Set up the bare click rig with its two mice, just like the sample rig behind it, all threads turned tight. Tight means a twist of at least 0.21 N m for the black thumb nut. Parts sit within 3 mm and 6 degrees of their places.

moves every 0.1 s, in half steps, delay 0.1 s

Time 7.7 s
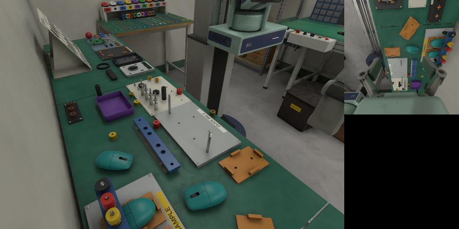C539 R550538292500600500414500449096e555487316

hold
R500496500500502500500
R501490497500504500460
R502512492500512500460
R502550484500524500460
R502598477500534500500
R503632472500540500460
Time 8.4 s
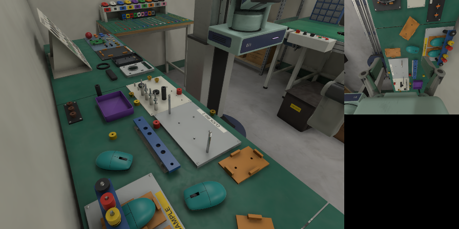C539 R550541291500600500411500455075e555492314

R504650469500542500463
R504658469500542500500
R504660469500542500500
R504662469500542500500
R504660469500544500500
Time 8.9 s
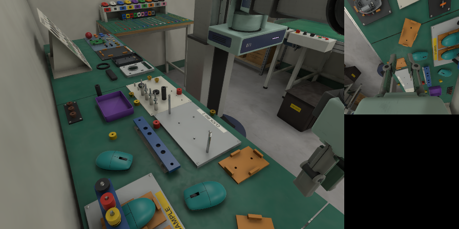C539 R551568286500600500402500480026e555514310

R504658469500546500500
R502640475498540501500
R501612480498528501500
R501574487
R501538494
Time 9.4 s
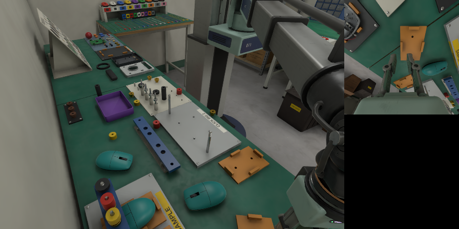C539 R551597280500600500400500507026e556540304

hold
hold
hold
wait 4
R499520498
R499540498
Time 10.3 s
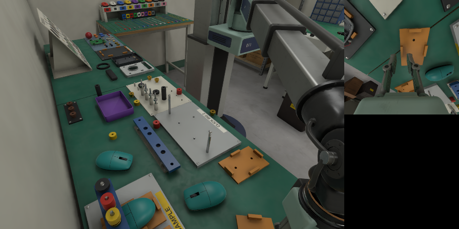C539 R552602279500600500400500510026e556544304

R499558498
R499560498
R500544500
R500526500
hold
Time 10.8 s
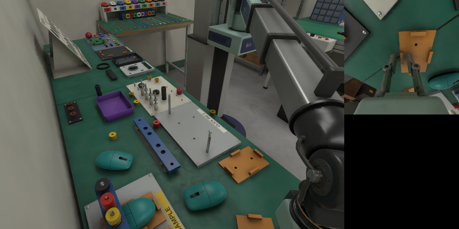C539 R551611279500600500400500510026e556552303

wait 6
R500502500
R500500500
R500498500
hold
hold
hold
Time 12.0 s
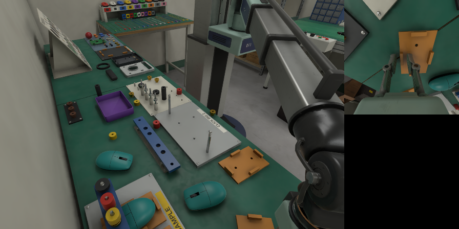C539 R551611279499600500400499510026e556552303

R500500500500502500474
hold
R500500500
hold
hold
hold
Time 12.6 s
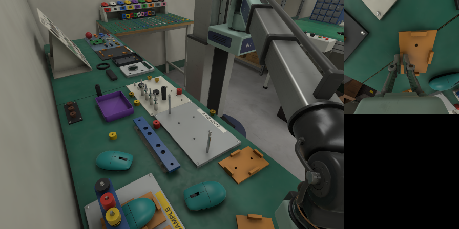C539 R551611279500600500401500511007e556552303

R500496500
R500480500
R500458500500502500500
R498418504500510500500
R494386513500520500500
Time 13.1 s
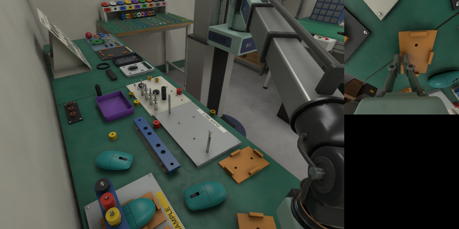C539 R551608279500600500401500511006e556550303

R485374539500530500500
R474380570500536500500
R461412602500536500500
R451444627500534500500
R446468640500532500500
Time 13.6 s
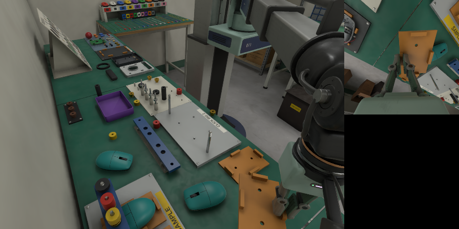C539 R547586290500600500405500531006e553531312

R443484647502530499500
R441490648500530500500
R441492648500530500500
R442492650500530500500
R442492650500530500500
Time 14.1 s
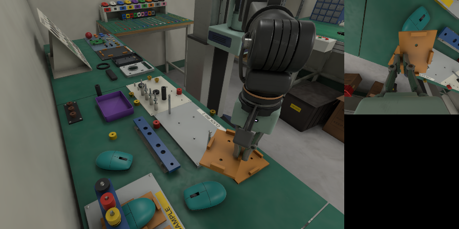C539 R534583322500600499415501552006e542527346

R442492650503530501500
R442494650503530501500
R442494650503530501500
R441500648501530502500
R444522641500532500500
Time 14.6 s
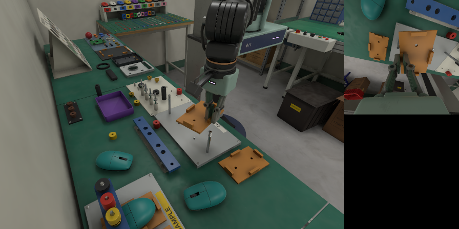C539 R524581348500600500426500567006e535526369

R450550628500536500500
R463588598500536500500
R478614565501534502500
R489610534501526502500
R494590513501518502500
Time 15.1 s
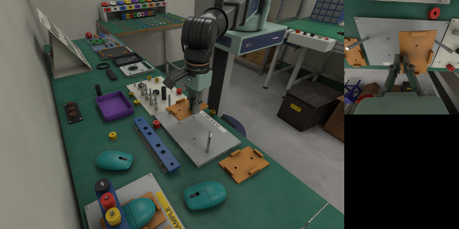C539 R516595369500600500443501582006e528536391

R496554505
hold
hold
hold
hold
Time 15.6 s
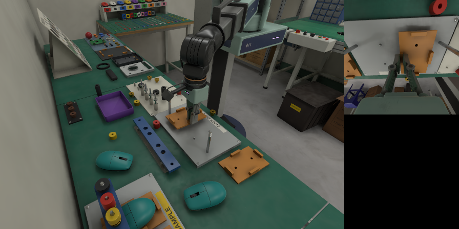C539 R515604370500600500448500586006e528546392

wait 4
R504504502
R507508503497500499500
R507512503
R504512502
R501516502
R500518500
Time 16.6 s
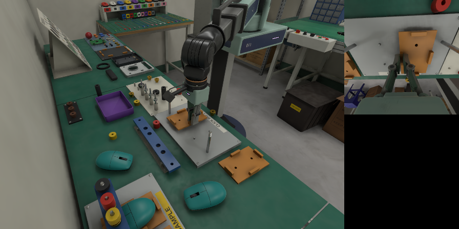C539 R516606371500600499448501586006e528547393

R500516500
hold
hold
hold
R500502500500500500513
hold
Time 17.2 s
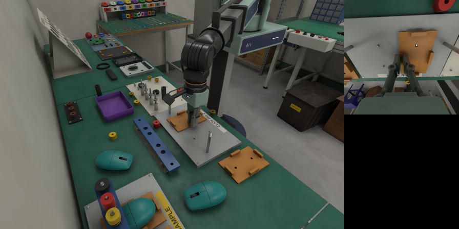C539 R516608371500600499448501586006e528549393

hold
hold
R500500500
R500484500
R503464498499500498506
R513446484
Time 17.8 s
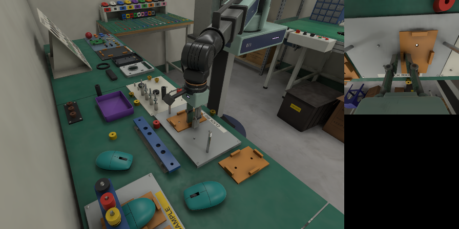C539 R516608371500600499448501586020e528549393

R531442463
R556454432500502500500
R578472407501502502500
R592486388
R600496378
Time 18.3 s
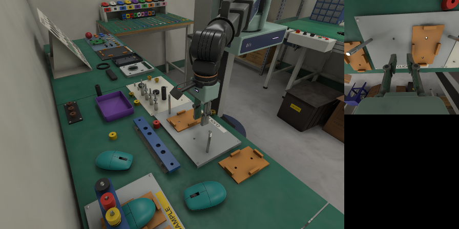C539 R525598360500600499449501586026e537540381

R603500376500502500500
R603504376
R601506377
R597508382502502499500
R580510403
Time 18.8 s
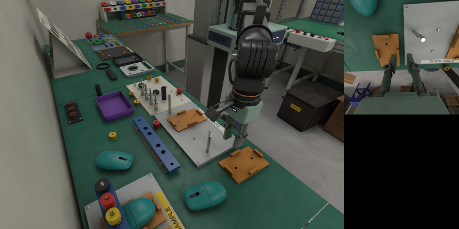C539 R543598338500600500450500586026e550541362

R560514430
R536510460
hold
R507502493
hold
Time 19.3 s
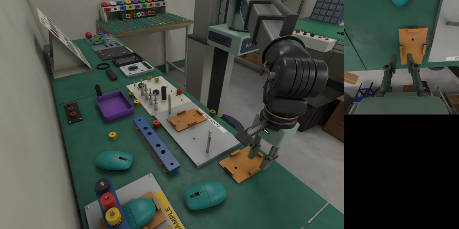C539 R555600324500600501450499587026e560542348

hold
hold
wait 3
R497520499
R496540501
R496558501
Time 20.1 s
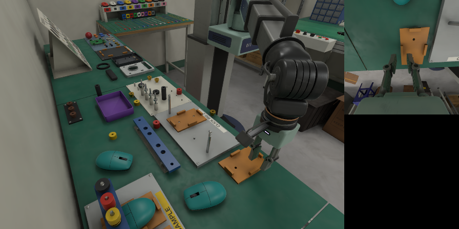C539 R555602324500600500450500587026e560543349

R497560502
R498544501
hold
R500510500
hold
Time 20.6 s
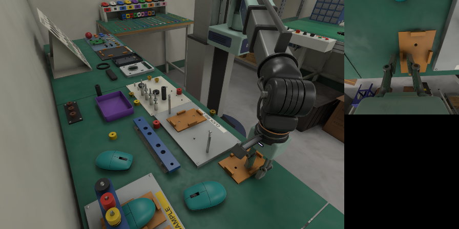C539 R554610324500600500450500587026e559551349

hold
hold
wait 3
R500500500500500500474
hold
hold
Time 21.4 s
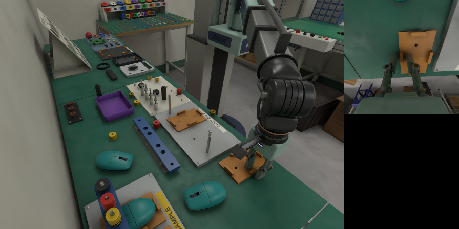C539 R554611324500600500450500587020e559552349

hold
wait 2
R500488500
R500470500
R500436500
R498396501
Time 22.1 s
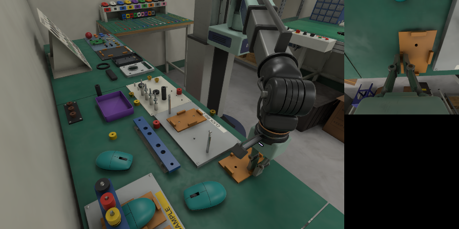C539 R554609324500600500450500587006e559548349

R490366511
R474354526500498500500
R452368551
R428392576
R409426595
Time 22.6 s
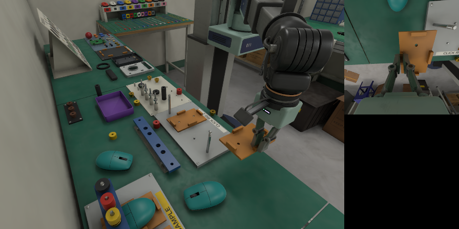C539 R550584329500600500449500586006e554526355

R396456608
R398500604
R413548590500498500500
R437596565
R463630538
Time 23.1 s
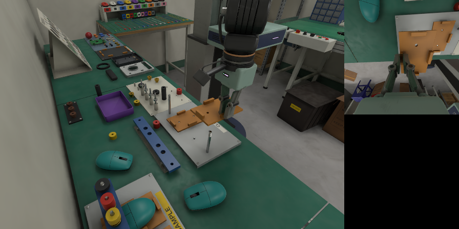C539 R532579347501600500449501586006e541524370

R483632518
R493612507
R497576502
R500542500
hold
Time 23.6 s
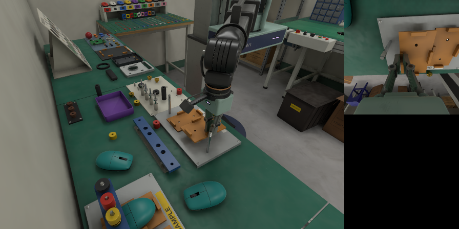C539 R527602352501600500449500586006e537543375

hold
hold
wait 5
R500504500501500502500
R500510500
R500516500
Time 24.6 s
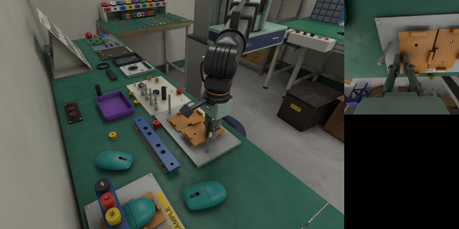C539 R528604351500600500449500586006e537545375

R500518500
R500518500
R500516500
R500512500
hold
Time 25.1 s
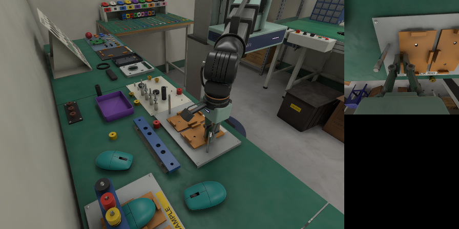C539 R528607351500600500449500586007e537548374

hold
R500504500500500500513
hold
hold
hold
hold
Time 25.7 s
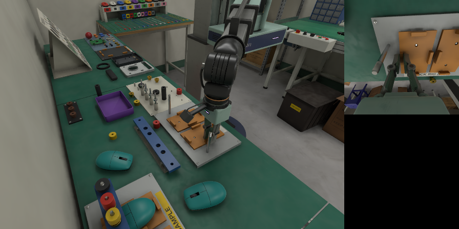C539 R528608351500600500449500586018e537549374

hold
R498498501
R498482501
R500462500500500500540
R500426500500502500540
R501396497500506500540
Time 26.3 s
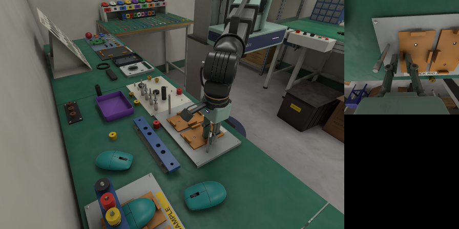C539 R527606352500600500449500586020e537547374

R498374489500512500540
R496370472500516500521
R488398438500520500500
R482436402500520500500
R476482375500520500500
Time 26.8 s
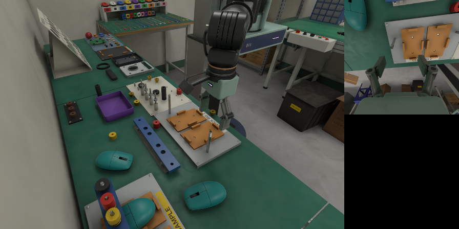C539 R527584348500600500455500589078e537529371

R474516362500518500500
R475540359500518500500
R474554362500518500500
R478568374500518500500
R479580394500516500500
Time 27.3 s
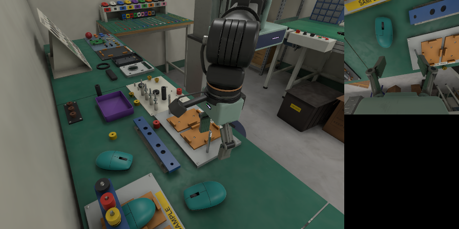C539 R522586322500600500467500594078e531530345

R486580428498512501500
R493568459498508501500
R496546483
hold
hold
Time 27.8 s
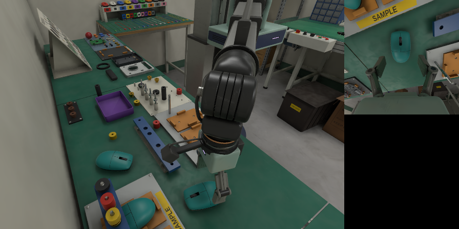C539 R519600308500600500475500597078e528542331

R500502500
hold
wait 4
R502520499500502500500
R503540501
R503556501
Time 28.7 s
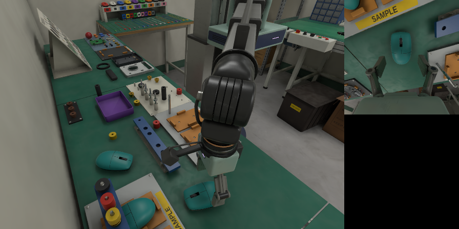C539 R519601308499600500475500597078e528543331

R502558499
R500544500
hold
hold
hold
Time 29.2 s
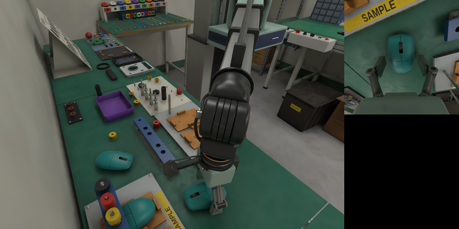C539 R520611308500600500476500597078e528552331

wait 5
R500500500500502500477
hold
hold
hold
hold
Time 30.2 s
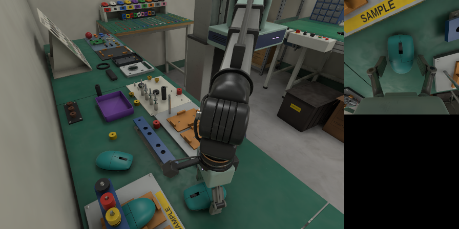C539 R520611308499600500477500597068e528552331

hold
R500490500
R500468500500498500496
R501432502500496500500
R500390507500492500500
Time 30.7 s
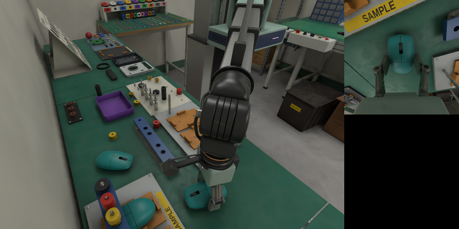C539 R520608308499600500476500597058e528551331

R499368527500488500500
R494366561500484500500
R490394602500484500500
R486432636500484500500
R483468657500486500500
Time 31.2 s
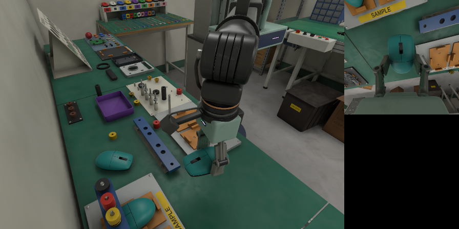C539 R519585318499600500468500595058e528531339

R484490666502486499500
R483500671502486499500
R484504670502486499500
R484510670500486500500
R483518668500486500500
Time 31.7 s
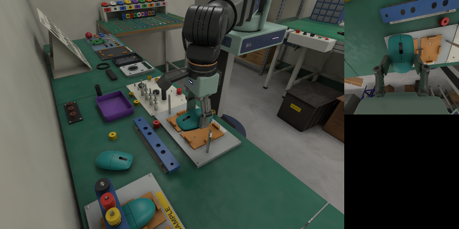C539 R515584354500600500458500591058e526528376

R486544655501486502500
R487578630501486502500
R491598592501486502500
R494598554
R498574525
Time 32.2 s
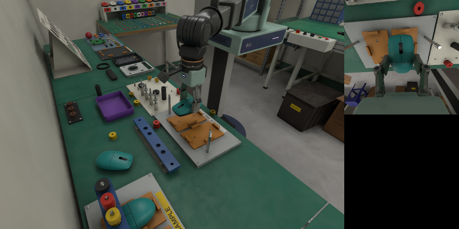C539 R513597378500600500450500586058e526540399

R499544510500496500500
hold
hold
hold
hold
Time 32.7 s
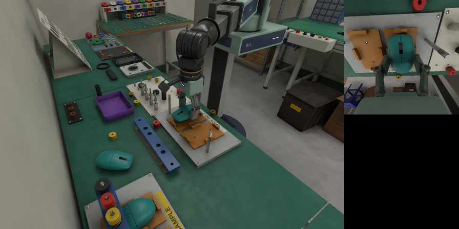C539 R512603379500600499448500585058e526544401

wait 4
R501500497502502499500
R501504497
R501508497503502498500
R500514500
R500516500
R500516500
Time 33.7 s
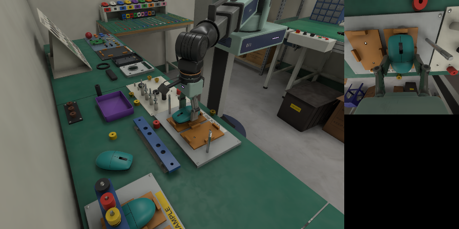C539 R513604379501600501449499586058e525545399

hold
R500506500
hold
hold
hold
R500500500500500500511
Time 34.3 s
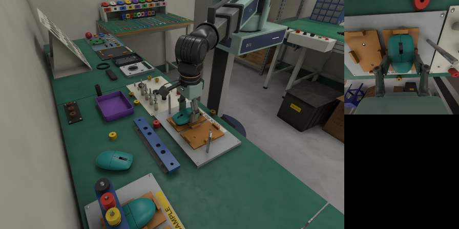C539 R512606379501600501449499586058e525547399

hold
hold
hold
R500498500
R500480500
R500460500
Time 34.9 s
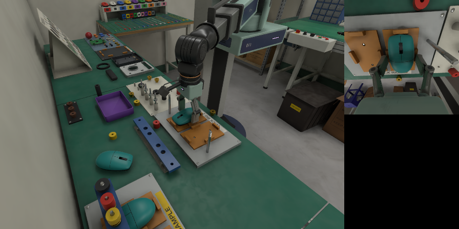C539 R512606379501600501449499586070e525547399

R500440500
R496432498500496500508
R486444490500490500500
R474462479499480498500
R465482472499464498500
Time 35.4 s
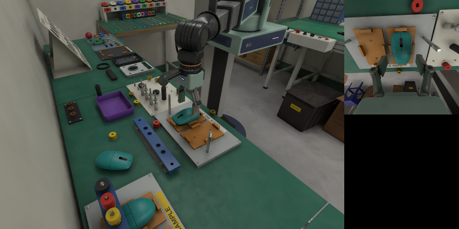C539 R511595378501600501447500585078e524537398

R461492470500448500500
R455496465498430501500
R447498458498418501500
R437500450498410501500
R430502443500406500500
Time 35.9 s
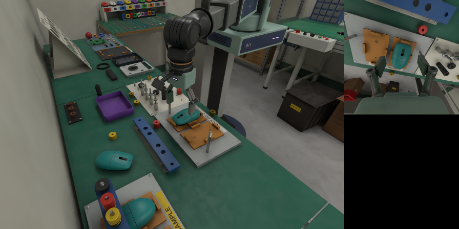C539 R504593372501600501421500561078e518536393

R426504441500404500500
R424504438500402500500
R424504438500402500500
R422502439498404501500
R422504439498404501500
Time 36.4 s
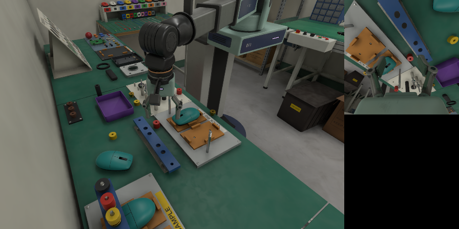C539 R488594359500600501400501494078e501537378

R422504439498404501500
R422504436500404500500
R422502436500404500500
R424502438500404500500
R427504443500404500500
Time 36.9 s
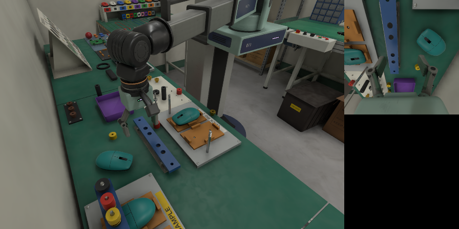C539 R474595348500600500420500439078e489538368

R432504447498404501500
R439504454498406501500
R452504462498420501500
R463504469500436500500
R468508473500456500500
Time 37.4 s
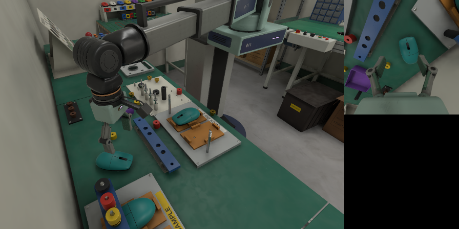C539 R461595338500600500472500404078e477538358

R469510475500470500500
R475508480
hold
hold
hold
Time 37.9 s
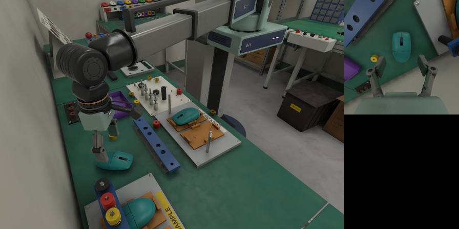C539 R456597333500600500493500400078e471539353

hold
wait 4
R498516501
R497532502500502500500
R496554501500504500500
R496566501
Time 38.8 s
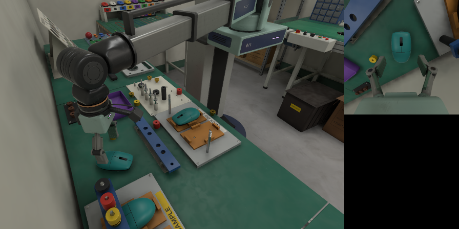C539 R455600333500600500493500400078e471541353

R498566501
R500556500
R500538500
hold
hold
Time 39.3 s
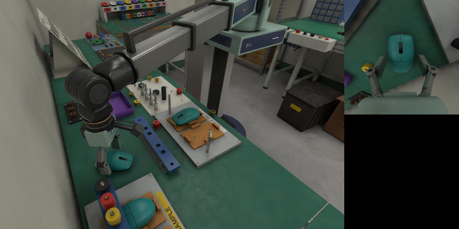C539 R455611333500600500491500400078e471551353

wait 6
R500500500500500500477
hold
hold
hold
hold
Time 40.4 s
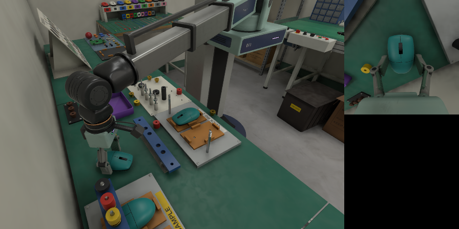C539 R455611334500600500491500400059e471552353

hold
R500494500500502500500
R500482500500506500500
R504464502500520500500
R513446506500540500500
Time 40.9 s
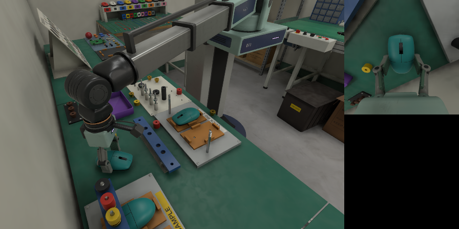C539 R455610333500600500490500401059e471551353

R523440509500556500500
R531446511500560500500
R540458514500564500500
R553466518500572500500
R567476526500582500500
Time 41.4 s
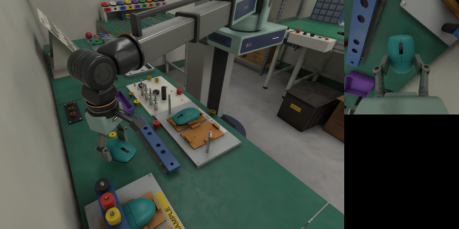C539 R460600335500600500454500411059e475542355

R583484532500588500500
R593490537500592500500
R603494540500592500500
R607498540500592500500
R608500542499594498500
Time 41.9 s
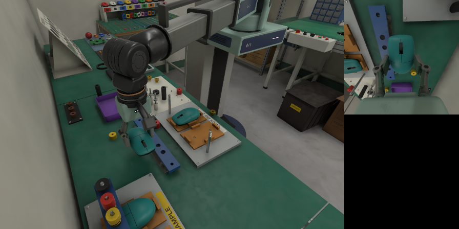C539 R477597342499600500412499453059e490539362

R608500542499594498500
R608500542501594497500
R609500543502594499500
R611500542502594499500
R607500540500594500500
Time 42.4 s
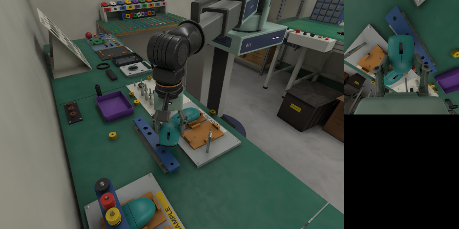C539 R499597350500600500401500514059e510539371

R602502539500594500500
R588504533500590500500
R573506529499582498500
R559510524499570498500
R552518521499558498500
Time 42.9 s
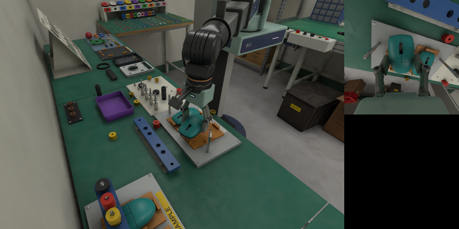C539 R517597357500600500427500568059e527540379

R543524518500544500500
R529530512500532500500
R516528506500520500500
hold
hold
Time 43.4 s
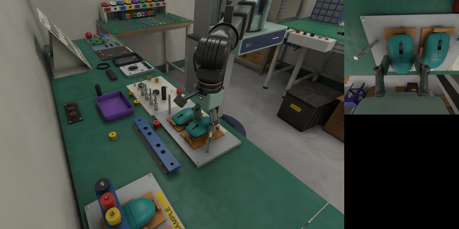C539 R524603360500600500448500585059e534544383

hold
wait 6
R500502500502500499500
R502504499
R502510499
R500514500
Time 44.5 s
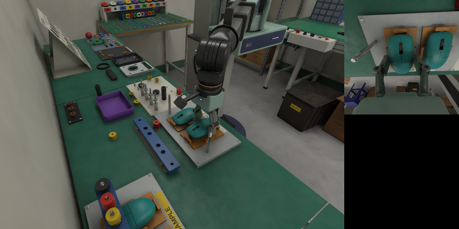C539 R524603360500600500448500585059e534545382

R500516500
R500516500
R500512500
hold
hold
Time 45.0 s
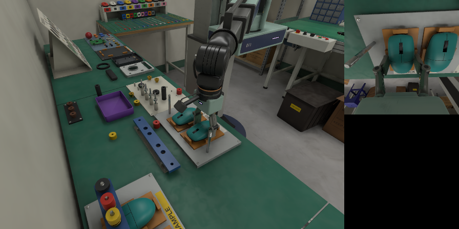C539 R524606360500600500448500585059e534547382

hold
R500502500500500500511
hold
hold
R500500500
R500488500
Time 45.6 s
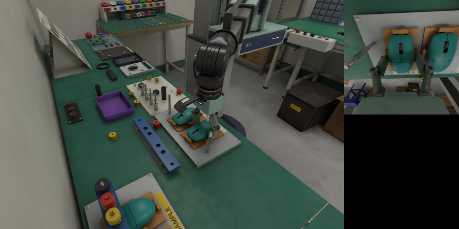C539 R524607360500600500448500585070e534548382

R500470500
R500448500
R498426501
R489422519500500500466
R470436548
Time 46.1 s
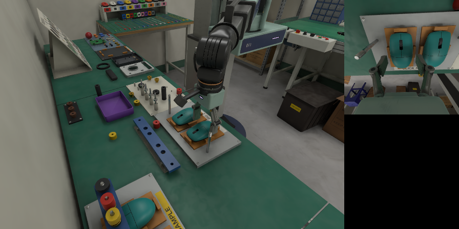C539 R524598360500600500448500585070e534539383

R449458583
R432474611
R423484627
R418488634
R416490638
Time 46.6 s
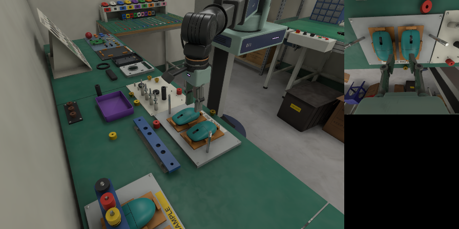C539 R513591378501600500448500585036e524534402

R416490638
R416490638501500502500
R416492636
R428496621
R442502595
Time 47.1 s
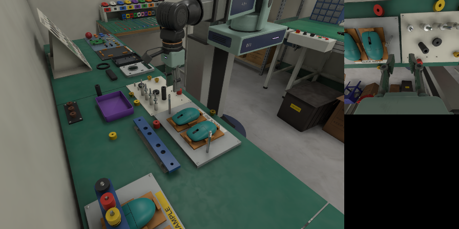C539 R496589405501600500448500585036e512532425

R462504563
R479504533
R491502515
hold
hold
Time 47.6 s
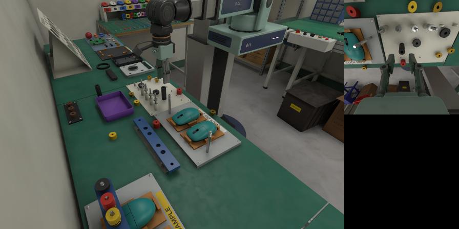C539 R490589415500600500448500585036e508533432

hold
hold
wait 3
R500514500
R502530499
R502550499498500501500
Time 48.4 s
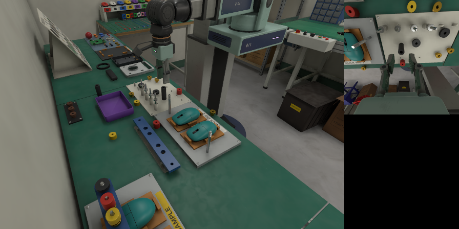C539 R490590415500600500448500585036e508533432

R502562499
R500562500
R500552500
R500534500
hold
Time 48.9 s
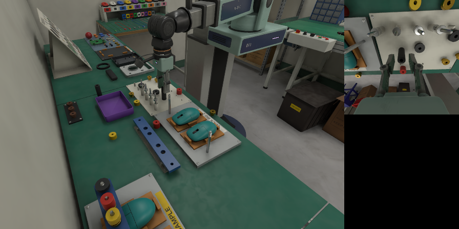C539 R490601415500600500448500585036e509542432

hold
hold
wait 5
R500500500500500500464
hold
hold
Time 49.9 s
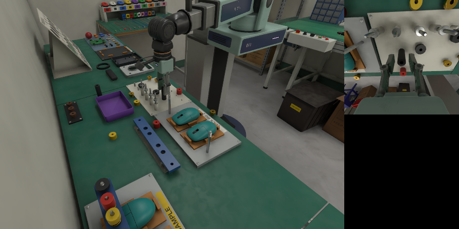C539 R490602415500600500448500585036e509544432

hold
hold
hold
R500488500
R500468500
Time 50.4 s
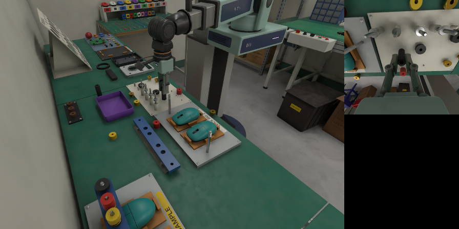C539 R490602415500600500448500585018e509544432

R505436490
R512400475
R526384445
R540392412
R555416383
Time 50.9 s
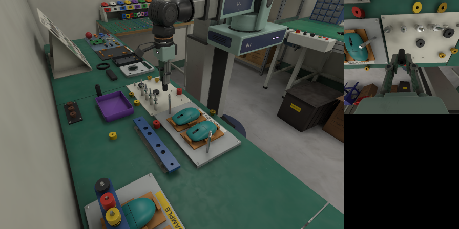C539 R493585409499600500448500585018e511529426

R564440363
R569456353
R571466349
R570470347
R570470347
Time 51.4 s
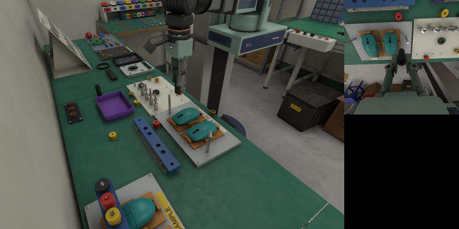C539 R505576384499600500448499585018e519522406

R570470347
R573470348
R570480352
R567498361
R554518386
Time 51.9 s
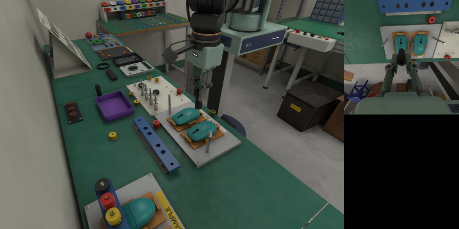C539 R519570354499600500448500585018e529517379

R536538424
R519540459
R506530484
hold
R500506500
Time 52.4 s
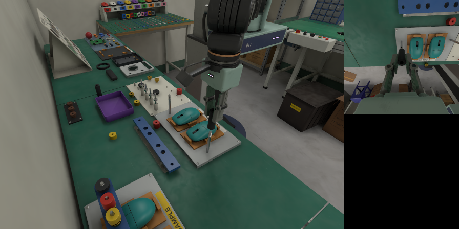C539 R525576341500600500448500585018e534522364

hold
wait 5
R502506499
R502512499501500502500
R502524499
R500534500
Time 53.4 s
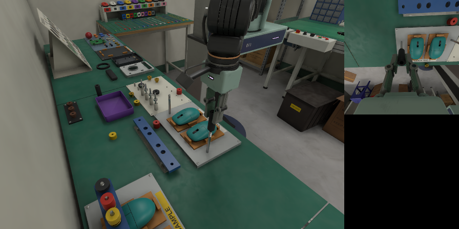C539 R525577341499600500448500585018e534523364

R500540500
R500540500
R500530500
hold
R500506500
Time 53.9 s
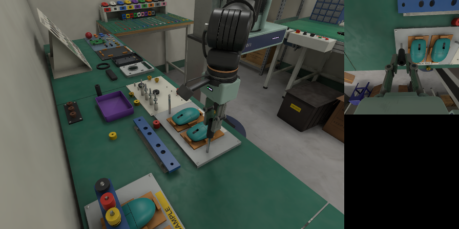C539 R525584341499600500448499585018e535529364

hold
hold
hold
R500520500
R500542500
R498568501499500498500
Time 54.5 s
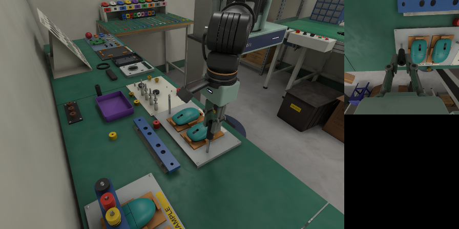C539 R525586341499600500448499585018e535530364

R498582501
R498574501
R500558500
R500534500
hold
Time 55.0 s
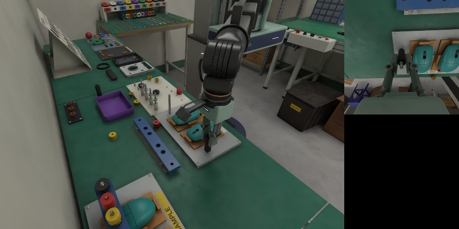C539 R525599341500600500448500585018e534541364

hold
hold
R500504500500500500512
hold
hold
hold
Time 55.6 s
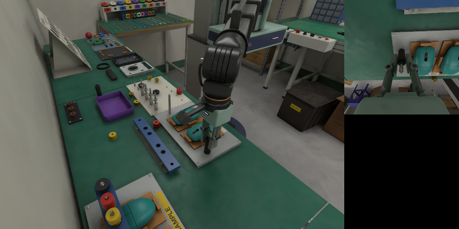C539 R525601341500600500448500585026e534543364

R500486500
R500466500
R500438500
R500408500
R486398511500500500505
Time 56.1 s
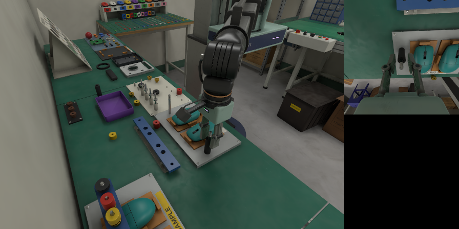C539 R525597341499600499448500585031e534540365

R462406530
R431434555
R401466579
R382490594
R373506602
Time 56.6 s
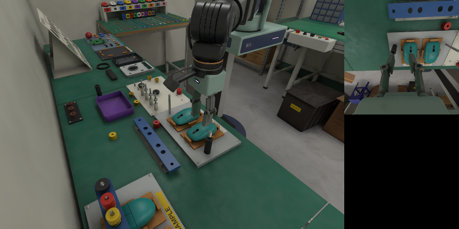C539 R516581348499600499448500585036e527526371

R369514602
R367518603
R367518603
R368518605
R368516605
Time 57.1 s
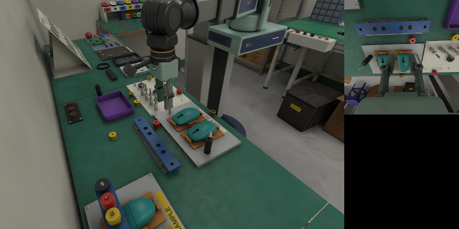C539 R490583368500600499448501585036e505528388

R366516606
R366516606
R368518605
R368518605
R368518605
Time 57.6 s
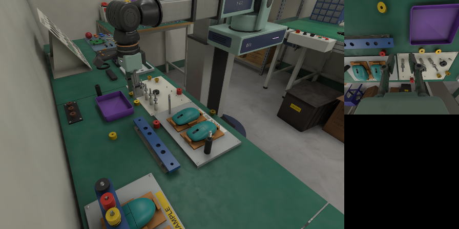C539 R461587391500600499448501585036e478531409

R368518605
R368518605
R367518603
R367518603
R381520592
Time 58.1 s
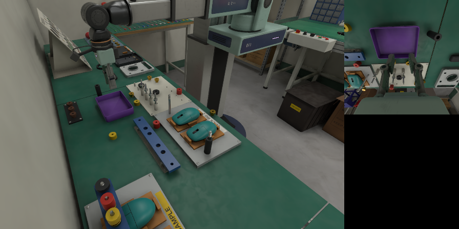C539 R438590409500600499448501585036e459534423

R408522574
R439518549
R468512528
R486506511
hold
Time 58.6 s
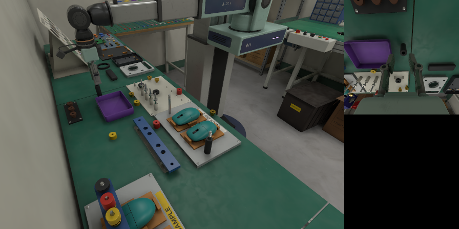C539 R420594423500600499448501585036e442537435

hold
hold
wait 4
R499518498502500499500
R497536499
R497552499
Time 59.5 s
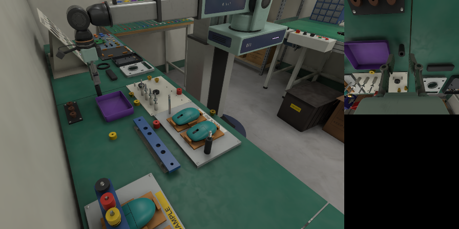C539 R420595423500600500448500585036e442537434

R497554499
R500540500
hold
R500508500
hold
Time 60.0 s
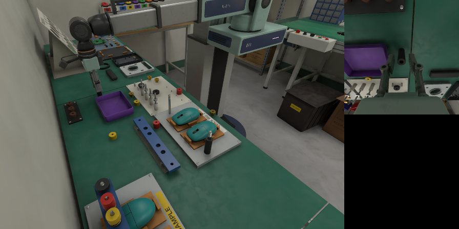C539 R419603423500600500448500585036e442545434

R500502500
hold
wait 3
R500500500500500500464
hold
hold
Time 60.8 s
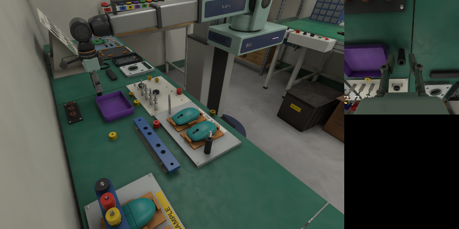C539 R419604423500600500448500585035e442545434

hold
hold
hold
R500490500
R500472500
R514450493
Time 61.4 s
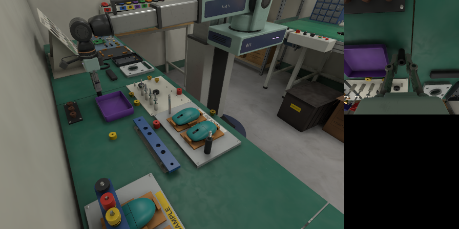C539 R419603423500600500448500585018e442545434

R540432481
R574426466
R604434454
R623444444
R634456439
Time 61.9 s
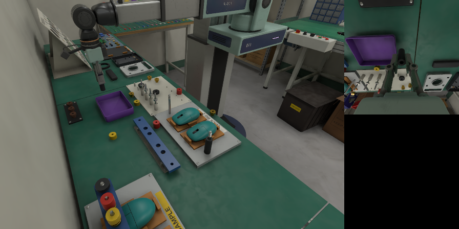C539 R431591418500600500448500585018e455533429

R638460437
R640464437
R640464437
R642464436
R642464436
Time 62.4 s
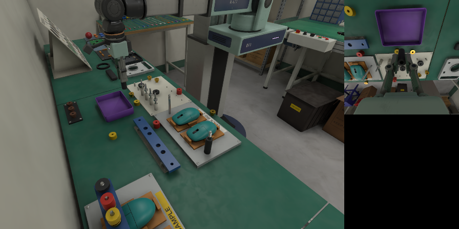C539 R455584407499600500448499585018e476528421

R642466436
R639466435
R638470437
R623480444
R596496457
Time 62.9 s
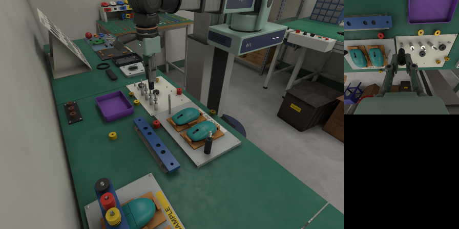C539 R483577394499600500448499585018e501522412

R562504471
hold
R513504494
hold
hold
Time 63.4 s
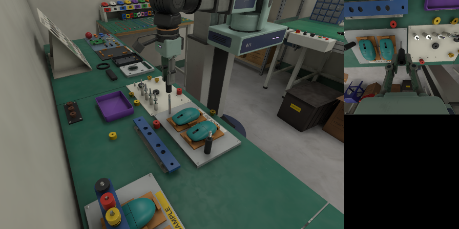C539 R496576388500600500448500585018e512522407

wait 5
R502506499
R502514499503500501500
R502524499
R500534500
R500540500
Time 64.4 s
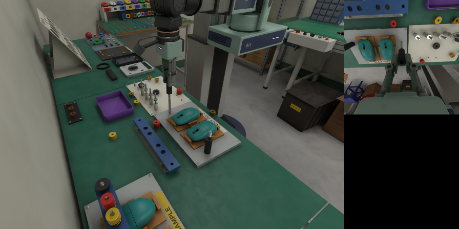C539 R496578388500600501448499585018e512524407

R500540500
R500530500
hold
hold
hold
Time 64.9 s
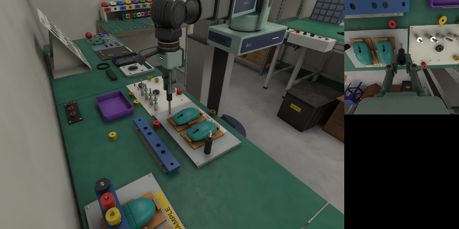C539 R496585388500600501448499585018e512529407

hold
R500520500
R500540500
R501568502497500499500
R499582503
R499576503
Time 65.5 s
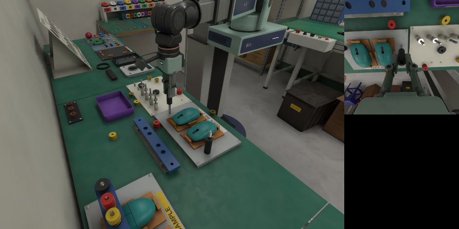C539 R496590388500600501448499585018e512533407

R500558500
R500534500
hold
hold
hold
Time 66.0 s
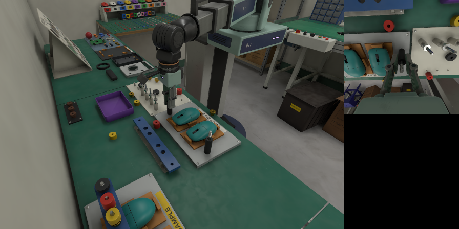C539 R496601388500600500448500585018e512542407

R500504500500500500513
hold
hold
hold
hold
R500498500
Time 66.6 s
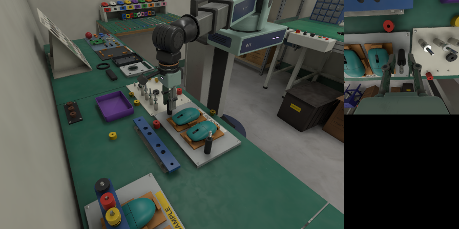C539 R496601388500600500448500585031e512543408

R500496500
R500478500
R500456500
R500436500
R499424498500494500519
R497430488500478500500
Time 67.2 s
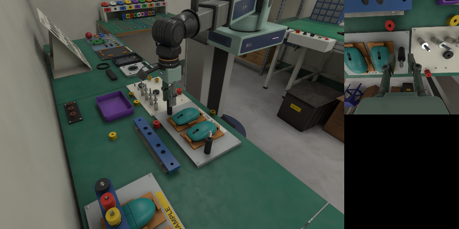C539 R496596388500600500448500585031e512538408

R493442478500462500500
R490462470500452500500
R489480464500448500500
R485492455500436500500
R481500445500422500500
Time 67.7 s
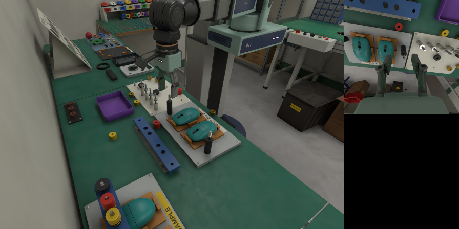C539 R495585384500600500430500571050e511529404

R477506432500410500500
R474512419500406500500
R471518411500402500500
R470522410500402500500
R472522416500402500500
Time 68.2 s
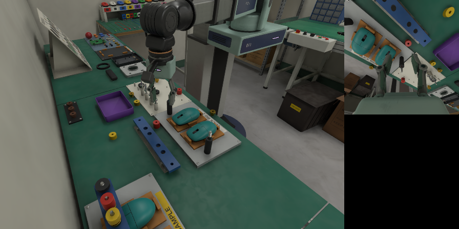C539 R491586371500600500402500521050e506530391

R475522425500406500500
R481518441500420500500
R486516452500436500500
R487518461500454500500
R488522463500466500500
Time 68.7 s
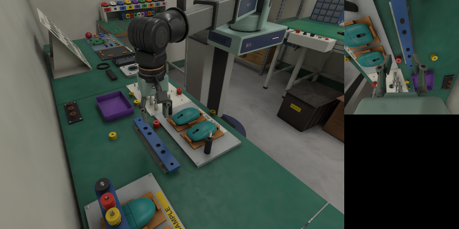C539 R486591356500600500409500459050e500534375

R490520473498478501500
R495512484
hold
R500500500500500500500
R500500500
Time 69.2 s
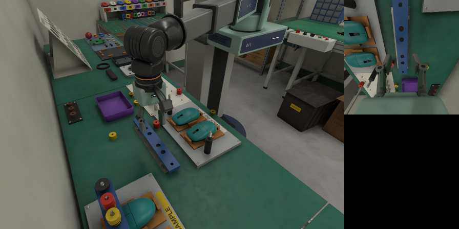C539 R484593352500600500414500448050e499536372

hold
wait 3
R499514498
R499530498
R498554497
R498570497
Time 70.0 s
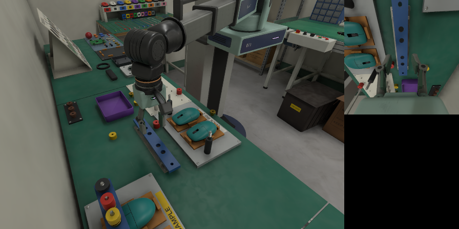C539 R484596352500600500414500449050e499538372

R499572498
R500560500
R500538500
hold
hold
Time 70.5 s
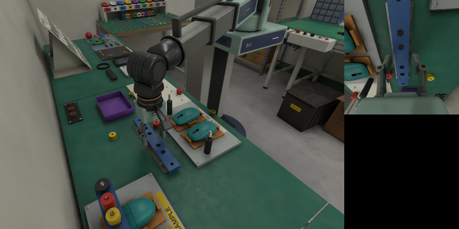C539 R484608351500600500414500449050e498548372

hold
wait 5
R500500500500500500460
R500500500500500500460
R500500500500500500460
R500500500500500500460
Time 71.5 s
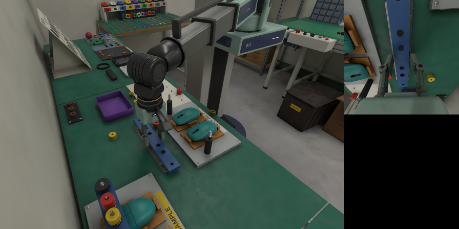C539 R484608351500600500414500449035e498549372

hold
hold
R500490500
R504472502
R521444510
R550418525
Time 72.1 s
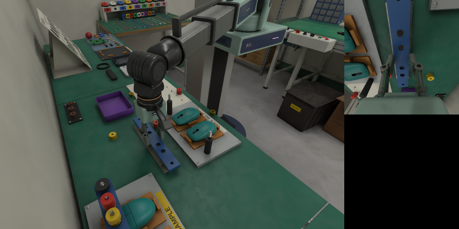C539 R484606351500600500414500449035e498548372

R577400538
R598394548
R608402552
R609418553
R593450544
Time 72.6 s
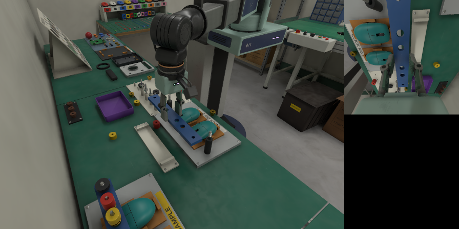C539 R500587359499600500414499449035e512533379

R563490531
R534512516
R513518506
hold
hold
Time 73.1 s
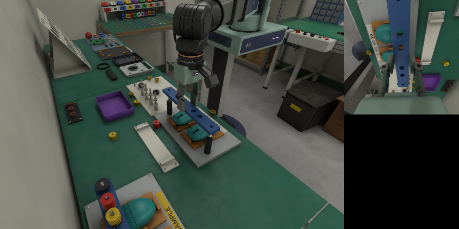C539 R510586364500600500414500449035e523530386

hold
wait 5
R501502502
R501504502499500498500
R501508502
R499510503
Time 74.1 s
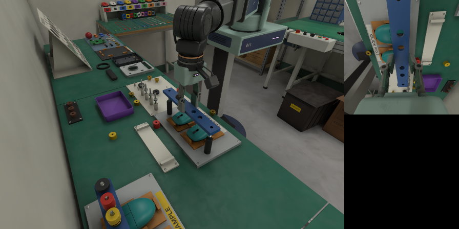C539 R511586364500600500414500449035e523530386

R498520501
R500528500
R500534500
R500534500
R500524500
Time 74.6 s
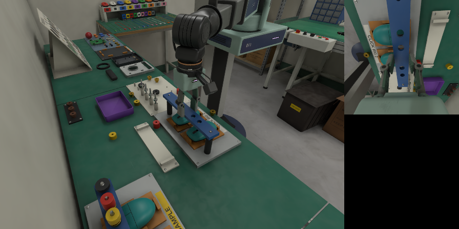C539 R510591365501600500414500449035e523534386

R500514500
hold
hold
hold
R500504500
R500508500501500502500
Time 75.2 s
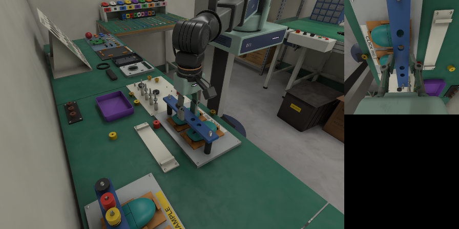C539 R510594364500600500414500449035e523537386

R500508500
hold
hold
hold
R500504500500500500511
hold
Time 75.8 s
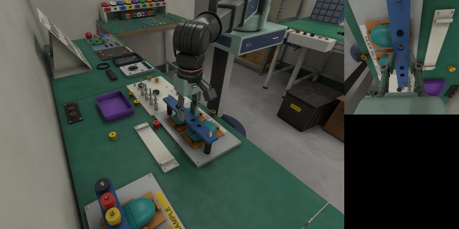C539 R510595365500600500414500449035e523537386

hold
hold
R500496500
R500482500
R499462503500498500500
R495434510500488500497
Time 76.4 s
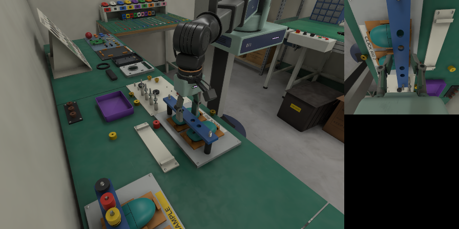C539 R510594364500600500414500449046e523537386

R489418524500474500500
R477424549500462500500
R465448575500452500500
R452480603500448500500
R441504622500446500500
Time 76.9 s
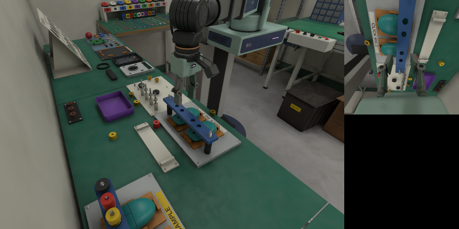C539 R508581371500600500424500435043e521526392

R436520632500446500500
R435526638500446500500
R435530638501448502500
R436532640501448502500
R435536638503446501500
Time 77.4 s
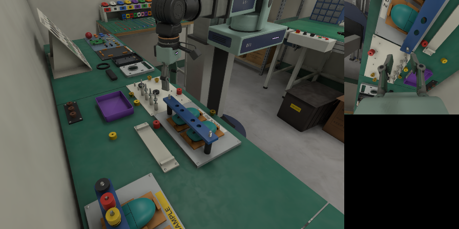C539 R495584396500600499453499412043e512529415

R437540634503444501500
R443558621501442502500
R451572601501446502500
R468576568501456502500
R482568538500470500500
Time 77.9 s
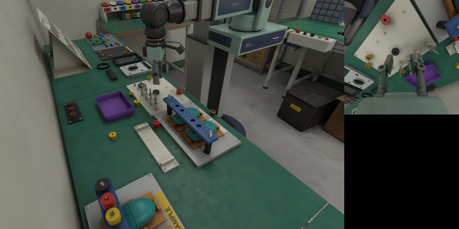C539 R483595423500600500492500400043e502539439

R494546516
R498524504500492500500
hold
R500502500
hold
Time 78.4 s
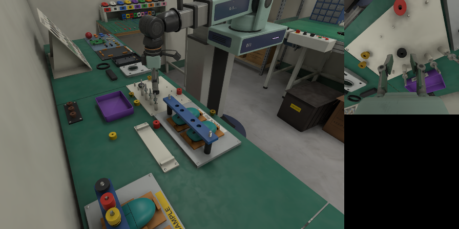C539 R481603426500600500502500400043e501544441

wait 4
R500516500
R502532499
R502546499
R502548499
R500536500
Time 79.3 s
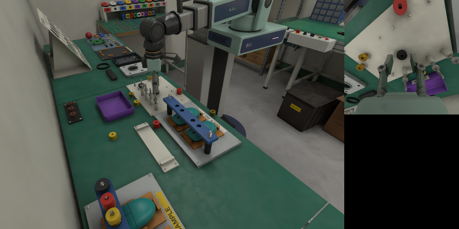C539 R481606426500600500502500400043e501547441

hold
hold
hold
hold
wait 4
R500500500500500500460
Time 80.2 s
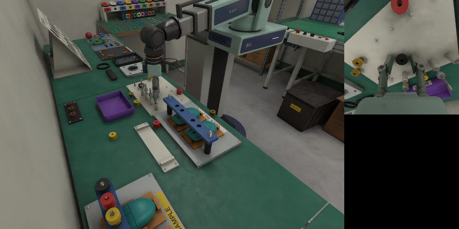C539 R481611426500600500502500400043e501551441

R500500500500500500460
R500500500500500500460
R500500500500500500471
hold
hold
R500490500
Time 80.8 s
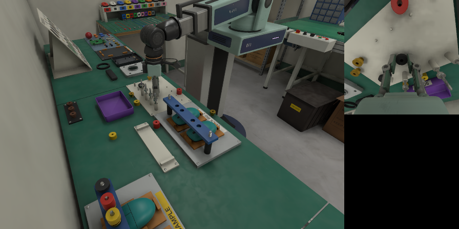C539 R481611426500600500502500400028e501551441

R500474500500498500500
R505442492500494500500
R510408482500488500500
R520390458500484500500
R536392431500480500500
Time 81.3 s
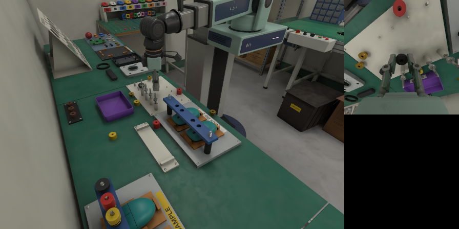C539 R482601424500600500506500400028e502545440

R549410403500478500500
R561434381500478500500
R568454370500480500500
R571466363500480500500
R571472363499482498500
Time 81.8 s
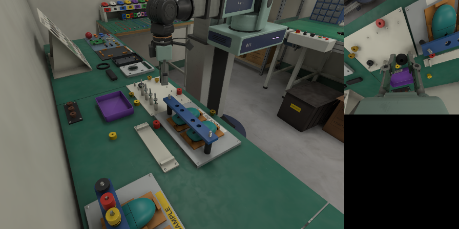C539 R492586404499600500520500402028e509531424

R572474362499480498500
R572474362499482498500
R572474362500480500500
R570474362500482500500
R570472362499482498500
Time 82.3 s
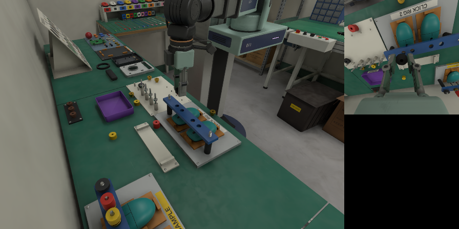C539 R508580374499600501534501406028e522525395

R571474363499480498500
R572478362499480498500
R568494370500480500500
R559518385500480500500
R544540414500482500500
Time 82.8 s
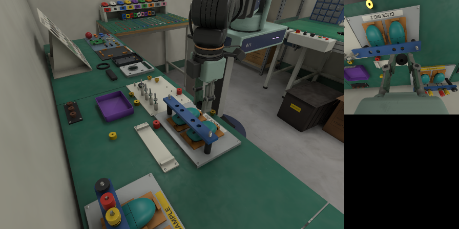C539 R520577350500600501545501411028e530522375

R528552448499486498500
R514546474
R505532492497496499500
hold
R500504500
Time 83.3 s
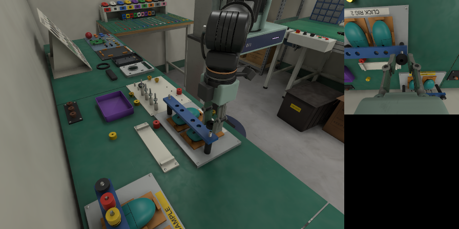C539 R525585341500600500552500414028e534529364

hold
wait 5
R500506500
R499512498501500497500
R499514498
R499514498
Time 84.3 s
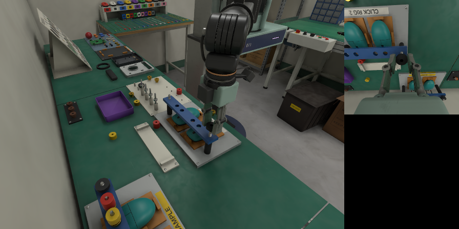C539 R525586341500600500552500414028e534530365

R500514500
R500516500
R500522500
R501526502499500503500
R503520501
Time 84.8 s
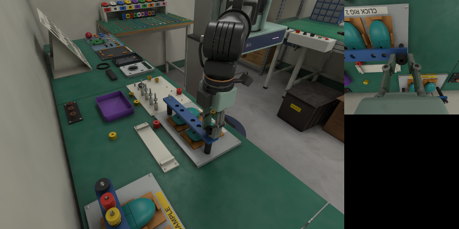C539 R525590341501600500552499414028e534533364

hold
R500504500
hold
hold
R500504500500544500500
R500504500500586500500
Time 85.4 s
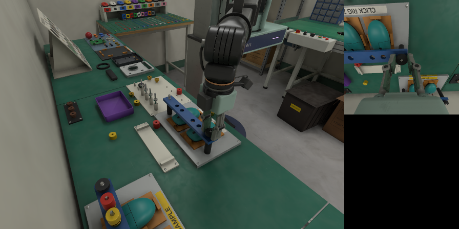C539 R525591341500600500551500414028e534534364

R500504500500622500500
R500504500500636500500
R500504500502642499500
R500504500502644499500
R500504500500644500500
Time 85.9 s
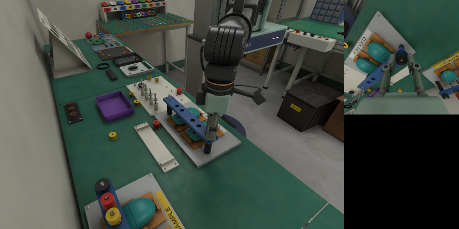C539 R525591341500600500464500407028e534535364

R501504502500644500500
R501504502500644500500
R501502502500646500500
R501502502500646500500
R501502502500646500500
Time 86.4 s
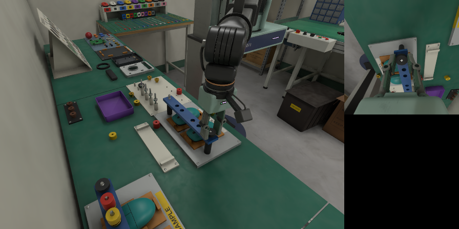C539 R525591341499600500405499468028e534535364

R501502502500644500500
R502502503499644498500
R502502503499644498500
R502502503499644498500
R504502502499644498500
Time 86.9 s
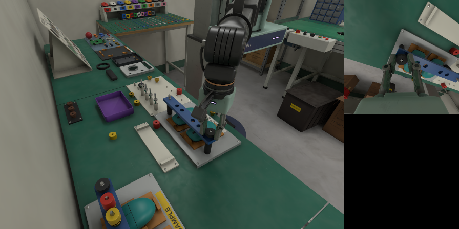C539 R524591341499600500420500560028e534535364

R504502502499646498500
R504502502499646498500
R504502502499646498500
R503502501499644498500
R503502501499644498500
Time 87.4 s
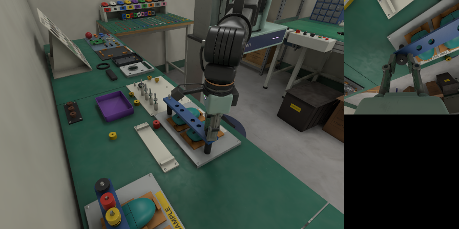C539 R524591341499600500505500600028e534535364

R503502501499644498500
R504502499499644498500
R504502499499644498500
R504502499500644500500
R504502499498644501500
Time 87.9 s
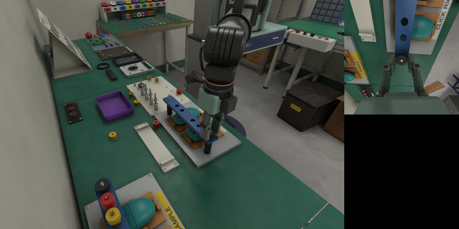C539 R524591341500600500585500553028e534535364

R502502499498638501500
R502502499498602501500
R502502499500560500500
hold
hold
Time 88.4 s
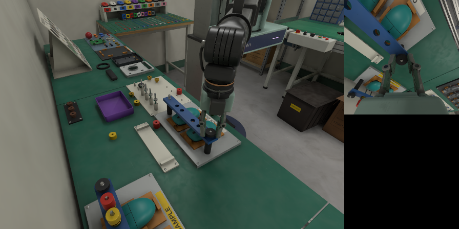C539 R525591341500600500599500484028e534535364

hold
hold
R502502499500500500510
hold
hold
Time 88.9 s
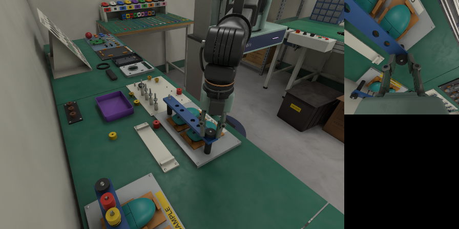C539 R525592341500600501598500482034e534535364

hold
R500500500500494500500
R500500500500456500500
R500500500500410500500
R500500500500374500500
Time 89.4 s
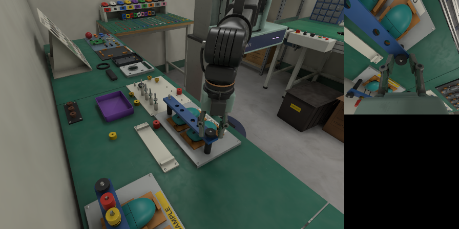C539 R525592341500600501600500493038e534535364

R500500500500358500500
R500500500500352500500
R500500500500350500500
R500500500500348500500
R500500500500348500500
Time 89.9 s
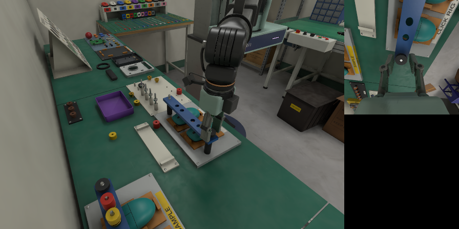C539 R525592341499600500563500577038e535535364

R500500500502348499500
R500500500502348499500
R500500500502350499500
R500500500500350500500
R500500500500348500500
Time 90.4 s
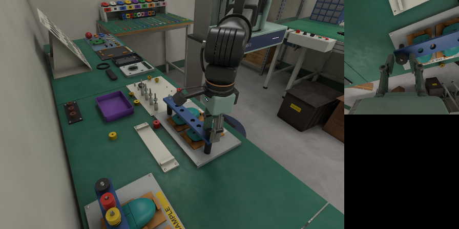C539 R525592341500600500466500594038e535535364

R500500500500348500500
R500500500500348500500
R500500500500348500500
R500500500500348500500
R500500500500348500500
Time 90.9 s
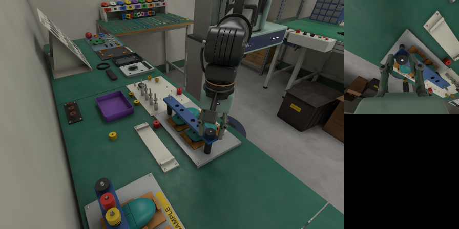C539 R525592341500600500402500519038e535535364

R500500500500350500500
R500500500500350500500
R500500500500348500500
R500500500500348500500
R500500500500348500500
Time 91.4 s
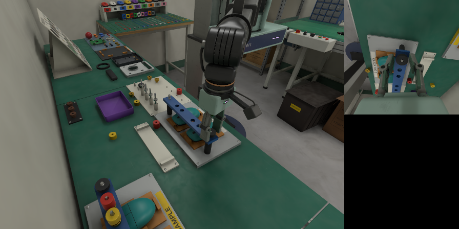C539 R525592341500600500441500420038e534535364

R500500500500348500500
R500500500500348500500
R500500500500348500500
R500500500500350500500
R500500500500356500500
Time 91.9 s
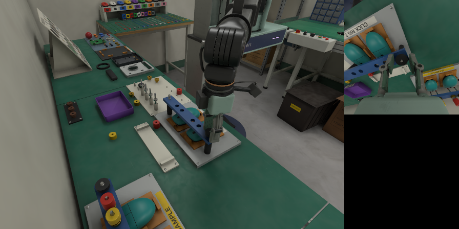C539 R525592341500600500529500404038e534535364

R500500500500394500500
hold
hold
hold
hold
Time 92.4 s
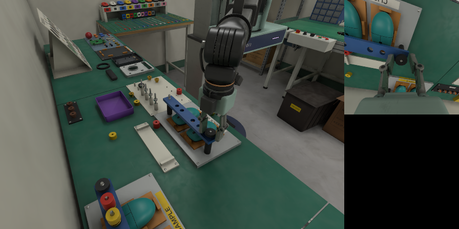C539 R525592341500600500575500434038e534535364

hold
R500500500500500500462
hold
hold
hold
R502500499500506500500
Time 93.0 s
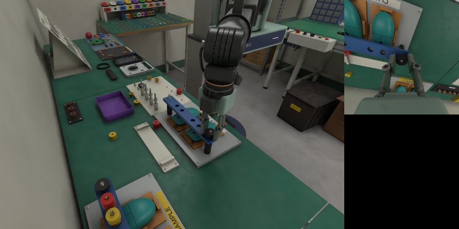C539 R525592341500600500576500435028e534535364

R502500499500546500500
R502500499500590500500
R500500500500626500500
R500500500500642500500
R500500500500648500500
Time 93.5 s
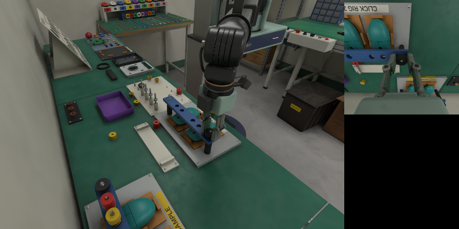C539 R525592341500600500547500412028e534535364

R500500500500650500500
R500500500500652500500
R500500500500652500500
R501500502500652500500
R501500502500652500500
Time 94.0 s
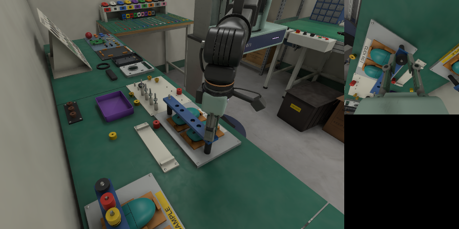C539 R525592341500600500450500413028e534535364

R501500502500652500500
R501500502500652500500
R501498502500652500500
R502498503500652500500
R502498503500652500500
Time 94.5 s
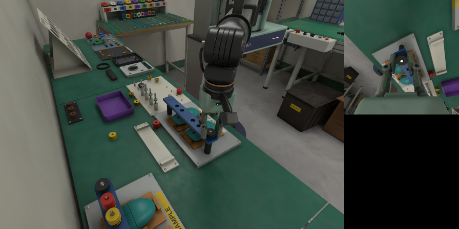C539 R525592341500600500400500498028e534535364

R502498503500652500500
R502498503500652500500
R504498502500652500500
R504498502500652500500
R504498502500652500500
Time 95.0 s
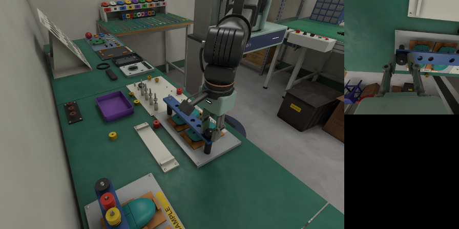C539 R524592341499600500447500585028e534535364

R504498502499650498500
R503498501499650498500
R504498499499652498500
R504498499499652498500
R504498499499652498500
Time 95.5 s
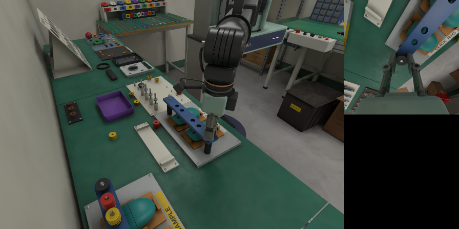C539 R524592341499600500545500589028e534535364

R504498499500652500500
R504498499500652500500
R503498498500644500500
R502498499498606501500
hold
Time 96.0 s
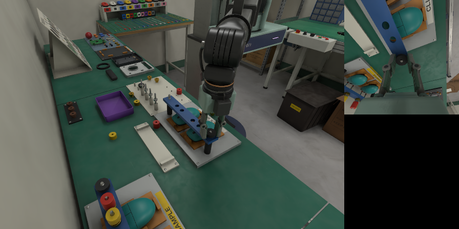C539 R525592341500600501600500508028e534535364

hold
hold
R502498499500502500500
hold
hold
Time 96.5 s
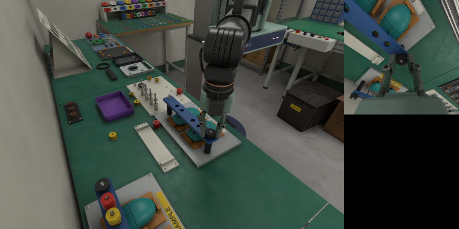C539 R525592341500600500598500482028e534535364

R502498499500500500510
hold
hold
hold
R500500500500492500500
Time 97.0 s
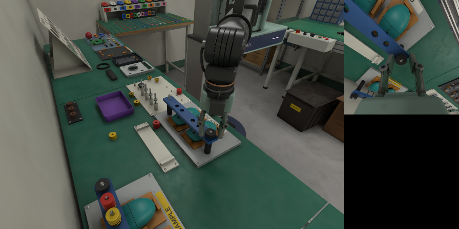C539 R525592341500600500598500481038e534535364

R500500500500454500500
R500500500500410500500
R500500500500374500500
R500500500500358500500
R500500500500352500500
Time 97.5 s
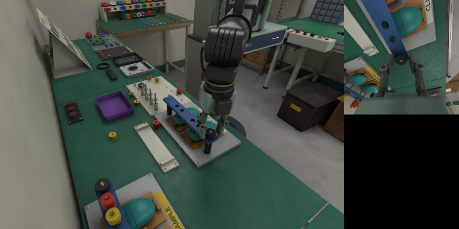C539 R525592341500600500596500528038e534535364

R500500500500350500500
R500500500500348500500
R500500500500348500500
R500500500500348500500
R500500500500350500500
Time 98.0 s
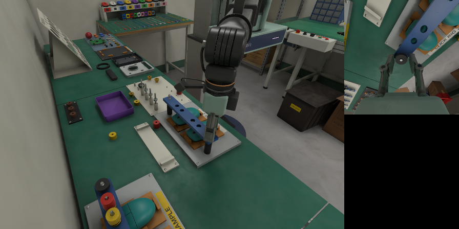C539 R525592341500600500527500596038e535535364

R500500500502350499500
R500500500502348499500
R500500500500348500500
R500500500500348500500
R500500500500348500500
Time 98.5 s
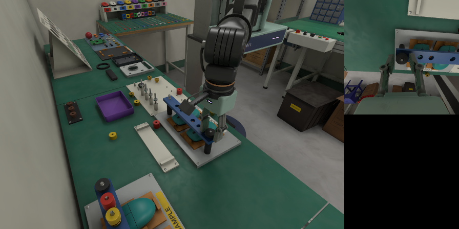C539 R525592341500600500431500573038e534535364

R500500500500348500500
R500500500500348500500
R500500500500350500500
R500500500500350500500
R500500500500350500500
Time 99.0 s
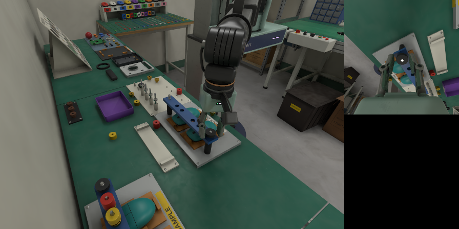C539 R525592341500600500402500479038e534535364

R500500500500348500500
R500500500500348500500
R500500500500348500500
R500500500500348500500
R500500500500348500500
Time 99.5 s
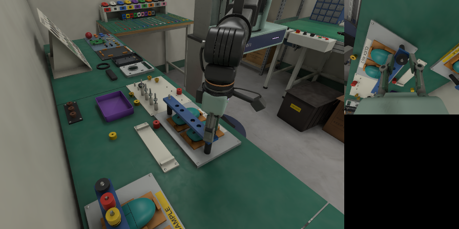C539 R525592341500600500468500405038e534535364

R500500500500348500500
R500500500500348500500
R500500500500356500500
R500500500500394500500
hold
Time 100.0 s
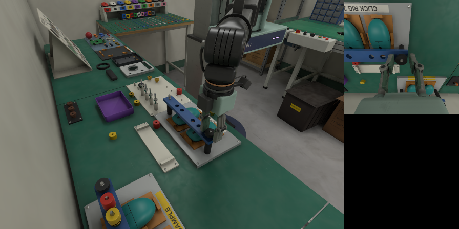C539 R525592341500600500563500422038e534535364

hold
R500500500500492500500
hold
hold
R500500500500500500462
hold
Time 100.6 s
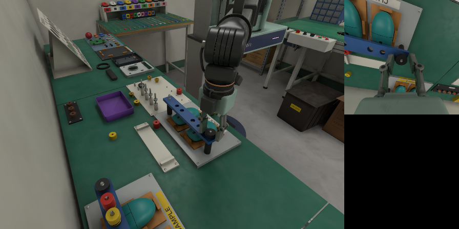C539 R525592341500600500576500435038e534535364

hold
hold
hold
hold
R502500499500508500500
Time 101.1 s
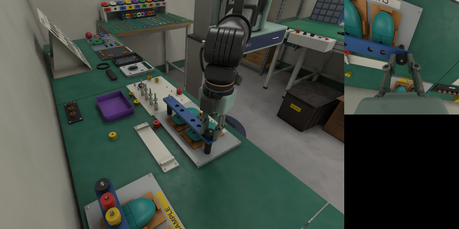C539 R525592341500600500576500435027e534535364

R502500499500546500500
R502500499500590500500
R500500500500626500500
R500500500500642500500
R500500500500650500500
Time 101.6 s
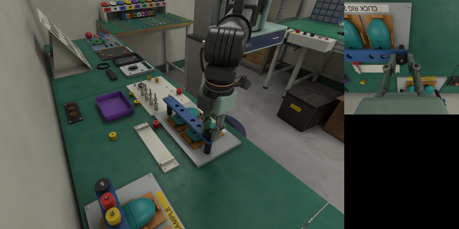C539 R525592341500600500548500412027e534535364

R500500500500650500500
R500500500500652500500
R500500500500652500500
R501500502500652500500
R501498502500652500500
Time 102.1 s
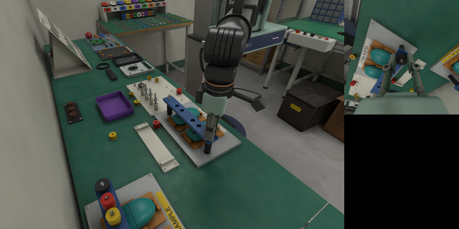C539 R525592341500600500450500413027e534535364

R501498502500652500500
R501498502500652500500
R501498502500652500500
R502498503500652500500
R502498503500650500500
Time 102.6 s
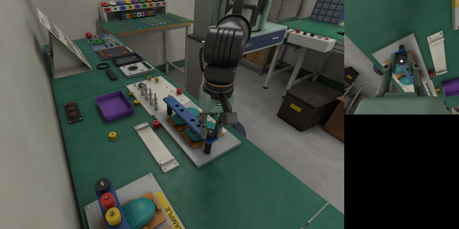C539 R525592341500600500400500509027e534535364

R502498503500650500500
R502498503500652500500
R504498502500652500500
R504498502500652500500
R504498502500652500500
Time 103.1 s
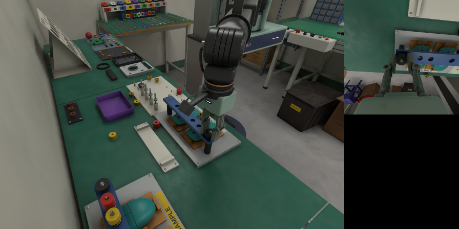C539 R524592341500600500456500590027e534535364

R504498502500652500500
R504498502499652498500
R504498499499652498500
R504498499499652498500
R504498499499650498500
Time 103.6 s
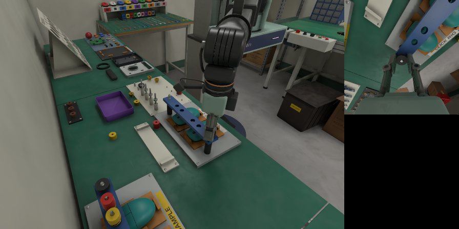C539 R524592341499600500545500589027e534535364

R504498499499650498500
R504498499499652498500
R503498498500644500500
R502498499500606500500
R502498499500562500500
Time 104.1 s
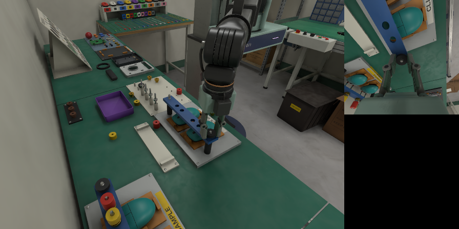C539 R525592341500600500600500508027e534535364

hold
hold
hold
hold
R502498499500500500511
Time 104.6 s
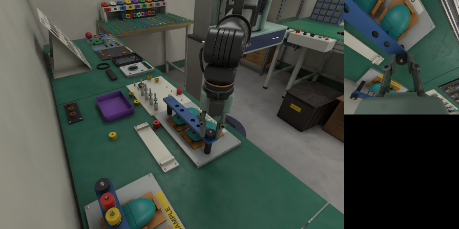C539 R525592341500600501598500481027e534535364

hold
hold
hold
R500500500500492500500
R500500500500454500500
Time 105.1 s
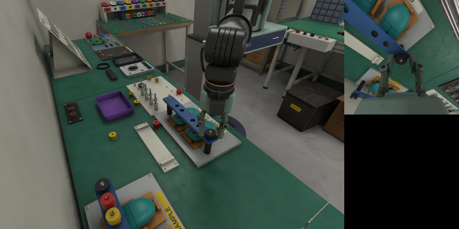C539 R525592341500600500598500481038e534535364

R500500500500410500500
R500500500500374500500
R500500500500358500500
R500500500500352500500
R500500500500350500500
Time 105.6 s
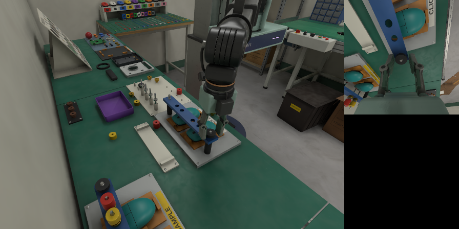C539 R525592341500600500593500537038e535535364

R500500500500348500500
R500500500500348500500
R500500500502348499500
R500500500502348499500
R500500500502348499500
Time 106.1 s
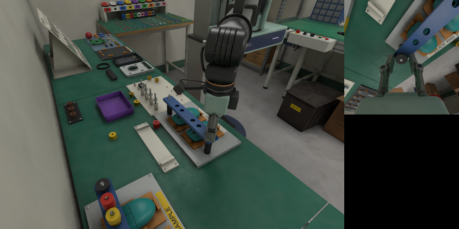C539 R525592341500600500507500600038e535535364

R500500500500348500500
R500500500500348500500
R500500500500350500500
R500500500500350500500
R500500500500348500500
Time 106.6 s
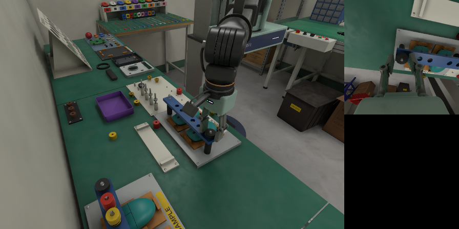C539 R525592341500600500424500565038e535535364

R500500500500348500500
R500500500500348500500
R500500500500348500500
R500500500500348500500
R500500500500348500500
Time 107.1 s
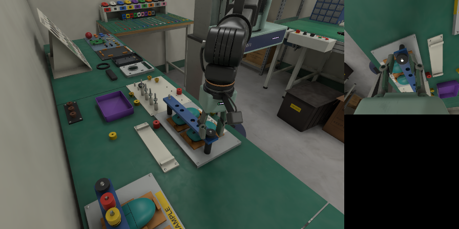C539 R525592341500600500405500469038e534535364

R500500500500350500500
R500500500500350500500
R500500500500348500500
R500500500500348500500
R500500500500348500500
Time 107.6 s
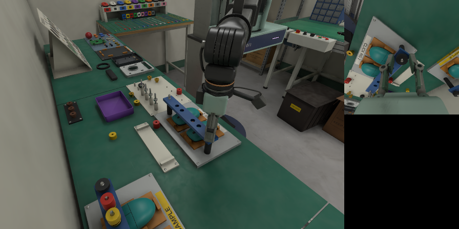C539 R525592341500600500477500403038e534535364

R500500500500348500500
R500500500500356500500
R500500500500394500500
hold
hold
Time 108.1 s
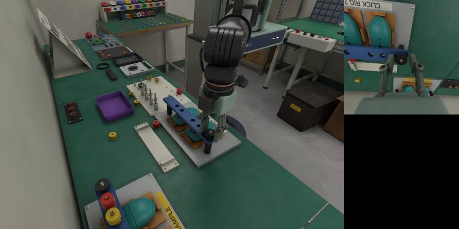C539 R525592341500600500568500427038e534535364

R500500500500492500500
hold
hold
R500500500500500500462
hold
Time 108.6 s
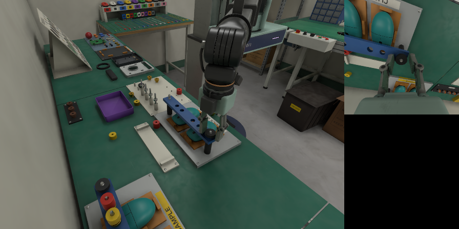C539 R525592341500600500576500435038e534535364

hold
hold
R502500499500508500500
R500500500500546500500
R500500500500590500500
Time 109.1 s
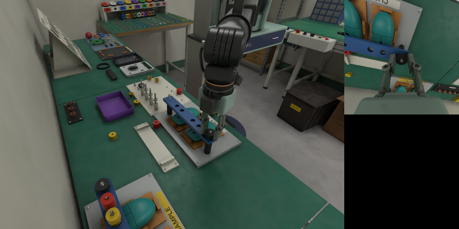C539 R525592341500600500574500433028e534535364

R500500500500626500500
R500500500500642500500
R500500500500648500500
R500500500500650500500
R500500500500652500500
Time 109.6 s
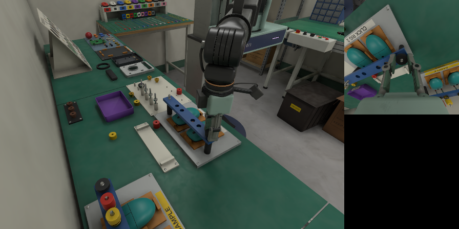C539 R525592341500600500499500400028e534535364

R500500500500652500500
R501500502501652502500
R501498502501652502500
R501498502500652500500
R501498502500652500500
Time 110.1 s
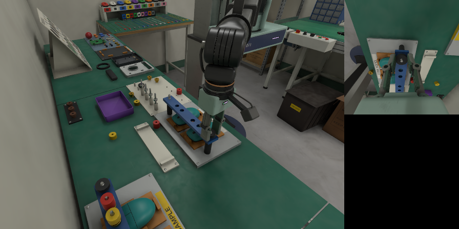C539 R525592341500600500409500458028e534535364

R501498502500652500500
R502498503500652500500
R502498503500650500500
R502498503500650500500
R502498503500652500500
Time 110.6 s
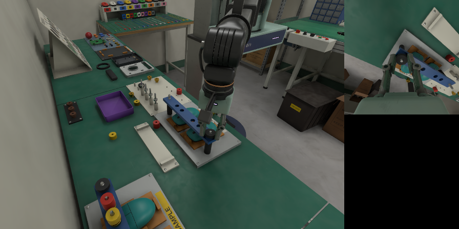C539 R524592341500600500417500556028e534535364

R504498502500652500500
R504498502500652500500
R504498502500652500500
R504498502500652500500
R504498502500652500500
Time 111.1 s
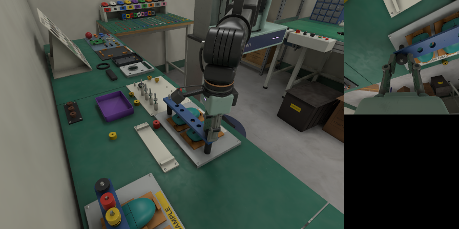C539 R524592341500600500495500600028e534535364

R504498499500652500500
R504498499500652500500
R504498499500650500500
R504498499499650498500
R504498499499652498500
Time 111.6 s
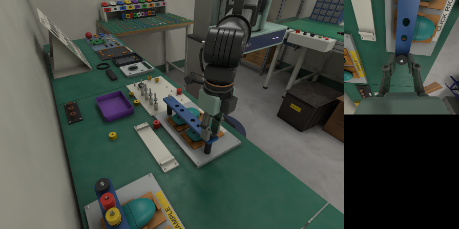C539 R524592341500600501583500556028e534535364

R503498498498644501500
R503498498498606501500
R502498499498562501500
hold
hold
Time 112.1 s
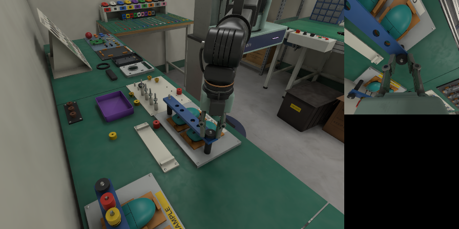C539 R525592341500600500598500482028e534535364

hold
hold
R502498499500500500510
hold
hold
R502498499
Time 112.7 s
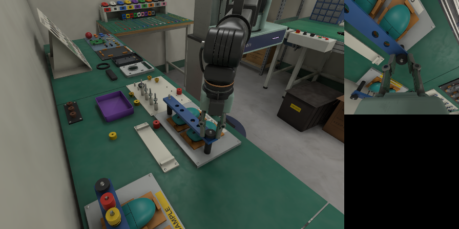C539 R525592341500600500598500481032e534535364

R500500500500492500500
R500500500500454500500
R500500500500410500500
R500500500500376500500
R500500500500360500500
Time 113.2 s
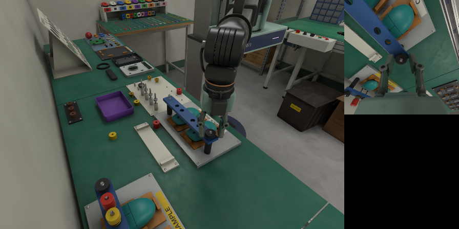C539 R525592341500600500600500509039e534535364

R500500500500354500500
R500500500500350500500
R500500500500350500500
R500500500500350500500
R500500500500350500500
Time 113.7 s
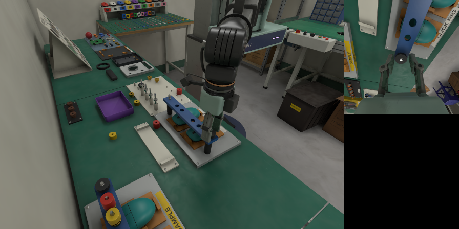C539 R525592341500600500556500583039e535535364

R500500500500350500500
R500500500500350500500
R500500500502350499500
R500500500502350499500
R500500500500350500500
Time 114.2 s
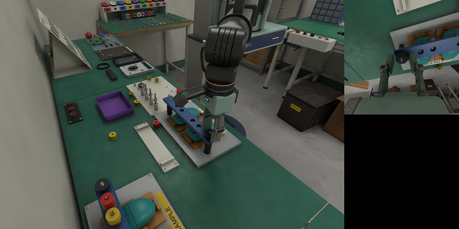C539 R525592341500600500459500591039e535535364

R500500500500350500500
R500500500500350500500
R500500500500350500500
R500500500500358500500
R500500500500396500500
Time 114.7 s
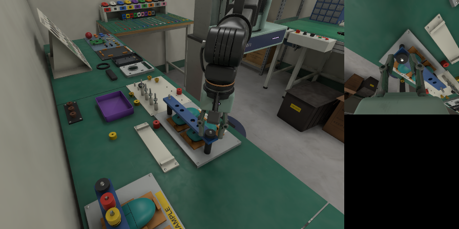C539 R525592341500600500401500513039e534535364

R500500500500440500500
R500500500500474500500
hold
hold
hold
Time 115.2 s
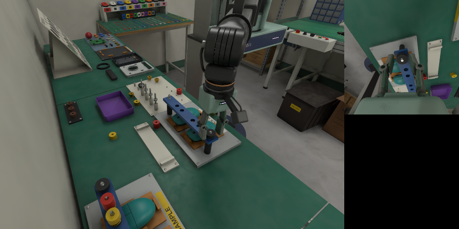C539 R525592341500600500406500467039e534535364

R500500500500500500461
hold
hold
hold
hold
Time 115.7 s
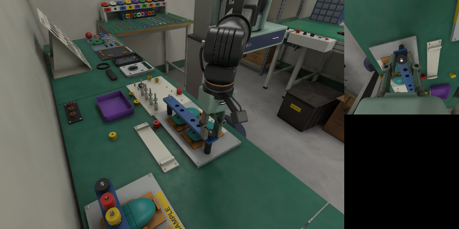C539 R525592341500600500406500467027e534535364

hold
R503500501500508500500
R503500501500546500500
R503500501500590500500
R503500501500624500500
R503500501500642500500
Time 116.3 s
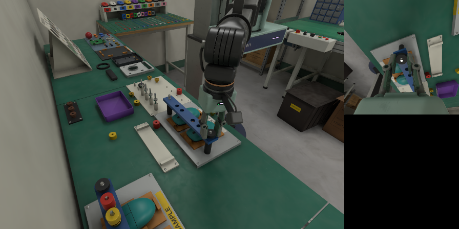C539 R525592341500600500401500485027e534535364

R503500501500648500500
R503500501500650500500
R503500501500650500500
R503500501500652500500
R503500501500652500500
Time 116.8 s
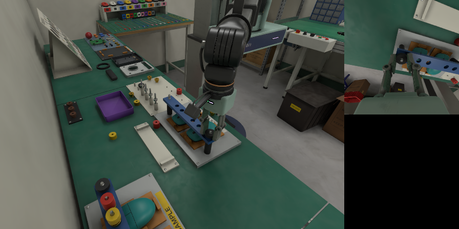C539 R525592341500600500432500573027e534535364

R503500501500652500500
R503500501500652500500
R503498501500652500500
R503498501500652500500
R503498501500644500500
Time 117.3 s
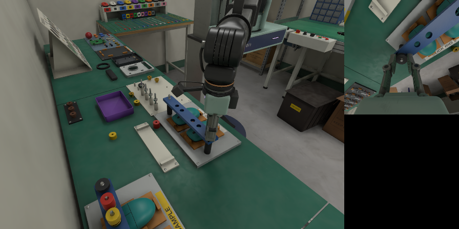C539 R525592341500600500527500596027e534535364

R503498501500608500500
R503498501500566500500
hold
hold
hold
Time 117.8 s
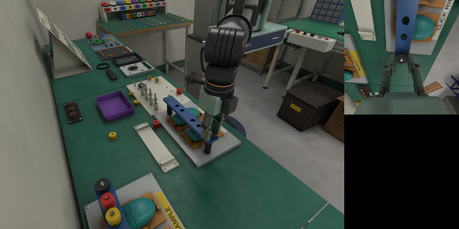C539 R525592341500600500578500562027e534535364

hold
R501498502500508500511
hold
hold
hold
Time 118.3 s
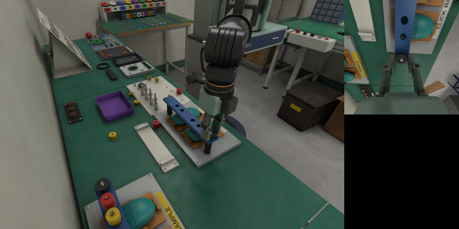C539 R525592341500600500580500560039e535535364

R500498500
R500480500
R498460504500498500505
R486442523500486500500
R470434548500474500500
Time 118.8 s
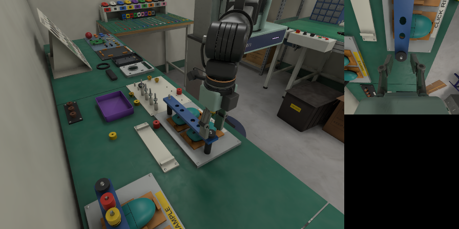C539 R525587342500600500580500560043e534531365

R447448584500460500500
R430466612500450500500
R419486632500446500500
R414498639500446500500
R414502642500448500500
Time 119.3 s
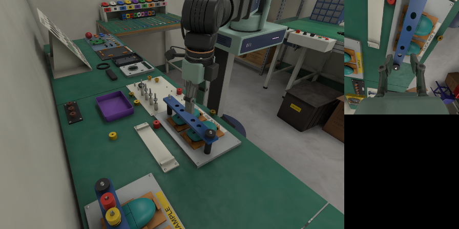C539 R513580360500600500560500580043e526525379

R414504642500450500500
R414504642502450499500
R412504643503450501500
R412506643501450502500
R412506643501450502500
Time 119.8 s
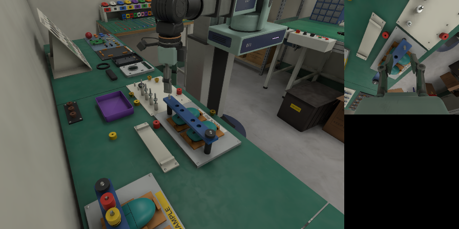C539 R496581388500600500530500595043e513526405

R412506643501450502500
R412504643501448502500
R414504642501448502500
R414506642500448500500
R414518639503446501500
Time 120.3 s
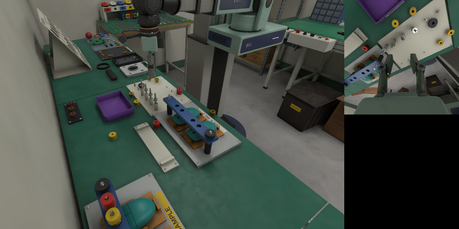C539 R478582416500600499496501600043e499527429

R417536633503444501500
R430570612503440501500
R447600587501442502500
R467604552500452500500
R484590527501466502500
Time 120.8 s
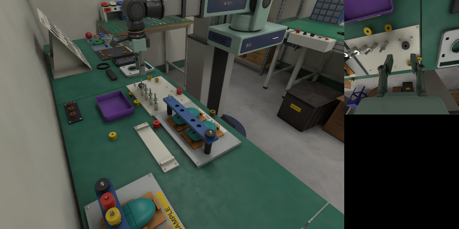C539 R464593439500600500458500591043e487534450

R495556510
R499530503
hold
hold
hold
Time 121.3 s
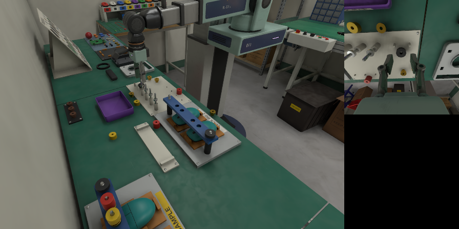C539 R463603441500600500448500586043e485544452

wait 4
R499516498
R499532498
R499546498
R499546498
R500536500
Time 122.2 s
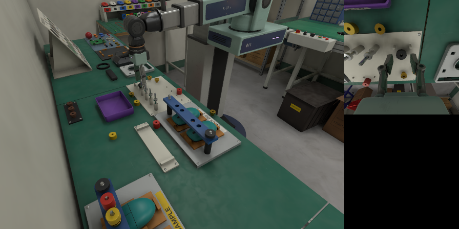C539 R463606441500600500449500586043e485547452

hold
hold
R500502500
hold
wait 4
R500500500499500498460
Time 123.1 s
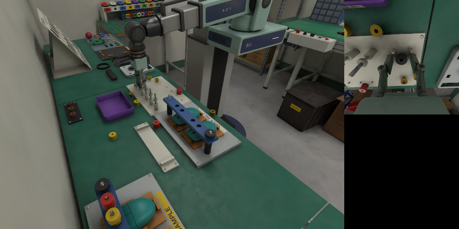C539 R463611441499600500449500586043e485551452

R500500500499500498460
R500500500500500500460
R500500500500500500473
hold
hold
R500490500
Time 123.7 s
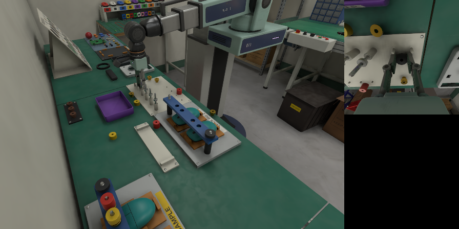C539 R463611441500600500449500586026e485551452

R500472500
R501442497500486500500
R502408496500460500500
R509388485500436500500
R519384471500420500500
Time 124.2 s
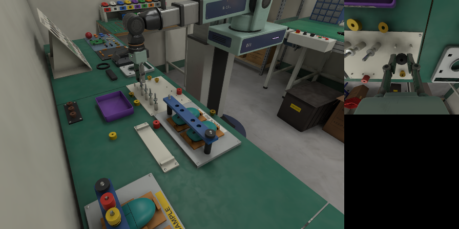C539 R463599440500600500436500576026e485541452

R534398449500412500500
R547418426500410500500
R560438406500408500500
R570456388500408500500
R578468378500408500500
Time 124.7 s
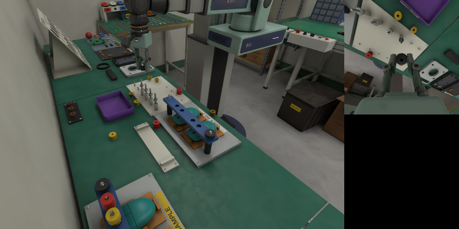C539 R471583428500600500405500532026e491529443

R582476370500408500500
R582478370499410498500
R582480373499410498500
R573486385499414498500
R562494405499420498500
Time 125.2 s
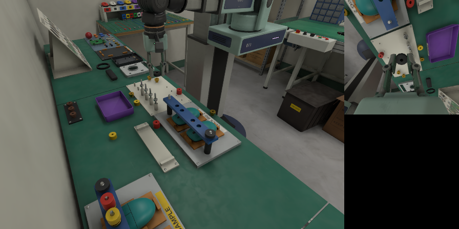C539 R487578403500600500404500471026e503524422

R549506425499432498500
R538518442500444500500
R527530456500456500500
R518540472500466500500
R509538485500476500500
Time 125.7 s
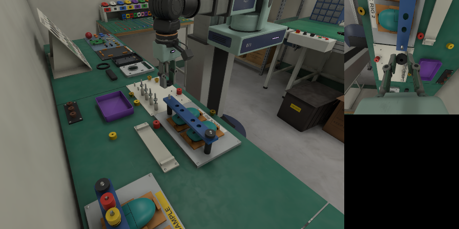C539 R495581389500600500425500434026e511525409

hold
hold
R500504500
hold
hold
hold
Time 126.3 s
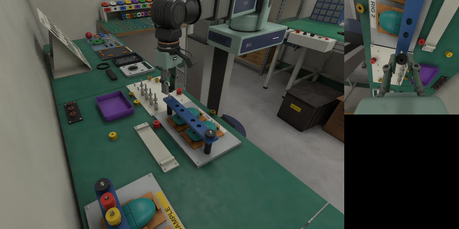C539 R496585388500600500431500428026e512529407

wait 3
R500506500497500499500
R500512500496500498500
R500520500
R499524498
R499530498500500500500
R500530500503500501500
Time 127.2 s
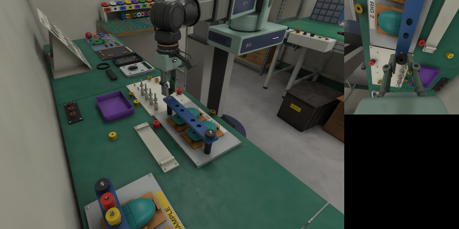C539 R496588388501600499431499428026e512532408

R500522500
R502512499
hold
hold
R500504500500544500500
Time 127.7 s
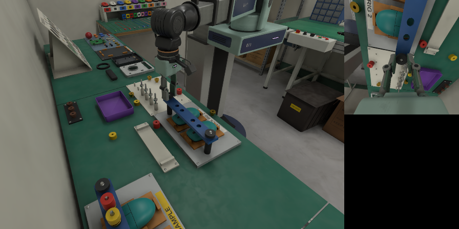C539 R496591388500600500431500428026e512534408

R500504500500590500500
R500504500500626500500
R500504500500642500500
R500504500500646500500
R499504498500650500500
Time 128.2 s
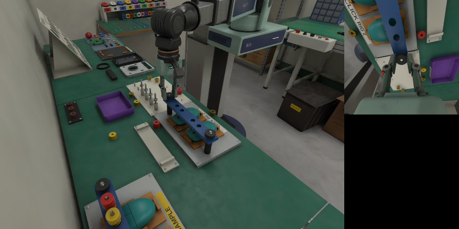C539 R496591388500600500403500474026e512534408

R499504498500650500500
R499502498500650500500
R499502498500650500500
R499502498500650500500
R499502498500650500500
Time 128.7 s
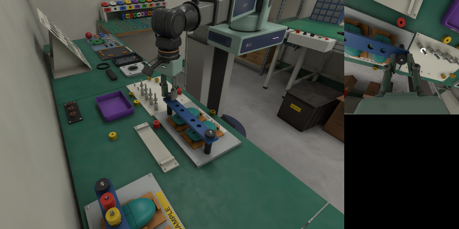C539 R496591388500600500426500568026e512535408

R499502498500648500500
R499502498500648500500
R499502498500648500500
R500502500500648500500
R500502500500648500500
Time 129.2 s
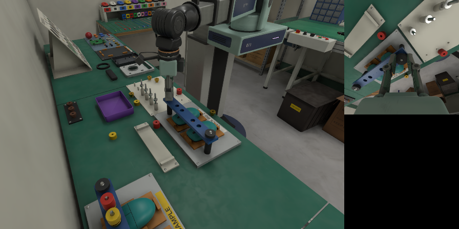C539 R496591388500600500528500596026e512535407

R500502500500648500500
R500502500500650500500
R500502500500650500500
R500502500500648500500
R500502500500648500500
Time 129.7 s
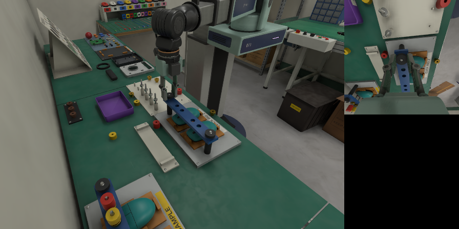C539 R496591388500600500593500537026e512535407

R500502500500640500500
R500502500500604500500
hold
R500502500500526500500
hold
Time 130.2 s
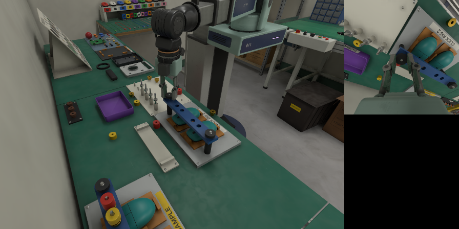C539 R496591388500600501590500456026e512535407

hold
hold
R500502500500500500511
hold
hold
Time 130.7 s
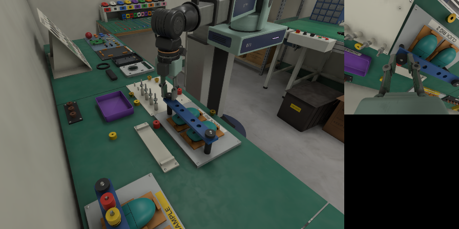C539 R496591388500600501588500453027e512535407

hold
R500500500500492500500
R500500500500454500500
R500500500500410500500
R500500500500374500500
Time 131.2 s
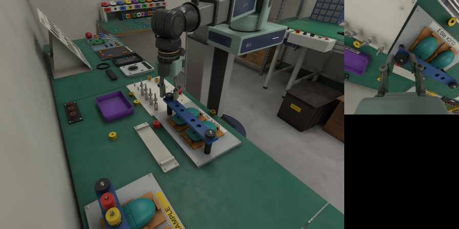C539 R496592388500600501593500464038e512535407

R500500500499358498500
R500500500499352498500
R500500500500350500500
R500500500500348500500
R500500500500348500500
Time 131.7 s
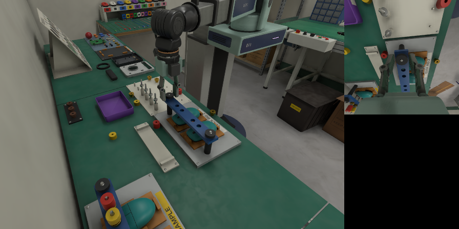C539 R496592388500600500583500556038e512535407

R500500500500348500500
R500500500500348500500
R500500500500348500500
R500500500500348500500
R500500500500348500500
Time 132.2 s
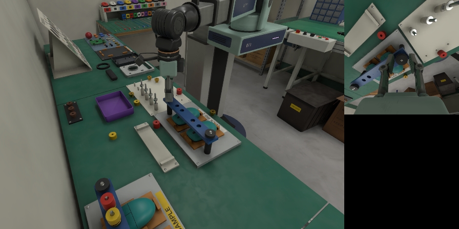C539 R496592388500600500485500599038e512535407

R500500500500348500500
R500500500500350500500
R500500500500350500500
R500500500500348500500
R500500500500348500500
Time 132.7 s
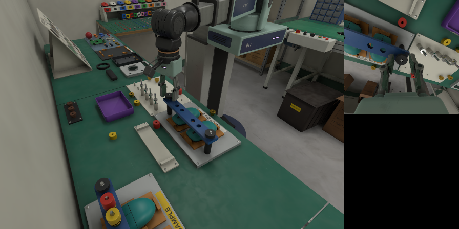C539 R496592388500600500412500548038e512535408

R500500500500348500500
R500500500500348500500
R500500500500348500500
R500500500500348500500
R500500500500350500500
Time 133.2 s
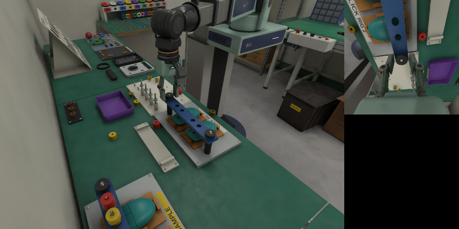C539 R496592388500600500414500449038e512535408

R500500500500350500500
R500500500500348500500
R500500500500348500500
R500500500500348500500
R500500500500356500500
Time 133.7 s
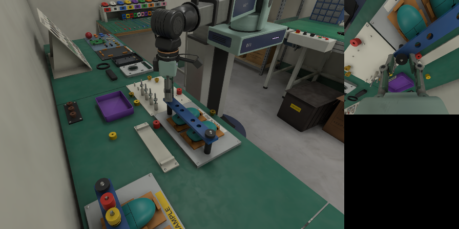C539 R496592388500600500499500400038e512535407

R500500500500394500500
hold
R500500500500474500500
hold
hold
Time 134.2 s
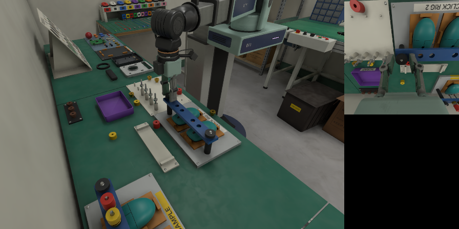C539 R496592388500600500554500416038e512535407

hold
R500500500500500500462
hold
hold
hold
hold
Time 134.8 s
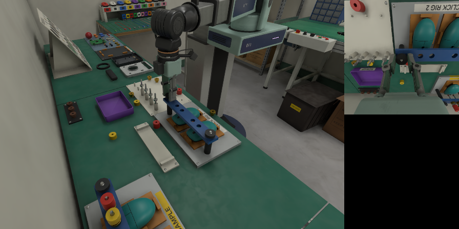C539 R496592388500600500554500416028e512535407

hold
R500500500500508500500
R500500500500546500500
R500500500500590500500
R500500500500626500500
R500500500500642500500
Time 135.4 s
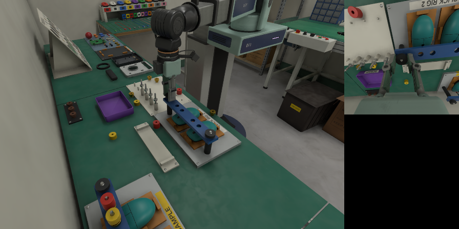C539 R496592388500600500537500407028e512535407

R500500500500648500500
R500500500500650500500
R500500500500652500500
R500500500500652500500
R500500500500652500500
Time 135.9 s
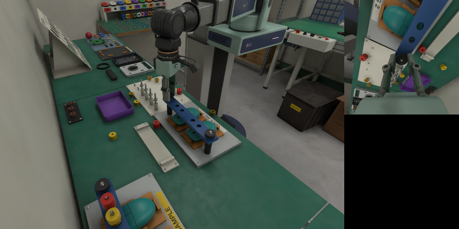C539 R496592388500600500443500418028e512535408

R500500500500652500500
R499500498500652500500
R499500498500652500500
R499500498500652500500
R499500498500652500500
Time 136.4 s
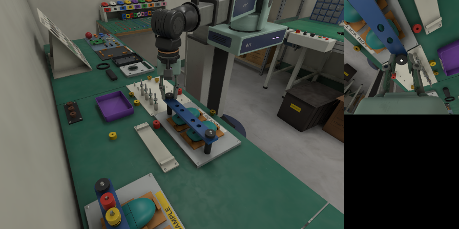C539 R496592388500600500400500507028e512535408

R499500498500652500500
R499498498500652500500
R499498498500652500500
R499498498500652500500
R499498498500652500500
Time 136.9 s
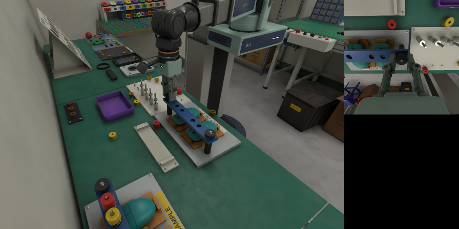C539 R496592388500600500455500589028e512535408

R499498498500650500500
R499498498500650500500
R500498500500652500500
R500498500500652500500
R500498500500652500500
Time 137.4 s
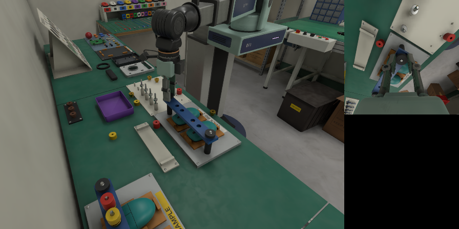C539 R496592388500600500552500585028e512535407

R500498500500652500500
R500498500500652500500
R500498500500652500500
R500498500500644500500
R500498500500606500500
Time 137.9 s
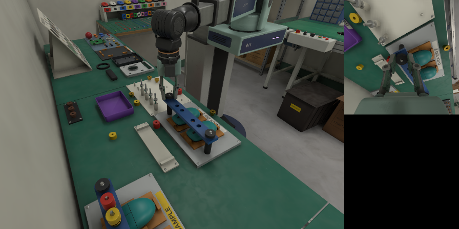C539 R496592388500600500600500499028e512535407

R500498500500562500500
hold
hold
hold
hold
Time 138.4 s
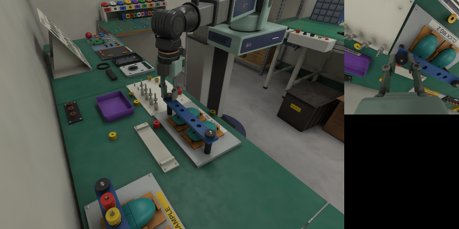C539 R496592388500600500589500454028e512535407

R500498500500500500510
hold
hold
hold
R500500500500492500500
R500500500500454500500
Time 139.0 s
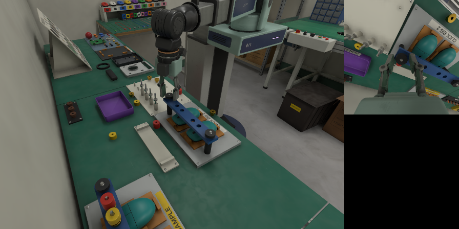C539 R496592388500600500589500454038e512535407

R500500500500410500500
R500500500500374500500
R500500500500358500500
R500500500500352500500
R500500500500350500500
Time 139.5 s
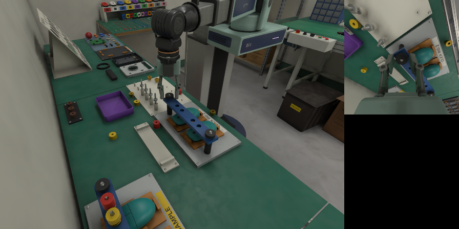C539 R496592388500600500600500508038e512535407

R500500500500350500500
R500500500500348500500
R500500500500348500500
R500500500500348500500
R500500500500348500500
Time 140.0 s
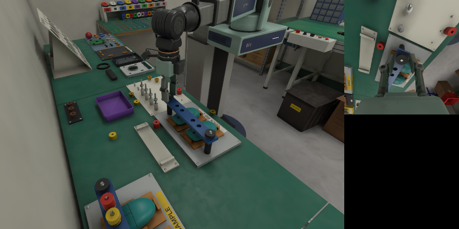C539 R496592388500600500535500594038e512535408

R500500500502348499500
R500500500502348499500
R500500500500350500500
R500500500500350500500
R500500500500350500500
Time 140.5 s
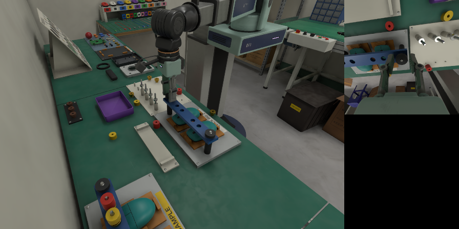C539 R496592388500600500446500584038e512535407

R500500500500348500500
R500500500500348500500
R500500500500348500500
R500500500500348500500
R500500500500348500500
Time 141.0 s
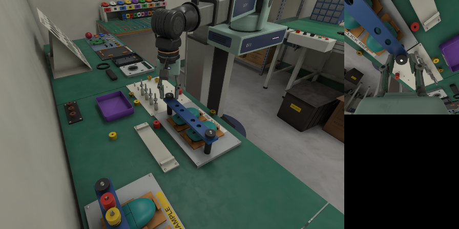C539 R496592388500600500400500498038e512535408

R500500500500348500500
R500500500500348500500
R500500500500348500500
R500500500500348500500
R500500500500350500500
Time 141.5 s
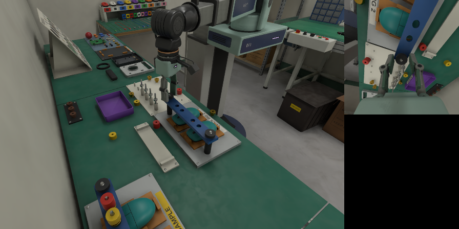C539 R496592388500600500450500413038e512535407

R500500500500350500500
R500500500500356500500
R500500500500394500500
R500500500500438500500
hold
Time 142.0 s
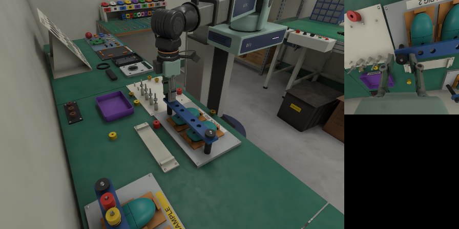C539 R496592388500600500544500410038e512535407

hold
hold
hold
R500500500500500500462
hold
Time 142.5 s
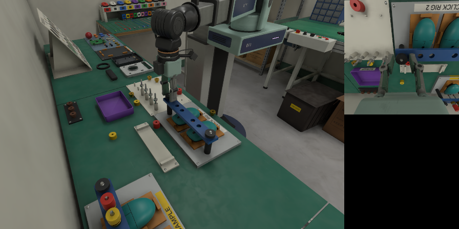C539 R496592388500600500554500416038e512535407

hold
hold
R500500500500508500500
R500500500500546500500
R500500500500590500500
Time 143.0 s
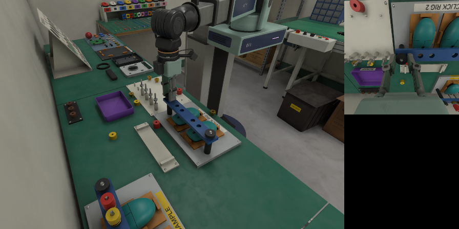C539 R496592388500600500552500415028e512535407

R500500500500626500500
R500500500500642500500
R500500500500648500500
R500500500500650500500
R500500500500652500500
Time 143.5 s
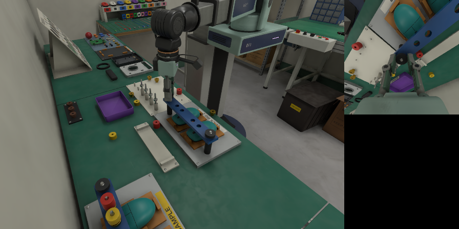C539 R496592388500600500461500408028e512535407

R500500500500652500500
R500500500500652500500
R500500500500652500500
R499500498500652500500
R499500498500652500500
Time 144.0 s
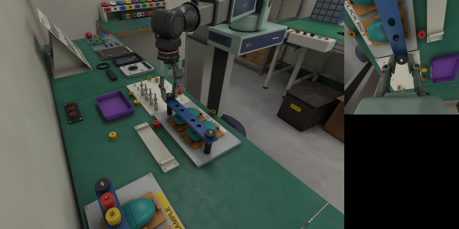C539 R496592388500600500403500476028e512535408

R499500498500652500500
R499500498500652500500
R499498498500652500500
R499498498500652500500
R499498498500650500500
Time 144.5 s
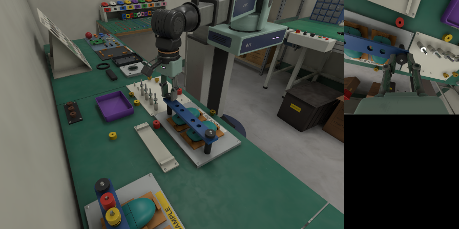C539 R496592388500600500430500571028e512535408

R499498498500650500500
R499498498500652500500
R499498498500652500500
R499498498500652500500
R499498498500652500500
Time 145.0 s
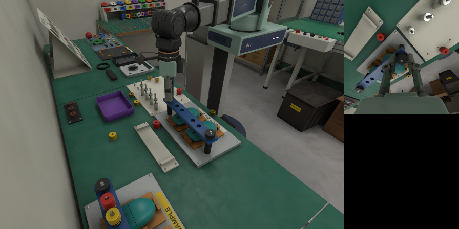C539 R496592388500600500524500597028e512535408

R500498500500652500500
R500498500500652500500
R500498500500652500500
R500498500500652500500
R500498500500652500500
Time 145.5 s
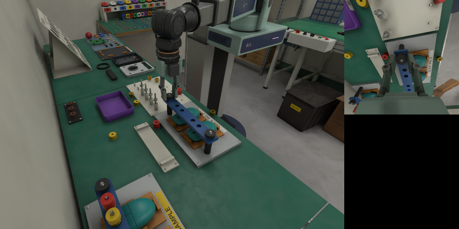C539 R496592388500600500596500529028e512535407

R500498500500644500500
R500498500500606500500
hold
R500498500500526500500
hold
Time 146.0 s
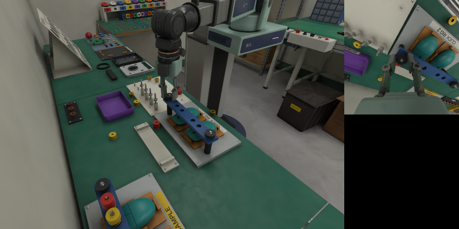C539 R496592388500600500590500456028e512535407

hold
hold
R500498500500500500510
hold
hold
hold
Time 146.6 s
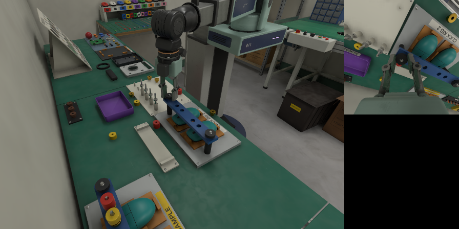C539 R496592388500600500589500454037e512535407

R500498500500492500500
R500500500500454500500
R500500500500410500500
R500500500500376500500
R500500500500358500500
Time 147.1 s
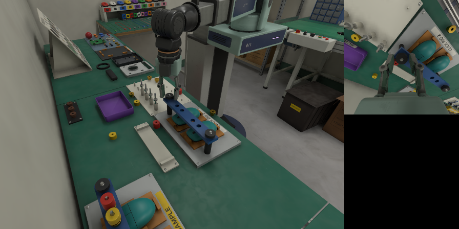C539 R496592388500600500598500480038e512535407

R500500500500352500500
R500500500500350500500
R500500500500348500500
R500500500500348500500
R500500500500348500500
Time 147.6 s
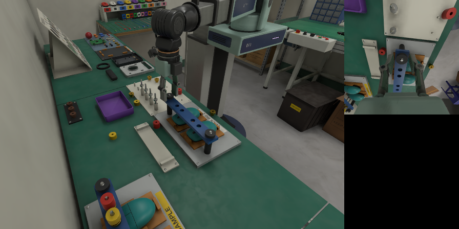C539 R496592388500600500562500578038e512535407

R500500500500348500500
R500500500500348500500
R500500500500348500500
R500500500500350500500
R500500500500350500500
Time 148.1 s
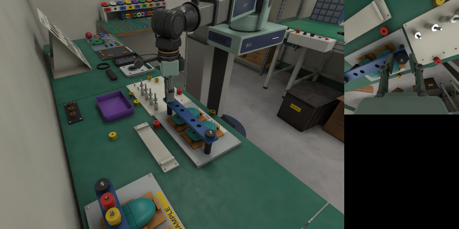C539 R496592388500600500474500597038e512535408

R500500500500348500500
R500500500500348500500
R500500500500348500500
R500500500500348500500
R500500500501348502500
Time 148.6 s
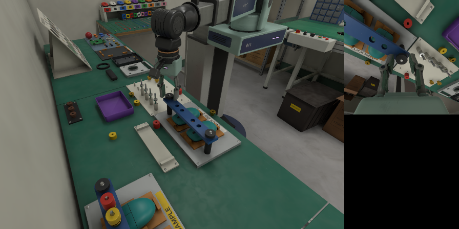C539 R496592388500600500404500528038e512535408

R500500500500348500500
R500500500500350500500
R500500500500350500500
R500500500500348500500
R500500500500348500500
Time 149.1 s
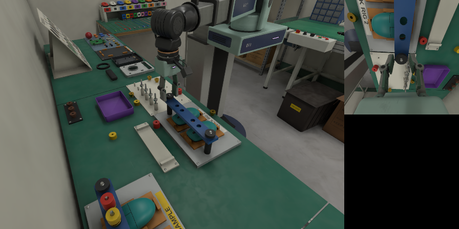C539 R496592388500600500426500433038e512535407

R500500500500348500500
R500500500500348500500
R500500500500348500500
R500500500500356500500
R500500500500394500500
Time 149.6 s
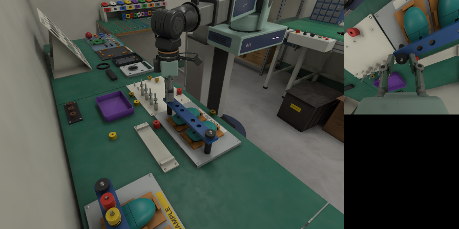C539 R496592388500600500520500402038e512535407

hold
hold
hold
hold
hold
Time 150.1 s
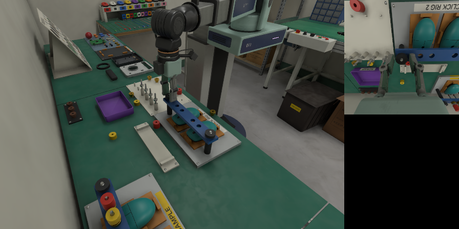C539 R496592388500600500553500415038e512535407

R500500500500500500462
hold
hold
hold
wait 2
R500500500500508500500
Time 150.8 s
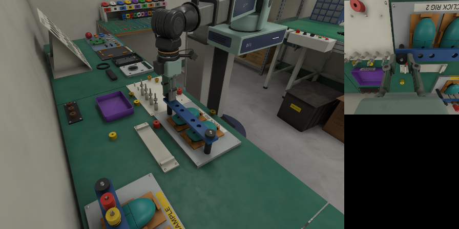C539 R496592388500600500553500415027e512535407

R500500500500546500500
R500500500500590500500
R500500500500624500500
R500500500500642500500
R500500500500648500500
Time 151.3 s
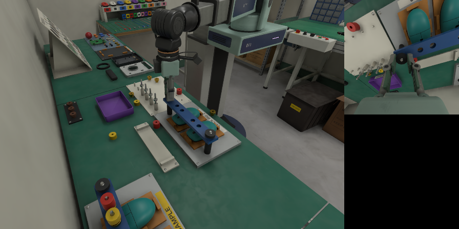C539 R496592388500600500510500401027e512535407

R500500500498650501500
R500500500498652501500
R500500500500652500500
R500500500500652500500
R500500500500652500500
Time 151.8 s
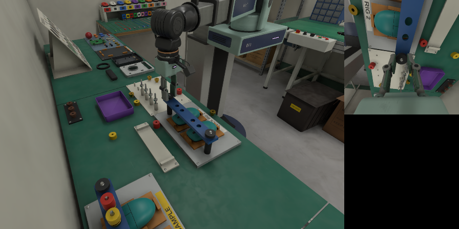C539 R496592388500600500420500439027e512535407

R499500498500652500500
R499500498501652502500
R499500498501652502500
R499500498501652502500
R499500498501652502500
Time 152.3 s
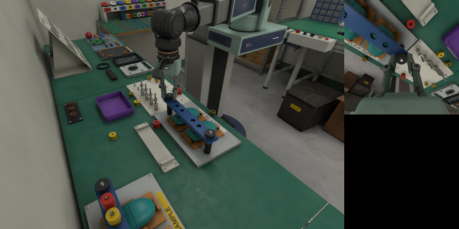C539 R496592388500600500407501537027e512535408

R499500498501652502500
R499498498501650502500
R499498498501650502500
R499498498500652500500
R499498498500652500500
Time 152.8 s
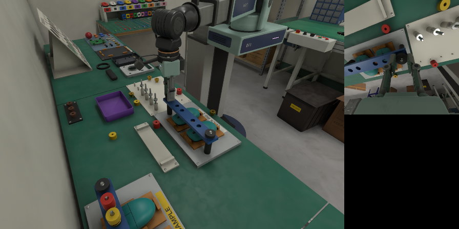C539 R496592388500600500494500600027e512535408

R499498498500652500500
R499498498500652500500
R499498498500652500500
R500498500500652500500
R500498500500652500500
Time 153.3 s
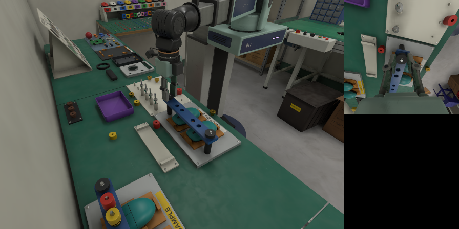C539 R496592388500600500576500565027e512535408

R500498500500652500500
R500498500500652500500
R500498500500644500500
R500498500500606500500
hold
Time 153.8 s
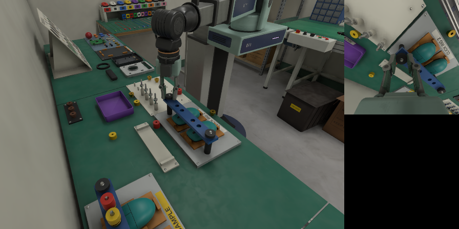C539 R496592388500600500596500470027e512535407

R500498500500526500500
hold
hold
hold
R500498500500500500511
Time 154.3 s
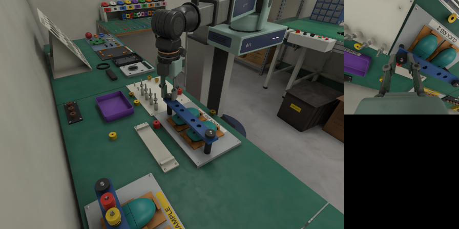C539 R496592388500600500589500454027e512535407

hold
hold
hold
R500500500500492500500
R500500500500456500500
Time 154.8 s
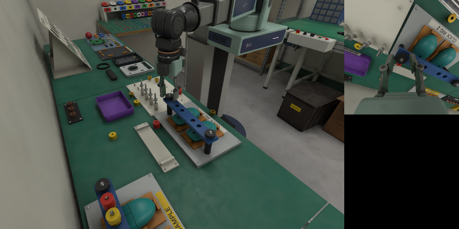C539 R496592388500600500589500454038e512535407

R500500500500414500500
R500500500500380500500
R500500500500364500500
R500500500500358500500
R500500500500358500500
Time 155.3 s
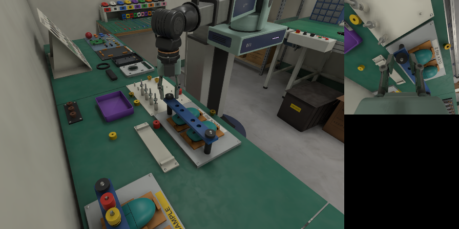C539 R496592388500600500599500516038e512535407

R500500500500356500500
R500500500500356500500
R500500500500356500500
R500500500500356500500
R500500500500356500500
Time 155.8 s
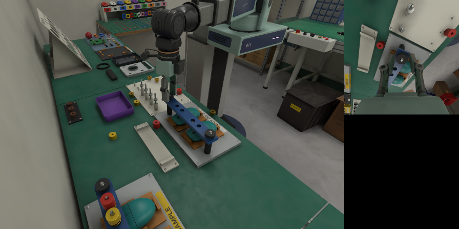C539 R496592388500600500543500591038e512535407

R500500500500356500500
R500500500500356500500
R500500500500354500500
R500500500500354500500
R500500500500354500500
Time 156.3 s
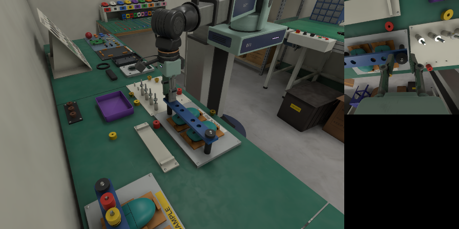C539 R496592388500600500448500586038e512535408

R500500500500356500500
R500500500500356500500
R500500500500356500500
R500500500501356502500
R500500500501356502500
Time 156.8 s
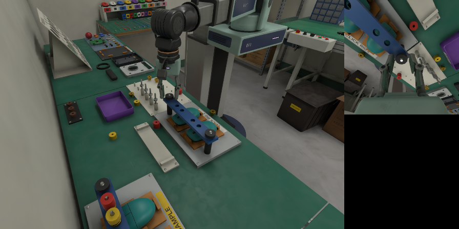C539 R496592388500600500400500505038e512535408

R500500500500356500500
R500500500500356500500
R500500500500362500500
R500500500500398500500
hold
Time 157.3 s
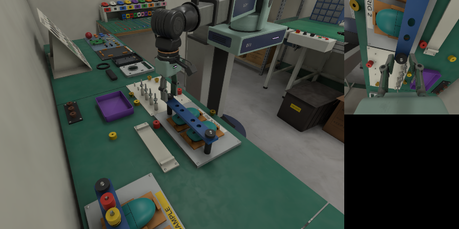C539 R496592388500600500439500421038e512535407

hold
R500500500500492500500
hold
hold
hold
R500500500500500500462
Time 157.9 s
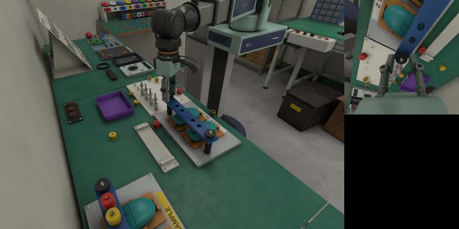C539 R496592388500600500454500411038e512535407

hold
hold
hold
hold
hold
R500500500500508500500
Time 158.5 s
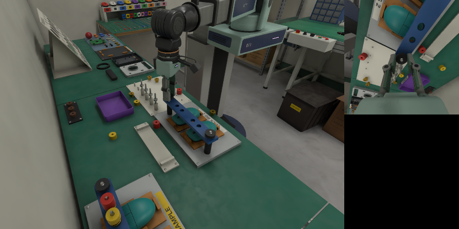C539 R496592388500600500454500411027e512535407

R500500500500544500500
R500500500500584500500
R500500500500618500500
R500500500500634500500
R500500500500640500500
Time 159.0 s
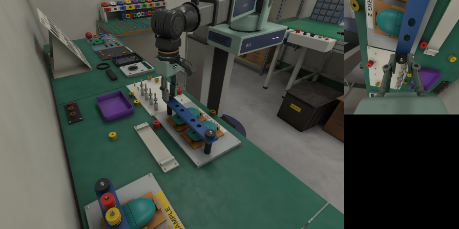C539 R496592388500600500426500432027e512535407

R500500500500642500500
R500500500500642500500
R500500500500642500500
R500500500500642500500
R500500500500642500500
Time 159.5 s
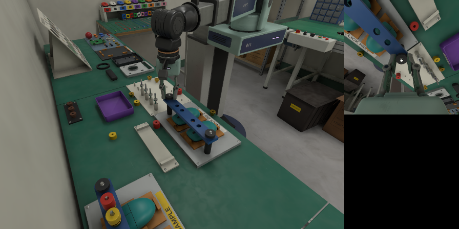C539 R496592388500600500402500521027e512535407

R500500500500642500500
R500500500500642500500
R500500500500642500500
R500498500500642500500
R500498500500642500500
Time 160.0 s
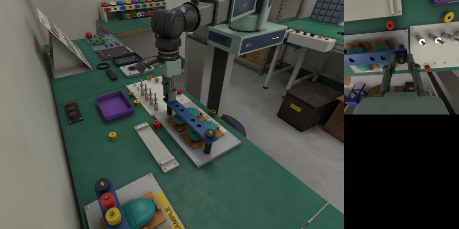C539 R496592388500600500461500592027e512535408

R500498500500642500500
R500498500500642500500
R500498500500644500500
R500498500500644500500
R500498500500638500500
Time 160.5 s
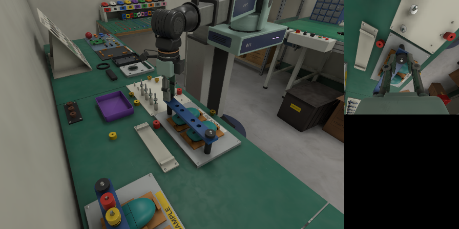C539 R496592388500600500553500585027e512535408

R500498500500602500500
R500498500500562500500
hold
hold
hold
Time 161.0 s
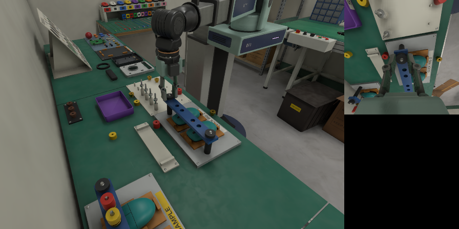C539 R496592388500600500592500539028e512535408

hold
R500498500500506500510
hold
hold
R500500500
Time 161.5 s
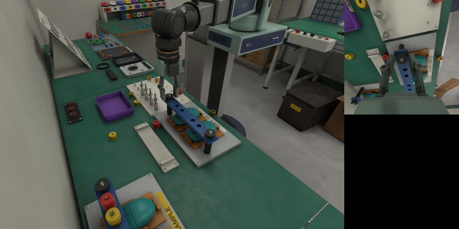C539 R496591388500600500593500536038e512535407

R500498500
R500484500500500500500
R500466500500498500500
R507458500500486500500
R514460500500474500497
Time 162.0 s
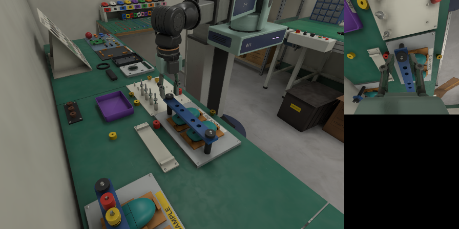C539 R496589388500600500593500536038e512533407

R524474501500464500500
R532488501500456500500
R542500502500444500500
R550510501500428500500
R563520502500414500500
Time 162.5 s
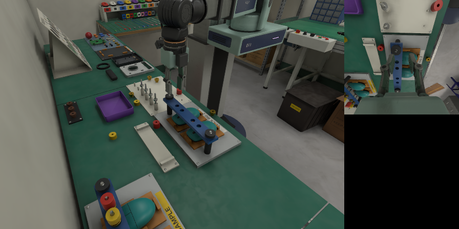C539 R503585388500600500576500565035e518529408

R573528502500406500500
R583536503500404500500
R589540502500402500500
R590544503502402499500
R589542502502400499500
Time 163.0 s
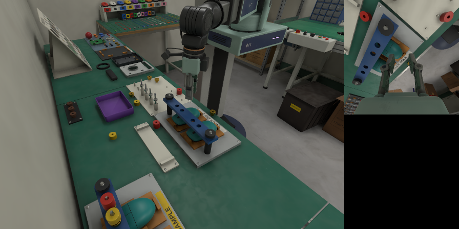C539 R519592389500600500521500598035e532535410

R583540503500400500500
R573538502499404498500
R559530502499420498500
R546526501499436498500
R539528501500454500500
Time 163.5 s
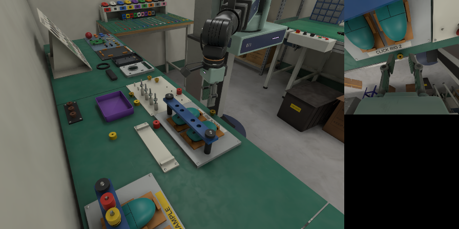C539 R532598389500600500466500594035e543540411

R536530500500468500500
R527524501500480500500
hold
hold
hold
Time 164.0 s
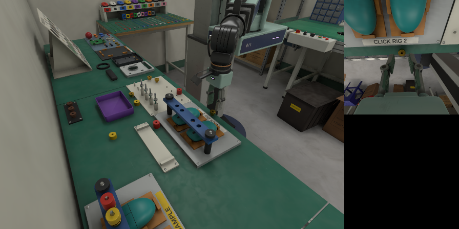C539 R537603389500600500448500586035e548544412

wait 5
R498516501
R497532499
R497546499
R498550501
R498536501
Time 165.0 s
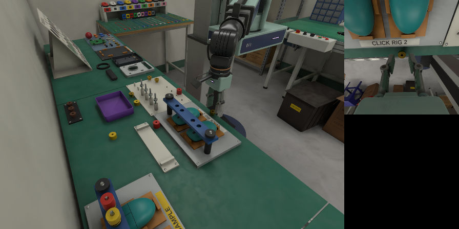C539 R537607389500600500448500586035e548547412

hold
R500508500
hold
hold
hold
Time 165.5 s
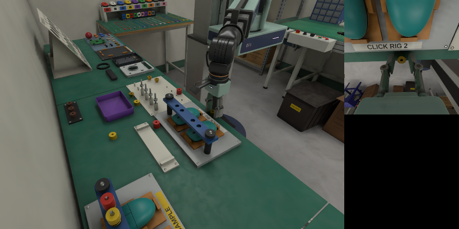C539 R537611389500600500448500586035e548551412

hold
hold
hold
R500500500500500500465
hold
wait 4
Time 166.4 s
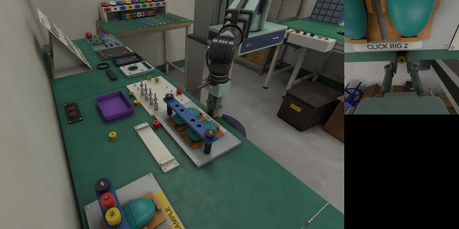C539 R537611389500600500448500586020e548551412

R500490500500498500500
R500474500500496500500
R497456492500488500500
R490442480500480500500
R483440466500468500500
R478444455500458500500
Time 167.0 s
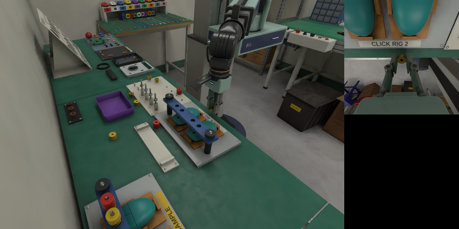C539 R537606388500600500444500583020e547546411

R470446439500446500500
R458444417500434500500
R447438396500426500500
R441438383500422500500
R442442385500422500500
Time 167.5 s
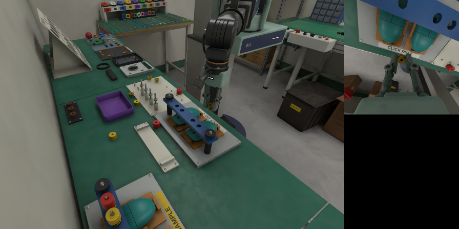C539 R530594375500600500418500557020e541537398

R448452395500424500500
R456466414500432500500
R466482434500446500500
R476500451500460500500
R484518468500472500500
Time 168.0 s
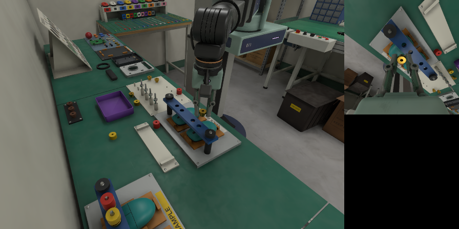C539 R520586356500600500401500512020e531530378

R491524482498482501500
hold
hold
R500502500500498500500
hold
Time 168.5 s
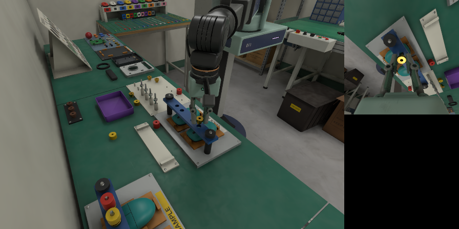C539 R518589352500600500400500498020e529532374

hold
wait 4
R500506500501500502500
R500514500
R499522498
R499524498
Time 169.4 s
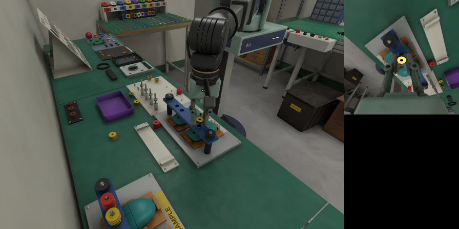C539 R518590352500600500400500498020e529533374

R500518500
hold
hold
R500502500
R500498500
R500496500
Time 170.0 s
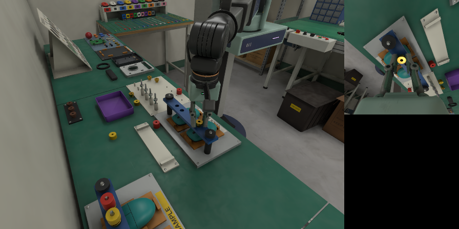C539 R518591352499600500400499498020e529535374

R501496502497500499500
R501498502
hold
R500506500
R500510500
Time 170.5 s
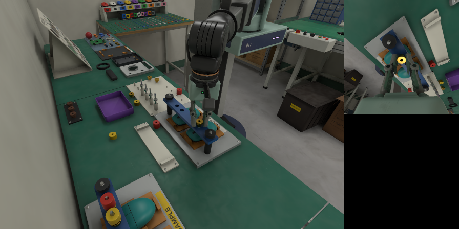C539 R518591352499600499400499498020e529534375

R500510500
hold
hold
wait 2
R500500500502500499500
R500500500502500499510
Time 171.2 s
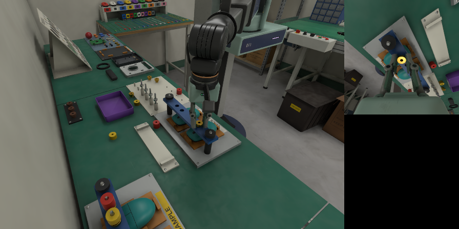C539 R518593352499600499400499498020e529536375

R500498500502500499509
hold
hold
hold
R500492500
R500484500
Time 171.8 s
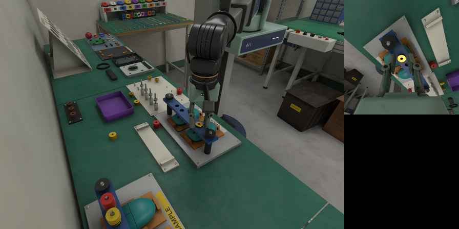C539 R518592352500600500400500498029e529535374

R500476500
R499474498
R499480498
hold
hold
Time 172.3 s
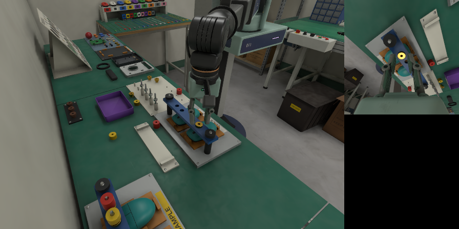C539 R518588352500600500400500498029e529532374

hold
R500500500500500500471
hold
hold
hold
hold
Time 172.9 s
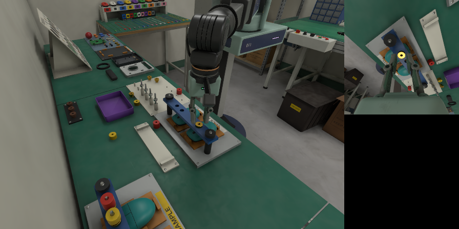C539 R518588352500600500400500498002e529532374

hold
R500504500
R500514500
R500522500
R500528500
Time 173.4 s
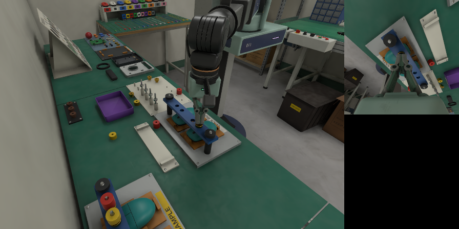C539 R518589352500600500400500498000e529532374

R500528500
R500528500
R500528500
hold
hold
hold
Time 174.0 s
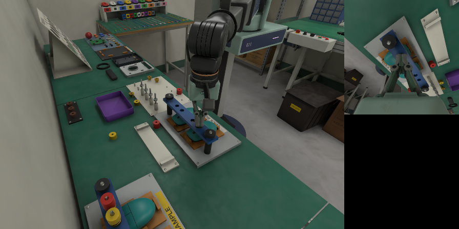C539 R518591352500600500400500498000e529535374

R500508500
R498488501502500499530
R489460512502494499500
R474434529500488500500
R448430560500480500500
R424446588500472500500
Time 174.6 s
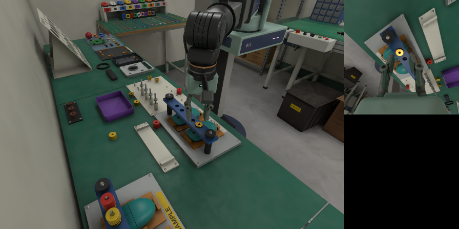C539 R516585354500600500400500494036e528531375

R405468607500468500500
R396480618500468500500
R392488620500468500500
R393490622501470502500
R392492623501470502500
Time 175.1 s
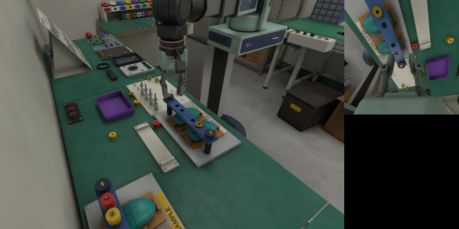C539 R495579377501600500404500472036e510524397

R392492623501470502500
R392492623500470500500
R392492623500470500500
R393492622500472500500
R392498620501470502500
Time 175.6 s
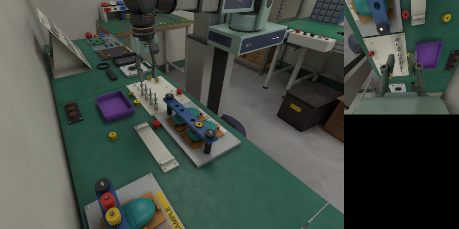C539 R476577399501600500411500455036e495523414

R396518615501468502500
R403544608501464502500
R424582585501464502500
R449610557501466502500
R473612532501474502500
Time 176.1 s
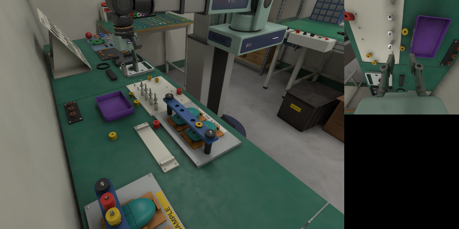C539 R457585420500600500423500436036e479527433

R489592512501482502500
R496556505
hold
R500510500500498500500
hold
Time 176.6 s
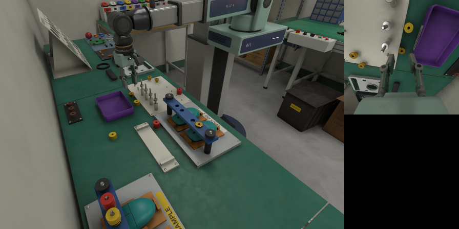C539 R454599423500600500430500428036e476541436

hold
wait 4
R500524500
R500546500
R500564500
R500566500
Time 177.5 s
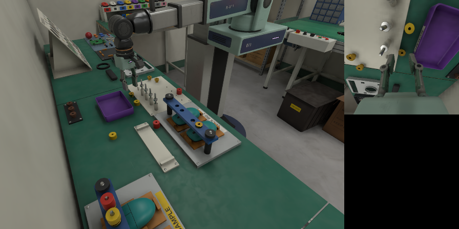C539 R454603423500600500431500428036e476543436

R500548500
R500528500
hold
hold
hold
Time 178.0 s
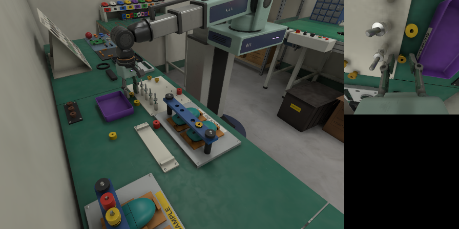C539 R455611423500600500431500428036e476551436

hold
hold
hold
hold
R500500500500500500464
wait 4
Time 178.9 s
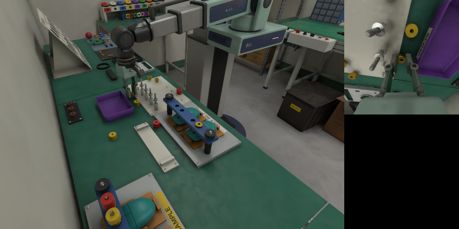C539 R455611423500600500431500428019e476551436

hold
R500488500
R500470500
R504436495500504500500
R512398485500506500500
R530380466500510500500
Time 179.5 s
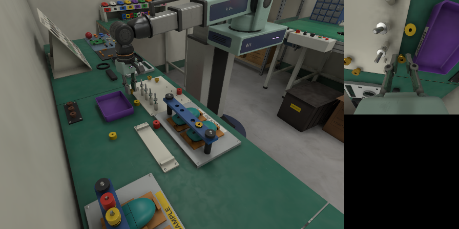C539 R455605422500600500430500429019e476548436

R554382441500510500500
R579404415500512500500
R597432396500512500500
R608454384500512500500
R612468379499510498500
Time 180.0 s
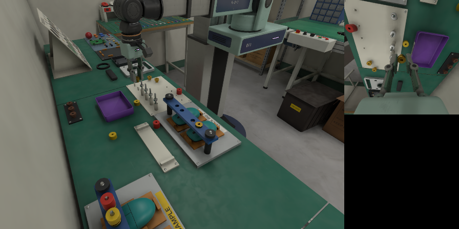C539 R467585409499600500425500434019e485530426

R614472378499510498500
R614472378499510498500
R614474378499510498500
R612474379499510498500
R612476379499510498500
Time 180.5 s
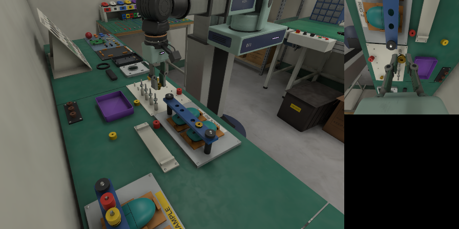C539 R490580385500600500420500440019e504525406

R614478378499510498500
R607498385500512500500
R595530397500512500500
R571556423500512500500
R545568452
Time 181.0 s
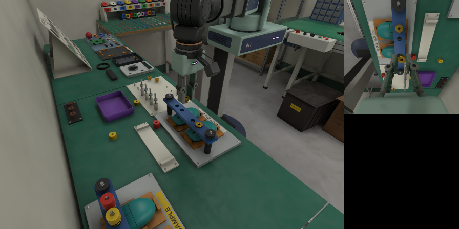C539 R510579362499600501416500446019e522523385

R521558477
R509538492
hold
R500506500
hold
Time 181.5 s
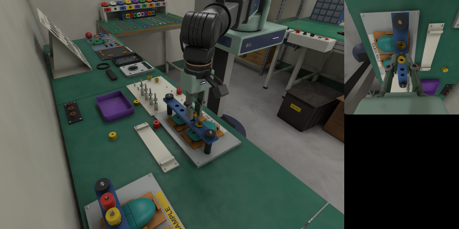C539 R515588358500600500415500448019e526532380

hold
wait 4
R500506500
R500512500503500501500
R500520500
R500522500
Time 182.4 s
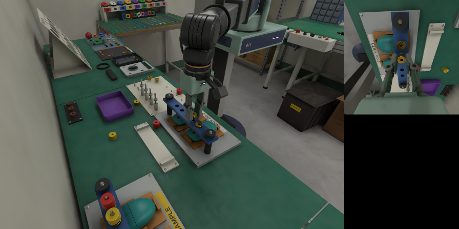C539 R514589358500600501415500448019e526532380

R500518500
hold
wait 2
R500502500499500498500
R500500500497500499510
R500498500
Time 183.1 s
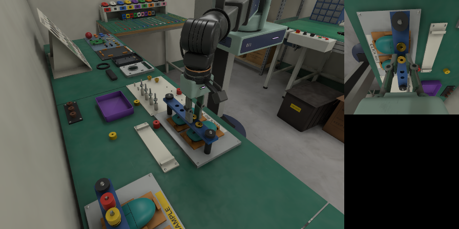C539 R514591358500600501415500448019e526535379

hold
hold
R500498500
R500488500
R499478503
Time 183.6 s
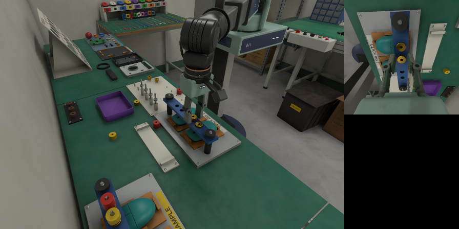C539 R514591358500600500415500448029e526534380

R499478503
hold
hold
R500498500
R500498500500500500470
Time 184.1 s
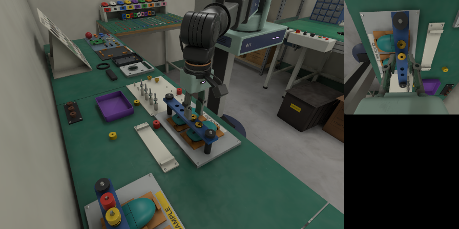C539 R514588358500600500415500448029e526532380

hold
R500500500
hold
R500502500
R500510500
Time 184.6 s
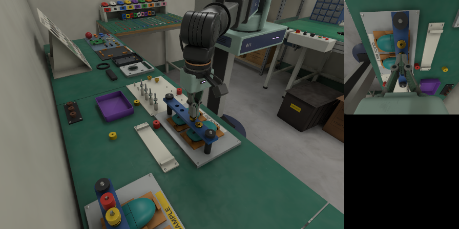C539 R514588358500600500415500448000e526532380

R500518500
R500526500
R500528500
R500532500
R500536500
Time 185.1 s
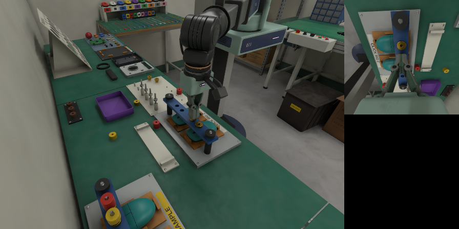C539 R514590358500600500415500448000e526534380

R500534500
hold
hold
hold
R500506500
R499484503502500499530
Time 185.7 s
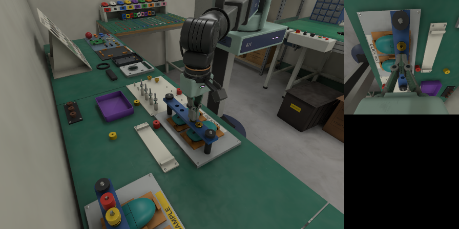C539 R514591358500600500415500448000e526535380

R493454519
R483428544
R470436586
R457464621
R449494645
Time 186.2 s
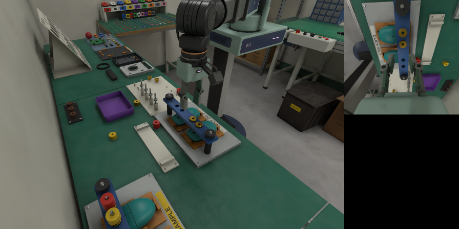C539 R512582366500600500415500448036e524528385

R444512656
R443524659
R443528659
R444528660
R444526660
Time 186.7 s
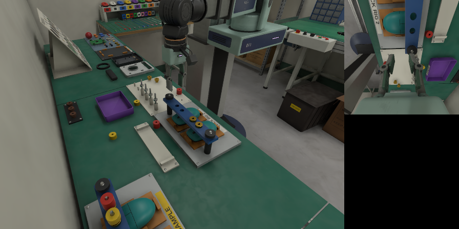C539 R500585397500600500415500448036e517529413

R444526660
R443528659
R443528659
R443530659
R444536656
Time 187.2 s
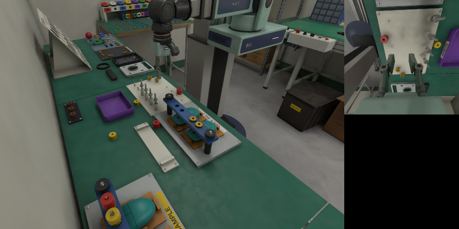C539 R489591428500600500415500448036e510534441

R447544646
R461552612
R476554573
R488540536
hold
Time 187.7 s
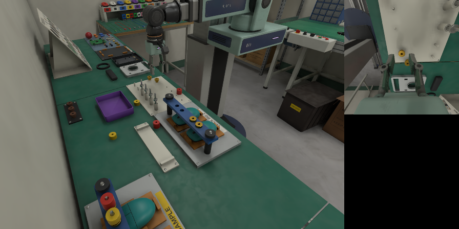C539 R481600452500600500415500448036e503540462

hold
hold
hold
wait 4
R499518498
R499534498
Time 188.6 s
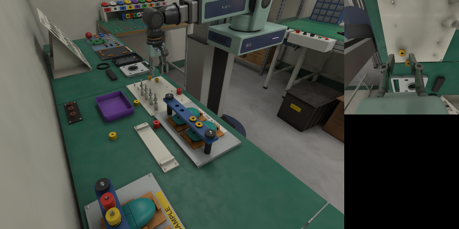C539 R481601453500600500415500448036e503543463

R499548498
R499548498
R500536500
hold
R500508500
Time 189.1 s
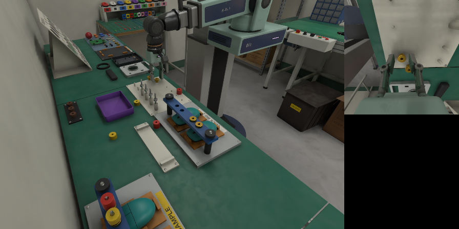C539 R480609452500600500415500448036e503549463

hold
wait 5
R500500500500502500464
hold
hold
hold
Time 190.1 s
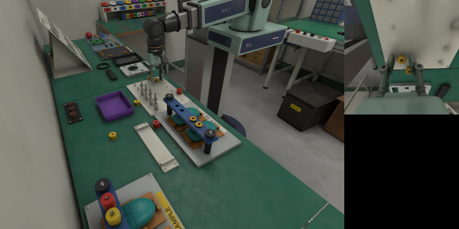C539 R480610452500600500414500449036e503549463

hold
hold
R501490497
R501472494
R509450473
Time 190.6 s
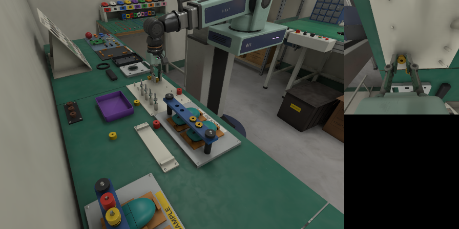C539 R480610452500600500414500449020e503549463

R521434436
R532430398
R542436370
R546446355
R549452349
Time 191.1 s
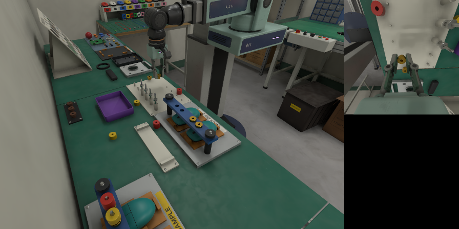C539 R484598439500600501414500449020e506540452

R550456346
R550456346
R550456346
R550456346
R550456346
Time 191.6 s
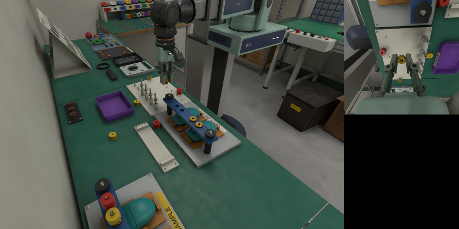C539 R495588406500600501414500449020e513531421

R552458345
R549470351
R545494363
R536520393
R522542431
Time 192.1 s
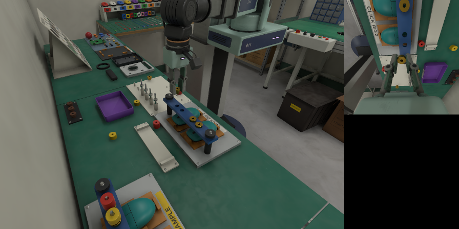C539 R504582380500600501414500449020e518527400

R513544465
hold
R502514496
hold
hold
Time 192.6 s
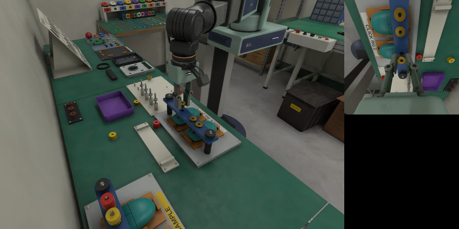C539 R507588371500600500414500449020e520532392

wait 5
R500506500
R500512500497500499500
R500520500
R500524500
R500520500
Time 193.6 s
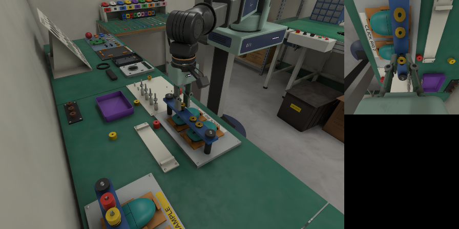C539 R507590371500600500414500449020e520534392

hold
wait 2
R500502500
R500498500503500501510
R500498500503500501509
hold
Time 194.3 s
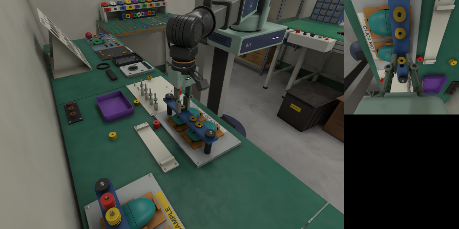C539 R507592371500600499414500449020e520535392

hold
R500498500
R500492500
R500486500
R500480500
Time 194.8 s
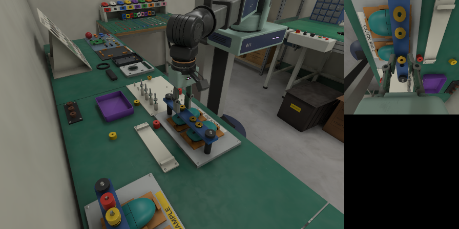C539 R507591371500600500414500449029e520535392

R500478500
R500482500
hold
hold
hold
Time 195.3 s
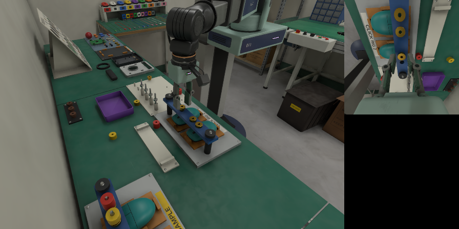C539 R507588371500600500414500449029e520532392

R500500500500500500471
hold
hold
hold
hold
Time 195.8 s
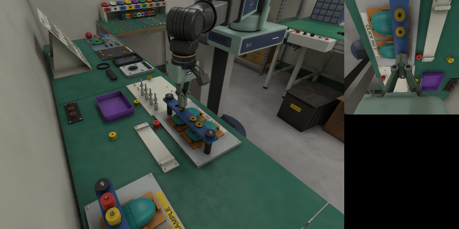C539 R507588371500600500414500449000e520532392

hold
R500506500
R500514500
R500522500
R501528502
R501530502
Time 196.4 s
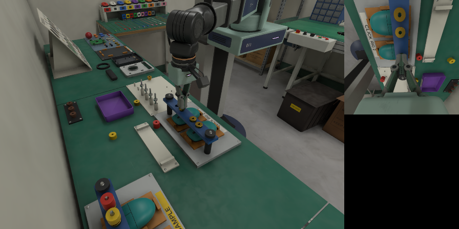C539 R507590371500600500414500449000e520533392

R500536500
R500534500
hold
R500528500
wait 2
R500508500
R499488503502500499530
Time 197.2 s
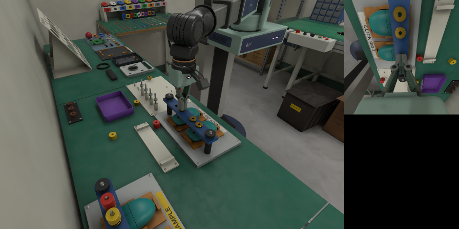C539 R507591371500600500414500449000e520535392

R494464516
R485442536500500500500
R471444573
R456468605
R446496630
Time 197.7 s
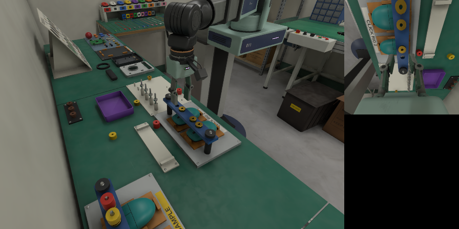C539 R505585375500600500414500449036e519529396

R442514642
R440524646
R441528648
R441528648
R441530648
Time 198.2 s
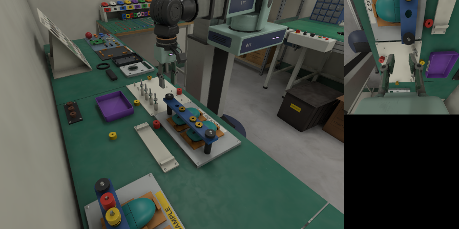C539 R494586403500600500414500449036e511530421

R440530646
R440530646
R440528646
R440530646
R442534645
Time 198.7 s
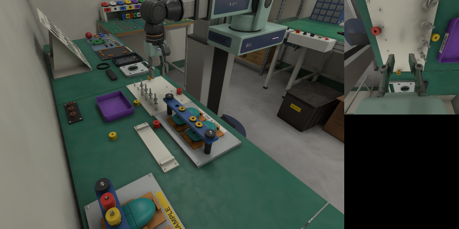C539 R482592432500600500414500449036e502535446

R446538638
R457540609
R469540577
R482530543
hold
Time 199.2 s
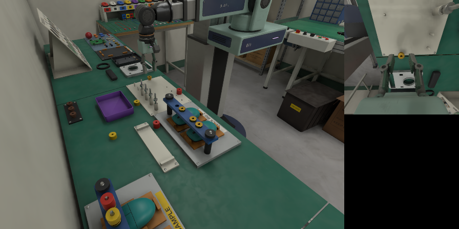C539 R472599456500600500414500449036e495541466

hold
hold
hold
hold
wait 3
R500516500
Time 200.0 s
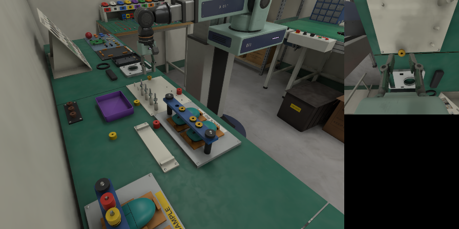C539 R471601459500600500414500449036e494543468

R500534500
R500548500
R500548500
R500536500
hold
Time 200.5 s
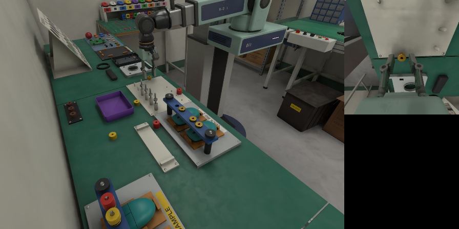C539 R471609459500600500414500449036e494549468

hold
hold
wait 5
R500500500500498500464
hold
hold
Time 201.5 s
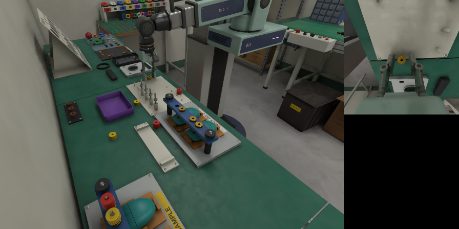C539 R471610459500600500414500449035e494550468

hold
hold
hold
R501490497
R503472493
R512452471
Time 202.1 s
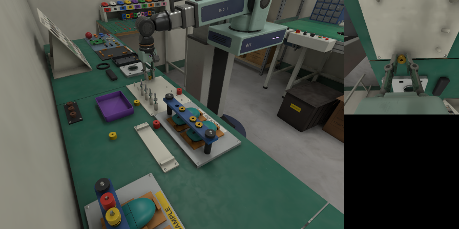C539 R471610459500600500415500448020e494549468

R526436433
R539432396
R551438369
R556446356
R559452352
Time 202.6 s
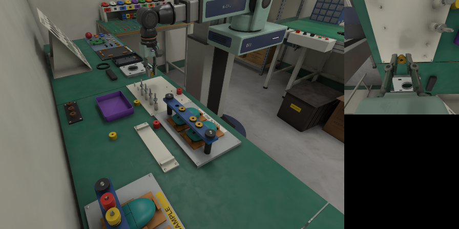C539 R477597442500600501415500448020e500539452

R559456349
R559456349
R561456348
R561456348
R561456348
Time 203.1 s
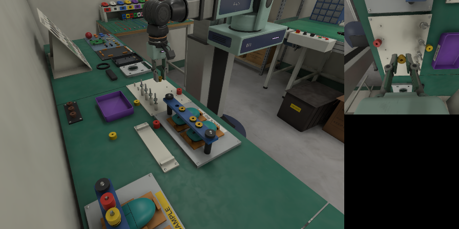C539 R488589416500600501415500448020e507533432

R560458346
R557470353
R553492365
R543518393
R526540430
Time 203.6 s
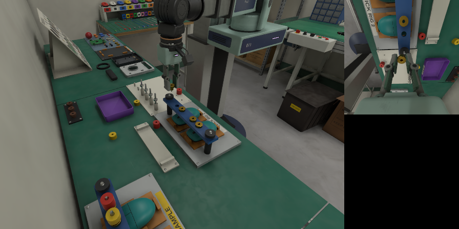C539 R499582386500600501415500448020e515527406

R515542464
R506530487
hold
hold
hold
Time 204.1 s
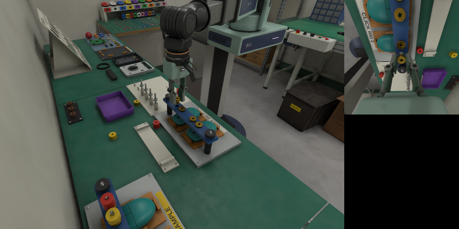C539 R503588377500600500415500448020e517532398

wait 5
R500506500
R500512500501500502500
R500520500
R500524500
hold
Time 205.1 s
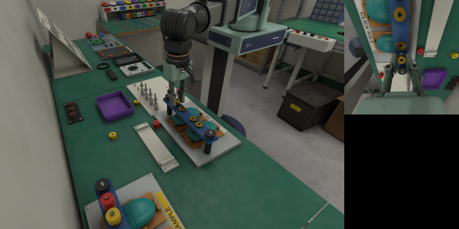C539 R503591377499600501415500448020e517534398

hold
R500506500
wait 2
R500502500
R499500498499500498510
R499500498499500498508
hold
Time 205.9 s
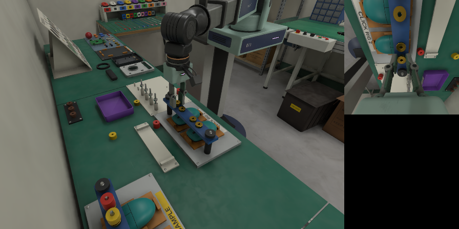C539 R503592377500600500415500448020e517535398

hold
R500498500
R501492502
R501484502
R501478502
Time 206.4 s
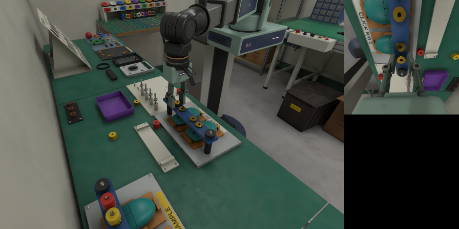C539 R503591377500600500415500448028e517534398

R500478500
R500484500
R500490500
hold
hold
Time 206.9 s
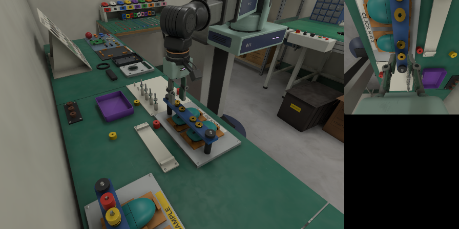C539 R503588377500600500415500448028e517532398

R500500500500500500471
hold
hold
hold
R500502500
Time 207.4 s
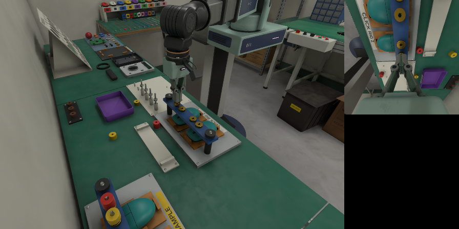C539 R503588377500600500415500448000e517532398

R500510500
R500518500
R500526500
R500528500
R500532500
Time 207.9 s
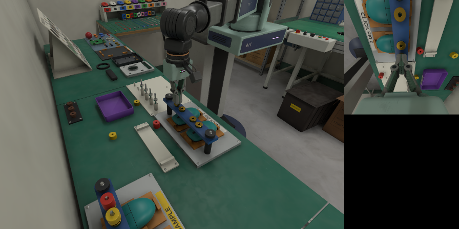C539 R503590377500600500415500448000e517533398

R500536500
R500534500
hold
R500528500
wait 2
R500514500
R498498501502500499518
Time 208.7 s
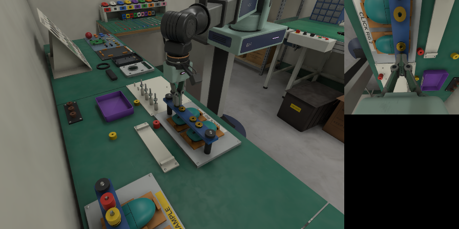C539 R503591377500600500415499448000e517535398

R491476508
R478458521
R454450547
R430460569
R413478583
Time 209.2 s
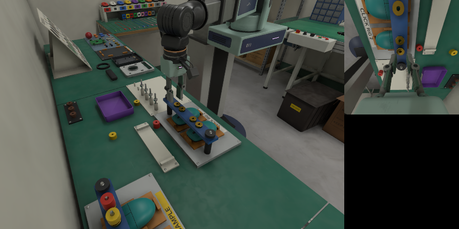C539 R499586382500600500415500448024e512529403

R411490587
R427504571
R447512551
R471512529
hold
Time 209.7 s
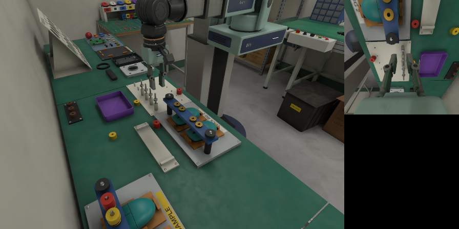C539 R485584395500600500415500448024e502529413

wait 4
R500500500
hold
hold
R500514500
R500528500
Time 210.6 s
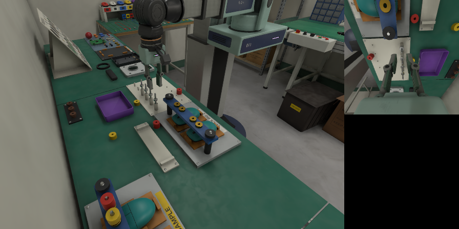C539 R483585397500600500415500448024e501530414

R500548500
R500560500
R500560500
R500552500
R500534500
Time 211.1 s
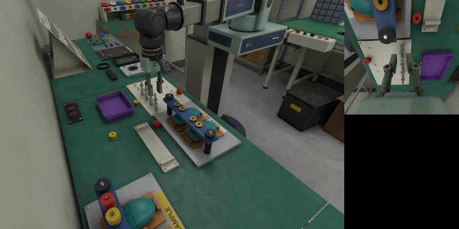C539 R483594397500600500415500448024e501537414

hold
hold
hold
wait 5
R500500500500502500476
hold
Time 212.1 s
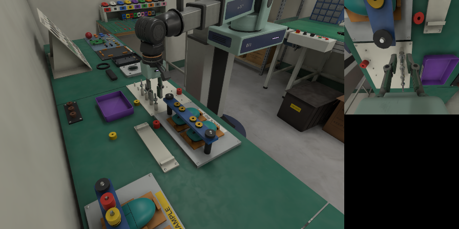C539 R483598397500600500415500448024e501540414

hold
hold
hold
hold
R500490500
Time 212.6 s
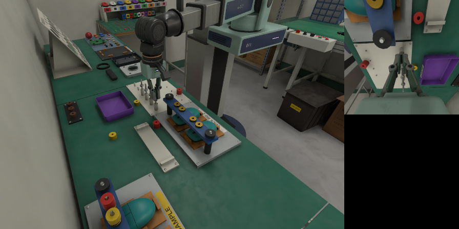C539 R483598397500600500414500449004e501540414

R500472500
R500444500
R500412500
R507392493
R517386479
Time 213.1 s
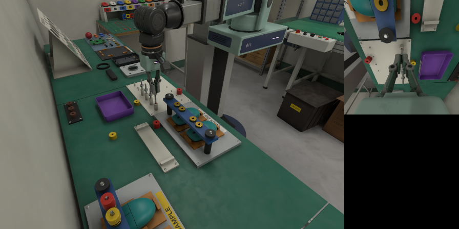C539 R483586396500600500414500449004e501530414

R536400453
R560420423
R579444398
R591464383
R597478377
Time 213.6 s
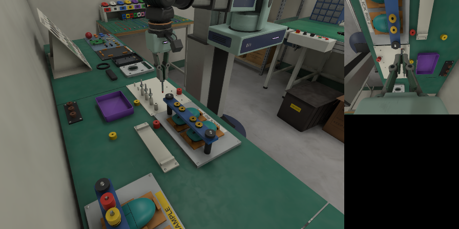C539 R493571384500600501414500449004e507518405

R597484375
R597488375
R598496376
R585508392
R563524421
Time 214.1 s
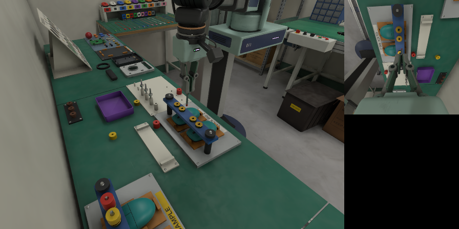C539 R512569360500600501414500449004e522515383

R538528452
hold
R508510490
hold
hold
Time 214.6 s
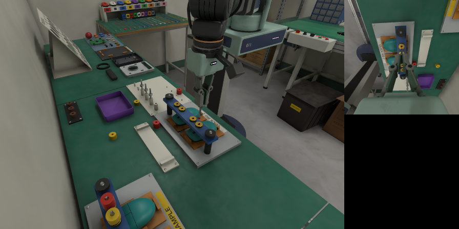C539 R518573352500600500414500449004e529519374

hold
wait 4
R498514501
R498526501499500498500
R498532501
R500530500
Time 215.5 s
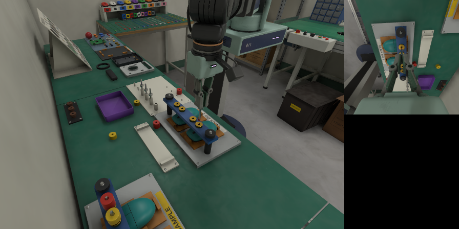C539 R518576352501600500414501449004e529521374

R500526500
R500524500
R500516500
hold
hold
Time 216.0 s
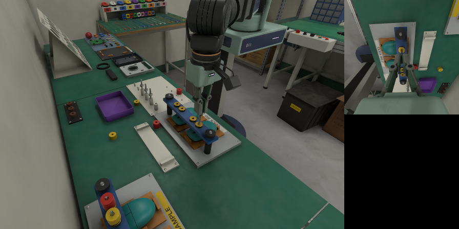C539 R518580352501600500414501449004e528525374

hold
R500512500
R500522500
R500534500
R500538500
R500538500
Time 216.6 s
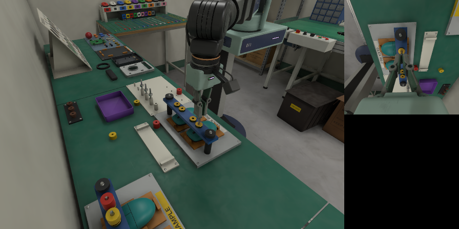C539 R518582351501600500414501449004e528527374

R500534500
R500524500
hold
hold
hold
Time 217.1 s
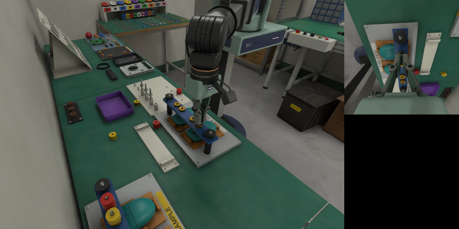C539 R518589351501600500414501449004e528532374

hold
R500500500500500500510
hold
hold
hold
R500490500
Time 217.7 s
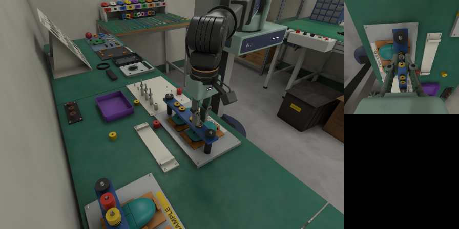C539 R518589352501600500414501449016e529532374

R500470500
R498446501
R498424504
R484428520500500500508
R462450551
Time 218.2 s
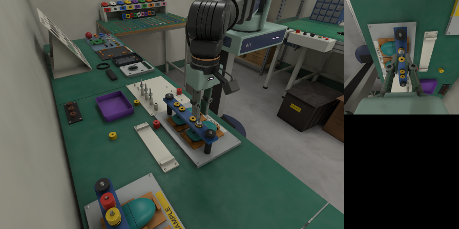C539 R518579352501600500414500449016e528524375

R438480584
R419504610
R409516624
R403522630
R403522633501500502500
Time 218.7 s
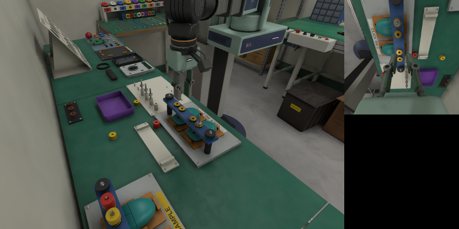C539 R504577370501600499414501449024e519522388

R401524634
R403524633
R403524630
R413524616
R431524592
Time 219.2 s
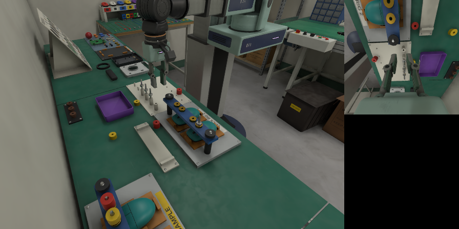C539 R485582396501600500414500449024e504527412

R455522563
hold
R490506514
hold
hold
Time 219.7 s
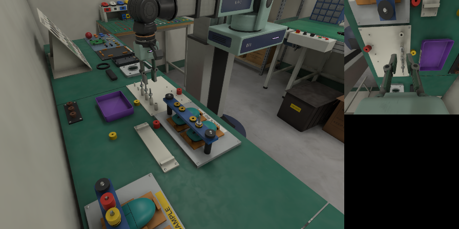C539 R478585406501600500414500449024e496530422

hold
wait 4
R500512500
R500528500
R500548500
R500560500
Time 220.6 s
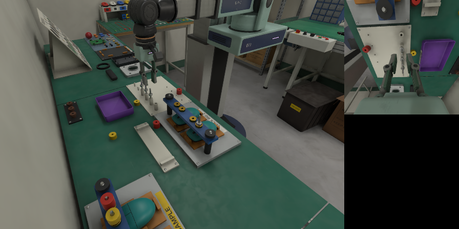C539 R478588406500600500414500449024e496531422

R500560500
R500550500
R500534500
hold
hold
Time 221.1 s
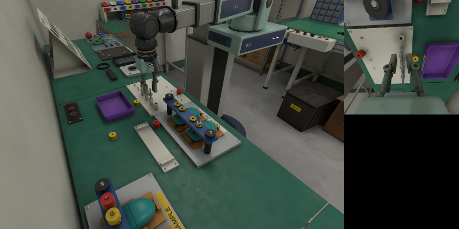C539 R478598406500600500414500449024e496540422

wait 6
R500500500500498500476
hold
hold
hold
hold
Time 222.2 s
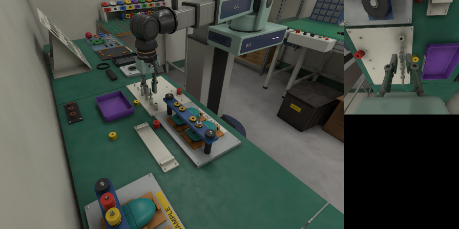C539 R478598406500600500415500448013e496540422

hold
R500488500
R500470500
R500440500
R502412499
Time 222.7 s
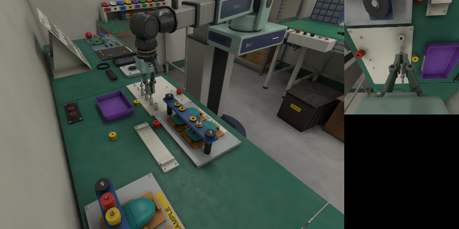C539 R478597406500600500415500448004e496539422

R512396485
R530396461
R552412430
R575432403
R589450384
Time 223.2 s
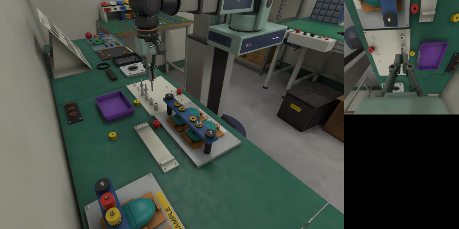C539 R482577399500600500415500448004e502522415

R596462376
R599468373
R600470371
R599476373
R596488376
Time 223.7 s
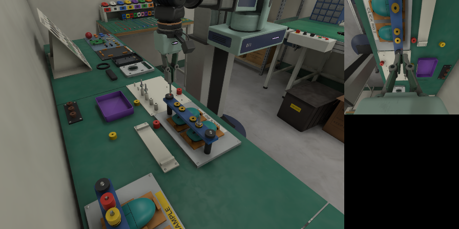C539 R499570377500600500415500448004e514517397

R581506397
R556526428
R531532460
hold
hold
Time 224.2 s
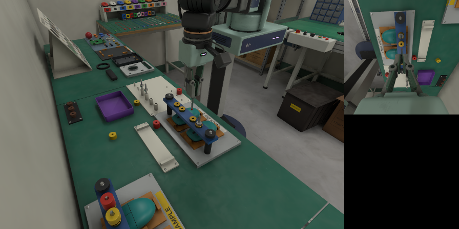C539 R514571359500600500415500448004e525517380

hold
hold
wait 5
R500514500498500501500
R499526503497500499500
R499534503
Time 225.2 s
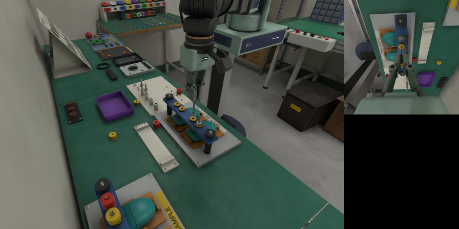C539 R514573358500600500415500448004e526519380

R499530503
R500526500
R500524500
hold
hold
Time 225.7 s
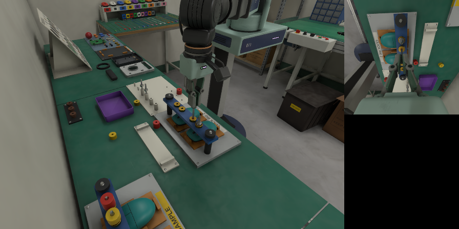C539 R514579358501600499415500448004e526524381

hold
hold
R500512500
R500522500
R500534500
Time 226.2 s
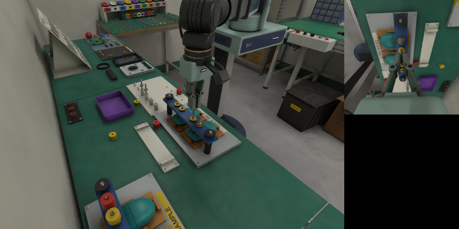C539 R514581358501600499415500448004e526525381

R500538500
R500548500
R499554498
R500528500
hold
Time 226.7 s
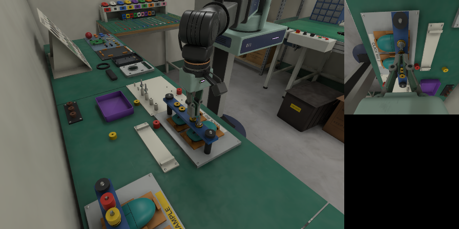C539 R514588358501600499415500448004e526531381

hold
hold
hold
R500500500500500500510
hold
hold
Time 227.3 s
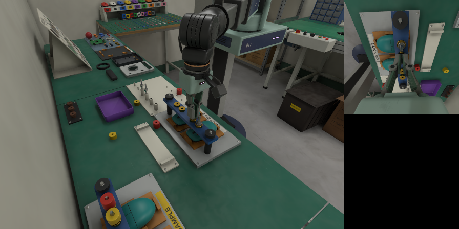C539 R514589358501600499415500448007e526533381

hold
R500488500
R500468500
R498444501
R498424504
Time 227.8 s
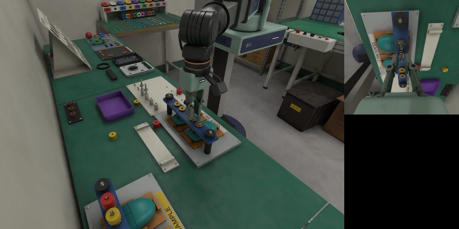C539 R514585358501600499415500448016e526529381

R484428523500500500508
R459452555
R434482589
R415504615
R405516629
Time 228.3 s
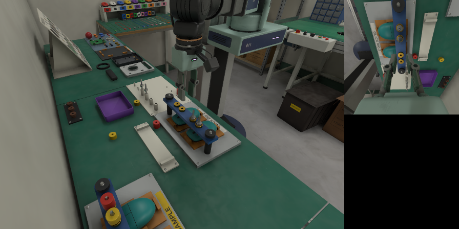C539 R508576367501600499415500448024e522522387

R402520635501500502500
R400522636
R399524638
R398524636503500501500
R399526635
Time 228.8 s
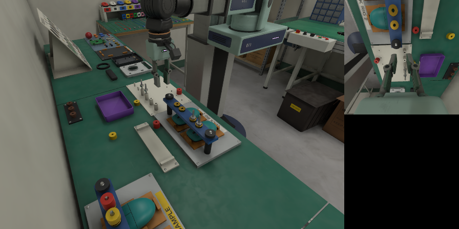C539 R488580394501600499415500448024e506525410

R411524620
R429524596
R453520564
R474514534
hold
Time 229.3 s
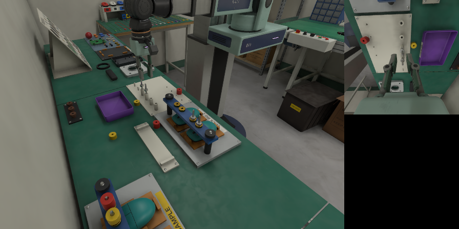C539 R473585414501600499415500448024e493529429

hold
R498500501501502502500
hold
hold
R500500500500500500500
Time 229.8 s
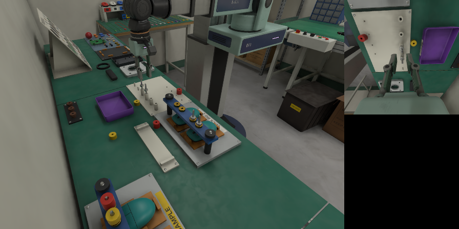C539 R472585415500600500414500448024e492530430

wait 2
R500512500
R500528500
R500548500
R500560500
R502560499
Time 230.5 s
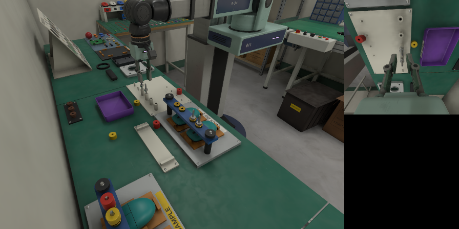C539 R472590415500600500414500448024e492532430

R500550500
R500532500
R500516500
hold
hold
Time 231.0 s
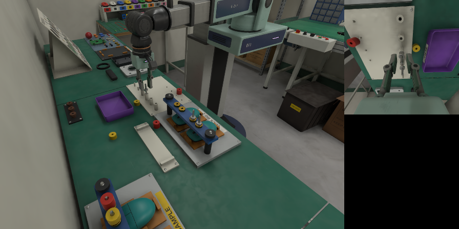C539 R472598415500600500414500448024e492540430

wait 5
R500500500500500500476
hold
hold
hold
hold
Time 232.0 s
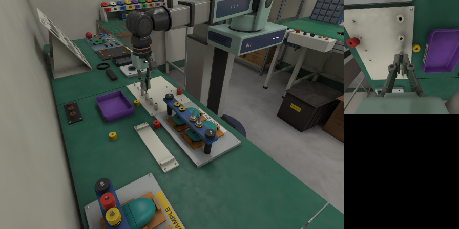C539 R472598415500600500414500448005e492540430

hold
R500492500
R500474500
R500448500
R500418500
R508406490
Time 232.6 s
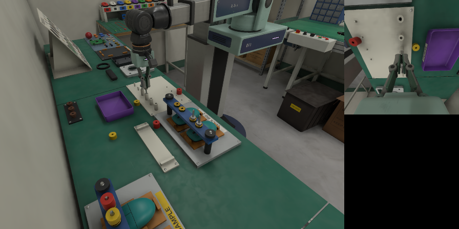C539 R472595415500600500414500448004e492537430

R522410471
R543426446
R565442417
R579452398
R589460387
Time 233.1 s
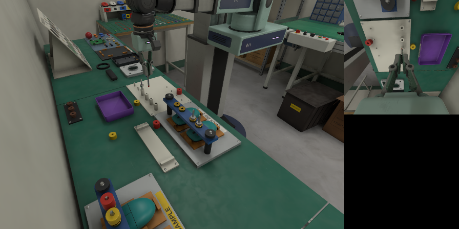C539 R477578408500600500414500448004e496524424

R591462383
R593464382
R593470382
R593480382
R580494400
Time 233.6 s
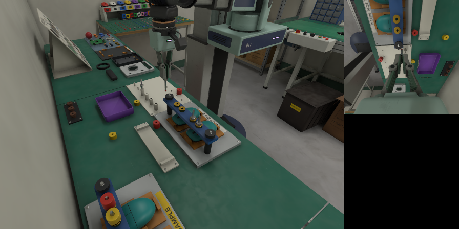C539 R495571385500600500414500448004e511517404

R560512427
R535522458
R517518479
R506510491
hold
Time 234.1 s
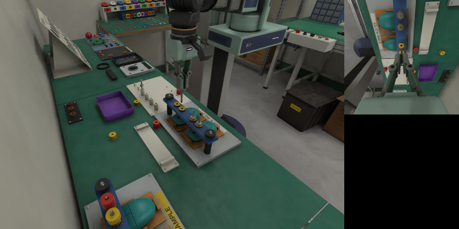C539 R506572371500600500414500448004e520518392

hold
hold
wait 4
R499514503
R499526503499500498500
R499530503
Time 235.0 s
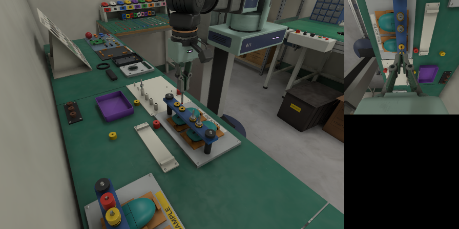C539 R507574371500600500414500448004e520520392

R500524500
R500522500
R500524500
R500522500
hold
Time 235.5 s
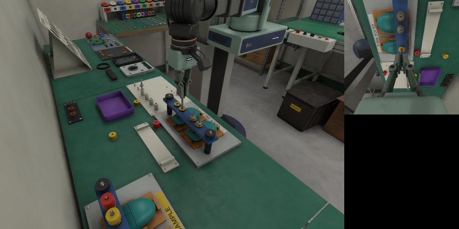C539 R507579371501600499414500448004e520524392

hold
hold
hold
R500510500
R500522500
R500532500
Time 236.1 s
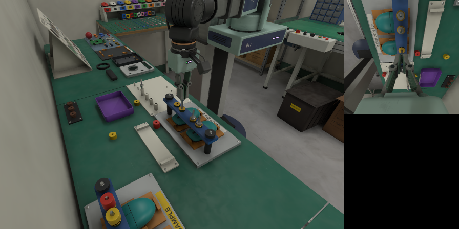C539 R507581371501600499414500448004e520525392

R500538500
R500538500
R500536500
R500524500
hold
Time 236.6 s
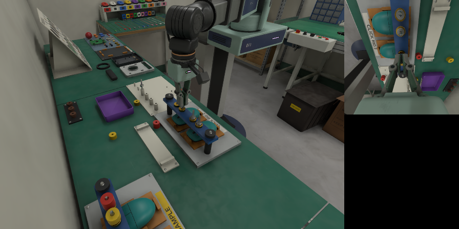C539 R507588371501600499414500448004e520531392

hold
hold
R500500500500500500510
hold
hold
hold
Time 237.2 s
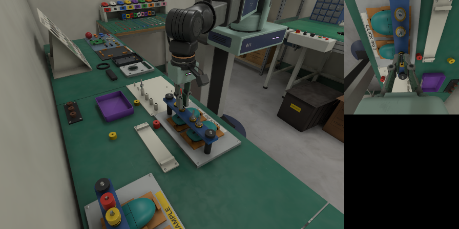C539 R507589371501600499414500448016e520532392

R500498500
R500482500
R500462500
R498438504
R492428510500500500508
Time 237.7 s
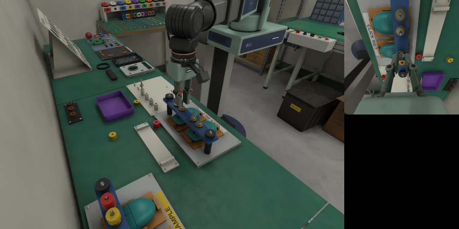C539 R507585371501600499414500448016e520530392

R472444537
R448470567
R426494598
R413508616
R407516625501500502500
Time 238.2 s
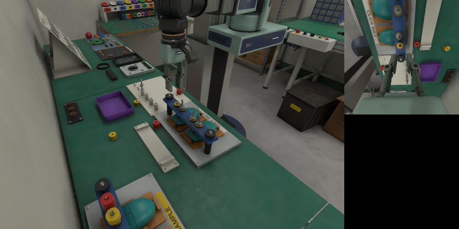C539 R498577382501600499414500448024e514523400

R404520627
R404522627
R404520627
R405520626
R409522621
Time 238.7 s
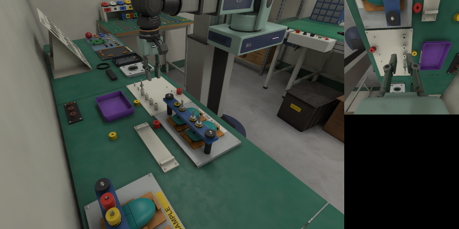C539 R478582409501600499414500448024e496526426

R425522601
R444522575
R468516542
hold
hold
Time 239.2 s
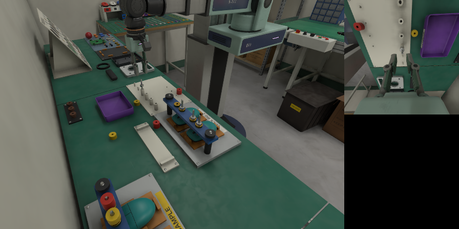C539 R467585423500600499414500448024e488529437

R499500503
hold
hold
R500500500
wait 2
R500514500
R500528500
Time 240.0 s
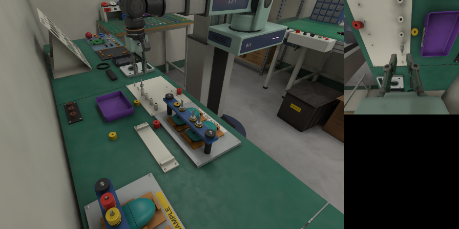C539 R467585424500600500414500448024e488530438

R500546500
R500558500
R500560500
R500552500
R500534500
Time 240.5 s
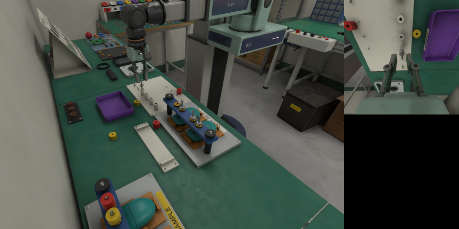C539 R467595424500600500414500448024e488537438

hold
hold
hold
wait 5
R500500500500500500476
hold
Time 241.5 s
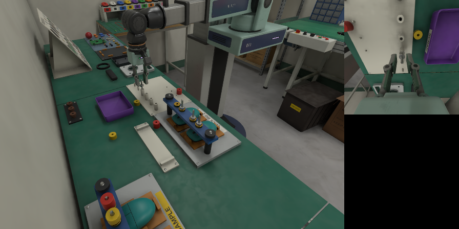C539 R467598424500600500414500448024e488540438

hold
hold
hold
hold
R500492500
R500474500
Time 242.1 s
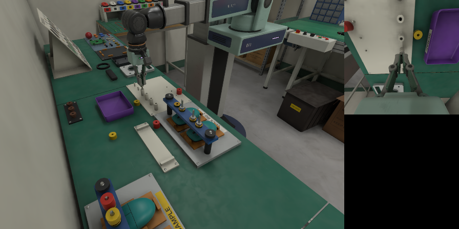C539 R467598424500600500414500448004e488540438

R500450500
R500424500
R512414485
R531420460
R554434429
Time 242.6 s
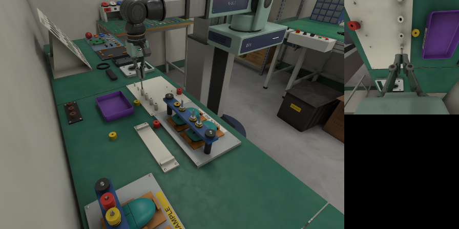C539 R467586423500600500414500448004e489529436

R572446405
R584454391
R589458384
R591462383
R593462382
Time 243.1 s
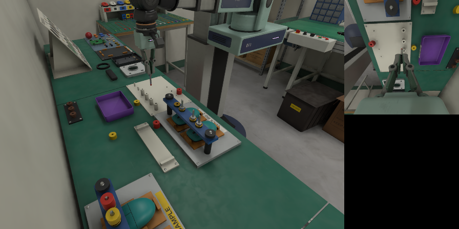C539 R480577406500600500414500448004e499522423

R591466383
R591472383
R579488398
R560506423
R536516453
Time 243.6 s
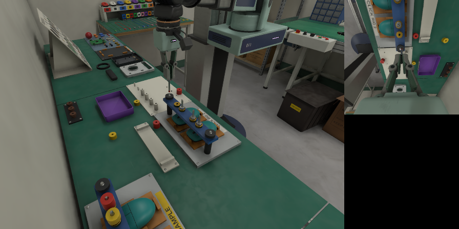C539 R498571383500600500414500448004e513517403

R518516476
hold
hold
hold
hold
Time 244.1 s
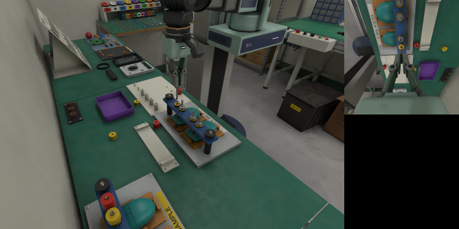C539 R503573377500600500414500448004e517519398

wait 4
R501512502
R501524502501500502500
R501528502
R500524500
R500524500
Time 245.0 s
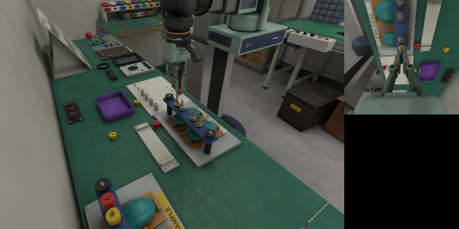C539 R503576377500600500414500448004e517522398

R500526500
R500522500
hold
hold
hold
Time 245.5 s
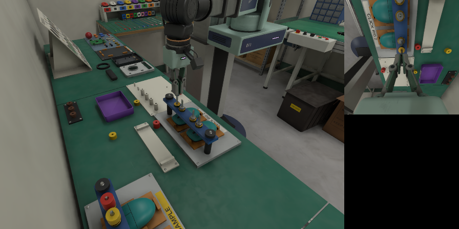C539 R503580377499600500414500448004e517525398

hold
R500510500
R500522500
R500532500
R500538500
R500538500
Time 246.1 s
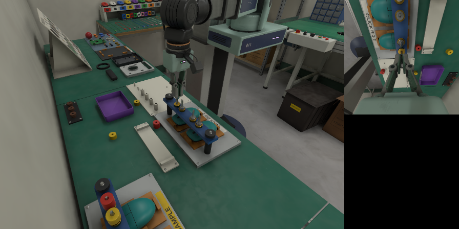C539 R503583377499600500414500448004e517527398

R500536500
R500524500
hold
hold
hold
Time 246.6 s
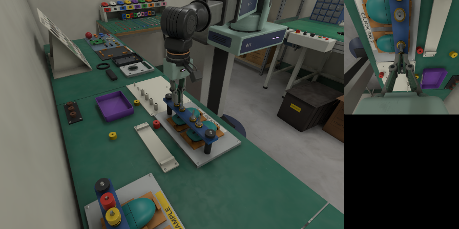C539 R503589377499600500414500448004e517532398

hold
R500500500500500500510
hold
hold
hold
R500490500
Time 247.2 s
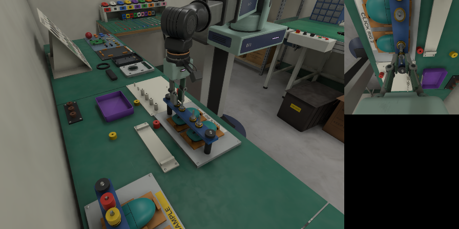C539 R503589377499600500414500448016e517532398

R500472500
R500448500
R498426501
R492430505500504500521
R479454516500510500500
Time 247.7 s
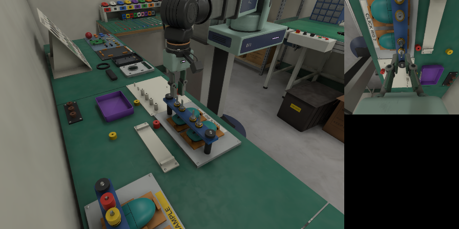C539 R503581377499600500414500448016e517527398

R464488528500524500500
R448516541500542500500
R430538553500558500500
R411554568500570500500
R397564577500574500500
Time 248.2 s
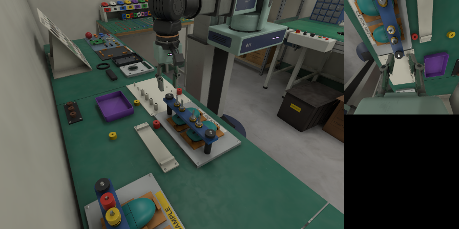C539 R494580384500600500405500470037e511524403

R390570584500576500500
R390572584500578500500
R391572583500580500500
R405566571500574500500
R426554555500560500500
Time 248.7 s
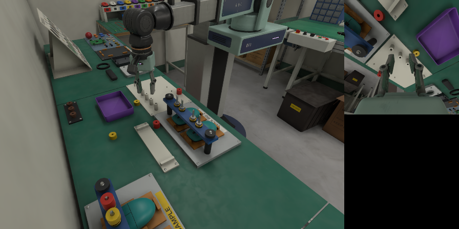C539 R472594400500600500403500522037e493536416

R448544541500544500500
R462540530501530502500
R472534523501520502500
hold
hold
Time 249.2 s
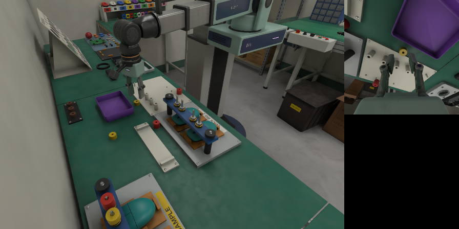C539 R463603408500600500412500548037e483544423

R498504501
hold
hold
R500500500
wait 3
R500514500
R500526500
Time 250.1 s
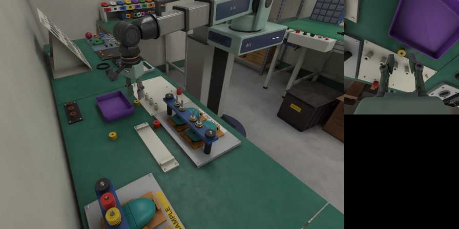C539 R462603408500600500413500548037e482545423

R500538500
R500538500
R500530500
hold
hold
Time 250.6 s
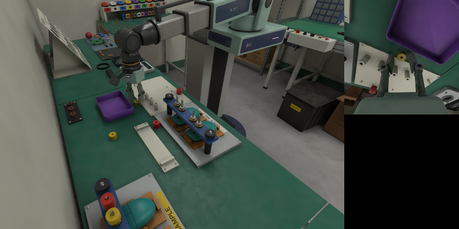C539 R462609408500600500413500548037e482550423

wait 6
R500500500500500500463
hold
hold
hold
hold
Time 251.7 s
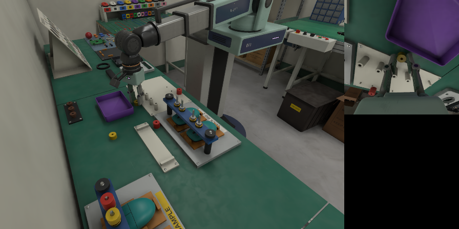C539 R462610408500600500413500548023e482551423

hold
R500488500500498500500
R502468499
R515440486500492500500
R536414464500486500500
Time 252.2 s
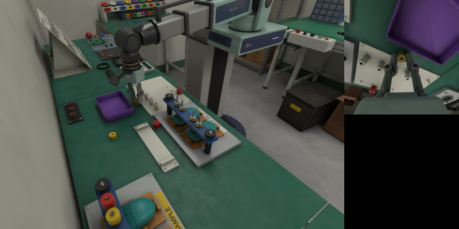C539 R463606408500600500412500547023e483547423

R562404438500480500500
R583406415500476500500
R598416401500474500500
R605424394500476500500
R608430391499476498500
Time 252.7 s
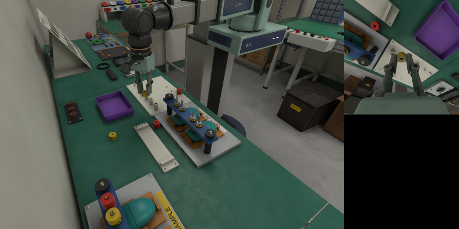C539 R476590394499600500406499535023e492535413

R608432391499476498500
R610434390499476498500
R610432390499476498500
R612434389500476500500
R612436389500476500500
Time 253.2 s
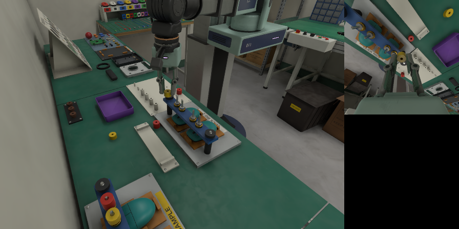C539 R497577372500600500402499519023e510523395

R605456394500474500500
R595488405499474498500
R573522426499476498500
R548548452499480498500
R524550478
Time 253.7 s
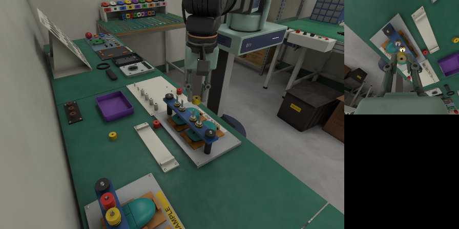C539 R516572354499600500400499502023e527518377

R509534492
hold
hold
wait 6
R500506500503500501500
R500512500504500502500
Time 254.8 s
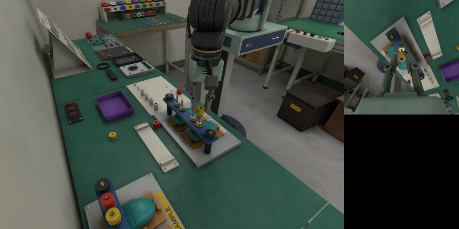C539 R518578352500600500400500498023e529523374

R500522500
R500526500
R500522500
hold
hold
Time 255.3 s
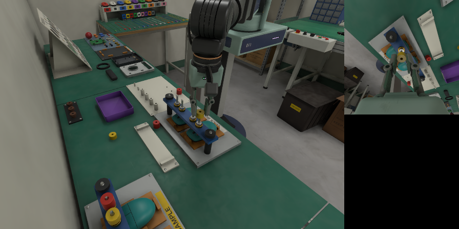C539 R518581352499600502400499498023e529526373

hold
hold
R500510500
R498520501499500498500
R498528501
R498528501496500498500
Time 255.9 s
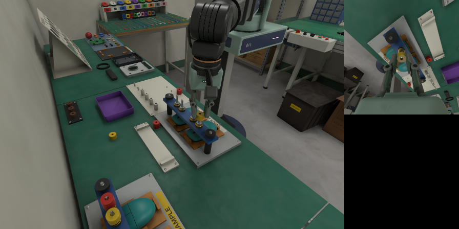C539 R518583352499600502400499498023e529528373

R500520500
hold
hold
hold
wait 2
R500502500500500500510
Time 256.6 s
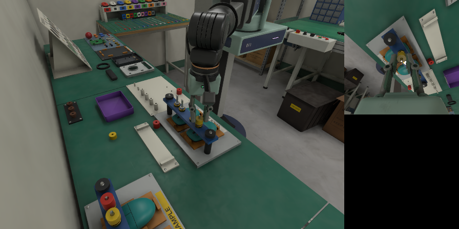C539 R518587352500600500400500498023e529531374

R500502500500500500509
hold
hold
hold
hold
R500490500
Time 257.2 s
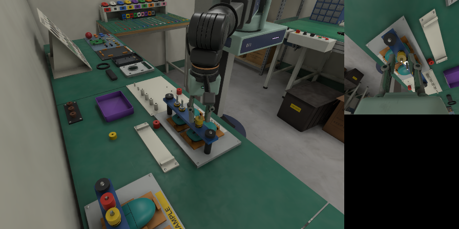C539 R518587352500600500400500498032e529531374

R500474500
R495452503500510500505
R488432508500528500500
R477432515500544500500
R466452522500550500500
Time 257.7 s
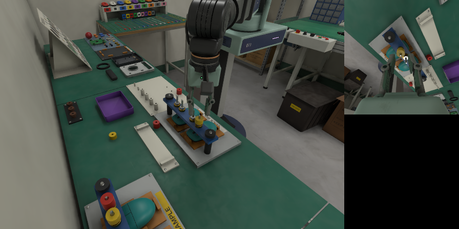C539 R517580352500600500400500506036e528526375

R450486533500556500500
R428522547500564500500
R408548560500572500500
R396568568500574500500
R396576568500574500500
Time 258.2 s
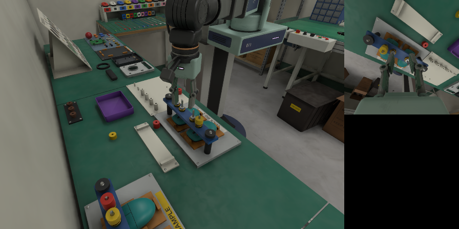C539 R502581362500600500414500551037e515526383

R404578562500572500500
R418574553500564500500
R436568541501552502500
R455562529501538502500
R472558519501526502500
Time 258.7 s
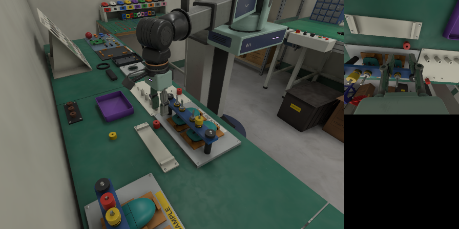C539 R487595371500600500440500580037e504536391

R483546511500518500500
R492530505
hold
hold
hold
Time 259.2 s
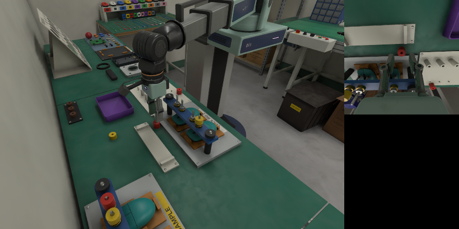C539 R485602373500600500448500586037e500544393

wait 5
R500520500
R500538500
R499554498
R500556500
R500540500
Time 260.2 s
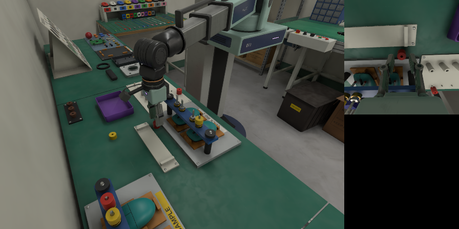C539 R485608373500600500448500586037e500547393

hold
R500508500
hold
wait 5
R500500500500500500463
hold
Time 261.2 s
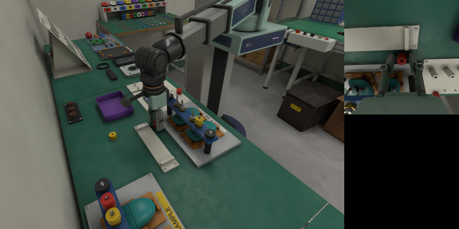C539 R485612373500600500448500586037e500552393

hold
hold
hold
hold
R500490500
R500472500
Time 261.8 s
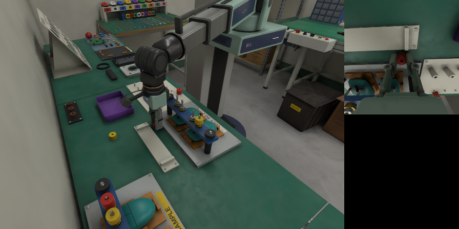C539 R485611373500600500448500586022e500552393

R500450500500492500500
R500432500500480500500
R503414498500458500500
R511396495500436500500
R522388490500418500500
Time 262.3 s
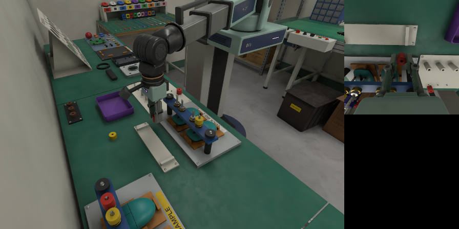C539 R485602373500600500441500581022e500544393

R536390482500408500500
R554400472500406500500
R571412463500404500500
R588428455500404500500
R597442451500404500500
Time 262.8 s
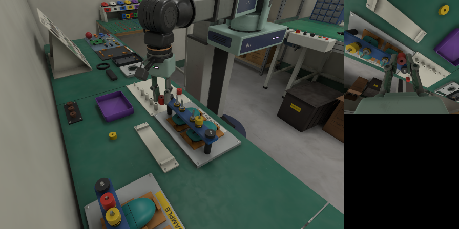C539 R492581369500600500406500534022e507526389

R594458453500408500500
R579474460500416500500
R563490469500426500500
R550506474500436500500
R539522479502448499500
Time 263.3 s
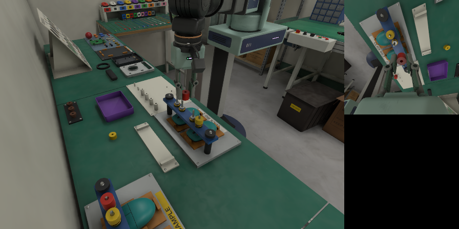C539 R509573361500600500404500474022e522519382

R525534486500460500500
R513534491500474500500
R505524497
hold
hold
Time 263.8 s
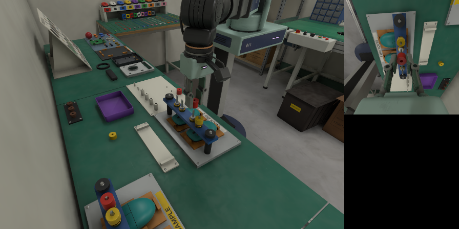C539 R514578358500600500414500449022e526523380

hold
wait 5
R499506503501500497500
R498512504501500494500
R498514504
R499514503
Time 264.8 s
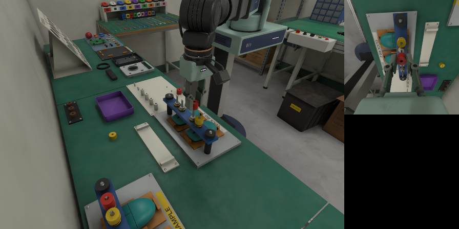C539 R514580358502600501414502449022e525525380

R501516502
R500518500
R500514500
hold
hold
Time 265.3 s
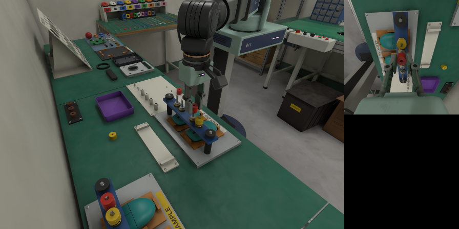C539 R514583358502600501414502449022e525527380

hold
R500510500
R500520500499500503500
R502528499
R502528499499500506500
R502522499
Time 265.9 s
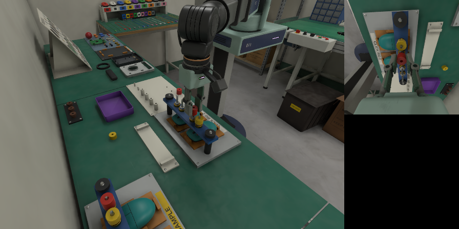C539 R514586358501600501414501449022e525530380

R500512500
R500504500500500500500
hold
hold
R500502500500500500510
R500502500500500500509
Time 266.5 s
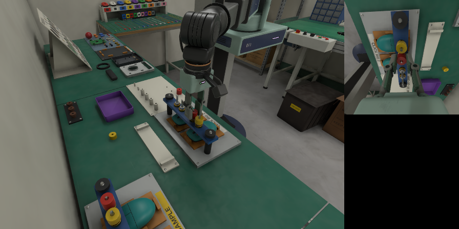C539 R514588358500600500414500449022e526532380

hold
hold
hold
hold
R500496500
R500478500
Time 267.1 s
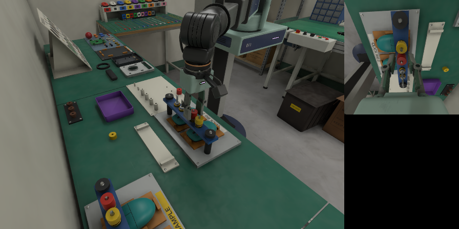C539 R514588358500600500414500449032e526532380

R500456500
R496434501
R486426500500500500505
R453452502
R416492502
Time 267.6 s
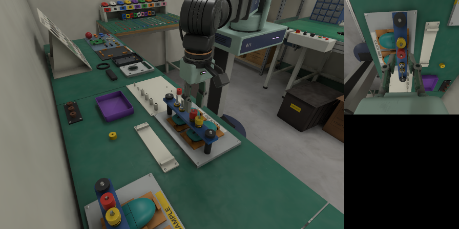C539 R513578358500600500414500449032e524523380

R378530503
R357552505
R347562504
R344566506
R343568504
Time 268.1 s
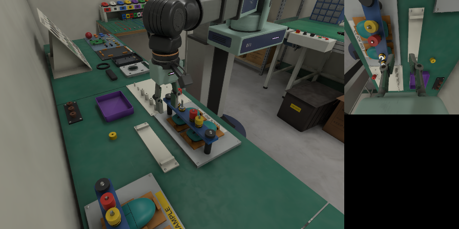C539 R492583359500600500414500449037e506528379

R343568504
R344568506
R351568506
R376560504
R408550502
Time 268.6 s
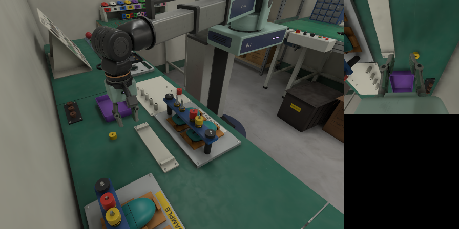C539 R461597360500600500414500448037e478539378

R446532502
hold
hold
hold
hold
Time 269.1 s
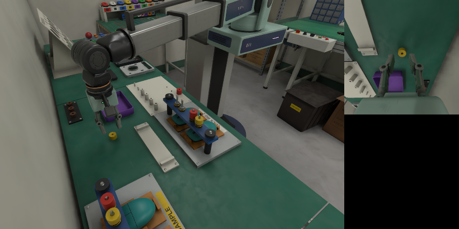C539 R449603360500600500414500449037e467545378

hold
R500500500
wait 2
R500516500
R499532498
R499546498
R499550498
R500538500
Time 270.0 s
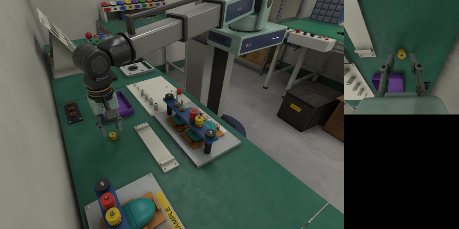C539 R449608360500600500414500449037e467550378

hold
hold
hold
hold
hold
hold
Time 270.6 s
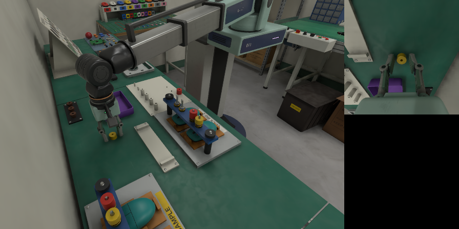C539 R449612360500600500414500449037e467553378

hold
hold
R500500500500500500463
hold
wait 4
R503490501
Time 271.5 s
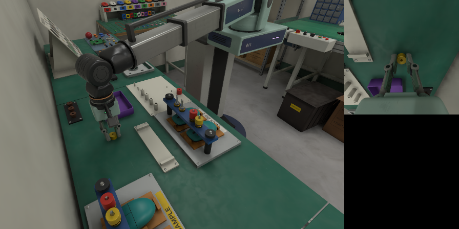C539 R449612360500600500414500449021e467553378

R508474502
R530452506
R563432512
R597420518
R620418522
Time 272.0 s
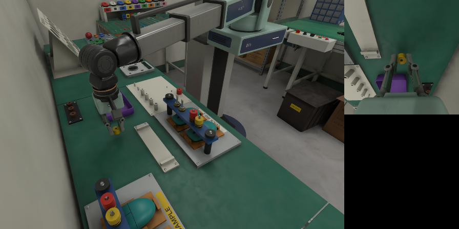C539 R455604361500600500414500448021e470547379

R632420524
R636422526
R636422526
R637422528
R636426526
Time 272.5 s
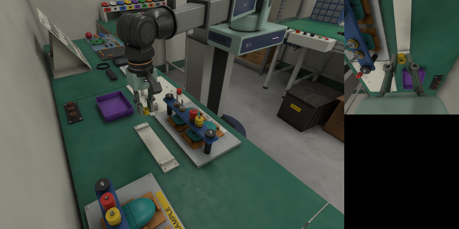C539 R480589366499600500414499449021e494533385

R637432528
R621450524
R593480518
R560500511
hold
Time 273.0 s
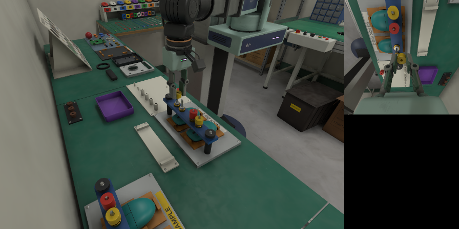C539 R505579371499600500414500448021e519524391

hold
hold
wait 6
R500506500502500499500
R498512501502500496500
R498514501
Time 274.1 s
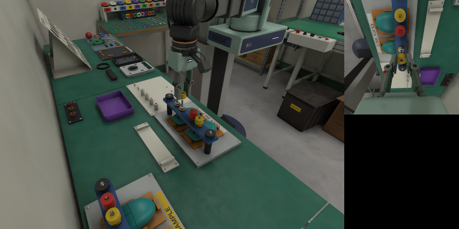C539 R507579371500600500414500449021e520524392

R498514501
R500516500
R500518500
R500514500
hold
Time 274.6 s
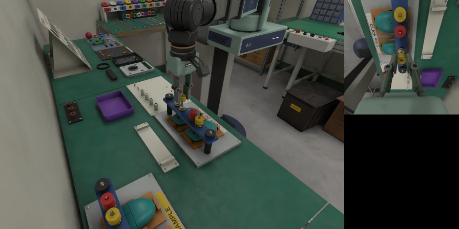C539 R506582371501600501414502449021e519527391

hold
hold
R500510500
R500520500499500503500
R500528500
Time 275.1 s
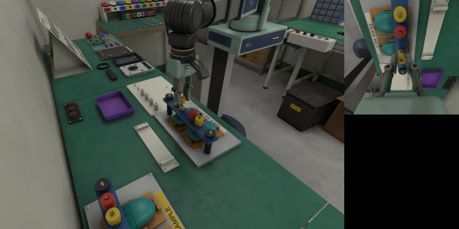C539 R506585371501600501414502449021e519529391

R502530499498500504500
R503522501
hold
hold
hold
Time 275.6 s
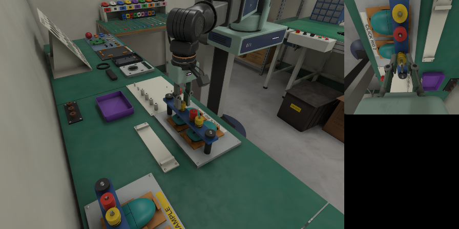C539 R507588371499600500414500449021e520532392

R500502500500500500511
hold
hold
hold
R500496500
R500478500
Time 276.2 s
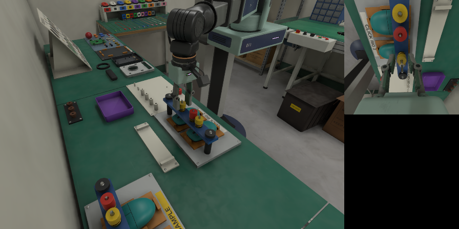C539 R507589371499600500414500449032e520532392

R499458503500502500505
R499438517500508500500
R500434536500516500500
R500458574500526500500
R500494610500536500500
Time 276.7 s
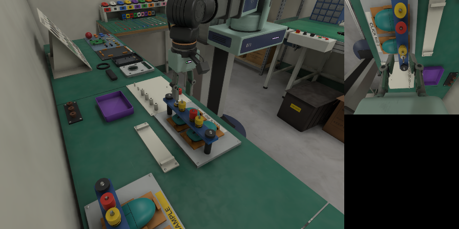C539 R507580374499600500412500453037e520526394

R501530638500538500500
R502552649500538500500
R501562652500536500500
R501566652500536500500
R500568650500536500500
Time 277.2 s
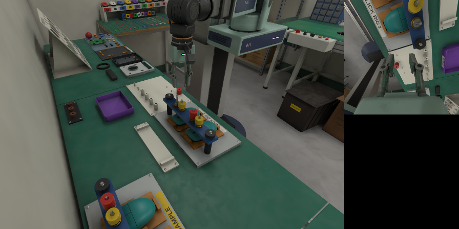C539 R507586401500600500403500476037e522529418

R502570642500538500500
R502564613500530500500
R502556580502520499500
R501536545
R500520522
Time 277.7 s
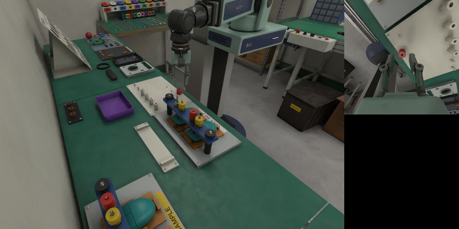C539 R507599424500600499400500497037e525540441

R500508507501502502500
hold
hold
hold
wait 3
R500518500
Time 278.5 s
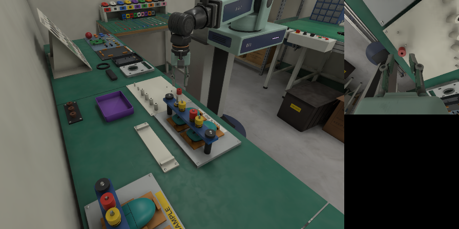C539 R507601426500600500400500498037e525542443

R497536499
R497552499
R497556499
R500542500
hold
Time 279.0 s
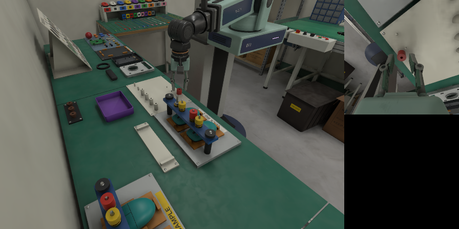C539 R506607426500600500400500498037e525547443

hold
hold
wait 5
R500500500500500500463
hold
hold
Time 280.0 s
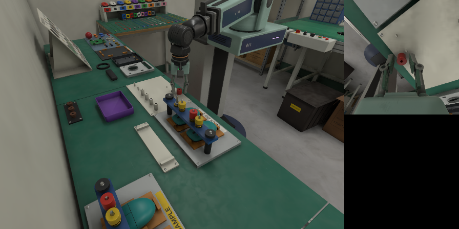C539 R506610426500600500400500498037e525549443

hold
hold
hold
R500492500
R501476497500498500500
R499452479500492500500
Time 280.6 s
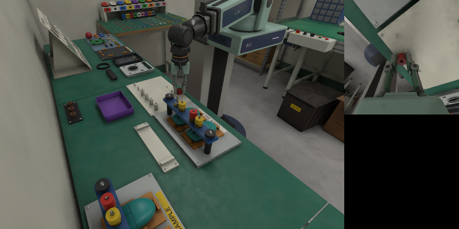C539 R506610426500600500400500498021e525549443

R496430450500482500500
R493416419500474500500
R492412396500468500500
R490414382500466500500
R491416377499466498500
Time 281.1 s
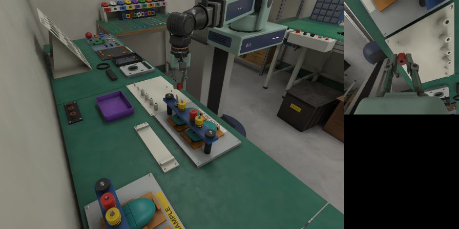C539 R506597416499600500401499486021e523539434

R490418375499466498500
R491418372499466498500
R490426375500464500500
R491438377500462500500
R493464397500466500500
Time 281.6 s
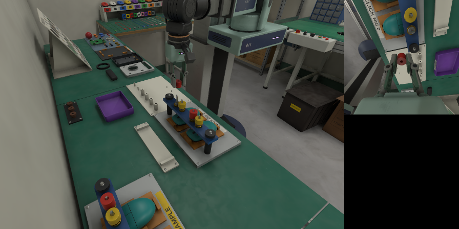C539 R504581391500600500407500463021e519526411

R496496431500476500500
R498514463500486500500
hold
R499508496
hold
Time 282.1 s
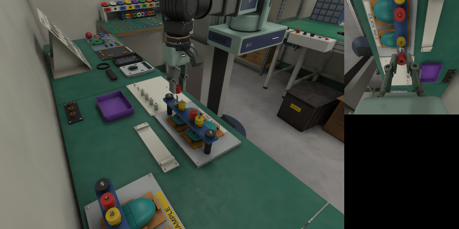C539 R503578377500600501414500449021e517524398

hold
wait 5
R498506501
R498512501502500499500
R498514501
R500514500
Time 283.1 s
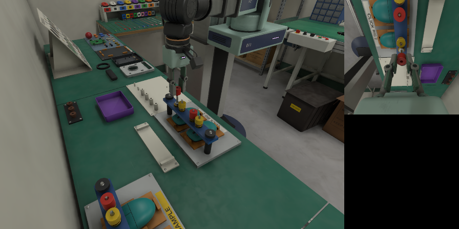C539 R503580377500600501414500449021e517525398

R500516500
R500518500
R500514500
hold
hold
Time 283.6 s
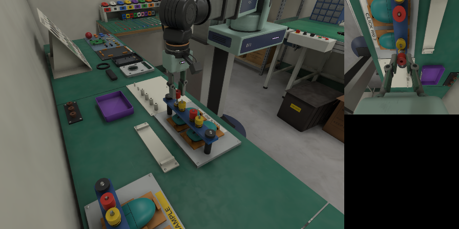C539 R503583377500600501414501449021e517528397

hold
R500510500
R500520500498500501500
R500528500
R500528500
R500520500
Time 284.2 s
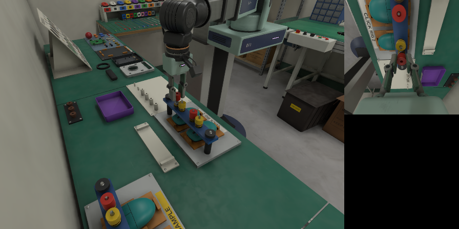C539 R503586377500600501414500449021e517530398

R500512500
hold
hold
hold
R500502500500500500510
hold
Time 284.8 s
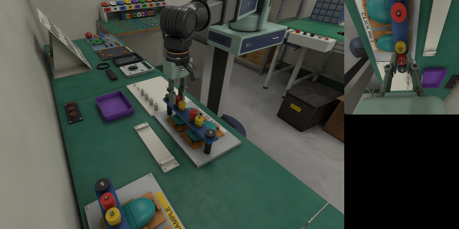C539 R503588377500600500414500449021e517532398

hold
hold
hold
hold
R500490500
R500476500
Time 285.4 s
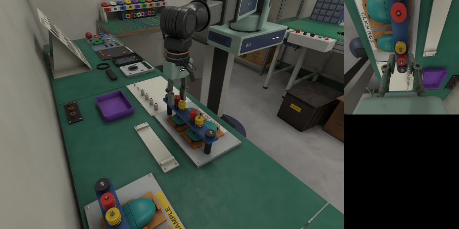C539 R503588377500600500414500449032e517532398

R504454502
R508432505
R520414513500500500540
R540400524500500500540
R556394535500500500540
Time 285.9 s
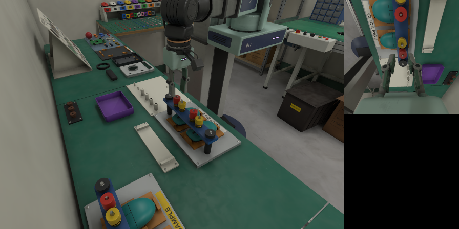C539 R504579378500600500414500449032e518524398

R567392540500500500540
R566406538499500498525
R554430532
R537456524
R520478513
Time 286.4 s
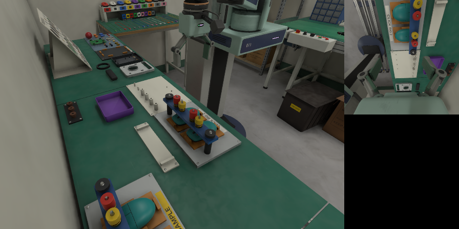C539 R515560385500600500414500449096e528508406

hold
hold
hold
hold
hold
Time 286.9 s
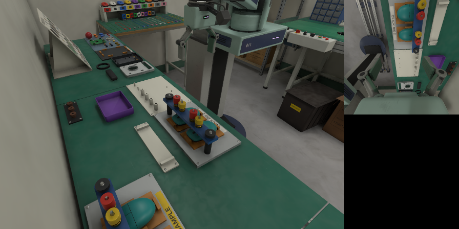C539 R518557387500600500414500449096e530506407

hold
hold
hold
hold
hold
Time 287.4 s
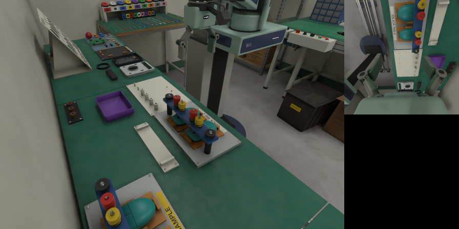C539 R518557387500600500414500449096e530506407

done
